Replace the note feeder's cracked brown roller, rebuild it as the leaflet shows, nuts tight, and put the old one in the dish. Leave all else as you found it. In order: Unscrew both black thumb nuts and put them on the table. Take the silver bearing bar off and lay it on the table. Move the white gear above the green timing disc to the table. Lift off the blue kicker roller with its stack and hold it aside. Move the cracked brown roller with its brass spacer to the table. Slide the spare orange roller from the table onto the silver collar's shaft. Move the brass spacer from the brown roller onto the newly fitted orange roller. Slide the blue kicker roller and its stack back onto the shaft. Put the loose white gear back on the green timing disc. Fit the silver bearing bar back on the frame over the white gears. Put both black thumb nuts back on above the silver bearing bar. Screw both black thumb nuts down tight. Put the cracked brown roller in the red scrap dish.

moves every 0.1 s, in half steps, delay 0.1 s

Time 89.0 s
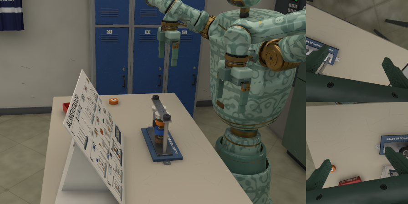C523 R519600589500600500537500407110e505545660 L564605497500600499537500407110e634533488

hold
B499503501
B497510505
B495520510
R505498496 L505500496 B492530514
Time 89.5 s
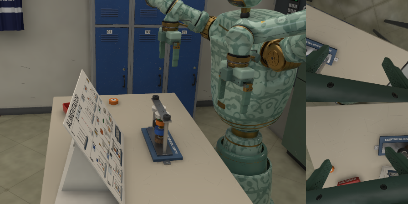C523 R521600586500600499538499408110e506545658 L567605494500600499538499408110e636533487

B490536517
B488541520
B487542521
B488542520
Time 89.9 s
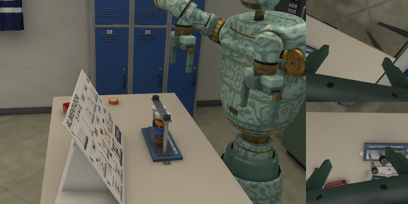C523 R533600568500600500543500410110e513545641 L584605479500600499543499410110e651533476

B489538518
B491531515
B494523511
B497512506
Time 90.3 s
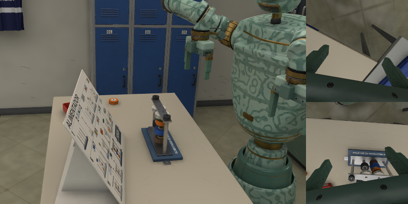C523 R545600552500600500547500412110e522545622 L600606465500600500547500412110e669533465

hold
hold
hold
L501500498
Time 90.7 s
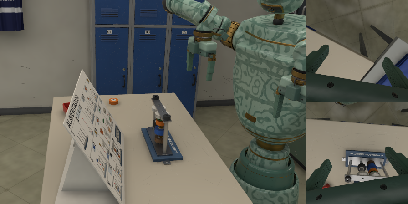C523 R546600550500600500548500412110e524545619 L602605464500600499548499412110e672533463

hold
hold
hold
hold
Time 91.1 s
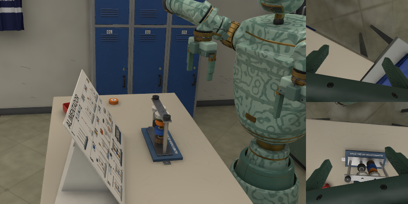C523 R547600550500600500548500412110e524545619 L602605463500600499548499412110e672533463

L501498496500500503500
L501496488504502505500
L503494480506504509500
L505494474508506513500
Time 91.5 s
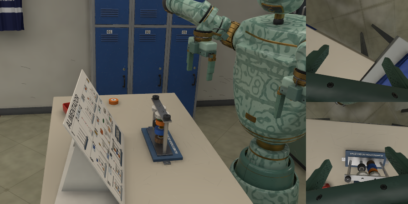C523 R547600550500600500548500412110e524545619 L602605462498600501547502412110e674534463

L504494468510510517500e541544488
L504496465510512520500e542554487
L500502463510516523500e539568482
L498510463512522527500e537586478
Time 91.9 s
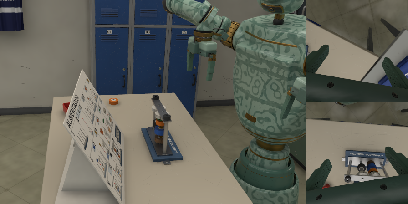C523 R547600550500600500548500412110e524545619 L603604455485598509539515409110e682544460

L490516467513526530500e525598476
L476524475513532532500e509608474
L462530484512538534500e492614474
L445532496510546537500e472614471
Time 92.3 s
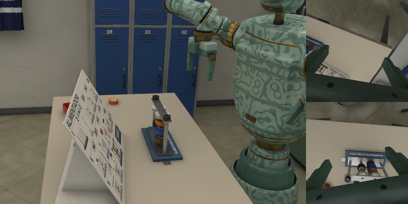C523 R547600550500600500548500412110e524545619 L599608448467591524514530406110e687564455

L428532513507552538500e445610474
L410530530503560540500e421600475
L391520545499566542500e396586479
L380508563494570541500e376568485
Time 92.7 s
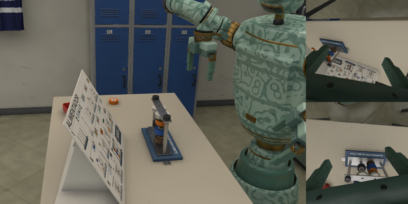C523 R547600550500600500548500412110e524545619 L583615452457578545466532411110e676587450

L375498579490574540500e363544492
L374494591484574538500e353520502
L376496595478572529500e348498513
L387504593473568520500e352476524
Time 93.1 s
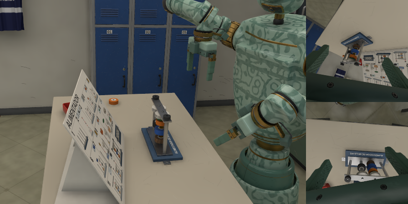C523 R547600550500600500548500412110e524545619 L557615468466572561419510442110e647598448

L399510587468564513500e359458534
L414508578461560508500e370442543
L427502563458554506500e387432550
L437492550455550506500e401424555
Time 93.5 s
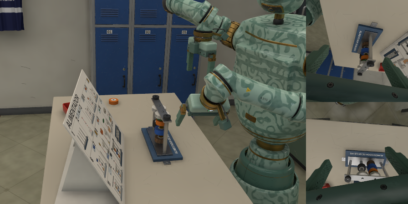C523 R547600550500600500548500412110e524545619 L536617486488584553401494486110e616589455

L446484535454546505500e418422559
L456478522455540504500e430428560
L462472511458532503500e447436558
L469470504462526501500e459442554
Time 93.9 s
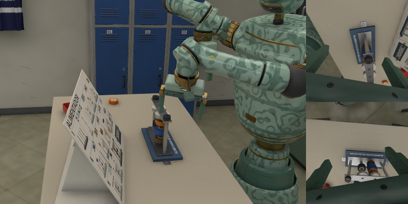C523 R546600550500600500548500412110e524545619 L525613493499597526403493521110e598574468

L477470500466522502500e468450546
L484472498472518501500e481462536
L488478496482512501500e485474526
L494486498489506502500
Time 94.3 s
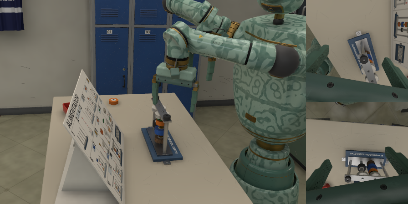C523 R547600550500600500548500412110e524545619 L520607493500600503407499537110e591563478

L497494500
hold
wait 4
L503498500
hold
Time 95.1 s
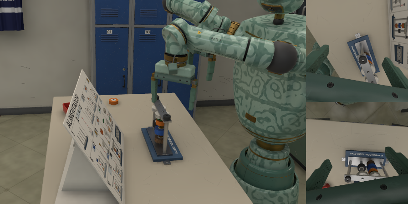C523 R547600550500600500548500412110e524545619 L519606493500600500408500539110e590561480

hold
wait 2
R504500501500502497500
R510500500499506494500
R517500498499510492500e502496501
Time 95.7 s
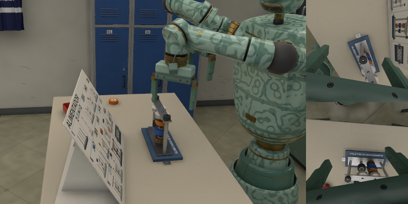C523 R547600550501600500547499412110e524545619 L520606493500600500408500539110e590561479

R522502497497512488500e503496500
R529500494498516483500e499500504
R535500494498522479500e499502502
R542498491498528473500e499500504 L502498501
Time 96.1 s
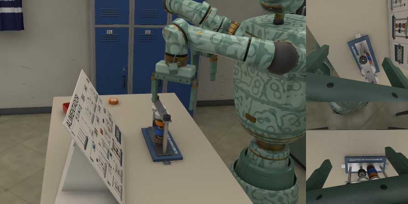C523 R551600549509600498539494408110e524545619 L520606493500600500408500539110e590561479

R547496490498534469500e497504508
R552490487500540463500e496506509
R556484482503544460500e497504508
R558478479506550455500e496506509
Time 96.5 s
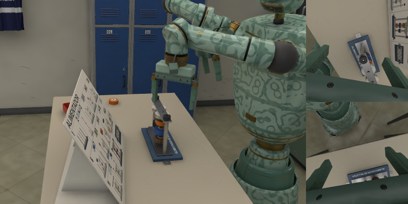C523 R561600547530595492514488402110e524546620 L520606493500600500408500539110e590561479

R559470474508556449500e497506508
R557460470513562442500e496506512
R553452462518566439500e497504510
R545444456525570434500e497504510
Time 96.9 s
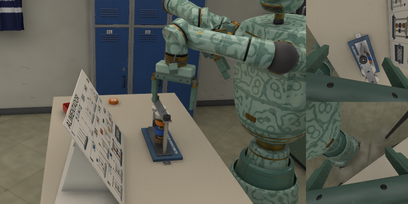C523 R573594541556581481472497404110e523546621 L520606493500600500408500539110e590561479

R533436450530574427500e495508514
R519430442535578421500e495508514
R500430437541580416500e495510514
R481432433547580410500e494512511
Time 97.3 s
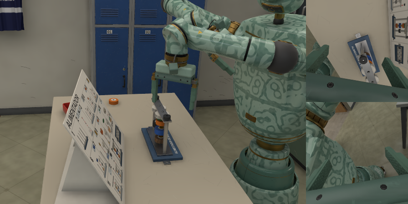C523 R580581531575552459436540434110e523547623 L520606493500600500408500539110e590561479

R460438430551580406500e496510509
R439448432555580401500e496508512
R418462436557580395500e495508516
R400482443559580392500
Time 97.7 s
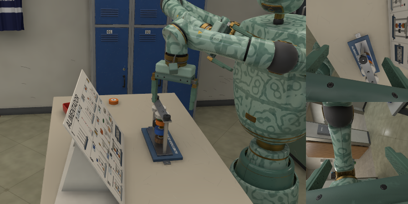C523 R572568516568523430462592493110e522548625 L520606493500600500408500539110e590561479

R386500452557580390500
R369516464553584390500
R350528480547588395500
R335538503542592401500
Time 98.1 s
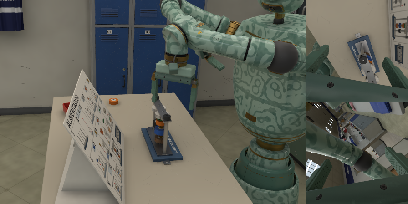C523 R549567506533515407546583530110e522549628 L520606493500600500408500539110e590561480

R334542528538592413500
R346548552533592422500e500504527
R363554572531588428500e498510526
R388560589532584431500e497514528
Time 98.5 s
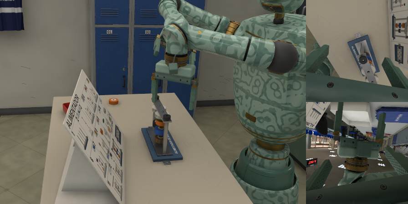C523 R515576511486534407596528495110e521550633 L520606493500600500408500539110e590561479

R411560601532580434500e501504526
R438560606531574438500e502502521
R458554609530568443500e502502524
R477550610530562447500e502504521
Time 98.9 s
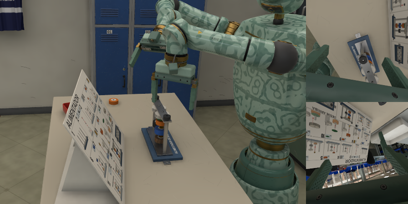C523 R496589530464565433582489444110e521552639 L520606493500600500408500539110e590561479

R493542605529556452500e503502520
R504532601529552454500e501506516
R512524594528546459500e502502514
R517516588526538465500e502502514
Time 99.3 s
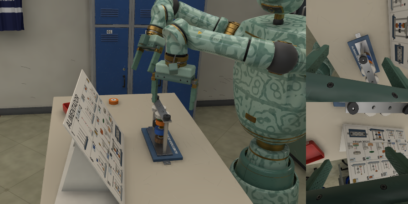C523 R494599552471588463546479414110e521553644 L520606493500600500408500539110e590562479

R519510577526532469500e501502508
R518506569525528474500e501502508
R519502562521524478500e501502508
R518498553517520480500e501502508
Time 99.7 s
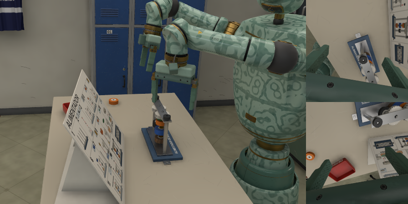C523 R497602568486598484519487403110e522554647 L520606493500600500408500539110e590561479

R516496545515516484500e501502506
R511496536512512487500e501502506
R508496529510508490500e502498504
R507496520508506493500e502498504
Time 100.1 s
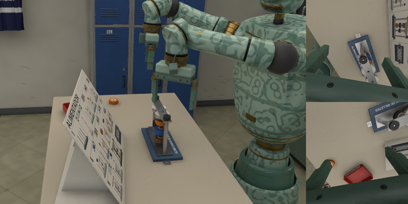C523 R501601578496600496506496400110e522554649 L520606493500600500408500539110e590561479

R506496515505504496500
hold
hold
hold
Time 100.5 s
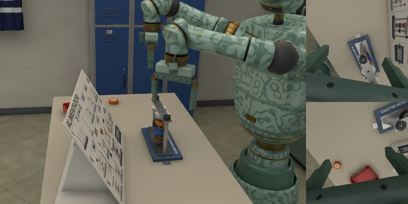C523 R502601581500600500503500400110e523554650 L520606493500600500408500539110e590561479

hold
hold
R503498500
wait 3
R504504491500508500460 L502500501500512500460
R507510478500520500460 L501502506500528500460
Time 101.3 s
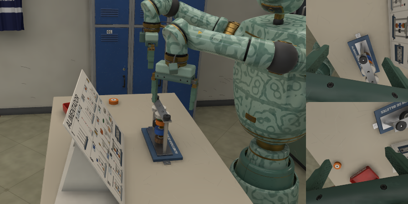C523 R502601581500600500502500400110e523554650 L520606493500600500408500540107e590561479

R511522456500538500460 L501508508500552500460
R514532435500554500460 L499512512501574498470
R518542416500570500500 L499512514501592498500
R521546406499578502500 L498512516500598500500
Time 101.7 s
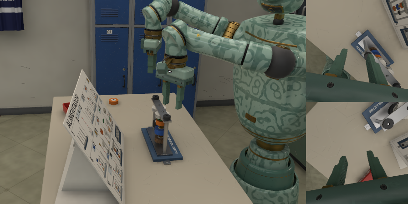C523 R504606570500600500471500404040e521552642 L519608495501600500433500574040e589565480

R520544410499568502500 L500512517500602500500
R518536423499548502500 L498512519500602500500e491524508
R512526444499526502500e500510447 L498512519500600500500
R509516464499510502500e498512466 L498512516500600500500
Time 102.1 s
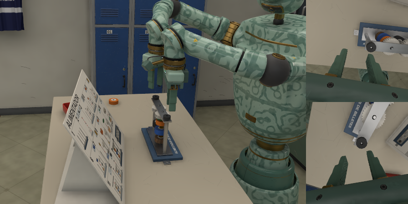C523 R508615552500600501434501425040e521551624 L519611498501600500501500600040e587571481

R504508481 L500514517500602500500
L498514519500598500500
L496516525500584500500
L494516531500562500500
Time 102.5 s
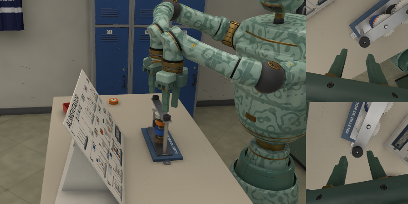C523 R508617549500600500432500427040e521553619 L518614502500600499567500574040e586577483

L496516532500536500500
R502498501 L497512528500514500500
L498506516
hold
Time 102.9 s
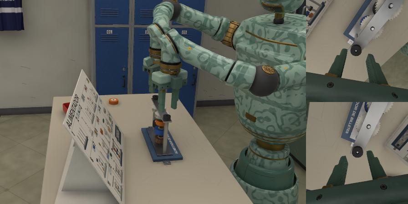C523 R508617549500600500432500427040e521553619 L517617507500600499582500557040e583582487

hold
hold
R502512501500502500497 L501512498502500501497
R500526500498502499500 L502526497502500501497
R501534498 L501534496
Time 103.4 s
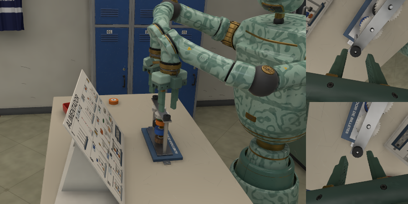C523 R508618549500600500432500427037e521553619 L517618508500600500582500557037e583582487

R501532498498500499473 L499530494502498501473
R502518501 L501518498
R502514501500500500500
hold
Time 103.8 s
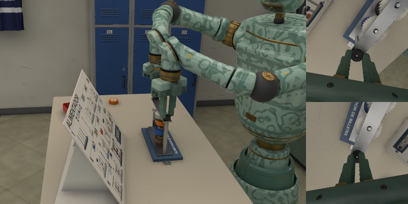C523 R508622548500600498431499427010e520556619 L517622507499600501582501558023e584586486

R502514501501492498500 L503512500500492497500
R502514501501450498500 L503512500501450498500
R502514501500406500500 L503512500501406498500
R500514500500382500500 L503510500501382498500
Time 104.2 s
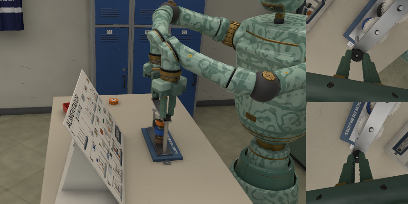C523 R508622548500600499442499418010e519557619 L517622507498600501573501568023e584586486

R500514500500376500500 L503510500501376496500
R500514500498376499500 L503510500502376497500
R498514499498376499500 L503510500502376497500
R500514497500374500500 L503510500502376497500
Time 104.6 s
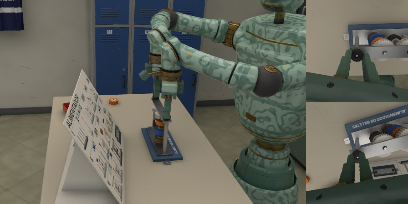C523 R508622549500600499525499403011e518565621 L517622507498600500495500600023e585581484

R501514498500376500500 L502510501502376497500
R501514498500376500500 L502510501502376497500
R501514498500374500500 L502510501501374498500e502472497
R501514498500376500500 L502510501501376498500e501470498
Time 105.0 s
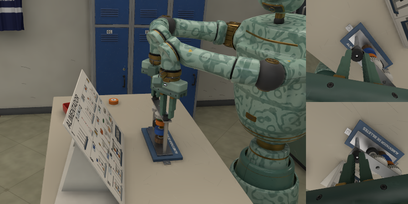C523 R508622549500600499591500459010e517572621 L517622506499600500419499558023e585575484

R501514498498376499500 L502510501501376498500e503474500
R502512497498374499500 L502510501501376498500e503474502
R502512497500374500500 L500510500501374498500
R502512497500374500500 L500510500503374500500
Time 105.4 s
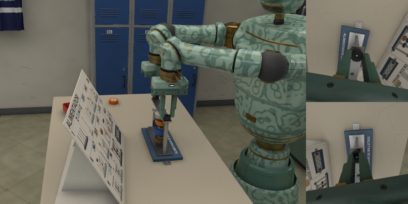C523 R508622549500600499589500545010e516580620 L517622507499600500404499473023e586569484

R500512497500374500500e506552489 L500510500503374500500
R500512497498376499500 L500510500501376498500
R500512497498376499500 L498510499501376498500
R501512498500374500500e505530494 L498510499501374498500e499472514
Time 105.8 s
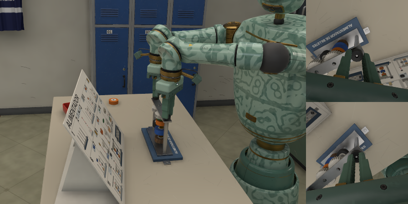C523 R508622549500600499520501598011e517588618 L517622507499600500461500408023e586563485

R501512498500376500500e503518500 L498510499501376498500e500478510
R500512497498376499500e502512501 L500510497501376498500e499494504
R498512499498374499500e502510501 L500510497501374498500e500500500
R498512499500376500500e502510501 L500510497501376498500e501504498
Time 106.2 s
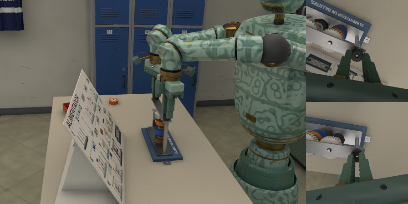C523 R508622549500600499436501577011e518590617 L517622507499600500548501412023e586559487

R500512497500384500528e502512501 L500510497503384500515e501510496
R500512497500426500500e502512501 L500510497503426500500e500510493
R496512499500470500500 L498504499500470500500e500508497
hold
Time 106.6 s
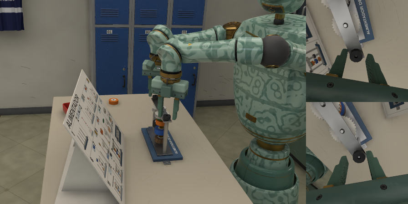C523 R509623548500600500401500512038e518591616 L517624506499600501595501469038e586560486

R503496502499508502500 L502496501500508500500
R504498501499550502500 L503498500500550500500
R500500500500594500500 L501500498500594500500
R499500502501618498500 L500502503500618500500
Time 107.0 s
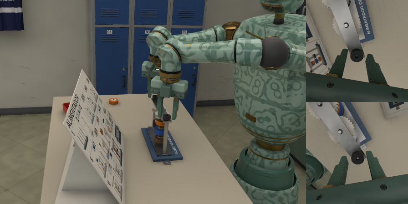C523 R508623548500600499403500523038e518591617 L517623506500600500591500458038e586561486

R502500501501622498500 L502500501500622500500
R502498501500624500500 L502500501500624500500e499524494
R500498500500624500500 L500500500499624502500
R500500500500622500500 L500500500499624502500
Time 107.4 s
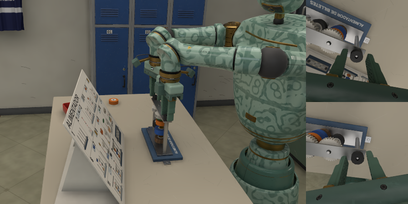C523 R508624548500600499456501590038e516582619 L517623507500600501526501403038e586567484

R502500501500622500500 L502500501500624500500
R502498501500622500500 L502500501500622500500
R502498501501622498500 L500500503500622500500
R502500501501622498500 L502500501499622502500
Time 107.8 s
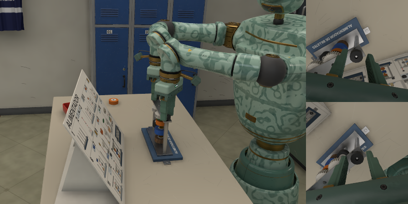C523 R508624548500600499543501590038e516574621 L517623507500600501440501420038e586573483

R502500501500624500500 L502500501499622502500
R502498501500622500500 L502500501499622502500
R502498501500622500500 L500500503500622500500
R500498500500622500500 L502500501500622500500
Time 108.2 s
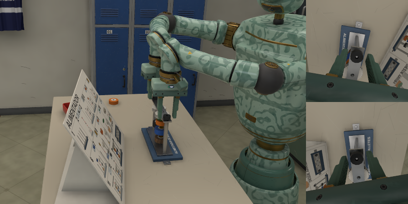C523 R508624549500600499597500523038e517566621 L517623506499600501400499496038e585579483

R502498501500622500500 L502500501499622502500
R502498501500622500500 L502500501499624502500
R502500501498622499500 L502500501499622502500
R500500500498622499500 L502500501499622502500
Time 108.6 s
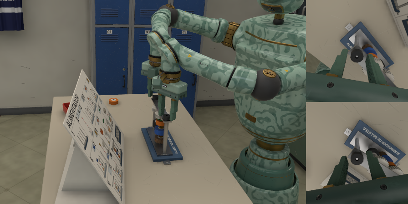C523 R508624549500600499579500439038e519559620 L517623507500600501435499576038e584585485

R502498501501622498500 L500500500499622502500
R502498501501622498500 L500500500500622500500
R502498501500622500500e512472491 L502500501500622500500
R500498500500622500500e509480494 L502498501499622502500
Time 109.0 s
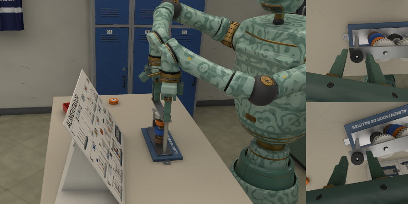C523 R508624549500600499502499400038e522551618 L517624506500600501518499598038e584590487

R502500501500614500500 L502498501499614502500
R500498500500574500500 L502500501500574500500
R502498501500528500500
hold
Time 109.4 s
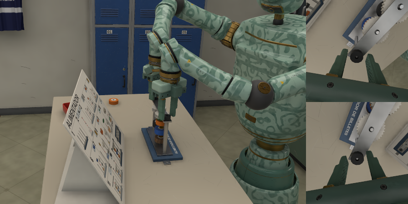C523 R508624548500600499432499426038e524547616 L517623507499600501581500559038e583594490

hold
R501498498500498500472 L500500500500500500472
hold
hold
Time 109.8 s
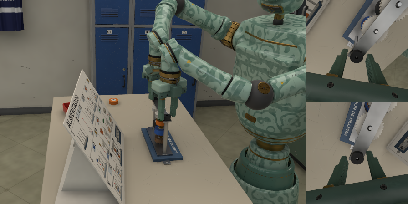C523 R508624549500600499431499428038e524547616 L517624507500600501582500558038e583594490

R502500501
R502500501500492500500 L502498501500492500500
R502500501500450500500 L502498501500450500500
R502500501500404500500 L502498501500404500500
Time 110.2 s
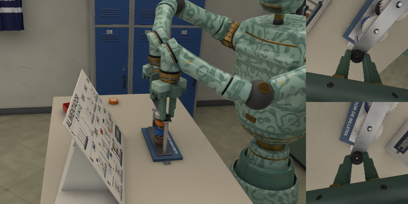C523 R508623548500600499433499426023e524547616 L517624506500600501581500559025e583594490

R502500501500382500500 L502498501500380500500
R502500501500378500500 L502498501500378500500
R502500501498376499500 L502498501501378498500
R502500501498376499500 L502498501501378498500
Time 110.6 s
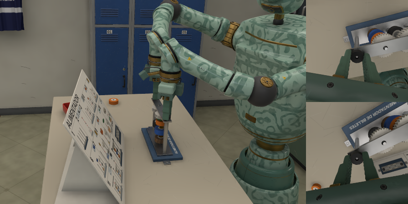C523 R508623548500600500504500400023e520554618 L517624506499600500516500599025e584589487

R503500500497376500500 L502498501501376498500
R503500500497376500500 L502498501500376500500
R502498501498376499500 L502498501500378500500
R502498501500376500500 L502498501501378498500
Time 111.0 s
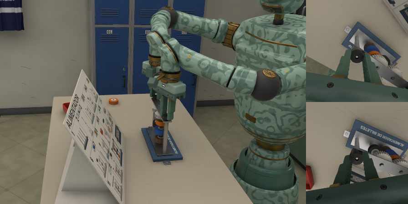C523 R508623548500600499580500440023e518563620 L517623506499600500433499574025e585583485

R502498501500378500500 L502498501501376498500
R503498500500378500500 L502498501500376500500
R503498500498376499500 L502498501500376500500
R503498500498376499500 L502498501500378500500
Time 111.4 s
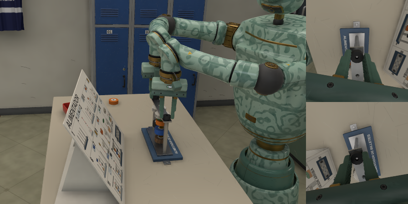C523 R508623549500600500597500525023e517571620 L517623507499600501400499494025e585578483

R502498501498378499500 L500498500501378498500
R502498501497376500500 L500498500501376498500
R503498500499378502500 L500498500501378498500
R503498500499378502500 L500498500500378500500
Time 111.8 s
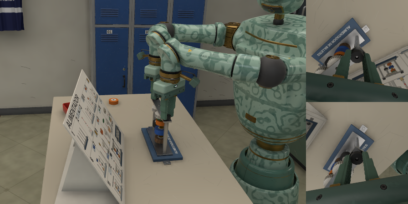C523 R508623549500600499540501591023e516578620 L517623507499600501442500418025e586572483

R501498498499378502500 L500498500500378500500
R501498498500378500500 L500498500500378500500
R501498498498376499500 L500498497500376500500
R501498498497376500500 L500498497500376500500
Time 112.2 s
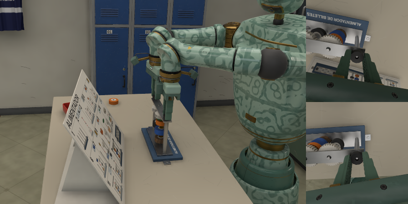C523 R508623549500600500454500589023e517585619 L517623507500600500527501404025e586567484

R501498498497378500500 L500498497500378500500e500466513
R501498498497386500515e505520494 L500498497500386500513
R501498498500426500500 L500498497500426500500
R501498498500472500500
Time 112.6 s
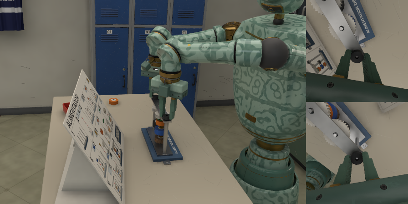C523 R508623549500600499402500522028e518592617 L517623507500600501591501460025e586560486

hold
R502498501498510499500 L502498501499510502500
R502498501500550500500 L502498501499550502500
R502500501500594500500 L502500501500594500500
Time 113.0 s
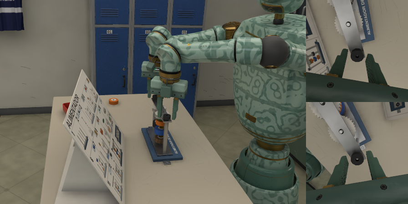C523 R508623548500600499401501511038e518591617 L517623507499600501595501469038e586560486

R502500501500618500500 L502500501500618500500
R500498503500624500500 L502500501500624500500
R502498501500622500500e497468508 L502498501500622500500
R502498501500622500500 L502498501499622502500
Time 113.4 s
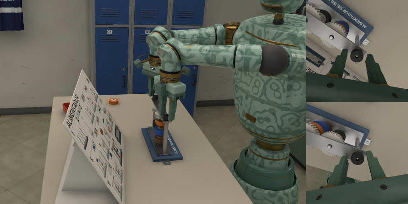C523 R508623548500600499437501578038e517584619 L517623507500600501546501411038e586566484

R502498501501622498500 L500500500499622502500
R502498501501624498500 L502500501499624502500
R500498500500622500500 L502500501497622500500
R500498500500622500500 L502500501497622500500e497520500
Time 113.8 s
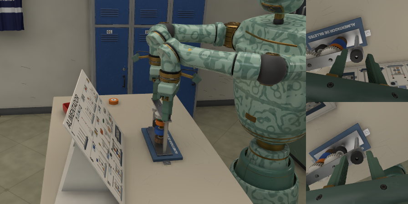C523 R508623549500600500521500598038e516577620 L517623507499600501460501408038e586572483

R502498501500622500500 L502500501500622500500
R502498501500622500500 L502498501500622500500
R502498501500624500500 L500498500499624502500
R502498501500624500500 L500498503499624502500
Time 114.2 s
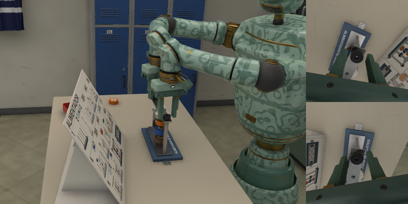C523 R508623548500600499589501545038e517569621 L517623506500600501404500474038e585577483

R502498501500622500500 L502500501500622500500
R502498501501620498500 L502500501500622500500
R502498501498622499500 L502500501499622502500
R502498501500622500500 L502500501499622502500
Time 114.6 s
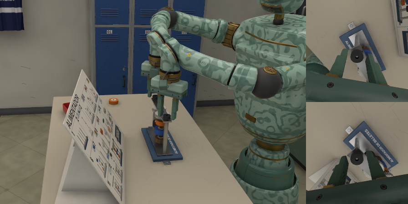C523 R508623549500600500591500458038e518561620 L517623507500600501420499560038e585583485

R502498501500624500500 L502498501499622502500
R500498500500622500500 L502498501500622500500
R502500501500622500500 L500500500500624500500
R502498501500624500500 L500500500499624502500
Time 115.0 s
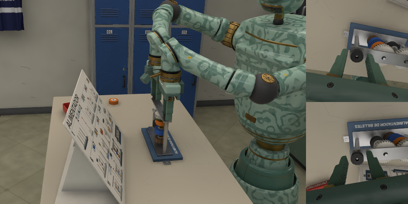C523 R508623548500600499524499403038e521554619 L517623507500600501496499600038e584588486

R502498501500622500500e512474491 L502498501499622502500
R500498500500614500500 L502498501500614500500
R500500500500572500500 L500498503500572500500
R502498501500526500500 L502500501500526500500
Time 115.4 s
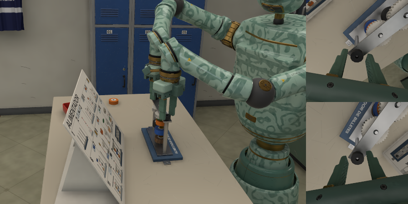C523 R508623549500600499440499420038e523547616 L517623506500600501575500567038e583593490

R502498501
hold
R500500500500500500472 L500500500500500500472
hold
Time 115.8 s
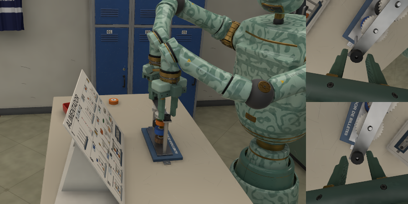C523 R508623549500600499431499427038e524546616 L517623507500600501582500557038e583593490

hold
hold
R502498501500492500500 L502498501500490500500
R503498500500450500500 L502498501500450500500
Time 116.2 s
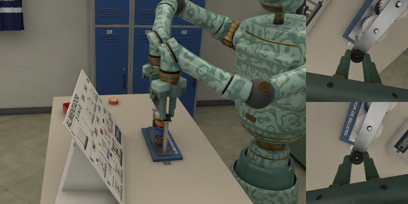C523 R508623548500600499431499428025e524546616 L517623506500600501582500557024e583593490

R503498500500404500500 L502498501500406500500
R503498500498380499500 L502498501500382500500
R503498500498376499500 L502498501500378500500
R504498501498376499500 L502498501500376500500
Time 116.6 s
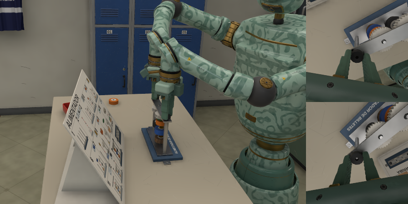C523 R508623548500600499481499402025e521552618 L517623506499600501538499592024e584590488

R504498501498378499500 L502498501500378500500
R504498501498376499500 L502498501501376498500
R504498501498376499500 L502498501501378498500
R504498501498376499500 L502498501501378498500
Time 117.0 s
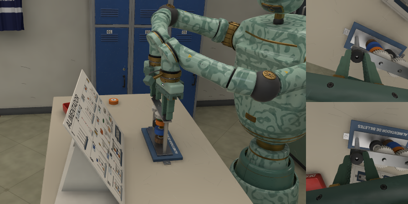C523 R508623548500600499565500424025e518560620 L517623506499600501451499587024e585584485

R503498502498376499500 L502498501500378500500
R502498501498376499500 L502498501500376500500
R502496501500376500500 L502498501500376500500
R502496501500376500500 L500498500500376500500
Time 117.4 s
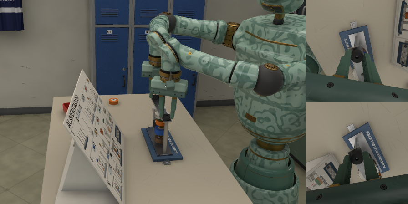C523 R508623548500600499600500503025e517569621 L517623507499600501401499517024e585579484

R502496501500376500500 L500498500501378498500
R502496501500376500500 L500498500501378498500
R502496501499378502500 L500498500501378498500
R500496500499378502500 L500498500500376500500
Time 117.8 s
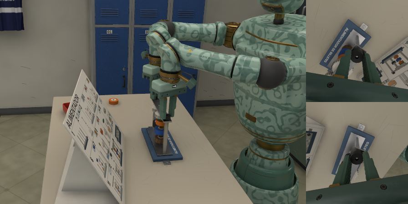C523 R508623548500600499560500580025e516576620 L517623507499600501425500434024e586573483

R500496500500378500500 L500498500500376500500
R500496500499376502500 L500498500500378500500
R500496500499376502500 L501498498501378498500
R500496500499376502500 L501498498501376498500
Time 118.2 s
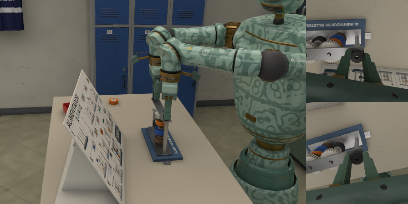C523 R508623549500600500475501597025e517584619 L517623507499600500505500400024e586568484

R501496498497378500500 L500498497500376500500
R501496498497378500500 L500498497500378500500e503468510
R501496498500386500513e503516492 L500498497500386500514
R501496498500426500500 L500498497500426500500
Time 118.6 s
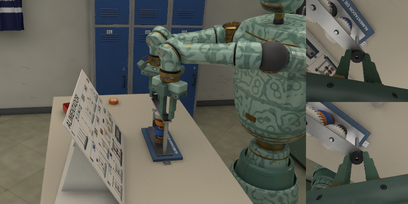C523 R508623549500600499409500541025e518591617 L517623507500600501581501442024e586562486

L500496500499472502500
hold
R502500501498508499500 L502498501500510500500
R502500501500550500500 L502500501500552500500
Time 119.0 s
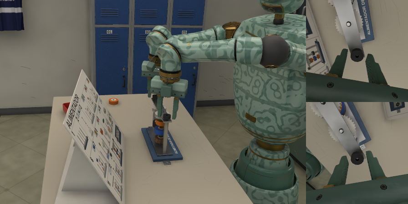C523 R508623549500600499400500509038e518591617 L517623506500600500596501472038e586559487

R502498501500596500500 L502500501500596500500
R500498500500620500500 L502500501500618500500
R502498501500622500500 L500498500499622502500
R502498501500622500500 L500498500499622502500
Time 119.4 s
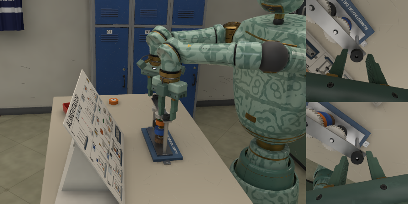C523 R508623549500600499422501562038e517586619 L517623507500600501565501424038e586564485

R502498501500622500500 L502500501500622500500
R502498501500622500500 L502500501500622500500e497524498
R500498500500622497500 L502500501499624502500
R502498501500624497500 L502498501499624502500
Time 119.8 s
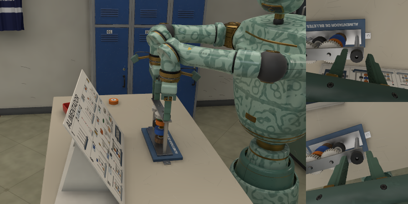C523 R508623549500600499499501600038e516577620 L517623507500600501482501402038e586570483

R502498501500624500500 L502498501499622502500
R502498501500622500500 L502500501499622502500
R502498501501620498500 L502500501500622500500
R502500501501622498500 L502500501498624499500
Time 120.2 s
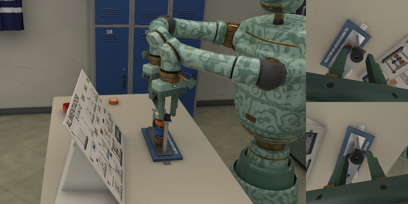C523 R508623549500600499577501563038e517570621 L517623507499600501412500453038e586576483

R500500500500624500500 L502498501499624502500
R502498501500624500500 L502498501499622502500
R503496500501622498500 L500498500499620502500
R502498501501622498500 L500500500499622502500
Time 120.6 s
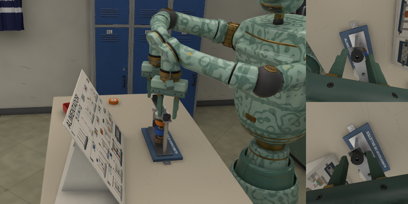C523 R508623549500600499598500479038e518562620 L517623506500600501408499540038e585581484

R502500501500622500500 L502500501500622500500
R502498501500622500500 L502500501500624500500
R502498501500622500500 L502498501499624502500
R500498500500622500500 L503500500499622502500
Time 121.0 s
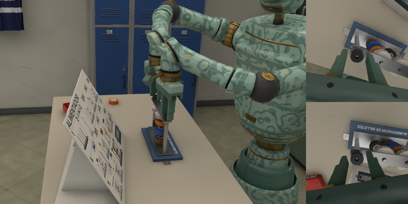C523 R508623548500600499544499410038e520554619 L517623507500600501474499597038e584587486

R502498501500622500500e510476490 L502500501500622500500
R502498501500622500500e505488496 L502498501500622500500
R500498503500614500500 L500498503500614500500
R500498500500574500500e504492498 L500500500499574502500
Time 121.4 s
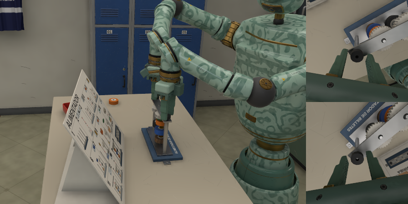C523 R508623549500600499459499409038e523549617 L517623506500600501559499581038e583592489

hold
R503500500500504500500 L502500501500504500500
R502500501500500500500 L502498501
hold
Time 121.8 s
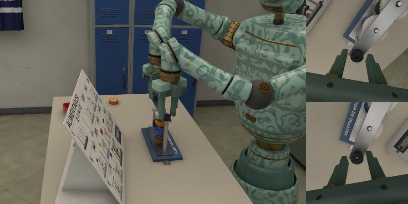C523 R508623548500600499431499427038e523548617 L517623506500600500582500557038e583594490

R502498501500500500473 L503498500500500500472
L502500501
hold
hold
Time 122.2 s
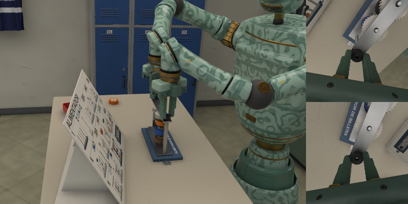C523 R508623548500600499431499428025e523548617 L517623506500600501582500557023e583594490

R502498501500490500500 L502500501500492500500
R502498501500450500500 L502500501500450500500
R503498500500404500500 L502500501500404500500
R503498500500382500500 L502500501500382500500
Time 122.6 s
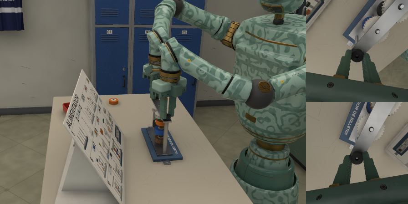C523 R508623548500600499442499418024e522549617 L517623506500600501573500568023e583593490

R503498500498376499500 L500500500500378500500
R503498500498376499500 L500500500500376500500
R503498500498376499500 L500500500500376500500
R503498500500376500500 L500500500500376500500
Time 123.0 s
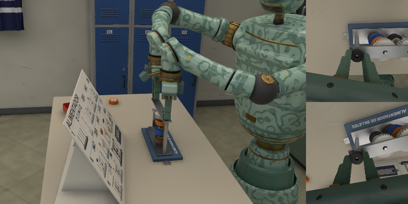C523 R508623548500600499525499403024e519558619 L517623506499600501494499600023e584587486

R502498501500376500500 L500500500500378500500
R502498501498376499500 L501500498500378500500
R502498501500376500500 L501500498501378498500
R502498501500376500500 L500500497501376498500
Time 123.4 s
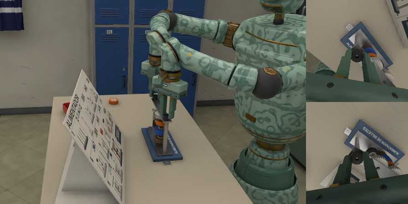C523 R508623548500600499591500459024e517566621 L517623507499600501418499558023e585582484

R502498501500376500500 L500500497498378499500
R502498501500376500500 L502500497498376499500
R502498501500376500500 L502500497498376499500
R502498501500376500500 L502500497500376497500
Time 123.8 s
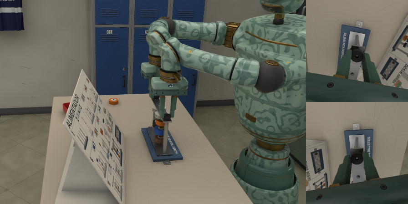C523 R508623548500600499589500546024e516574620 L517623507499600501404499472023e585576483

R502498501499378502500 L502500497501378498500
R500496500499378502500 L502500497501378498500
R500496500500376500500 L502500497501378498500
R500496500499378502500 L502500497500376497500
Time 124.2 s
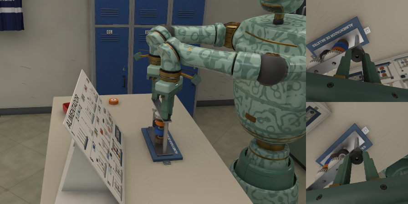C523 R508623549500600499519501598024e516581620 L517623507499600501461501408023e586571483

R501496498499378502500 L502500497500378497500
R501496498499378502500 L502498497500378500500
R501496498497378500500 L502498497500378500500e501466508
R501496498498378499500e505524494 L502498497500376500500
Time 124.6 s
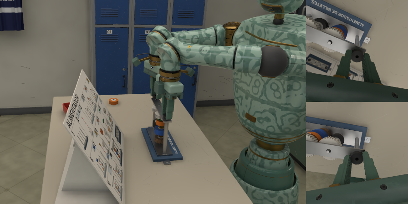C523 R508623549500600500435500576024e517588618 L517623507499600501548501412023e586565484

R501496498499386502514e502508497 L502498497500386500515
R501496498499426502500 L502498497500428500500
L500498500500472500500
hold
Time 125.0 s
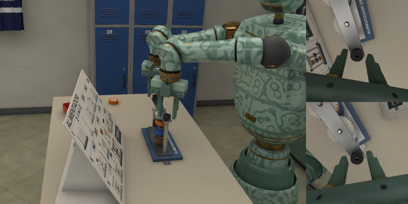C523 R508623549499600499401499514038e518591617 L517623506499600501594501466038e587559486

R502500501500508497500 L500498503500510500500
R502500501500550497500 L502498501500550500500
R502500501500596500500 L502498501500596500500
R502500501502618501500 L502500501499618502500
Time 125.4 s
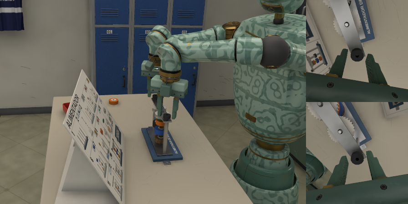C523 R508623548501600499403501523038e518590617 L517623506499600501591501458038e586560486

R502498501500622500500 L502500501499622502500
R500498500500624500500 L502500501499624502500
R500498500500624500500 L502500501498624499500
R502498501498624499500 L502500501498624499500e498522499
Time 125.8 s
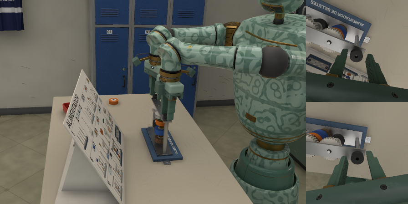C523 R508623548500600499455501590038e516582619 L517623506499600501526501403038e586567484

R502498501498622499500 L502500501499622502500
R502498501501622498500 L502498501499622502500
R502498501501622498500 L500498500500620500500
R502500501500622500500 L502500501500622500500
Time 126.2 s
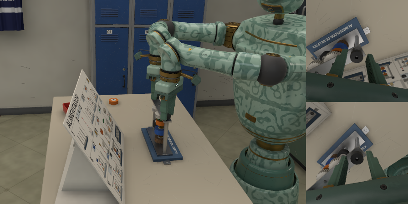C523 R508623549500600499543501590038e516574621 L517623506499600501440500420038e586572483

R502500501500622500500 L500500503499624502500
R502498501501622498500 L502500501499622502500
R502498501501622498500 L502500501499622502500
R502498501500622500500 L502500501499624502500
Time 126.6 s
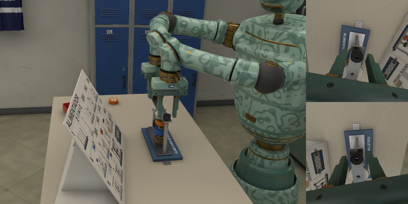C523 R508623549500600499597500524038e517566621 L517623506499600501400500496038e585578483

R502498501500624500500 L500498503499624502500
R502498501500622500500 L500498503500622500500
R502498501500622500500 L502500501500620500500
R500500500500622500500 L502500501499622502500
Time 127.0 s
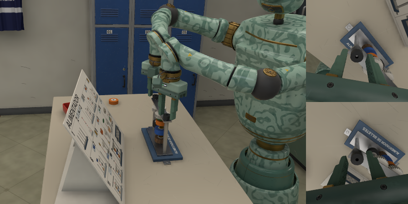C523 R508623549500600499579500439038e519558620 L517623507500600501435499576038e584584485

R503500500500622500500 L502498501499622502500
R502498501500624500500 L502500501499624502500
R502498501500622500500e510476493 L502500501500622500500
R500498500500622500500 L502500501500622500500
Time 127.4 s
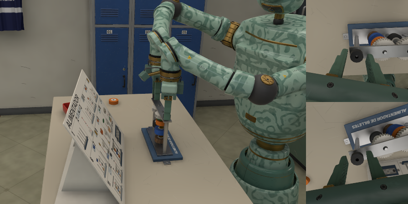C523 R508623549500600499501499400038e522550618 L517623507500600501518499598038e584589487

R500498500500614500500 L500500500499614502500
R502498501500572500500 L500498500499574502500
R502498501500528500500 L502498501500528500500
hold
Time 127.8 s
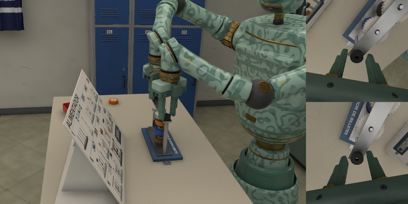C523 R508623548500600499433499426038e524546616 L517623507499600501581500559038e583593490

hold
R502498501500498500472 L502498501500498500472
L502498501
hold
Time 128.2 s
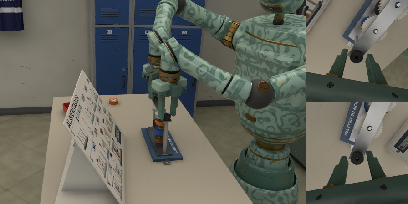C523 R508623549500600499431500428037e525545616 L517623507500600501582500558036e583593490

R502500501
R502500501500492500500 L502500501500492500500
R502500501500450500500 L502500501500452500500
R502500501500404500500 L502500501500406500500
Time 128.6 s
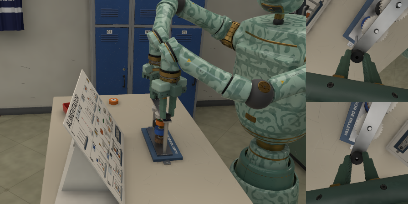C523 R508623548500600499433499426023e524546616 L517623506500600500580500559025e583593490

R502500501498380499500 L502500501500380500500
R503500500498376499500 L502500501500376500500
R503500500500376500500 L502500501501376498500
R502500501500376500500 L502500501501378498500
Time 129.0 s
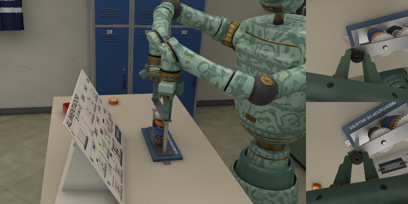C523 R508623548500600499503499400023e521553618 L517623506499600500516500599025e584588487

R502500501498378499500 L502500501500378500500
R502500501498378499500 L502500501500378500500
R502500501498378499500 L502500501501378498500
R502500501498376499500 L502500501501378498500
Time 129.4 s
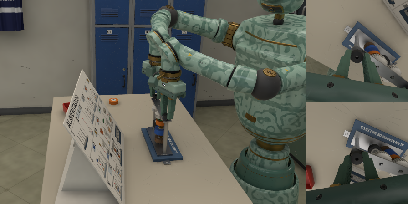C523 R508623548500600499580500440023e518562620 L517623507499600500433499574025e585583484

R502500501500376500500 L502500501500378500500
R502500501500376500500 L502500501500378500500
R502500501498378499500 L502500501501378498500
R502500501498378499500 L500500500501376498500
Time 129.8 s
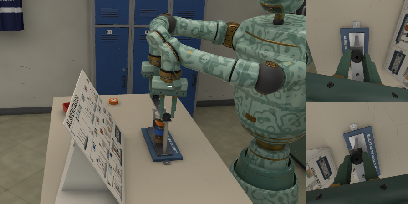C523 R508623548500600500597500525023e517570620 L517623507499600501400499495025e585577483

R502500501499378502500 L500500500501376498500
R502500501499376502500 L500500500501378498500
R502500501500376500500 L500500500501378498500
R501500498500378500500 L500500500500378500500
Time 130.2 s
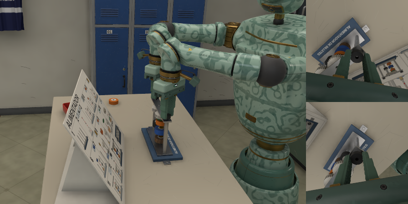C523 R508623549500600499540501592023e516577620 L517623507499600501442500418025e586572483

R501500498498378499500 L500500500500378500500
R501500498498378499500 L500500500501378498500
R501500498497378500500 L500500500501378498500
R501500498497378500500 L501500498500378500500
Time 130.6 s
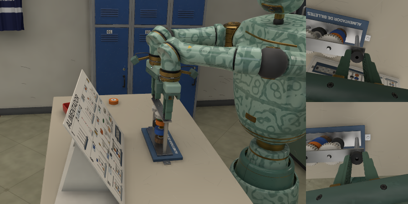C523 R508623549500600500454500589023e517585619 L517623507500600501528501404025e586566484

R501500498500378500500 L501500498500378500500
R501498498500386500500e504520491 L501500498500386500500e502468511
R501492498499428502500 L501492498500428500500
R501486498499472502500 L501486498500472500500
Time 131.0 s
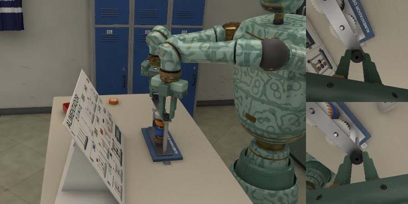C523 R508623549500600500402501522023e518591617 L517623507500600501591500460025e586560486

R501488498
L500494500
R502498501
R502498501
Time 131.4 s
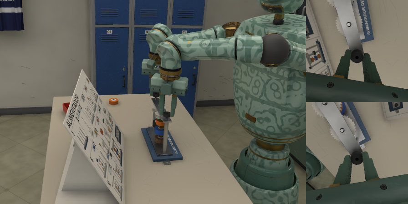C523 R508621548500600499400500509023e518590616 L517621507500600501596500471025e586558487

R502496501 L500496500
R502486501 L501486498
R501474506500504500500e496468509 L505474496500504500500
R502472524500516500500e491456528 L513472482500516500500
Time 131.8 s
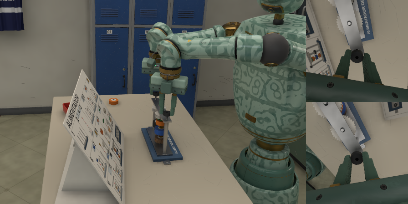C523 R508619549500600499400500510023e517589617 L517619506500600501596500471025e586558487

R505478544501530498500 L522480467500532500500
R507500563500548497500 L526506455500550500500
R507524570500562497500 L527534450500564500500
R506560562501572498500 L526570455500574500500
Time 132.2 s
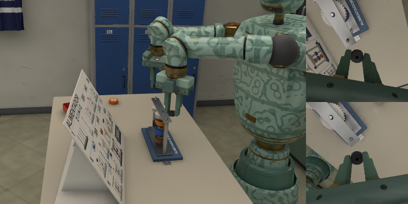C523 R509617559500600499407500536023e516582626 L521618499499600501584501445025e590557481

R507590548501578498500 L526594459500582500500
R507610538501582498500e512564547 L524610461500588500500
R506612535500582500500 L522608464499588502500
R506604532500574500500 L520596470499578502500
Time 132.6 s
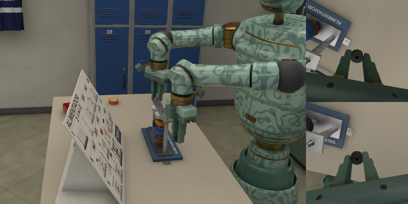C523 R510637568501600499441501581023e517590639 L526638490500600501538501407025e595571471

R505590526500560500500 L516582475499564502500
R501572518500540500500 L512568481499542502500
R503558510500522500500 L507556490500524500500
R502544504 L502542497500510500500
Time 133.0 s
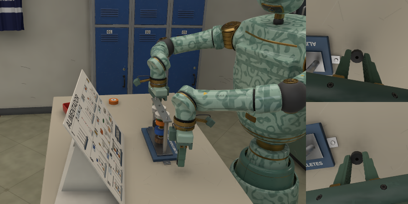C523 R510655573501600499476501597023e520600645 L529655485499600501498501400025e598585468

R502532501 L502532501
R500516500 L502518501
hold
R500500500
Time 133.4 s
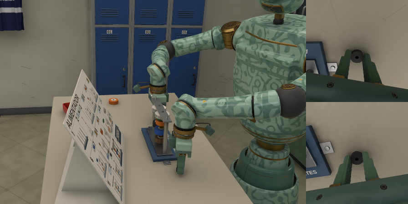C523 R510660573500600499477501597023e521604645 L529660485499600501496501400025e598589468

hold
R500500500500500500521 L502504501500500500519
hold
hold
hold
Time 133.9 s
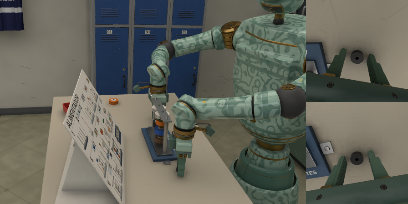C523 R510661573500600499477501597044e521604645 L529661485499600501496501400044e598589468

R502496501 L502496501
R502490501 L500486500
R502478501 L500472500500502500500
R502462501 L498448506500508500500e498466496
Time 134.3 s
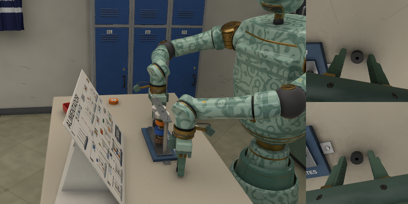C523 R510660573500600499477501597044e521604645 L529660485499600501496501400044e598589468

R502450501 L496426515500518500503e496454499
R500454500 L489410532500536500500
R500468500 L482404547500554500500
R502486501 L479402554500564500500
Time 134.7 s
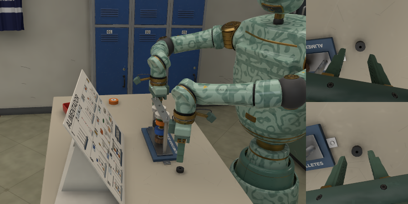C523 R510651573500600499477501597044e520599645 L528646488499600501482500402047e597581468

L477400558500568500500
L475408566498572499500
L472422577498574499500
L466442592500574500500
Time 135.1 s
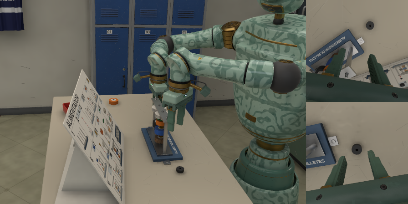C523 R511649573500600499477501597044e520598645 L523626500499600501437500422047e591572475

R500498500 L464462598500572500500
L465484589500560500500
L471496576499548502500
L480500553499532502500
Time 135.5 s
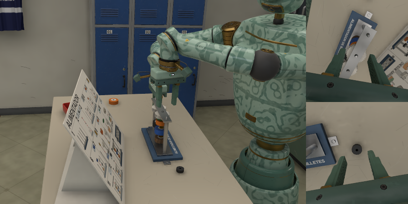C523 R510649573500600499477501597044e520597645 L516617519500600501407500463047e582570491

L489500532500520503500
L496500515
L499500504500502500500
hold
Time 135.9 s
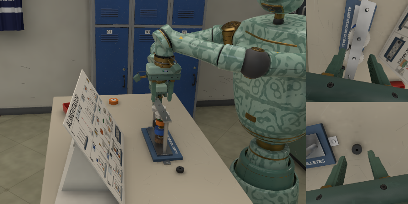C523 R510649573500600499477501597044e520597645 L513617527499600501402499480047e579572498

hold
L503508500
L503518500
L500530500
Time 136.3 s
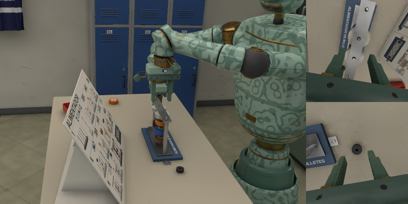C523 R510649573500600499477501597044e520597645 L513618527500600501402500480047e579572498

L500536500
L503532500
L503522500
L502512501
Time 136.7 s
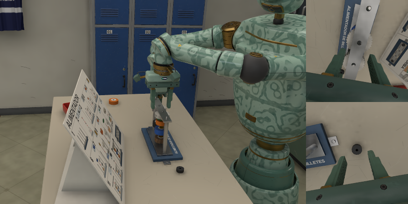C523 R510649573500600499477501597044e520597645 L513625527500600501402500480047e579576498

hold
L502498501
L503498500500502500470
hold
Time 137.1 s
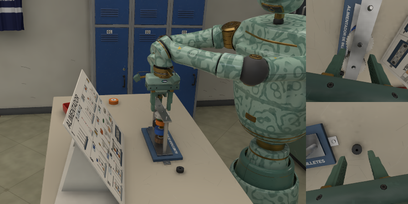C523 R510649573500600499477501597044e520597645 L513627527500600500402500480047e579577498

hold
hold
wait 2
L500486500
L500472500
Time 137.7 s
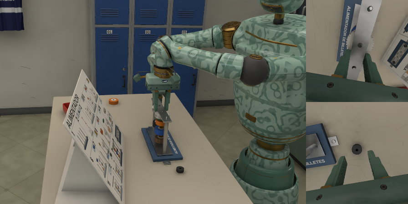C523 R510649573500600499477501597044e520597645 L513626527500600500402500480027e579577497

L504456498
R503498500500502500524 L512450491
R506492495500506500500 L526464472
R511480488500510500500 L542484454
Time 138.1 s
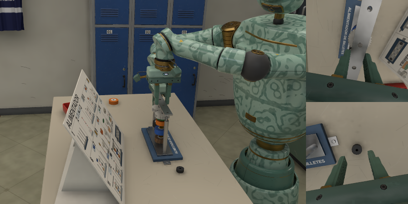C523 R510649573501600499478501598049e520597645 L513619526499600500402500480027e579573496

R520462477500522500500 L559504434501498498500
R530444467500534500500 L571520426
R538428456500544500500 L571546426
R544418448500552500500 L565568434
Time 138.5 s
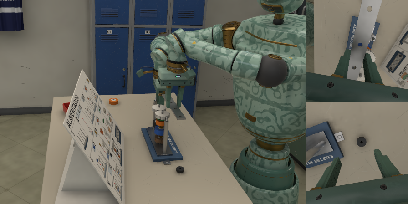C523 R514642569500600499493501600068e518592642 L524619514499600500402499480027e588573480

R540418437501558498500 L556584442
R531422426501562498500 L554588445
R512438411501564498500 L552588447
R495456401500564500500 L550586447
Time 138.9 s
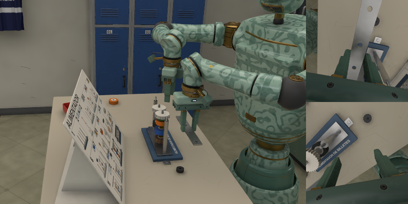C523 R522625556500600499534501594068e516577628 L536635501500600501402500480027e600584466

R478476393500562500500 L545582454
R468490396500558500500 L536572462500502500500
R467498408499548502500 L522558477
R472500424497538500500 L513548490
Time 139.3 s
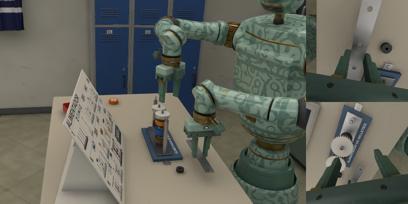C523 R518619534501600500571499570068e520569606 L545652491500600501402500480027e610595460

R480500447497528500500 L507538498
R486500469499518502500 L503528500
R492500487 L502514501
L500504500
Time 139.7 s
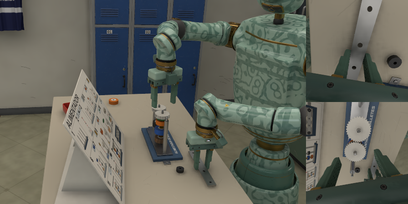C523 R514619522501600500585499553068e525569593 L547661490500600501402500480027e613600460

hold
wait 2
R500500500
R498500499
hold
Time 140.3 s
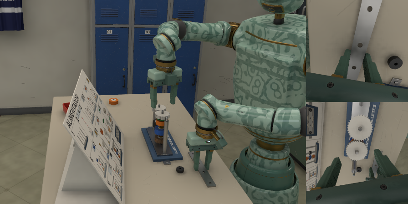C523 R513619521500600499585500552068e526569593 L547662490500600501402500480027e613600460

hold
R500500500
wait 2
L500500500
L500500500500500500519
hold
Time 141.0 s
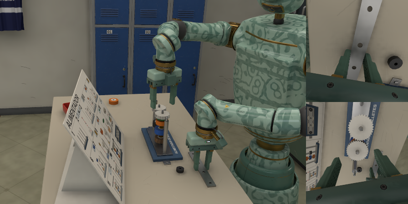C523 R513619521500600499585500552068e526569593 L547662490500600501402500480027e613600460

hold
hold
R502500501 L502498501
R502508501 L502490501
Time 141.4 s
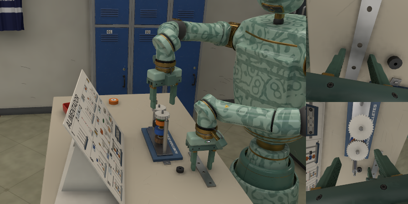C523 R513619521500600499585500552068e526569593 L547662490500600500402500480046e613600460

R500520503 L500478500
R500532503 L500460500
R502540501 L502450501
R502536501499502502500 L502454501
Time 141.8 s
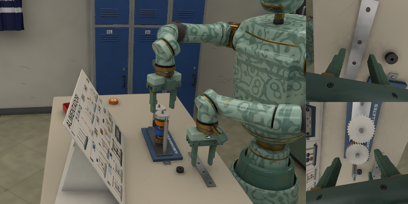C523 R513625521500600499585500552068e525571593 L547656490499600500402500480046e613598459

R502526501 L500470500
R502512501 L500484500
R502504501
hold
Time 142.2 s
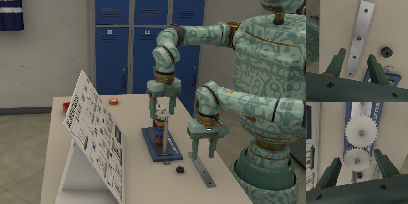C523 R513629521500600499586501552068e525575593 L547650490500600500402500480046e612594458

R502498501500500500473
hold
hold
hold
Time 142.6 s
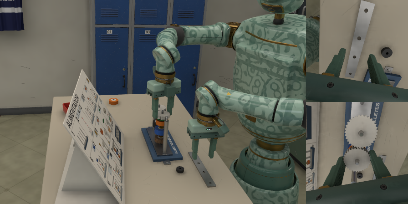C523 R513630522500600499586501552049e525575594 L547650490500600501402500480046e612594458

hold
R502500501500500500492
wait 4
R500486500
R500472500 L500496503500500500518
R502454504 L498486503
R504446511500498500500 L494472508
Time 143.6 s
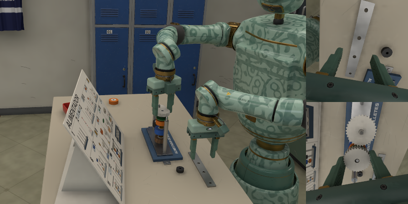C523 R513626522500600499586501552049e525573593 L547650490500600501402500480064e612593458

R512456531500494500500 L486448515
R521478556500490500500 L478424523
R529494584500486500500 L468404529
R536504602501482498500 L464398535
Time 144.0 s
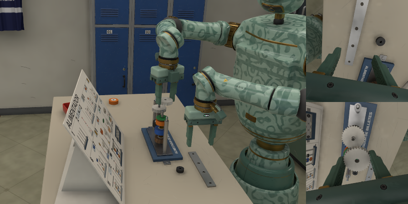C523 R516619530499600498583502556049e522568600 L543638493500600501402500480064e609587459

R538522606501480498500 L452406547
R537544600502478497500 L438424559
R531570588502478497500 L424452571
R528588576501480498500 L419478577
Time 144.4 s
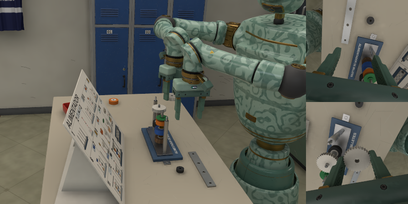C523 R524625550499600498574502568049e517571621 L532620504500600501402500480064e597574468

R525596566500480500500 L423496575
R523594562500480500500 L433504565
R521586556500484500500 L452506547
R520580547500486500500 L468504529
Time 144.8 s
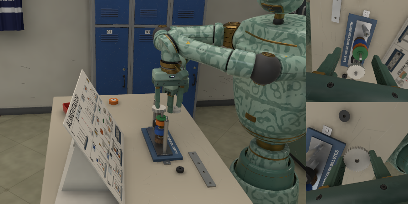C523 R528645564500600498563501577049e516584635 L517619518501600501402501480064e583572487

R513566530500490500500 L486502512
R508552513
R504540505500498500500
R502532501 L500500500
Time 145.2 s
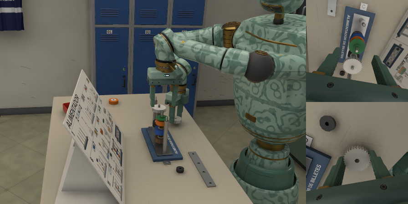C523 R531659570500600499559501581049e518593641 L514619521500600501402500480064e580573493

R500516500
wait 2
R502500501
hold
R502500501500500500519
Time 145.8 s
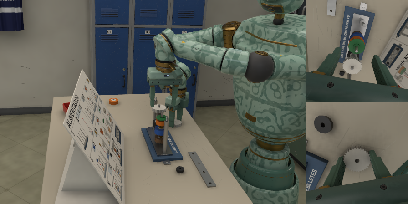C523 R530662570500600498558501581049e519596641 L514619521500600501402500480064e580573493

hold
hold
hold
R500494500 L503504500
R500484500 L502514501
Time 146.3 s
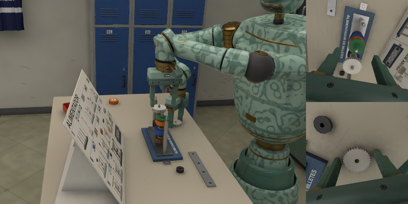C523 R531662570500600499558501581068e519596641 L514619521500600501402500480064e580573493

R500468500 L502530501
R500454500 L502546501
R500452500 L501556498
R503462500 L502558501
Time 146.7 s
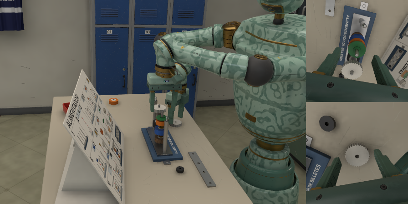C523 R530656570500600498558501581068e518593641 L514625521500600501402500480064e580577493

R502476501 L502560501499498502500
L502560501
R500498500 L502550501
L502538501
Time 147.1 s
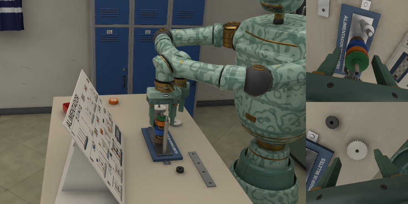C523 R530650570500600498558501581068e517589641 L514638521500600500402500479064e581584493

L502522501
hold
hold
L500498500500500500474
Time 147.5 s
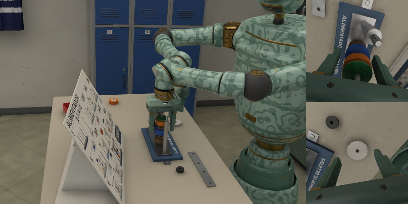C523 R530650570500600498558501581068e517589641 L514644521500600500402500480064e581588493

hold
hold
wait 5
R503498500
hold
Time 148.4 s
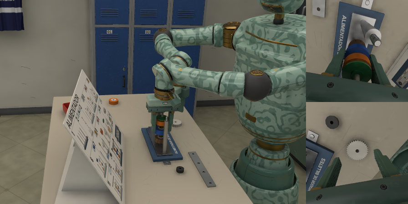C523 R530651570500600498558501581068e517589641 L514644521500600500402500480047e581588493

hold
hold
L502492501
L502482501
L502466501
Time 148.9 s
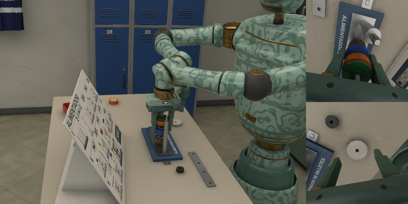C523 R531650570500600498558501581068e517589641 L514643521500600500402500479047e581587493

L502452501
L500438500
L500428500
L502422501
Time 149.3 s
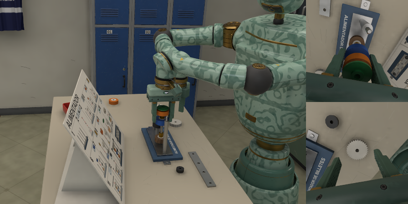C523 R531650570500600498558501581068e517589641 L514632521499600500402499480047e581582492

R500498500502500501490 L503424500e496448505
R498498489504498505500 L502432497
R496496475506494512500 L503444492
R491494448509488524500 L506460479
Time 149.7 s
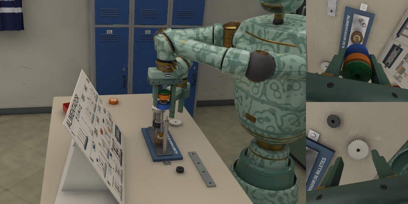C523 R530650568498600500558501582058e517589639 L514618521499600500402499480047e581573493

R488492423514484535500 L508476463
R483490400519480544500 L513490442
R480486387522476551500 L517498428
R480484380524474555500e552482334 L519502419
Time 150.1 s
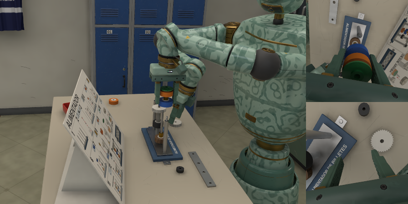C523 R527649551471595510546505589058e517585617 L516613512499600500402500480047e583570489

R482482381522474554500 L519500414
R485482391520476550500 L519500414
R487484408516480542500 L519500414
R492488431512484531500 L518500416
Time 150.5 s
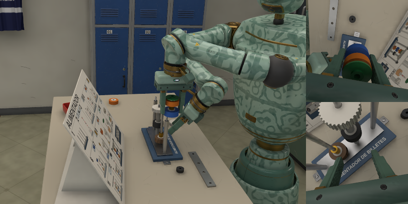C523 R523646528437576517529502596058e530582585 L520614494499600501402500480047e589571479

R494492458506490519500 L517500420498500499500
R497494480502494511500 L515500434
L512498447
L509498464
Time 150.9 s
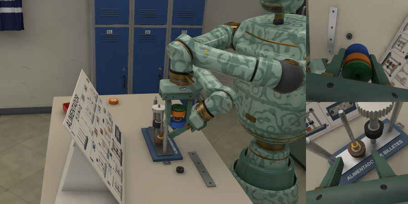C523 R522644520428567516523501597058e538584575 L523614479500600500402500480047e594572472

L506500479
L503500490
hold
R502500501
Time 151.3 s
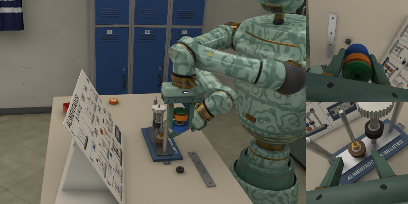C523 R522644520427567516522501597058e538584575 L524615473500600500402500480047e595573471

hold
R499500502
R493506502
R484516505
R474526508
R467530508
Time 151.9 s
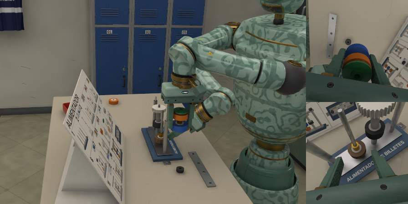C523 R520646520427567516522501597058e538585576 L524614473500600500402500480047e595573471

R472526507500500500500
R478518506
R489510504
hold
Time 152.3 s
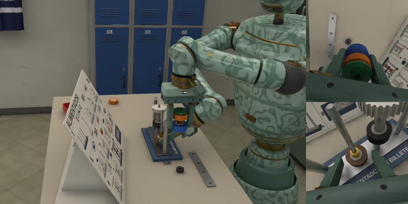C523 R514652521427567516522501597058e536590578 L524614473500600500402500480047e595573471

hold
R500498500500500500476
R500498500
hold
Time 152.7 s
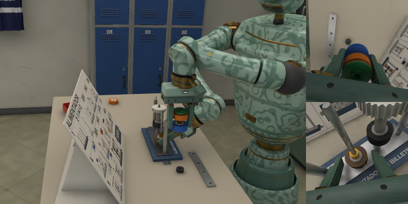C523 R513652522427567516522501597056e536590578 L524614473500600500402500480047e595573471

hold
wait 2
R502492501500504500500
R502484501500512500500
R502470501500520500500
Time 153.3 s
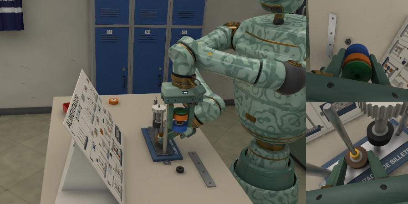C523 R513652522428567517523501597043e536590578 L524615473500600500402500480047e595573471

R503456500500526500500
R502444501502524501500
R500434500502520501500
R500430500500516500500
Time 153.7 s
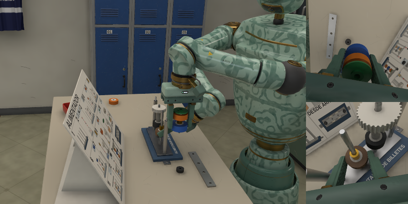C523 R513644522431567528539501592043e539585574 L524614473500600500402500480047e595573471

R502428501500512500500
R502428501
R502430501
R502436501
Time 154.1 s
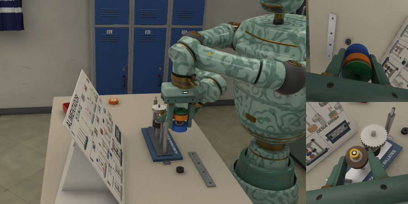C523 R514629521434567534546501589043e541575572 L524615473500600500402500480047e595573471

R506446505
R520462510500498500500
R535482516500494500500
R544502521500490500500
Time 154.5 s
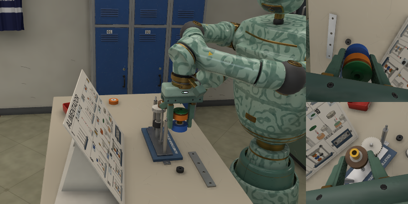C523 R515618522434567533545501589043e540566574 L524615473500600500402500480047e595573471

R548520523500486500500
R544544521501484498500
R540566517503484500500e489540502
R535580516500484500500
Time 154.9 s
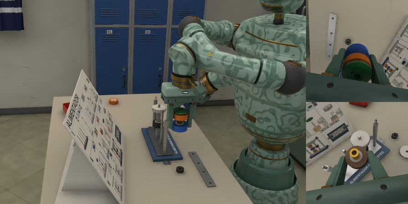C523 R525622526431567526536501593043e539564576 L524614473500600500402500480047e595573471

R534582515500484500500
R535584516500482500500
R536582515500482500500
R532576514498484499500
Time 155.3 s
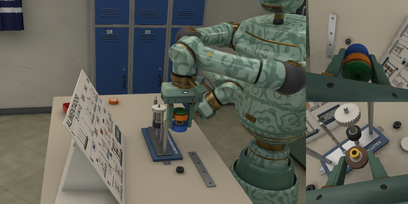C523 R532639529428566518525501597043e537575576 L524614473500600500402500480047e595573471

R524566511498488499500e500558503
R517558508500492500500
R509550504
R504536501 L502498501
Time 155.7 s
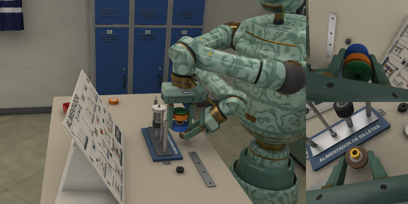C523 R537654531426567512516501599043e537587576 L524614473500600500402500480047e595573471

R502524501
hold
R502502501
hold
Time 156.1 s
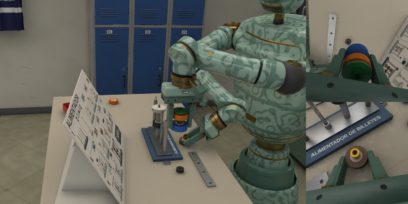C523 R537660532426566511516501599043e538591576 L524614474500600500402500480047e595573471

R500500500
R500500500500500500515
hold
hold
hold
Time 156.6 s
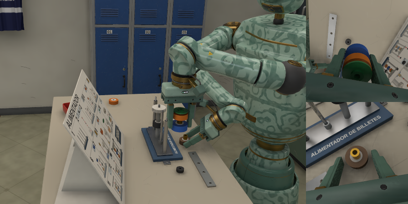C523 R537660531426566511516501599058e538591576 L524614473500600500402500480047e595573471

R502498501
R502488501
R500476500
R499456502
R499444502
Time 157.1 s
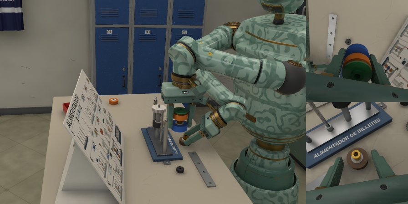C523 R537657531426566511516501599058e538589576 L524614473500600500402500480047e595573471

R500450500
R503466500
R502482501
hold
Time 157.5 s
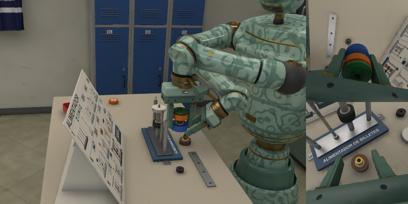C523 R537648531426567511516501599058e537581576 L524614473500600500402500480047e595573471

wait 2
B501500500
B505499500
B510497500
B514495500
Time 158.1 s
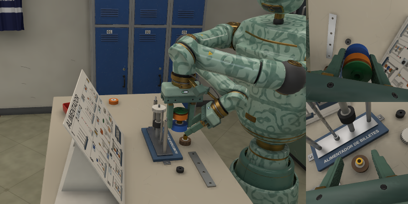C523 R537647531426566511516501599058e536580576 L523614473500600500402500480047e594573470

B516495500
B516495500
B513496500
B510497500
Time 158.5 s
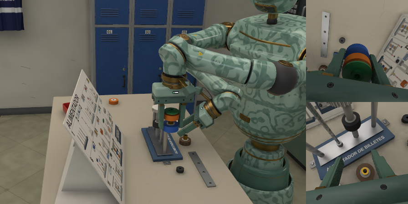C523 R530648530426566511516501599058e530580575 L517614472500600500402500480047e588573469

hold
hold
hold
hold
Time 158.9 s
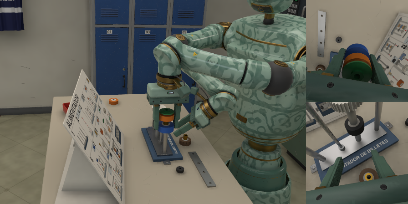C523 R527648529426567511516501599058e527580574 L514615471500600500402500480047e585573469

hold
R498496513500500500503
R497492530
R492488557
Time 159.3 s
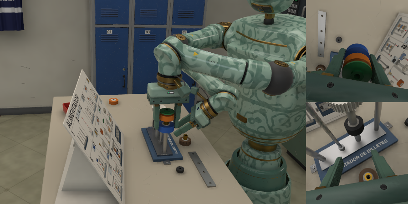C523 R527647530426566511516501599061e526580575 L514615471500600500402500480047e585573469

R486484582
R480482600e457462560
R474482611e455466574
R465484614e451474588
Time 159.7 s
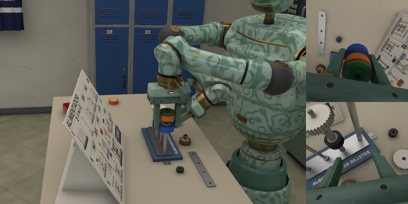C523 R524645546426567510515501599061e520573584 L514614471500600500402500480047e585573469

R453488612e453484602
R439496604e454504621
R428502596
R419508591
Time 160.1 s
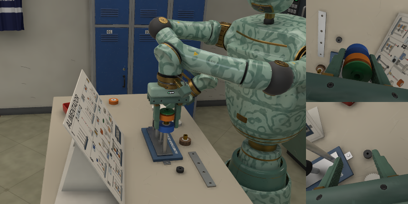C523 R515642568426567510515501599061e510570605 L514614471500600500402500480047e585573469

R415510583
R414510581
R413510582500500500500
R413510582
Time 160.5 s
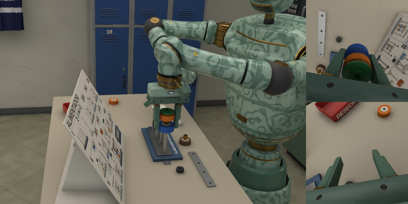C523 R497645587426567511516501599061e507576637 L514614471500600500402500480047e585573469

R413510582
R413510579
R414510578e545516589
R420510573
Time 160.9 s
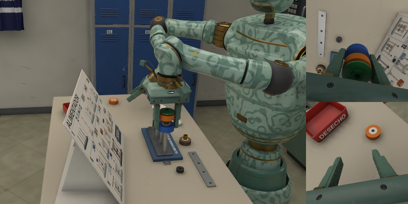C523 R479647604427567511516501599061e514579662 L514614472500600500402500480047e585573469

R429508564
R448504546
R468502529
R486500512
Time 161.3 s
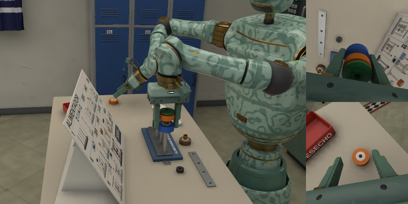C523 R464649617426567511516500599061e521581674 L514614472500600500402500480047e585573469

hold
hold
hold
R500508500
R501520498
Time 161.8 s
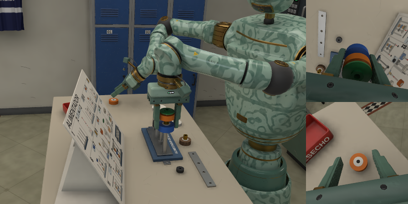C523 R462649619426567511515501599061e522581675 L514614471500600500402500480047e585573469

R500534497
R500542497
R500538497
R501526498
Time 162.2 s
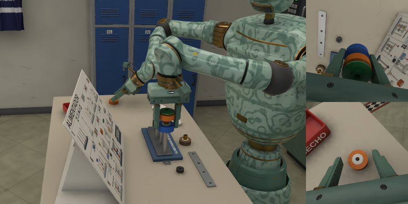C523 R462656619426567511515501599061e520583672 L514614471500600500402500480047e585573469

R503514500
hold
hold
R500498500500500500473
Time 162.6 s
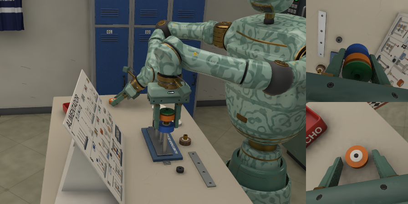C523 R462660618426567511515501599061e519584671 L514614472500600500402500480047e585573469

hold
hold
hold
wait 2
R502492501
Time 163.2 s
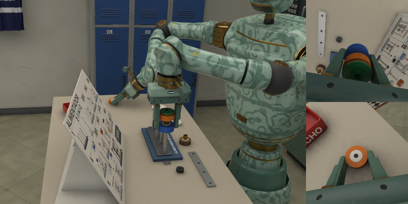C523 R462660618426567511515501599042e519584671 L514614471500600500402500480047e585573469

R502484501
R500470500
R500460500e506482509
R502456501
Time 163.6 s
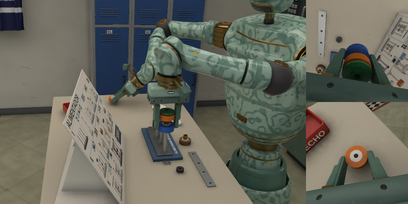C523 R462656618426567511515501599042e520583672 L514614471500600500402500480047e585573469

R502456501
R502468501
R500478500
hold
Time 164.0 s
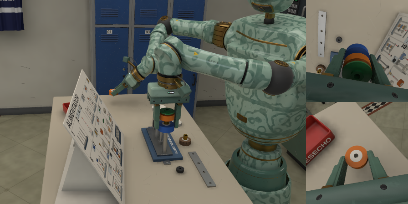C523 R462648618426567511515501599042e522580675 L514614472500600500402500480047e585573469

hold
hold
B496501500
B486503501
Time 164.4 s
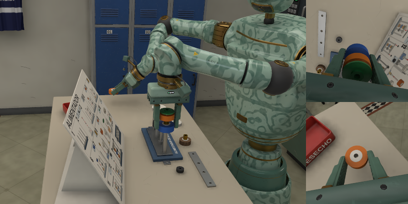C523 R462647618426567511515501599042e522580675 L514614472500600500402500480047e585573469

B476506501
B474506501
B483504500
hold
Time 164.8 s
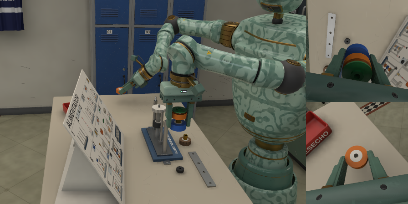C523 R472647621426566511515501599042e530580677 L524614474499600500402499479047e593573471

hold
hold
hold
hold
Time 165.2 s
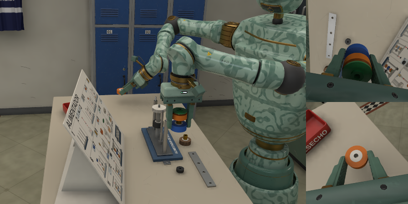C523 R471647621426567511515501599042e531580677 L524614474500600500402500480047e595573471

hold
hold
hold
R502486501
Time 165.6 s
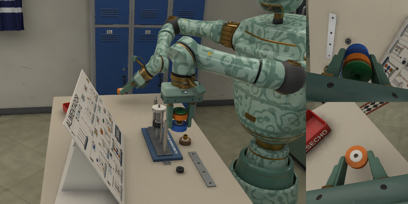C523 R471647621426567511515501599042e531580677 L524614474500600500402500480047e595573471

R501472498
R508456486500502500500
R516446469
R526450442500506500500
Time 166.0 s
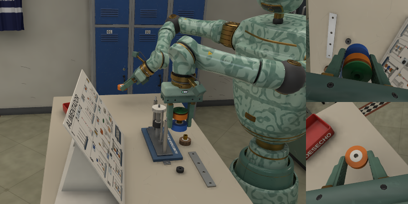C523 R473641619426567511516501599042e532579678 L524614474500600500402500480047e595573471

R534458418500510500500
R541460403502510501500e446470399
R544460398502510501500e450462387
R544460398500510500500e460460380
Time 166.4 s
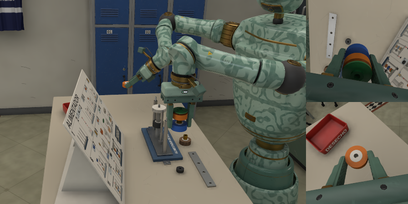C523 R480632601427566516522501598042e523574665 L524614474500600500402500480047e595573471

R544460398500510500500
R544458398500510500500
R546460399500510500500
R544464398500510500500
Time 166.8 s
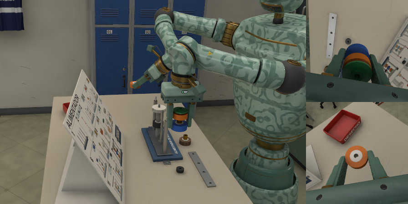C523 R489624580428566521529501596042e517565639 L524614474500600500402500480047e595573471

R545468396500510500500
R545474396500510500500
R548480396500510500500
R548490393498510499500
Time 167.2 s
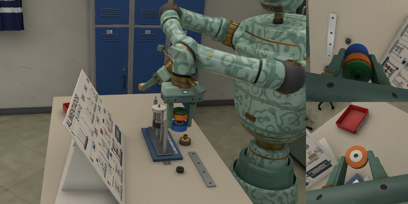C523 R498618558430566527537500593042e521557612 L524614474500600500402500480047e595573471

R548496393497508500500
R548500393499508502500
R545500396500508500500
R540502410498508499500
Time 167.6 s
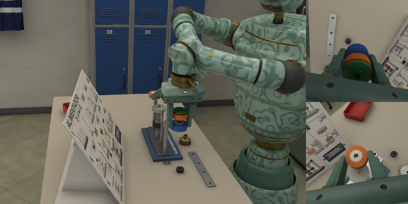C523 R508617535433566532543500590042e532556588 L524614474500600500402500480047e595573471

R531504428497506500500
R518510456
R508514479
R502510494
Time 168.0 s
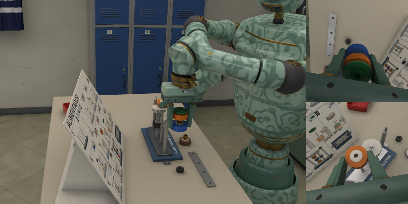C523 R514619522434567535547501588042e543562573 L524614474500600500402500480047e595573471

hold
hold
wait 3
R500500503
hold
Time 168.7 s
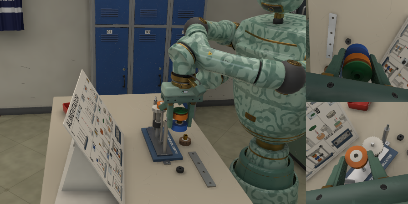C523 R514620521434567534547501588042e544563572 L524614474500600500402500480047e595573471

hold
hold
R500506500
R500514500
R501518498502500501500
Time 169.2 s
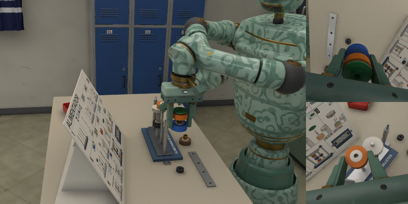C523 R514620522434567534547501588042e543564572 L524614474500600500402500480047e595573471

R502516501
R502510501
hold
hold
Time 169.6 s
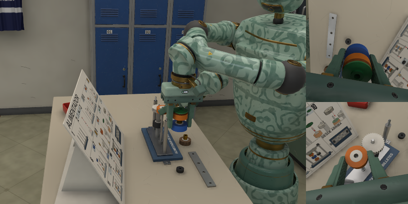C523 R514624521434566535547501588042e544566571 L524614474500600500402500480047e595573471

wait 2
R502508501
R502522501
R502542501
R502556501500498500500
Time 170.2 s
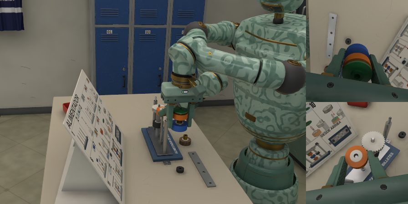C523 R514626521434566535547500588042e544568571 L524614474500600500402500480047e595573471

R502562501500494500500
R502562501498488499500
R502560501498484499500
R502556501500484500500
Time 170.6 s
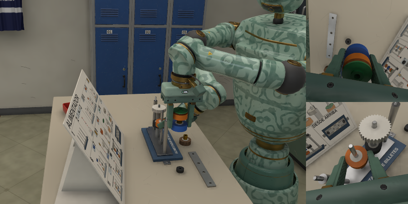C523 R514639521433567532543500590042e543576571 L524614474500600500402500480047e595573471

R502546501500482500500
R502536501500478500500
R502528501500478500500
R502520501500482500500
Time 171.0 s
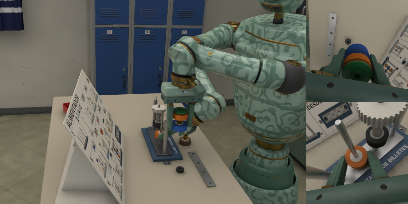C523 R514649521429566522530500595042e540582573 L524614474500600500402500480047e595573471

R502510501
hold
hold
hold
hold
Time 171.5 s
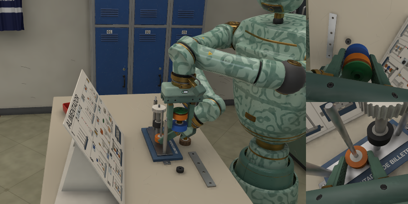C523 R513652521427566517523500597042e538583575 L524614474500600500402500480047e595573471

hold
R503498502
hold
hold
R503498502500500500518
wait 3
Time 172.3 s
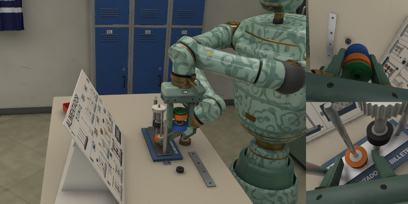C523 R514652522427566516522500597058e538583575 L524614474500600500402500480047e595573471

R504494498
R511488498
R524478498
R540468497
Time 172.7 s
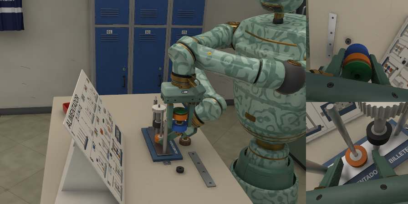C523 R515651521427566517522500597060e539582575 L524614474500600500402500480047e595573471

R554468505500498500472
R562476524500494500500
R563488543500492500500
R558496549500494500500
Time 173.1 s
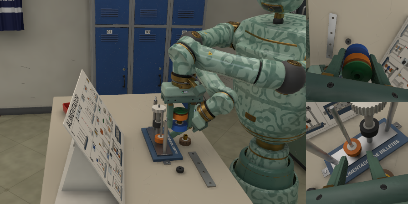C523 R525645523427566515520501598032e540576574 L524614474500600500402500480047e595573471

R546500542500496500500
R533500530503496500500
R520500517
Re500502500
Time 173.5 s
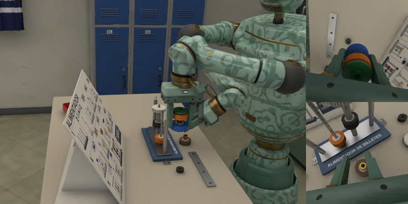C523 R535645531426566511515501599032e540570574 L524614474500600500402500480047e595573471

hold
hold
hold
hold
R502506501
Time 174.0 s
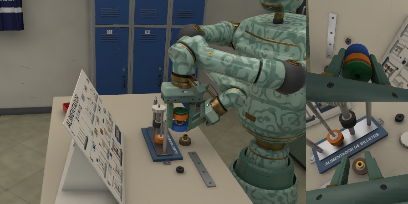C523 R536645532426566512516500599032e540570574 L524614474500600500402500480047e595573471

R502518501
R502532501
R502540501497500500500e494544501
R502534501e491548506
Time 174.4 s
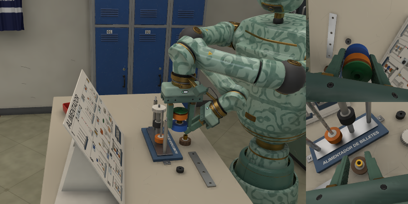C523 R536649532426566512516500599032e540573574 L524614474500600500402500480047e595573471

R500524500e492538507
R500512500500500500500e498520503
hold
hold
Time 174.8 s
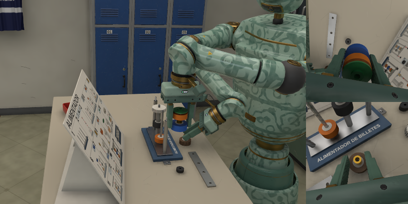C523 R536655532426566511516501599032e539581574 L524614474500600500402500480047e595573471

R502498501500500500476
hold
hold
hold
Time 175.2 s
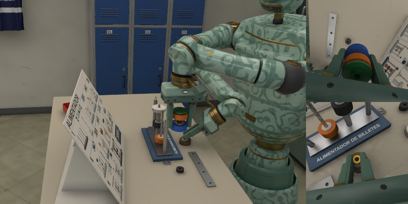C523 R536655532426566511516501599014e539581574 L524614474500600500402500480047e595573471

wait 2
R500488500
R499474502
R494452498
R486434495500502500500
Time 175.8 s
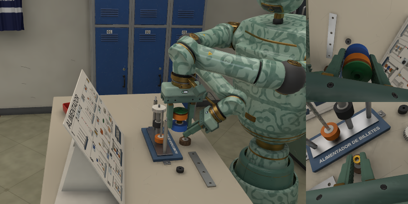C523 R536651532426567511516501599014e538579575 L524614474500600500402500480047e595573471

R471418488500506500500
R458410483500510500500
R448404479500512500500e494456515
R450406477502510501500
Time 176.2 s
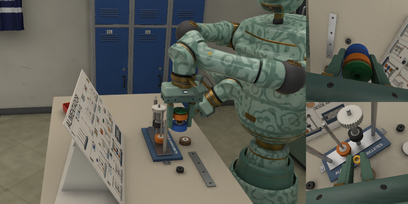C523 R529634529427567515520501598014e537568577 L524614474500600500402500480047e595573471

R451414478500510503500
R457428480499508502500
R456454479499506502500
R454482481499506502500
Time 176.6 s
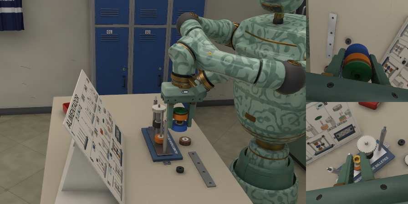C523 R519617524428567520527501596014e537560579 L524614474500600500402500480047e595573471

R468504486
R483514492
R496512499
R499504502500500500500
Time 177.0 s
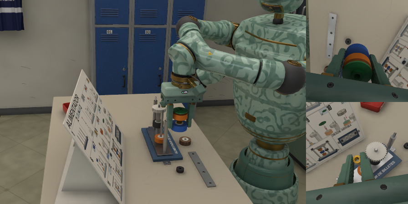C523 R512618522428567521529501596014e537564579 L524614474500600500402500480047e595573471

R502500501
hold
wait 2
R502508501
R502518501
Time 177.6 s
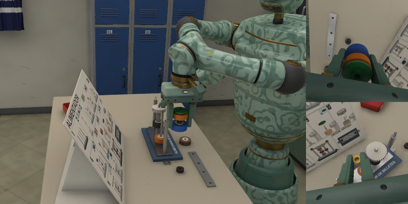C523 R513618522429567521529501596014e537564578 L524614474500600500402500480047e595573471

R502522501
R502518501
R502510501
hold
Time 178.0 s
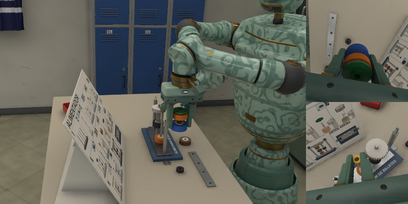C523 R512622522428567521529501596014e536567578 L524614474500600500402500480047e595573471

hold
R502500501
R502502501
R502510501
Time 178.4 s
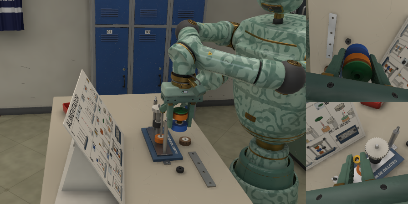C523 R512623522429567521529501596014e536567578 L524614474500600500402500480047e595573471

R503522500
R503538500
R502552501500498500500
R502562501500492500500
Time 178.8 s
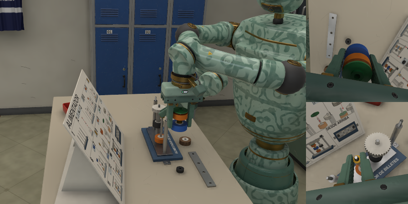C523 R512629522429567522529501596014e536570577 L524614474500600500402500480047e595573471

R503562500500488500500
R503556500500486500500
R502550501498488499500
R502538501498492499500
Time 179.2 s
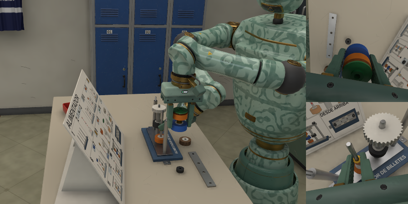C523 R512642522427566516522500598014e535579578 L524614474500600500402500480047e595573471

R502526501500496500500
hold
R503502500
hold
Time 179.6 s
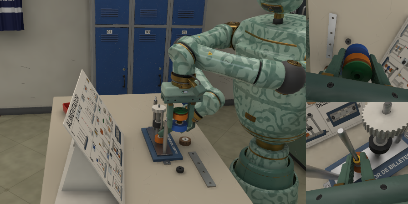C523 R512647522427566514519500598014e535583579 L524614474500600500402500480047e595573471

hold
R503498502500500500512
hold
R502498501
hold
R506494499 L501498506
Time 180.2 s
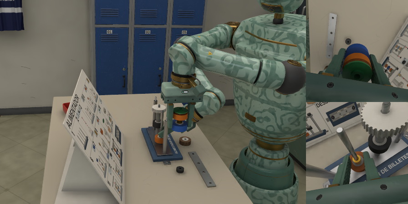C523 R513647522427566514519500598026e535583579 L524614474500600500402500480047e595573471

R517484498 L499498512
R529474502498502499500 L496498525
R542468511498504493500 L493498542
R547474538493510482540 L489498562
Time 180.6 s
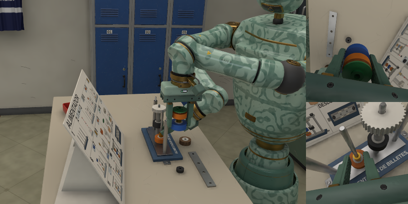C523 R516644521427567514519501598026e535581578 L523614476500600500402500479047e594573472

R544488571488516469540 L487498578
R541500601485524456537 L484498588
R542506617483528450500e431490615 L482498594
R543512622481530446500 L482498594
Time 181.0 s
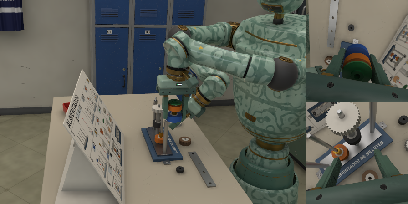C523 R525641534443581514529504596068e528573588 L520615491500600500402500479047e590572477

R537518623479530444500 L483500592
R526526615480528447500 L484498588502502501500
R508536599480526453500 L484498581
R496536572485520464500 L487504563
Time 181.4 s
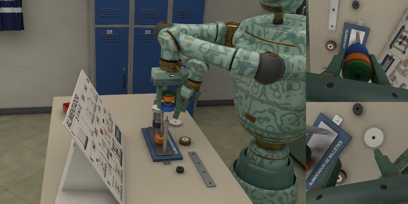C523 R532645559480598508549503587068e516578620 L517615510500600500402500480047e584571487

R491528546488514476500 L492516544
R495518524494508488500 L498522526
L500520510
L500512503
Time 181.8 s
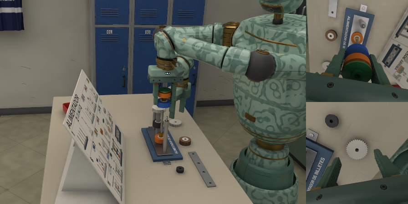C523 R531651570499600500559501581068e516586639 L514618521500600500402500480047e581572493

R500500500500500500500 L502506501
hold
hold
hold
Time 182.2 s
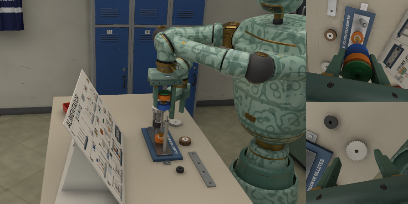C523 R531651570499600500559501581068e516586640 L514620521500600500402500480047e581574493

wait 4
R501508498 L500508500
R501520498 L500520500499502502500
R500534500 L500524500
R502542501 L500520500500502500500
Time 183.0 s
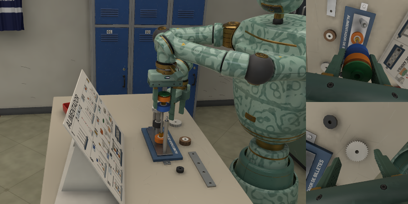C523 R531653569499600500559501581068e516587639 L514622521499600500402500481047e581575493

R502538501 L502512501
R500526500 L502502501
R500512500
hold
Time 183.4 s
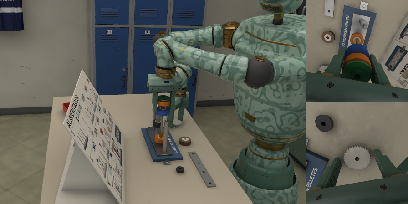C523 R531661569499600500559501581068e517592639 L514625521500600500402500482047e581577492

hold
hold
R502498501498500499473 L502512501
L502526501
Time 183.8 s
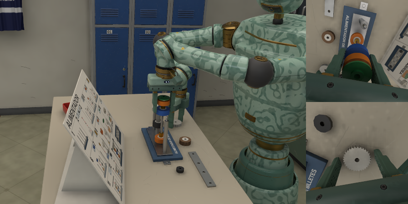C523 R531662569499600500559501581067e517593639 L514625521499600500402500482047e581577492

R500500500500500500500 L502546501
L503560500
L503564500
R502500501500500500492 L502558501
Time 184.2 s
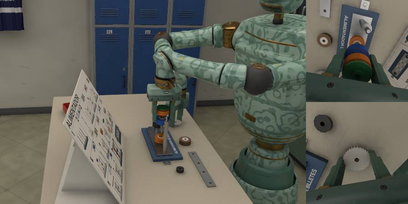C523 R531662569499600499559501581049e517593639 L514636521500600500402500482047e581582492

L502546501
L502530501
L502514501
hold
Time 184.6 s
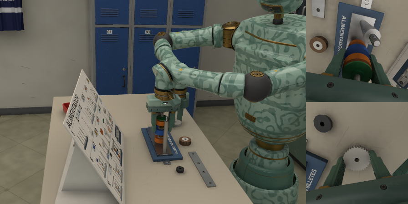C523 R531662570499600499559501581049e517593639 L514644521500600500402500481047e581588493

hold
L503502500
L502498501500500500517
hold
hold
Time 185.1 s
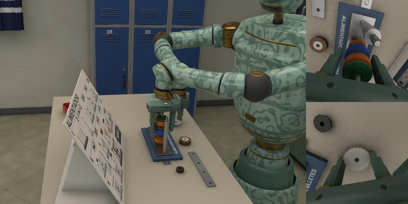C523 R531662570500600499559501581049e517593639 L514644521499600500402500481064e581588493

hold
L501496498
L501486498
L500472500
L500450500
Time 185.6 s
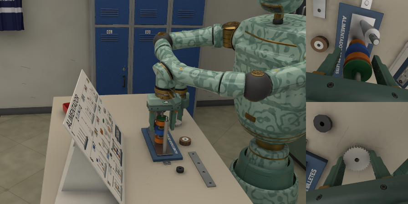C523 R531662570499600499559501581049e517593639 L514642521499600500402499482064e581588493

R500498500 L502430501
R500486500 L502418501
R500468497 L503416500
R497444490500504500500 L509426492e506448492
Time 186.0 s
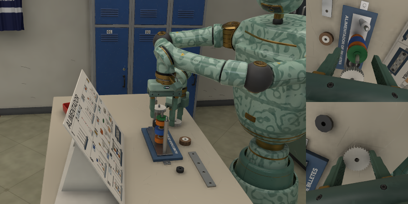C523 R531660569499600499559501581049e517592639 L514627521499600500402499481064e581580492

R492424477500508500500 L520444480500500500482
R487408458500514500500 L542468461
R480398443502518501500 L560492443
R478394436502520501500 L571522433
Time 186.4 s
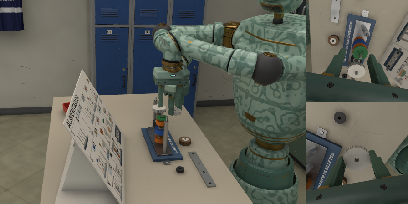C523 R528643563499600499565501576049e516583636 L520618515499600500402499482046e584572486

R478398433500520500500 L569548435
R475410424500520500500 L564572441
R470426410500522500500 L557584448
R465454396499522502500 L552590451
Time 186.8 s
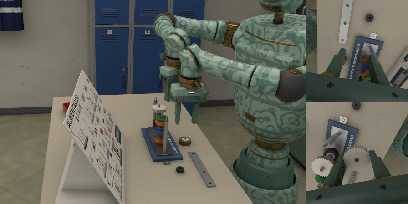C523 R523623548500600500575500566049e516568622 L534629502498600500402498481046e596578469

R462478391499522502500 L550588453
R465496401499518502500 L547580458
R470504417498514503500 L540568463
R483514450496508502500 L529548474
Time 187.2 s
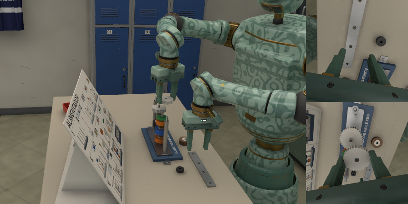C523 R516618527500600501584499554049e523565600 L543647492499600500402499481046e608590461

R491520476499504502500 L519530484
R495516494499502502500 L509512494
hold
hold
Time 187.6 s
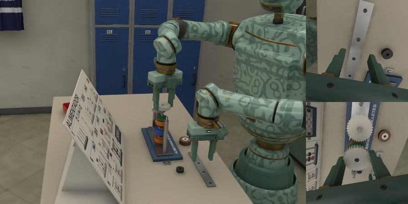C523 R514622521500600500586501551049e526568593 L547652489499600500402499481046e613594459

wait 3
L499500502
hold
hold
L502498501
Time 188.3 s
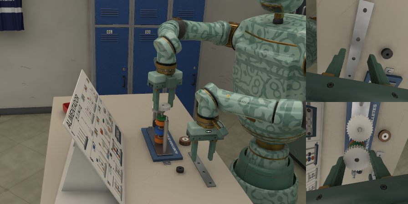C523 R514622521499600499586501552049e525568593 L547652489499600500402499481046e612594459

hold
R502500501
R501506498 L502508501
R501512498 L502518501
R501516498 L502530504
R502516501 L502538504500498500500
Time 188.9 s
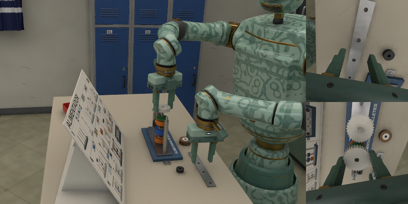C523 R514623521499600500586501552049e526569593 L547655490499600500402499481046e613595459

R502510501 L502534504
L502524501500498500500
hold
L502502501
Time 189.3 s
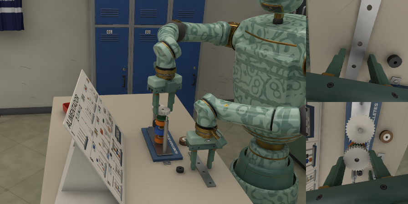C523 R514625521499600499586501552049e525570593 L547661490500600500402500480046e613599460

hold
hold
R502506501 L500500500500500500471
R502514501
R502518501
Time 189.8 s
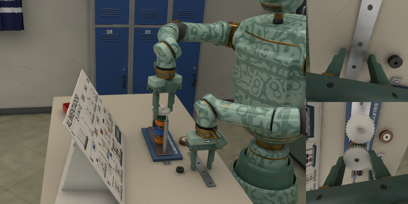C523 R514626521499600499586501552049e525570593 L547661490500600500402500480035e613600460

R502516501
R502510501
hold
hold
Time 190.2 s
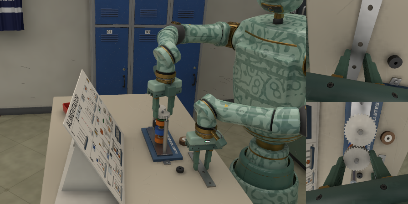C523 R514629521499600499586501552049e525572593 L547661490499600500402500480027e613600460

hold
R502500501500500500519
hold
R500498500
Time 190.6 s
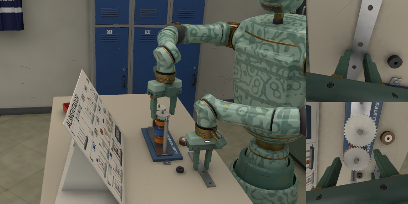C523 R514629521499600499586501552068e525573593 L547661490499600500402500480027e612600460

hold
R501492498
R502480501
R502460504
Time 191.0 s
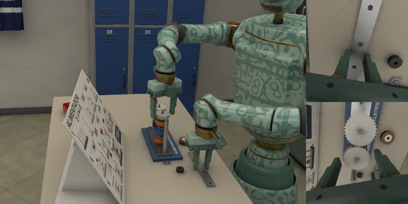C523 R514628521499600500586501552068e525572593 L547661490499600500402500480027e612600460

R502444507500496500500
R509446522500488500476 L502492501
R520466547500476500500 L502480501
R529482574500464500500 L496458505
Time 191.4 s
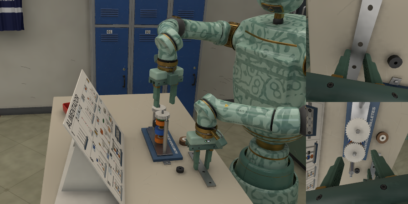C523 R515619524499600499582501557044e525567595 L547661490500600500402500480027e612599460

R537494598501452498500 L489438514
R537506610501444498500 L476420529
R529522617501436498500 L459412544
R513544610503434500500 L448410556
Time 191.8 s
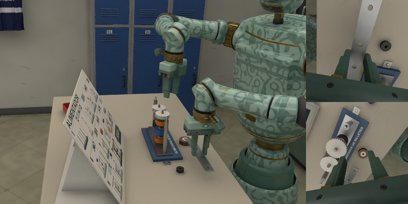C523 R522618544499600498558502582044e518567614 L543647494499600500402499480027e609593460

R494568598503432500500 L446408559500502500500
R474584581501434498500 L446410559
R462592567501440498500 L444412561
R461590556503446500500 L439426567
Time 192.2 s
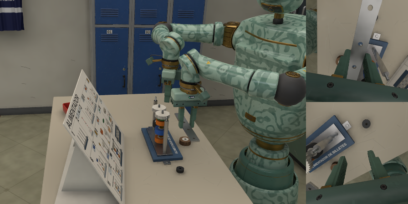C523 R519633563499600499513501599044e515580634 L532628506500600500402500481027e596580469

R464580548502454501500 L432450577
R471562536500464500500 L432474577
R479540524500476500500 L438492569
R490522513499486502500 L456504549
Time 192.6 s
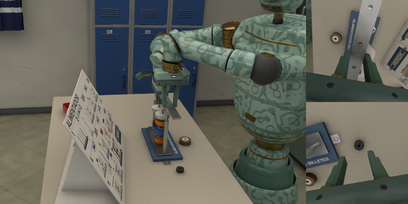C523 R512649572500600499482501598044e518593644 L518619522501600501402501481027e583573487

L476514529500502503500
L490514513
L498508503
hold
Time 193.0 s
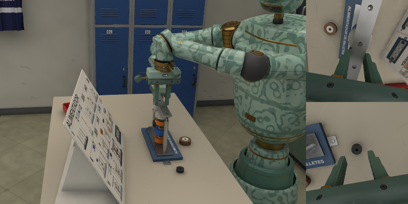C523 R511650573499600499478501598044e519596646 L513621528500600501402500482027e579574498

hold
L500508500
L501516498
L502520501
L502520501500500500500
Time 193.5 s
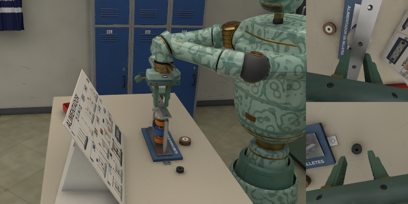C523 R511650573499600499478501598044e519595646 L513623528499600501402500481027e579575498

L502512501
hold
hold
hold
L503502500
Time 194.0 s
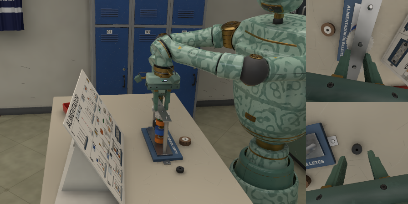C523 R511650573499600499478501598044e519595646 L513626528499600501402500481027e579577497

L503506500
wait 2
L502502501
L502500501500500500519
L502498501
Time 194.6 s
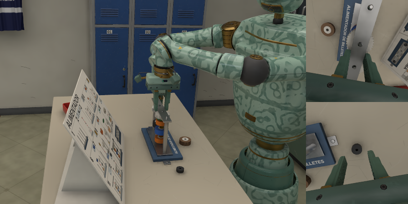C523 R511650573499600499478501598044e519595646 L513626528499600501402499481027e579577497

hold
hold
L501496498
L501486498
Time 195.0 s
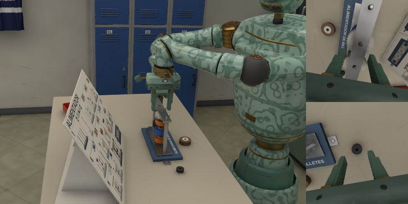C523 R511650573499600499478501598044e519595646 L513626528499600501402499481046e579577497

L501474498
L506462489500492500500
L512458471498482499497
L520470443500466500500
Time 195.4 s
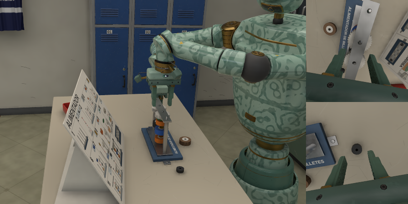C523 R511650573499600499478501598044e519595646 L513620526499600501403499477045e579574496

L530488420500450500500
L538510403501436498500
L540528400501428498500
L536556409501424498500
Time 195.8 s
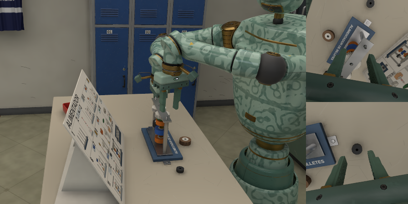C523 R511650573499600499478501598044e519595646 L520620509499600500419499442043e586571484

L529578424501426498500
L525594434501428498500
L523596442500432500500
L520586450500440500500
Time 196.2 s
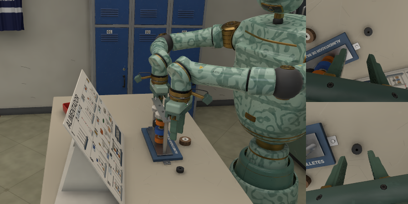C523 R511650573499600499478501598044e519595646 L525637493499600501460501408043e594577472

L516570459500452500500
L512548471500466500500
L508530483500480500500
L505512494499490502500
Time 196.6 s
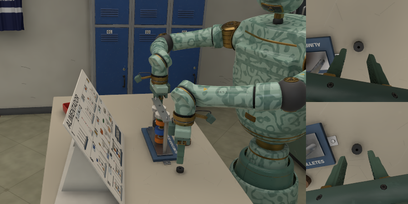C523 R511650573499600499478501598044e519595646 L528650485499600501491501400043e598584468

hold
hold
L500498500
R500500500 L500500500
R500508500 L500506500
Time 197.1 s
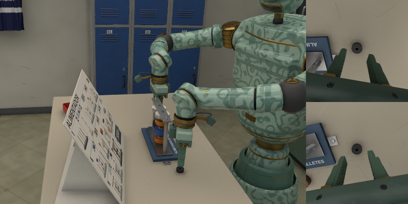C523 R511650573499600499478501598044e519595646 L529651485499600500494500400043e599585468

R500518500 L502516501
R498532499 L503528502
R497542500 L503538502
R497538500 L503534500
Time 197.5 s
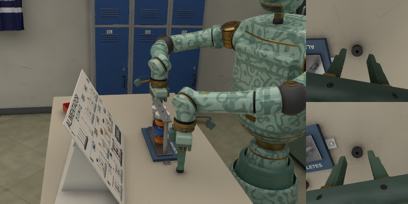C523 R511655573499600499478501598044e519598645 L529656485499600500494500400043e598587468

R500526500 L502522501
R502512501 L502510501
hold
hold
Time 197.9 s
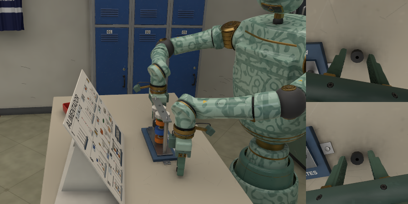C523 R510660573499600499478501598044e520601645 L529660485499600500494500400043e598590469

R500498500500500500466 L502498501501500498467
hold
hold
hold
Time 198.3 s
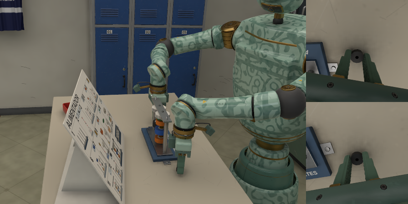C523 R510660573499600499478501598023e520601645 L529660485500600501494501400025e598590469

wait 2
R502484501 L500488500
R501466498500498500500 L500474500
R500442493502484501500 L498452503499490502500
R498424486502464501500 L496434509500474500500
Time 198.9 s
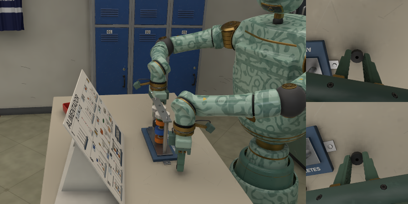C523 R510656573499600499477501597023e520599645 L529657485499600501494501400025e598589469

R496404472500438500500 L491420516500450500500
R495392464501414498500 L484414525501428498500e480432517
R494384458503402500500 L480408530501412498500
R494386455502402501500 L479404532501406498500
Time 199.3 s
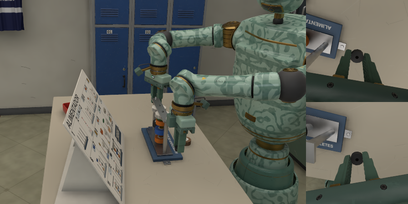C523 R509635567500600499433500574023e517590640 L526640489499600501535501406025e596578469

R494396458500410500500 L480404533500404500500
R496414462500422500500 L480408533500406500500
R495446456500438500500 L480422530500418500500
R497474448500452500500 L480438530500430500500
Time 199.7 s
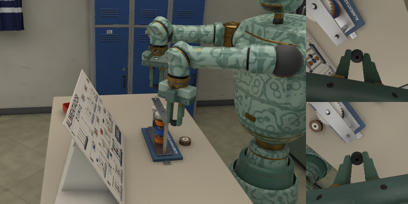C523 R508615558500600499402500521023e515581629 L522621496499600500586501449025e592563476

R502494451500474500500 L480464537500446500500
R506502462 L480486543500462500500
R504502481499500502500 L486498542500480500500
L492502531
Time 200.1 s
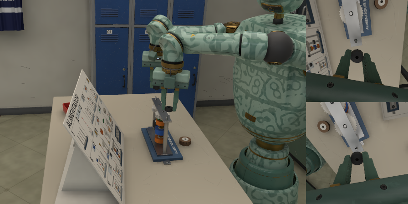C523 R508614549500600500400500504023e516580618 L517614504500600500598500482025e588556485

L498502516
hold
hold
hold
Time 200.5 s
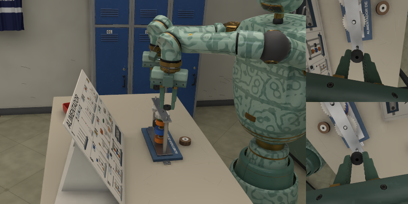C523 R508614548500600500400500504023e516580617 L517615507500600500599500483025e587556488

R502512501 L502512501
R502526501 L503526500
R501536498 L501534498
R500534500 L501532498
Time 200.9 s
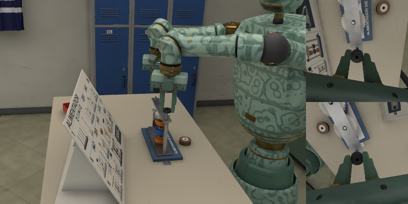C523 R508618549499600500400499504023e516582618 L517618507500600500599500483025e586558487

R502528501 L502528501
R502522501 L502522501
hold
L502522501
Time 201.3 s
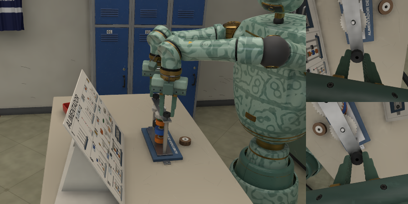C523 R508623549499600499400499504023e517587618 L517621506499600500599501483025e586560486

hold
hold
L502506501
L501484498
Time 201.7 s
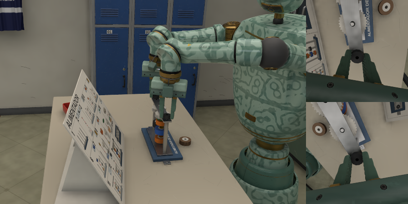C523 R508623549499600499400499504023e517587618 L517623507499600500599501483023e586561486

R503502500500502500500 L501466498
L500450500
L500438500
L503452500
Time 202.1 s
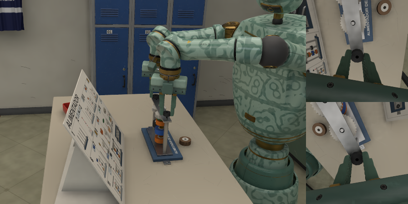C523 R508623549499600499400499505023e517587618 L517618507500600501599500483023e586559486

L500484500
L500496500
hold
hold
hold
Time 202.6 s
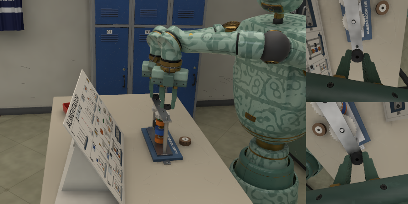C523 R508623549499600499400499505023e517587618 L517614507500600500599500483023e587556487

L501514498e501502498
L501528498e502506497
L502534501
L502532501
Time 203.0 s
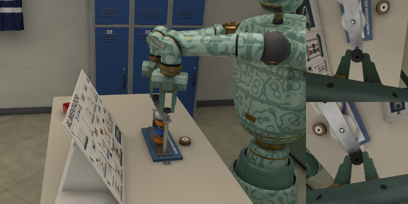C523 R508623549499600499400499505023e517587618 L517618506500600500599500483023e587557487

L501530498
L501522498
L501512498
hold
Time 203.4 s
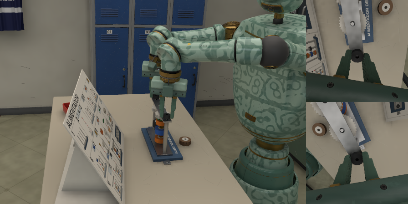C523 R508623549499600499400499505023e517587618 L517623507500600501599500483023e586560487

hold
R503504500500548500500 L501508498499548502500
R503504500498596499500e497480508 L501508498499598502500
R503504500498618499500 L501508498500620500500
R503504500498618499500 L501508498500620500500
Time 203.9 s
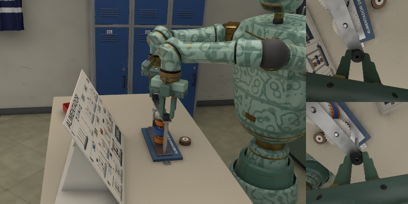C523 R508623549499600499407499538023e516585619 L517623507499600500587501451023e586562485

R503504500498620499500 L503508500500620500500
R503504500500620497500 L503508500500620500500
R503504500500622497500 L503508500500620500500
R503504500498620499500 L504508498498620499500
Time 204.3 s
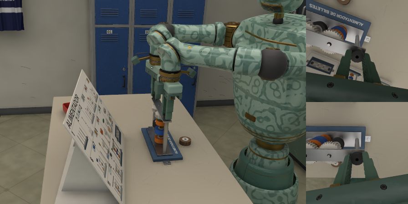C523 R508623549499600499468500595023e516577620 L517623507499600501520501402023e586569484

R503504500498620499500 L504508498498620499500
R503504500498622499500 L504508498499622502500
R503504500498620499500 L502508497499620502500e500526497
R503504500498620499500 L502508497498620499500
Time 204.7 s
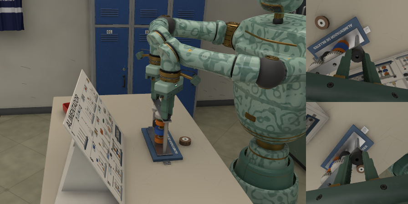C523 R508623549499600499552501585023e516570621 L517623507499600501438500422023e586575483

R503504500498622499500 L502508497497622500500
R503504500501620498500 L502508497497620500500
R503504500501620498500 L502508497497620500500
R503504500498622499500 L502508497497622500500
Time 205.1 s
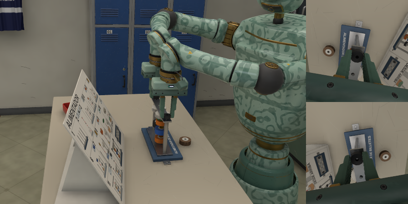C523 R508623549499600499597501526023e518563620 L517623507499600501401499486023e585579484

R503504500498622499500 L501508496499622502500
R503504500498620499500 L500508497500620500500
R501504498500622500500 L500508497499620502500
R501504498500620500500e516460485 L500508497499620502500
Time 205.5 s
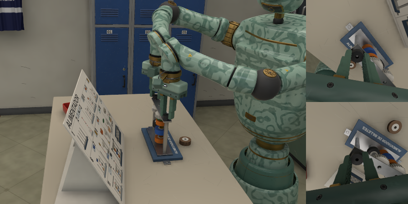C523 R508623549499600499575500434023e520555619 L517623507500600501433499575023e585585486

R501504498498620499500e512472491 L500508497499620502500
R500506500498622499500e504490498 L500508500500622500500
R502506501498620499500e501496498 L500508500500620500500
R502506501498622499500e502494497 L500508500499622502500
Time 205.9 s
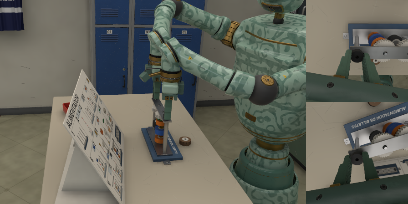C523 R508623548499600500499499400023e522550617 L517623506500600501514499599023e584589488

R502506501500622500500 L500508500499622502500
R502506501500612500515 L500508500500612500515
R502506501500572500500 L500508503500572500500
R500502500
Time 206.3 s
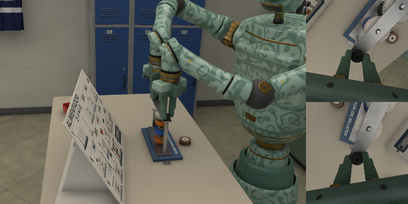C523 R508623548500600500424499435035e524546615 L517623506499600500584500555025e583594491

hold
R502496501499492502500 L503498500500492500500
R500498500500452500500 L501498498500452500500
R500500500500408500500 L500500500500408500500
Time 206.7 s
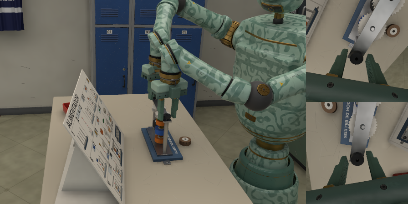C523 R508624548499600499418499443038e525545615 L517624506500600500589500546038e583595491

R500500500500384500500 L500500500500384500500
R502500501500380500500 L502498501500382500500
R502500501500380500500 L501496498500380500500
R502500501500382500500 L500498500502380501500
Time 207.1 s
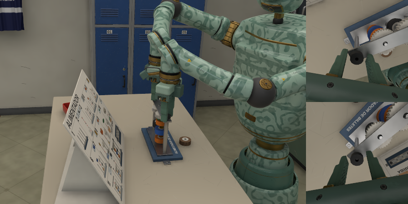C523 R508624548499600499478499402038e521552618 L517624506500600500534500594038e584591488

R501500498501382498500 L502500501502382501500
R501500498502380501500 L502498501501380498500
R503500500502380501500 L500498500501380498500
R502498501500382500500 L500498500500382500500
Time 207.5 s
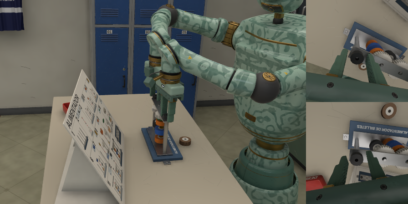C523 R508624548499600499561500421038e518560620 L517624506500600500450499586038e585586485

R502498501500382500500 L503500500500382500500
R500500500500382500500 L503500500500382500500
R500500500502382501500 L500498500500382500500
R500500500502382501500 L502498501501382498500
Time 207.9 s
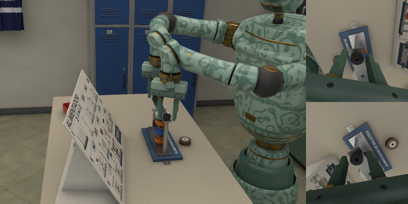C523 R508624548499600499600500495038e517568621 L517624506499600500401499517038e585580484

R503500500500382500500 L502498501503382500500
R503500500500380500500 L500498500502380501500
R502498501500380500500 L500498500500380500500
R500498500502380501500 L502498501501380498500
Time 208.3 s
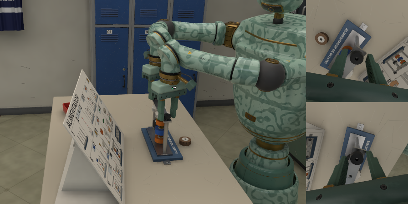C523 R508624548500600499568501573038e516576620 L517624506499600501423500436038e586575483

R500500500502380501500 L502498501501380498500
R503500500500382500500 L503498500500382500500
R502498501500382500500 L501498498500382500500
R502498501499382502500 L500498500500382500500
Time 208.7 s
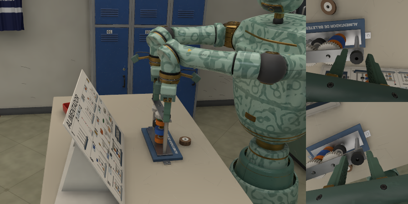C523 R508624548500600500488500599038e516582619 L517624507500600500500500400038e586570484

R500500500499382502500 L502498501502382501500
R501500498502382501500e507540488 L502498501502382501500
R503500500502380501500e506528489 L500498500502380501500
R502500501500388500500e501508498 L500498500501388498500
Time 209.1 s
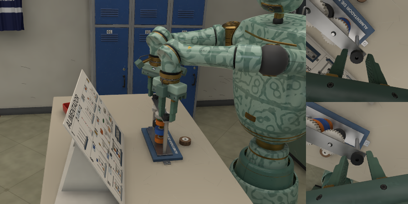C523 R508623548499600499417500555038e517590617 L517624506499600500576501435038e586564485

R502498501500430500500 L502496501501430498500
L502498501500474500500
R501498498500496500500
hold
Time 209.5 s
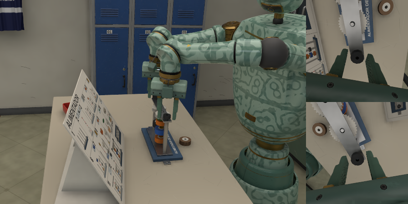C523 R508624548499600499400499505038e518591617 L517624507500600501599500483038e586561486

hold
R502500501 L502498501500500500500
hold
R502500501500500500472 L502500501500500500472
hold
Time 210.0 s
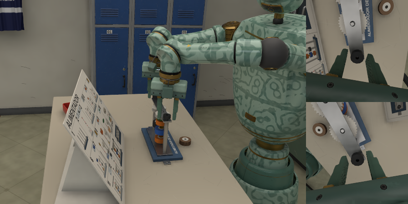C523 R508624548500600499400500505038e518591617 L517624507500600500599500483038e586561486

hold
hold
R502498501500526500500 L502498501500526500500
R502498501500572500500 L502500501500572500500
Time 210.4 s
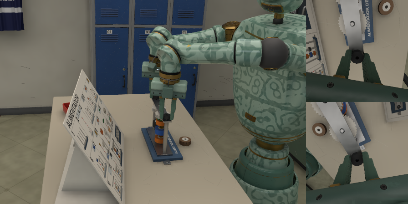C523 R508624548499600499400499505023e518591617 L517624507500600500599500483023e586561486

R502498501500608500500 L502500501500606500500e502522491
R502500501500618500500 L502500501500618500500
R503500500500618500500 L502500501500618500500
R504500501500618500500 L502500501500620500500
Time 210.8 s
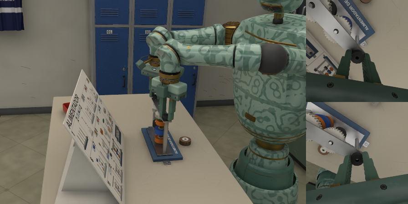C523 R508624548499600499424500565023e516585619 L517624507500600500567500426023e586565485

R504500501498620499500 L502500501500620500500
R504500501498620499500 L503500500502620501500
R504500501498618499500 L503500500502618501500
R506500499500618500500 L503500500500618500500
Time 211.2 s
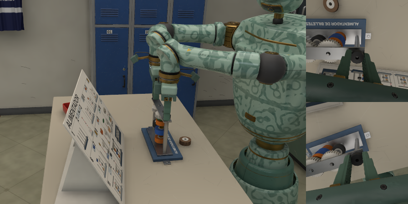C523 R508624549499600500501500600023e516577620 L517624507500600500486500401023e586571484

R504500498500620500500 L503500500500620500500
R504500498500618500500 L503500500500618500500e500520500
R504500498500618500500 L503500500500618500500
R504500498497620500500 L501500498500620500500
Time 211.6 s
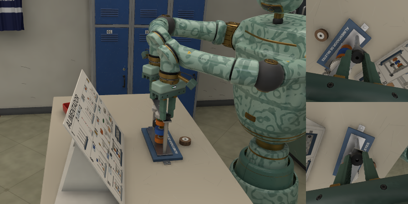C523 R508624549499600500577501564023e517569620 L517624507500600500416500446023e585577484

R504500498499620502500 L501500498499620502500
R502500497500618500500 L501500498500618503500
R502500497500620500500 L501500498500620500500
R502500497500620500500 L501500498499620502500
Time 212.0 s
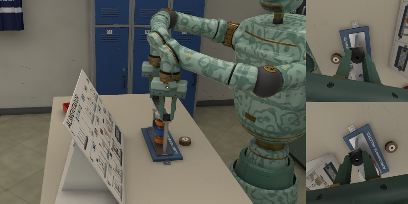C523 R508624549500600500598500482023e518562620 L517624507500600501404500529023e585582484

R501500498499620502500 L500500500500620503500
R501500498499620502500 L500500500500620500500
R501500498500618500500 L500500500502620501500
R500502500500620500500 L500500500500620503500
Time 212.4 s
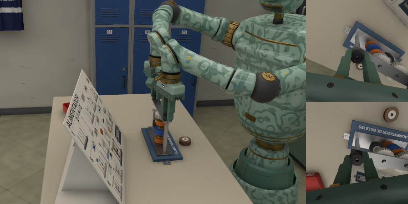C523 R508624549499600500550500413023e520555619 L517624507500600500461500592023e584587486

R500500500499620502500e510476490 L499500502500620503500
R500502500499618502500e505488496 L499500502502620501500
R500502500499618502500e504492495 L499500502500620500500
R500502500499618502500 L500500503502618501500
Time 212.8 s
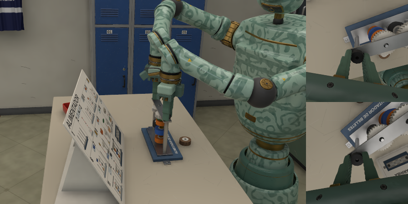C523 R508624548500600500466499406023e522549617 L517624506500600500545500589023e584592489

R499502502499592502515 L500500503502592501515
R500502503500548500500 L499500504502548501500
L500500503500514500500
hold
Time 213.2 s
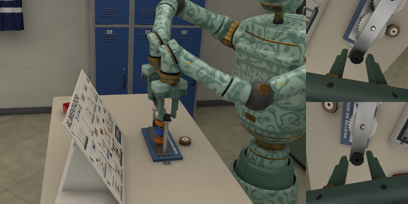C523 R508624548500600499417500445038e524546615 L517624506499600501590500544038e583595491

R501498498499474502500 L502498501500472500500
R501498498499428502500 L502498501500426500500
R502498501500394500500 L500498500500394500500
R500498503502382501500 L500498500500382500500
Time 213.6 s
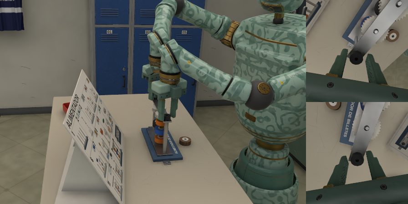C523 R508624548499600499431499427038e523548616 L517624507500600500577500564038e583594490

R500498500500380500500 L501498498500382500500
R501500498500380500500 L501498498500380500500
R501500498500380500500 L502498501502380501500
R502500501502380501500 L502500501502380501500
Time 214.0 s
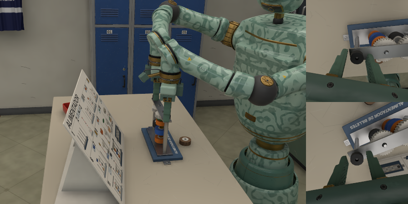C523 R508624548499600499511499401038e519556619 L517624507500600500502500600038e584589487

R502498501502382501500 L503500500501382498500
R502500501500382500500 L500498500501382498500
R502500501501382498500 L500498500500382500500
R502500501500382500500 L500498500500380500500
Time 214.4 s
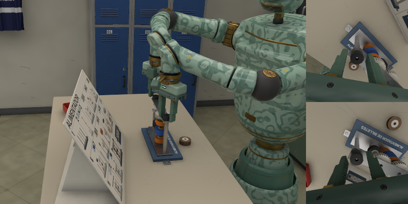C523 R508624548499600499583500444038e517564621 L517625507500600501425499566038e585584485

R501498498500380500500 L503498500500380500500
R501498498502380501500 L503498500501380498500
R503500500502382501500 L502498501501382498500
R502500501500382500500 L500498500500382500500
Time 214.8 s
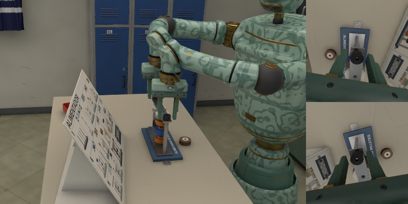C523 R508624548500600499596500527038e516572620 L517624507500600500401500485038e585578484

R500500500500382500500 L500498500500382500500
R500498500499380502500 L503498500500380500500
R503498500499380502500 L503498500500380500500
R502500501502382501500 L502498501502382501500
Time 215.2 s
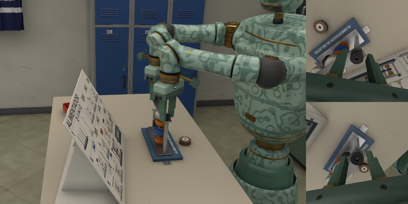C523 R508624548500600499541501591038e516579620 L517624507500600500448500415038e586573484

R502500501502382501500 L500498500502382501500
R500500500500380500500 L501500498501380498500
R503498500500380500500 L500498500501380498500
R502500501502382501500 L502498501500382500500
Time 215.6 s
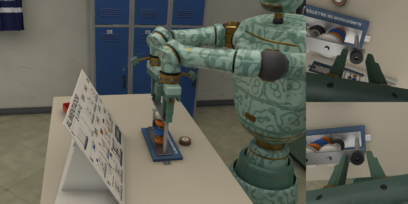C523 R508624548500600499457501590038e517586619 L517625506500600500532501405038e586568484

R503500500502382501500 L503498500500382500500
R500498500500382500500e504520495 L503498500502382501500
R500498500500408500500e500504500 L500498500502408501500
R502500501500454500500 L500498500500454500500
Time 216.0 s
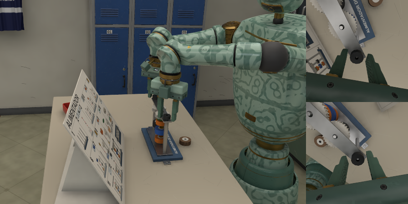C523 R508624548500600500403500525038e518592617 L517624507499600501593501463038e586562485

hold
R502498501500498500500
L502498501500500500500
hold
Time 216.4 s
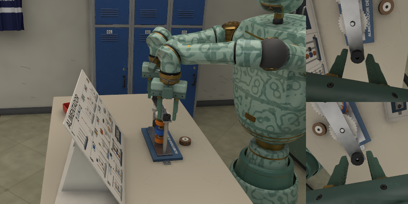C523 R508624549500600500400500504038e518592617 L517624506500600501599501483038e586561486

hold
R500500500500502500472 L502500501500502500472
hold
hold
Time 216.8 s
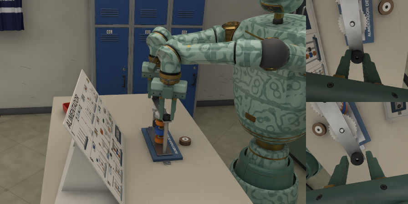C523 R508624549499600500400500505024e518592617 L517624507500600501598501483024e586561486

hold
R503500500500526500500 L500500500500526500500
R503500500500572500500 L502500501500572500500
R503500500500606500500 L502500501500606500500e500520493
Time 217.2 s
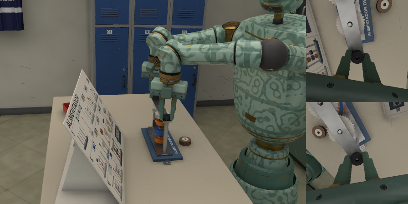C523 R508624549499600500402499519023e517591617 L517624507500600500595501469023e586562486

R503500500500618500500 L502500501500618500500
R503500500500620500500 L502500501500620500500
R504500501500620500500 L502500501500620500500
R504500501500618500500 L502500501500618500500
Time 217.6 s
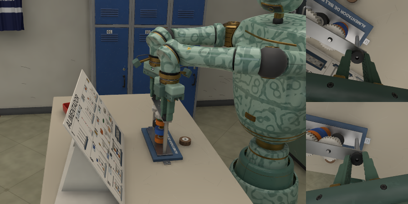C523 R508624549499600500449500586023e516583619 L517624507500600501540501408023e586567484

R504500501500618500500 L503500500499620502500
R504500501500618500500 L503500500499620502500
R504500501500620500500 L503500500500620500500
R503500500500620500500 L503500500500620500500
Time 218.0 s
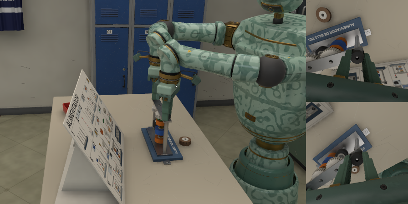C523 R508624549499600500533501594023e516575620 L517624507499600501456500410023e586573483

R503500500500620500500 L503500500500618500500
R503500500500620500500 L503500500499618502500
R503500500499618502500 L501500498499618502500
R503500500499618502500 L501500498499620502500
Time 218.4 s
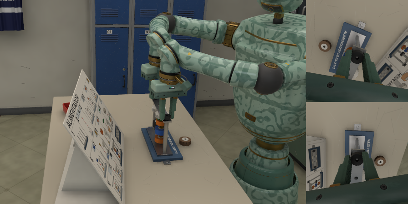C523 R508624549500600500594501535023e517568620 L517624507500600501403500476023e585579484

R503502500499618502500 L501500498499620502500
R503502500500618500500 L501500498499618502500
R503502500500620500500 L501500498499620502500
R503502500500620500500 L500500500500620503500
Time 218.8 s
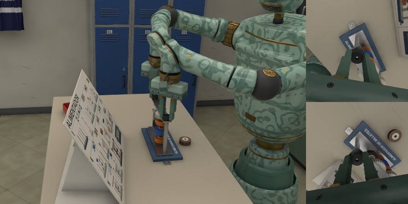C523 R508624549499600500588500452023e518560620 L517624507500600501419500559023e585584485

R503502500499620502500 L500500500500620503500
R502502501499620502500 L500500500500620503500
R502502501500620500500 L500500500500620503500
R502502501500618500500e511474488 L499500502502618501500
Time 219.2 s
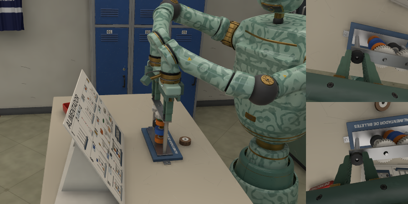C523 R508624548499600499519500402023e521553618 L517625506500600500493500600023e584589487

R502502501500618500500e509480494 L499500502502618501500
R502502501500618500500 L499500502502618501500
R502502501500620500500 L500500503502620501500
R502502501500594500515 L500500503502594501515
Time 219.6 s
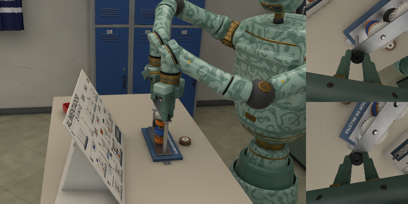C523 R508624548500600500438499422023e523547616 L517625506500600500571500570023e584593490

R500502503500548500500 L500500503502548501500
hold
L500498503
R503498500499472502500 L500498503500474500500
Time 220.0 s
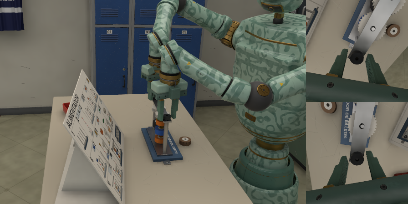C523 R508624549500600499416500446038e525544614 L517625506499600501590500544038e583596492

R503498500500426500500 L502498501500428500500
R502498501500394500500 L503500500500394500500
R500500500500382500500 L501500498500382500500
R500500500500380500500 L500498500501380498500
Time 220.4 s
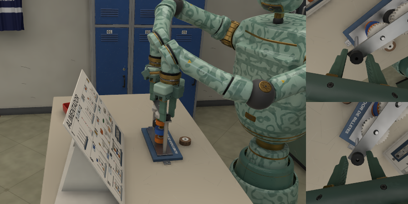C523 R508624549499600499457499410038e523548617 L517625507499600500554500584038e584593489

R500500500500380500500 L500498500501380498500
R502500501500380500500 L502498501500380500500
R503500500500382500500 L502498501500382500500
R503498500502382501500 L501498498500382500500
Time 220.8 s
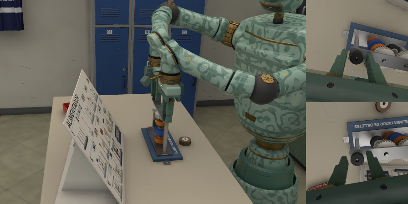C523 R508624549500600499542499409038e519557619 L517625507500600500469499595038e584588487

R503498500502382501500 L501500498500382500500
R500500500500380500500 L502498501500380500500
R500500500500380500500 L502498501500380500500
R502500501500380500500 L502498501501380498500
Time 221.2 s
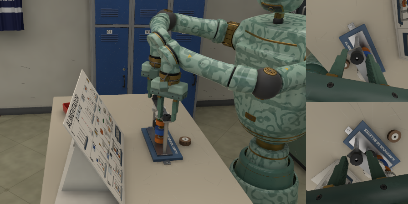C523 R508624548500600499596500474038e517565620 L517625507499600500408499538038e585583485

R503500500500382500500 L500498500503382500500
R502500501502382501500 L500498500502382501500
R500500500502380501500 L503500500500380500500
R501498498500382500500 L503498500501382498500
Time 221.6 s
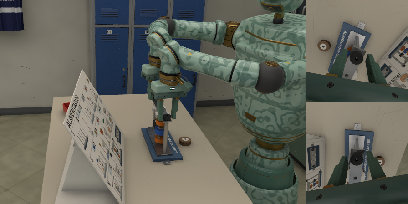C523 R508624549499600500583501556038e516572621 L517625507499600500411499454038e585578483

R503498500500380500500 L500498500501380498500
R502500501500380500500 L500498500500380500500
R502500501500382500500 L502498501500382500500
R500500500499382502500 L503498500500380500500
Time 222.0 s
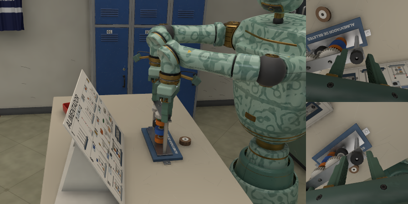C523 R508624549500600500510500600038e516579620 L517625507499600500478500402038e586572484

R500498500499380502500 L501498498501380498500
R502498501502380501500 L500498500501382498500
R503500500502382501500 L502498501502382501500
R501500498500380500500 L502498501502380501500
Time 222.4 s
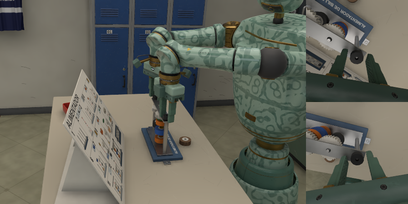C523 R508624549500600500430500571038e517586619 L517625507500600501561500420038e586567485

R500500500500382500500 L501498498500382500500e499468512
R502500501500408500500e502514497 L502498501500408500500
R502500501500454500500 L502498501500452500500
R500496500499488502500
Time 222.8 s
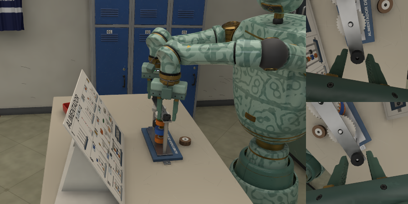C523 R508624549500600499400500506038e518592617 L517625507499600500598501481038e586561486

hold
L500498500
R502500501500500500472 L500498500500502500472
hold
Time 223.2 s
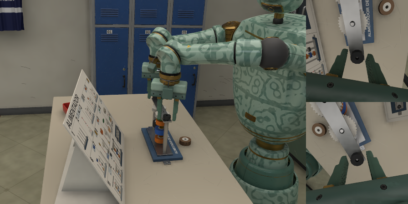C523 R508624548499600499400499505038e518592617 L517625507500600501599501483037e586561486

hold
hold
R503498500500526500500 L502500501500526500500
R503498500500572500500 L502500501500572500500
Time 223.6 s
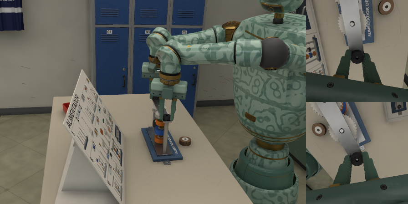C523 R508624549499600499400499505023e518592617 L517625507500600501598501483024e586561486

R503498500500608500500 L502500501500606500500
R502498501500618500500 L502500501500616500500
R503498502500620500500 L502500501500620500500
R504500501498620499500 L502500501500620500500
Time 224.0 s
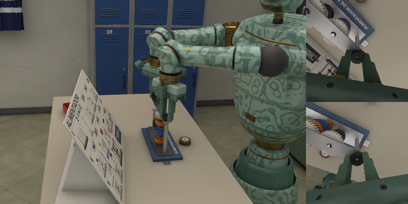C523 R508624549499600499432500573023e517585619 L517625507500600500559500420023e586566485

R504500501498620499500 L503500500500620500500
R504500501498618499500 L503500500500620500500e501520496
R504500501498620499500 L503500500500620500500
R504500501498618499500 L503500500500618500500
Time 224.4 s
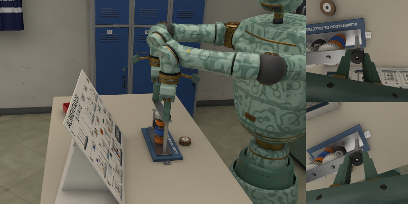C523 R508624549499600499512501599023e516577620 L517625507500600500476500403023e586571484

R504500501498620499500 L503500500500620500500
R503500500498620499500 L503500500500620500500
R503500500498620499500 L503500500500620500500
R503500500498618499500 L501500498500620500500
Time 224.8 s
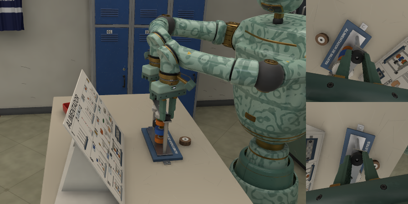C523 R508624549499600500584501555023e516570621 L517625507500600500410500456023e585577484

R503500500498618499500 L501500498502618501500
R503500500500620500500 L501500498500620503500
R503500500500620500500 L501500498499620502500
R503500500500618500500 L501500498499618502500
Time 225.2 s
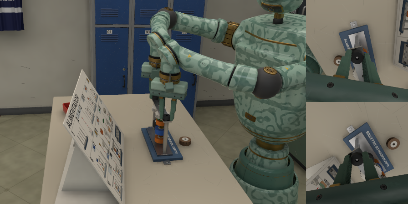C523 R508624549499600500596501472023e518563620 L517625507500600501408500540023e585582484

R503500500500618500500 L500500500499620502500
R503500500500618500500 L500500500500620503500
R502500501499620502500 L500500500500618503500
R502500501499620502500 L500500500500620503500
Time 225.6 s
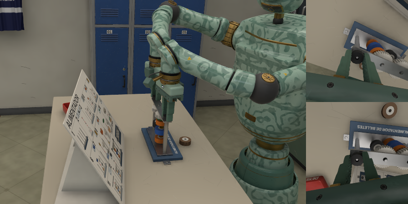C523 R508624548500600500541500409023e520555619 L517625507500600500471500596023e584587486

R502500501500620500500e512472491 L499500502500620503500
R502500501500620500500e510478490 L499500502502620501500
R502500501500618500500 L499500502502618501500
R502500501500620500500 L500500503502620501500
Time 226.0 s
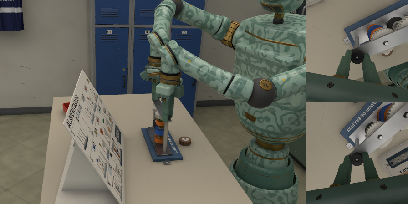C523 R508624548500600499456499410023e522549617 L517625506500600500555500584023e584592489

R502500501500594500515 L500500503502594501515
R500500503500548500500 L500500503502548501500
hold
L500498503500500500500
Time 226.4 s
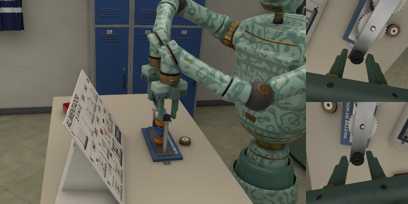C523 R508625549500600499416500446038e525544614 L517625506499600501590500544038e583595491

R503498500499472502500 L502498501500474500500
R503498500500426500500 L502500501500428500500
R502500501500394500500 L500500500500392500500
R500500500500382500500 L500498500500382500500
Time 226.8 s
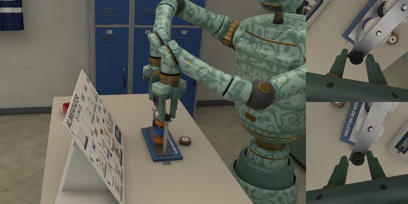C523 R508624548500600499439499420038e524546616 L517625507499600500570500571038e584594490

R500500500500382500500 L502498501500382500500
R500498500500380500500 L503498500500380500500
R502498501500380500500 L500498500500380500500
R502500501500380500500 L500498500503380500500
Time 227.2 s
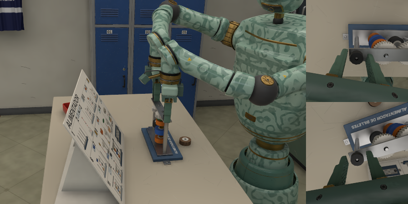C523 R508624548500600499521499402038e520555619 L517625507499600500491500600038e584589487

R503500500502380501500 L502498501502380501500
R501500498502382501500 L503498500500382500500
R500498500500382500500 L503500500501382498500
R502498501500382500500 L500498500501382498500
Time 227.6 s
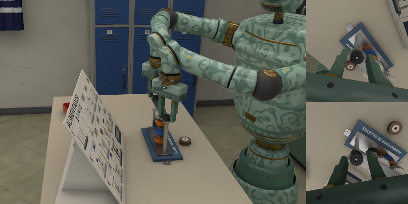C523 R508624548499600500589500453038e518563620 L517625507499600500418499557038e585584485

R502500501500382500500 L500498500500382500500
R501500498500380500500 L500500500500380500500
R501500498500380500500 L503498500500380500500
R502500501502380501500 L503498500501380498500
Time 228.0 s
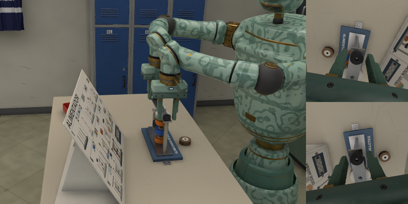C523 R508624548500600499593500538038e516571621 L517625507499600500403499474038e585579484

R502498501502382501500 L502498501503382500500
R503498500500380500500 L500498500500380500500
R500500500500382500500 L497498498500380500500
R498502499500382500500 L497500500500380500500
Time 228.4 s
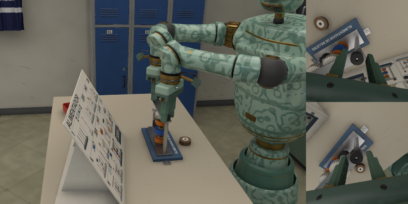C523 R508624548500600499531501595038e516578620 L517625507500600500458500409038e586573483

R500498500499382502500 L501498498500382500500
R503498500499380502500 L503498500500380500500
R502498501502380501500 L502498501502382501500
R502500501502382501500 L502498501502382501500
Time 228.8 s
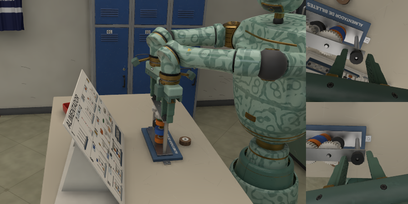C523 R508624548499600499448500585038e516585619 L517625506500600500542500409038e586568484

R502500501500380500500 L503498500500380500500
R503500500500380500500 L500498500500380500500
R500498500500408500500e502514494 L500498500500406500500
R500498500500454500500 L500498500502454501500
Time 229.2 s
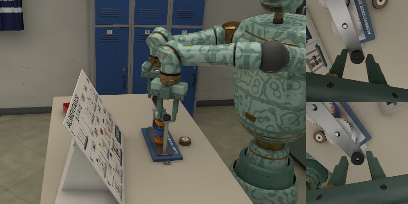C523 R508624549500600499401500516038e518592617 L517625507499600500596501472038e586563486

L502498501
L502498501500500500500
hold
hold
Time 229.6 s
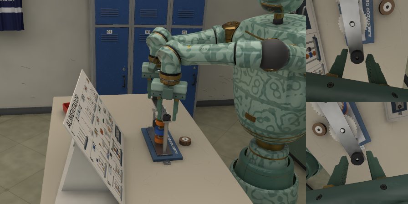C523 R508624548500600499400500504038e518592617 L517625507499600500599501483038e586562486

R502500501500500500472 L503500500500502500472
hold
L502500501500500500500
hold
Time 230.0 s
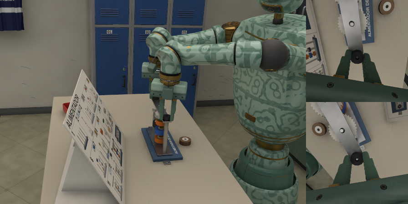C523 R508624549500600499400500504024e518592617 L517625507499600500598501483023e586562486

R503498500500526500500 L502500501500526500500
R503498500500572500500 L502500501500572500500e498514496
R503498500500608500500 L502500501500606500500
R502498501500620500500 L502500501500618500500
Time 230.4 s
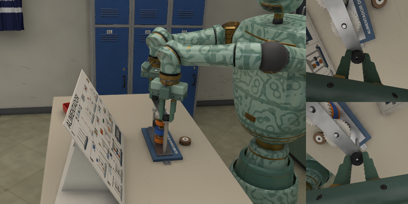C523 R508624548500600499407500537023e517590618 L517625507499600500587501451023e586563485

R503498502500620500500 L502500501500620500500
R504498501500620500500 L503500502500622500500
R504498501500618500500 L504500501500620500500
R504498501500618500500 L504500501500620500500
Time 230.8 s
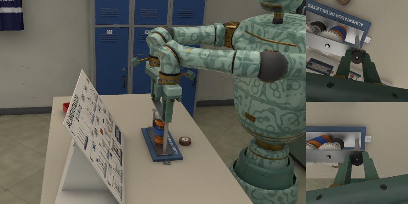C523 R508624549499600499469500595023e516582620 L517625507499600501520501402023e586569484

R504498501500620500500 L504498501500620500500e500522497
R504498501498620499500 L503498500499620502500
R504498501498620499500 L503498500499620502500
R504498501498620499500 L504498498499622502500
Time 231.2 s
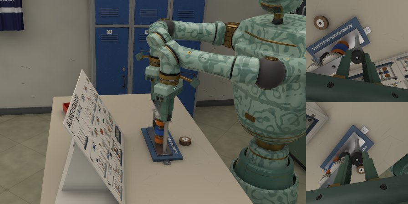C523 R508624549499600499552501585023e516574621 L517625507499600501438500421023e585574483

R504498498500620500500 L504498498499622502500
R504498498500618500500 L502498497499620502500
R503498500500620500500 L501498498499620502500
R503498500500618500500 L501498498499618502500
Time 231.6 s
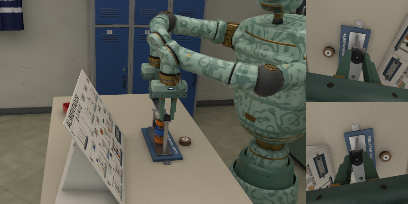C523 R508624549499600500599501515023e517566620 L517625507500600501400500498023e585580484

R503498500500620500500 L501498498499618502500
R503498500499620502500 L501498498499618502500
R503498500499620502500 L501498498499620502500
R503498500500620500500 L500498500500622503500
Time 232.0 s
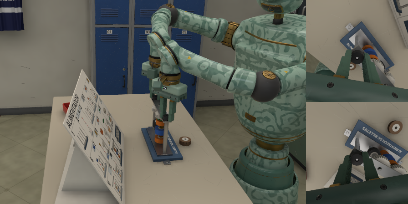C523 R508624549499600500576500435023e519559619 L517625507500600501432500574023e585585485

R503498500498622499500 L500498500500624503500
R500498500499624502500 L502498501499624502500
R502498501499624502500e511472488 L502498501499624502500
R502498501500622500500e509480492 L502498501500622500500
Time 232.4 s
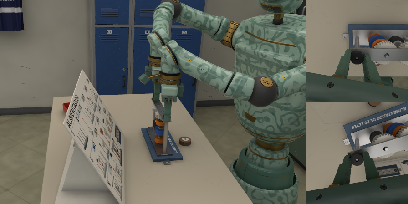C523 R508624548499600499498499400025e521552618 L517625506499600500514500599025e584590487

R502498501500620500500 L500498503500620500500
R499498502500622500500 L502500501500622500500
R500498503500596500500 L502500501500596500500
R500498503500550500500 L500500503500550500500
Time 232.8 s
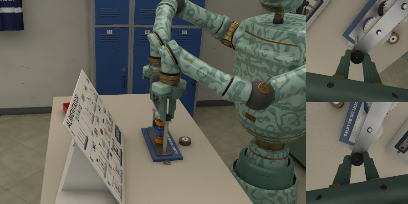C523 R508624548500600499424499435024e524546615 L517625506499600500584500555024e583595491

hold
hold
R500498503500502500520 L502500501500502500521
hold
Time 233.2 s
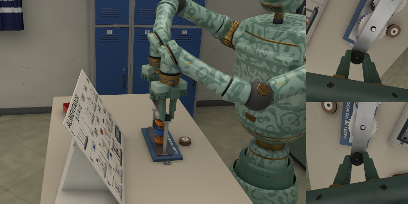C523 R508624548500600499417499444024e525545615 L517625506500600500589500545023e583595492

hold
hold
R503498500 L502496501
R503490500500490500500 L502490501500494500500
R502480501500478500500 L501478498500484500500
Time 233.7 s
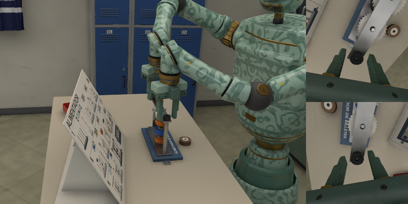C523 R508624549500600499416499445044e525544615 L517625507500600500590500544044e583595492

R503466502500458500500 L502462497502470501500
R506456502500438500514 L506448489500458500500
R514466498500422497500 L514452471500452500500
R522488494500412493500 L522464451500452500500e523456450
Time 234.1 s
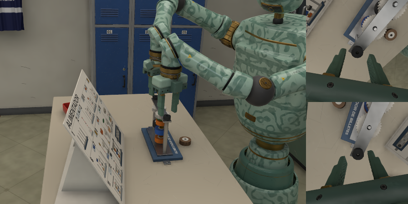C523 R509618549500600499436499423052e524544617 L517618506499600500579500561044e583589489

R533508490501406488500 L527476438501456498500e532464444
R538520486502402487500 L527482435501460498500
R541526488502400484500 L522486451500470500500
R541526488504398485500 L514492471500482500500
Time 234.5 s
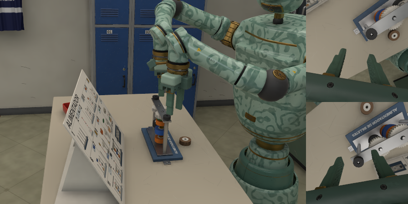C523 R515618547506600502498502400058e522551616 L522612494500600501555500583044e589582479

R540526490505398486500 L507496488
R538526489507400488500 L502498497500498500500
R537526490510398490500
R534526491513398492500
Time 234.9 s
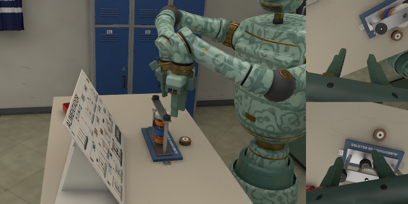C523 R523624544511599512566502425058e521560609 L524611490500600501548500588044e591581476

R534526491514398495500
R533526490515400496500
R531526488516400499500
R530524487514400501500
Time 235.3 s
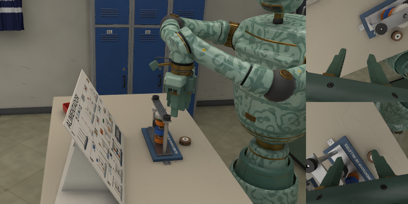C523 R530630542500596527599503490058e523567598 L524611490500600500548500588044e591581476

R529524484514398505500
R528524483511400508500
R527526480510400510500e508550483
R524526481509400512500e504560491
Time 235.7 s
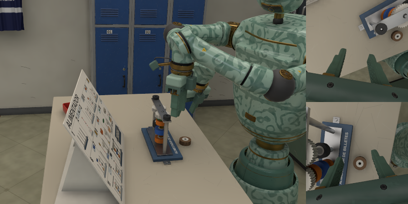C523 R535635539475593528580503560058e526574591 L524611490500600500548500588044e591581476

R520526480508398513500e499570504
R512528481506400515500e494582521
R503530482504400515500e495604544
R498530483499402514500e498620566
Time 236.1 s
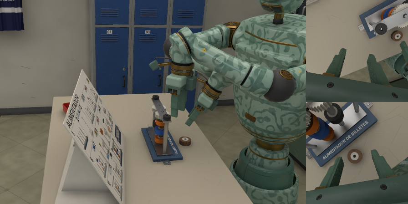C523 R539641535453588506518503598058e526588592 L524611490499600501548500588044e591581476

R491530488498408513500e500614583
R486530492498418513500e498584586
R488522493497438510500e495546569
R494512495497462508500
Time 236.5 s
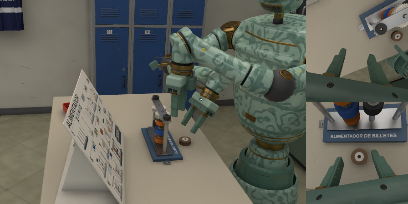C523 R538647532451583473453501588058e526610607 L524611490499600501548500588044e591581476

R498506499498482503500
hold
R500500500500498500500
hold
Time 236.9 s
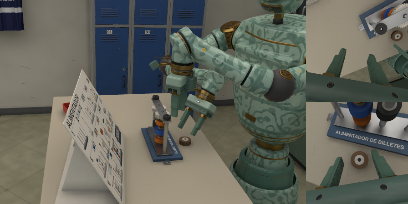C523 R537649531454581464438500579058e525612613 L524611490499600500548500588044e591581476

hold
R502510501
R500522503
R500536503
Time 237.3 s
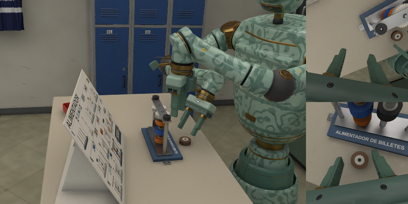C523 R537650531454581464438500578058e525613613 L524611490499600501548500588044e591581476

R500544503
R502538501
R502526501
R502514501
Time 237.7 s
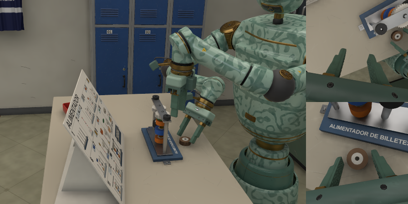C523 R536658531454581464438500578058e527616614 L524611490500600501548500588044e591581476

hold
hold
R500498500500500500476
hold
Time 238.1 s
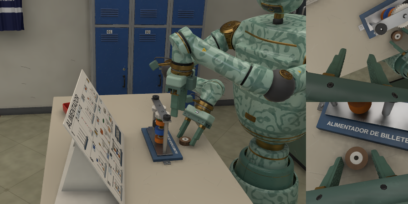C523 R537660531454581464438500578058e527617615 L524611490499600500548500588044e591581476

hold
hold
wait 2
R502486501
R502472501
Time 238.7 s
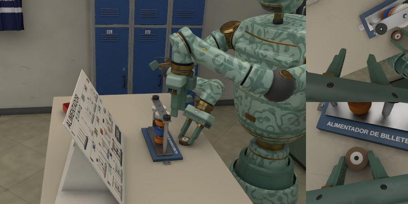C523 R536660531454581464438500578043e527617615 L524611490500600501548500588044e591581476

R497452508500502500500
R491440518
R480448543501504498500
R468460569500508500500
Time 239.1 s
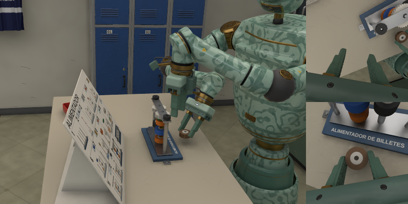C523 R536651533454581464438500579043e525613615 L524611490499600501548500588044e591581476

R457470590500510500500
R449474602500512500500
R437480600501512498500
R425484589503512500500
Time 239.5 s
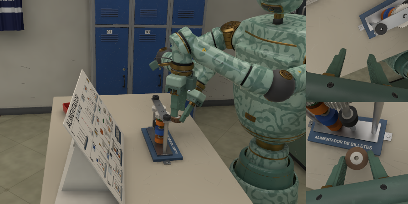C523 R527644550452581466443501582043e521607633 L524611490499600501548500588044e591581476

R409490574502512501500
R400496557500512500500
R392502544500512500500
R388504533500510500500
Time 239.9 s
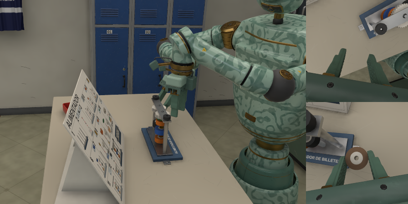C523 R509642566450582471450501587043e522602653 L524611490499600501548500588044e591581476

R387506527499510502500
R385506526499510502500
R384506528500510503500
R387504527500510503500
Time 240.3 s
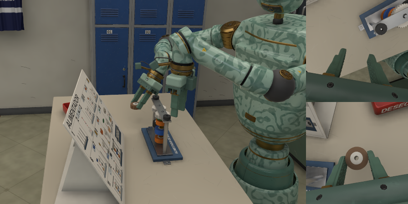C523 R485644573448582475457501590043e524600658 L524611490499600500548500588044e591581476

R387504527499512502500
R388506526499512502500
R386506525499510502500
R389506524502510501500
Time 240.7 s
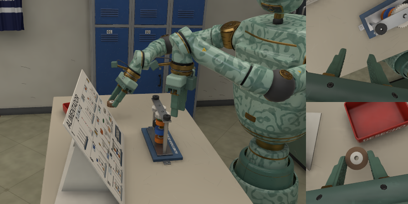C523 R461645579446582479465501593043e522599655 L524611490499600500548500588044e591581476

R398504523502510501500
R413504519499508502500
R438502513499506502500
R462500507500504503500
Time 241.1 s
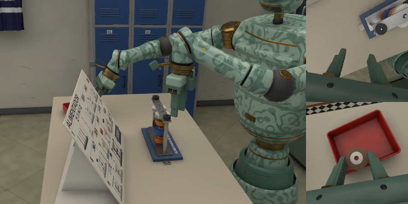C523 R439646584446582483471501596043e520599645 L524611490499600500548500588044e591581476

R483498502
hold
hold
hold
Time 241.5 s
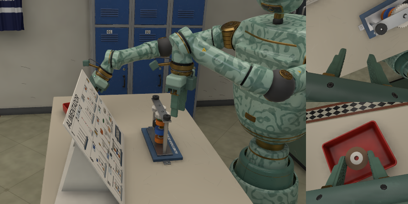C523 R434647585444581484472500596043e519599642 L524611490499600500548500588044e591581476

R491506496
R483516492
R486534492
R494548495
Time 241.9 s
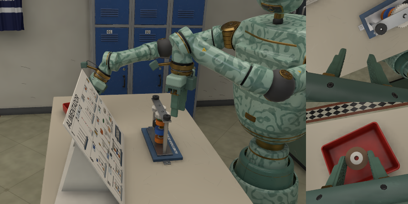C523 R432649584445582484472500596043e519599639 L524611490500600500548500588044e591581476

R497546500
R500534500
R502518501
hold
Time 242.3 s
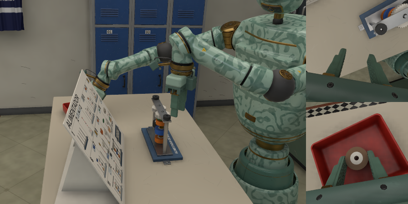C523 R431658584444582484472500596043e519603635 L524611490500600500548500588044e591581476

hold
hold
R500498500500500500514
hold
hold
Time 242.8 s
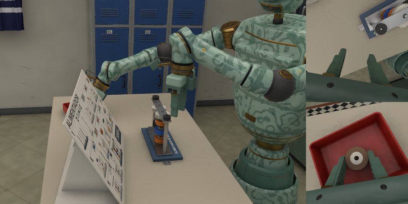C523 R431658584444581484472500596056e519603635 L524611490500600500548500588044e591581476

hold
R503494500
R503484500
R502464501
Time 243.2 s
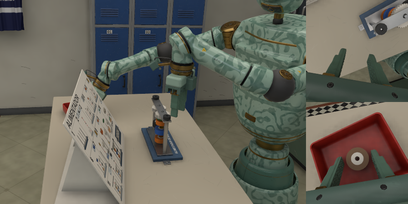C523 R431658584444581484472500596057e519603635 L524611490500600501548500588044e591581476

R502442501
R511428506
R527422508
R540426513
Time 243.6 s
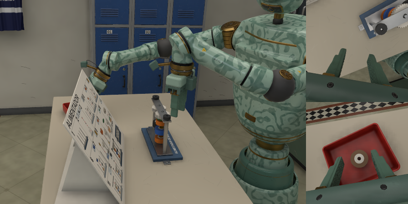C523 R432646584444581484472500596057e519599639 L524611490500600501548500588044e591581476

R549434514
R545450514
R533466510
R518482506
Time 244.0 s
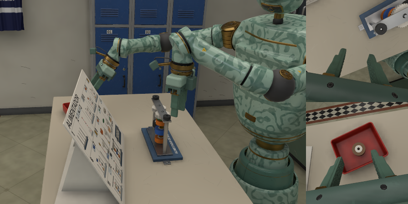C523 R441633587444581484472500596057e520595649 L524611490500600501548500588044e591581476

hold
hold
hold
hold
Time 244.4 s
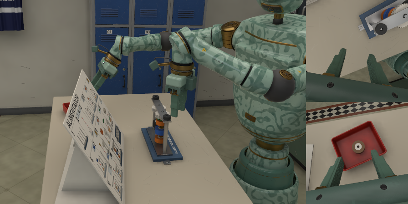C523 R443632587444581484472500596057e520594651 L524611490500600501548500588044e591581476

hold
hold
hold
hold
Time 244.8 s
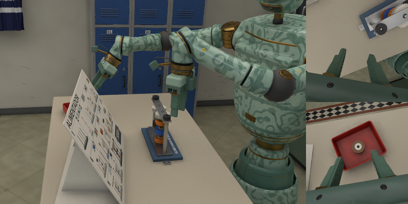C523 R443632587444582484472500596057e520594651 L524611490500600500548500588044e591581476

hold
hold
hold
hold
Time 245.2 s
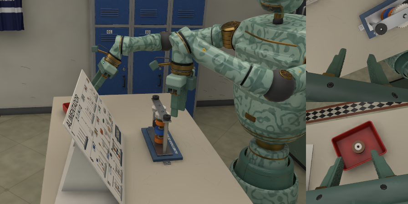C523 R443632587444582484472500596057e520594651 L524611490500600500548500588044e591581476

done
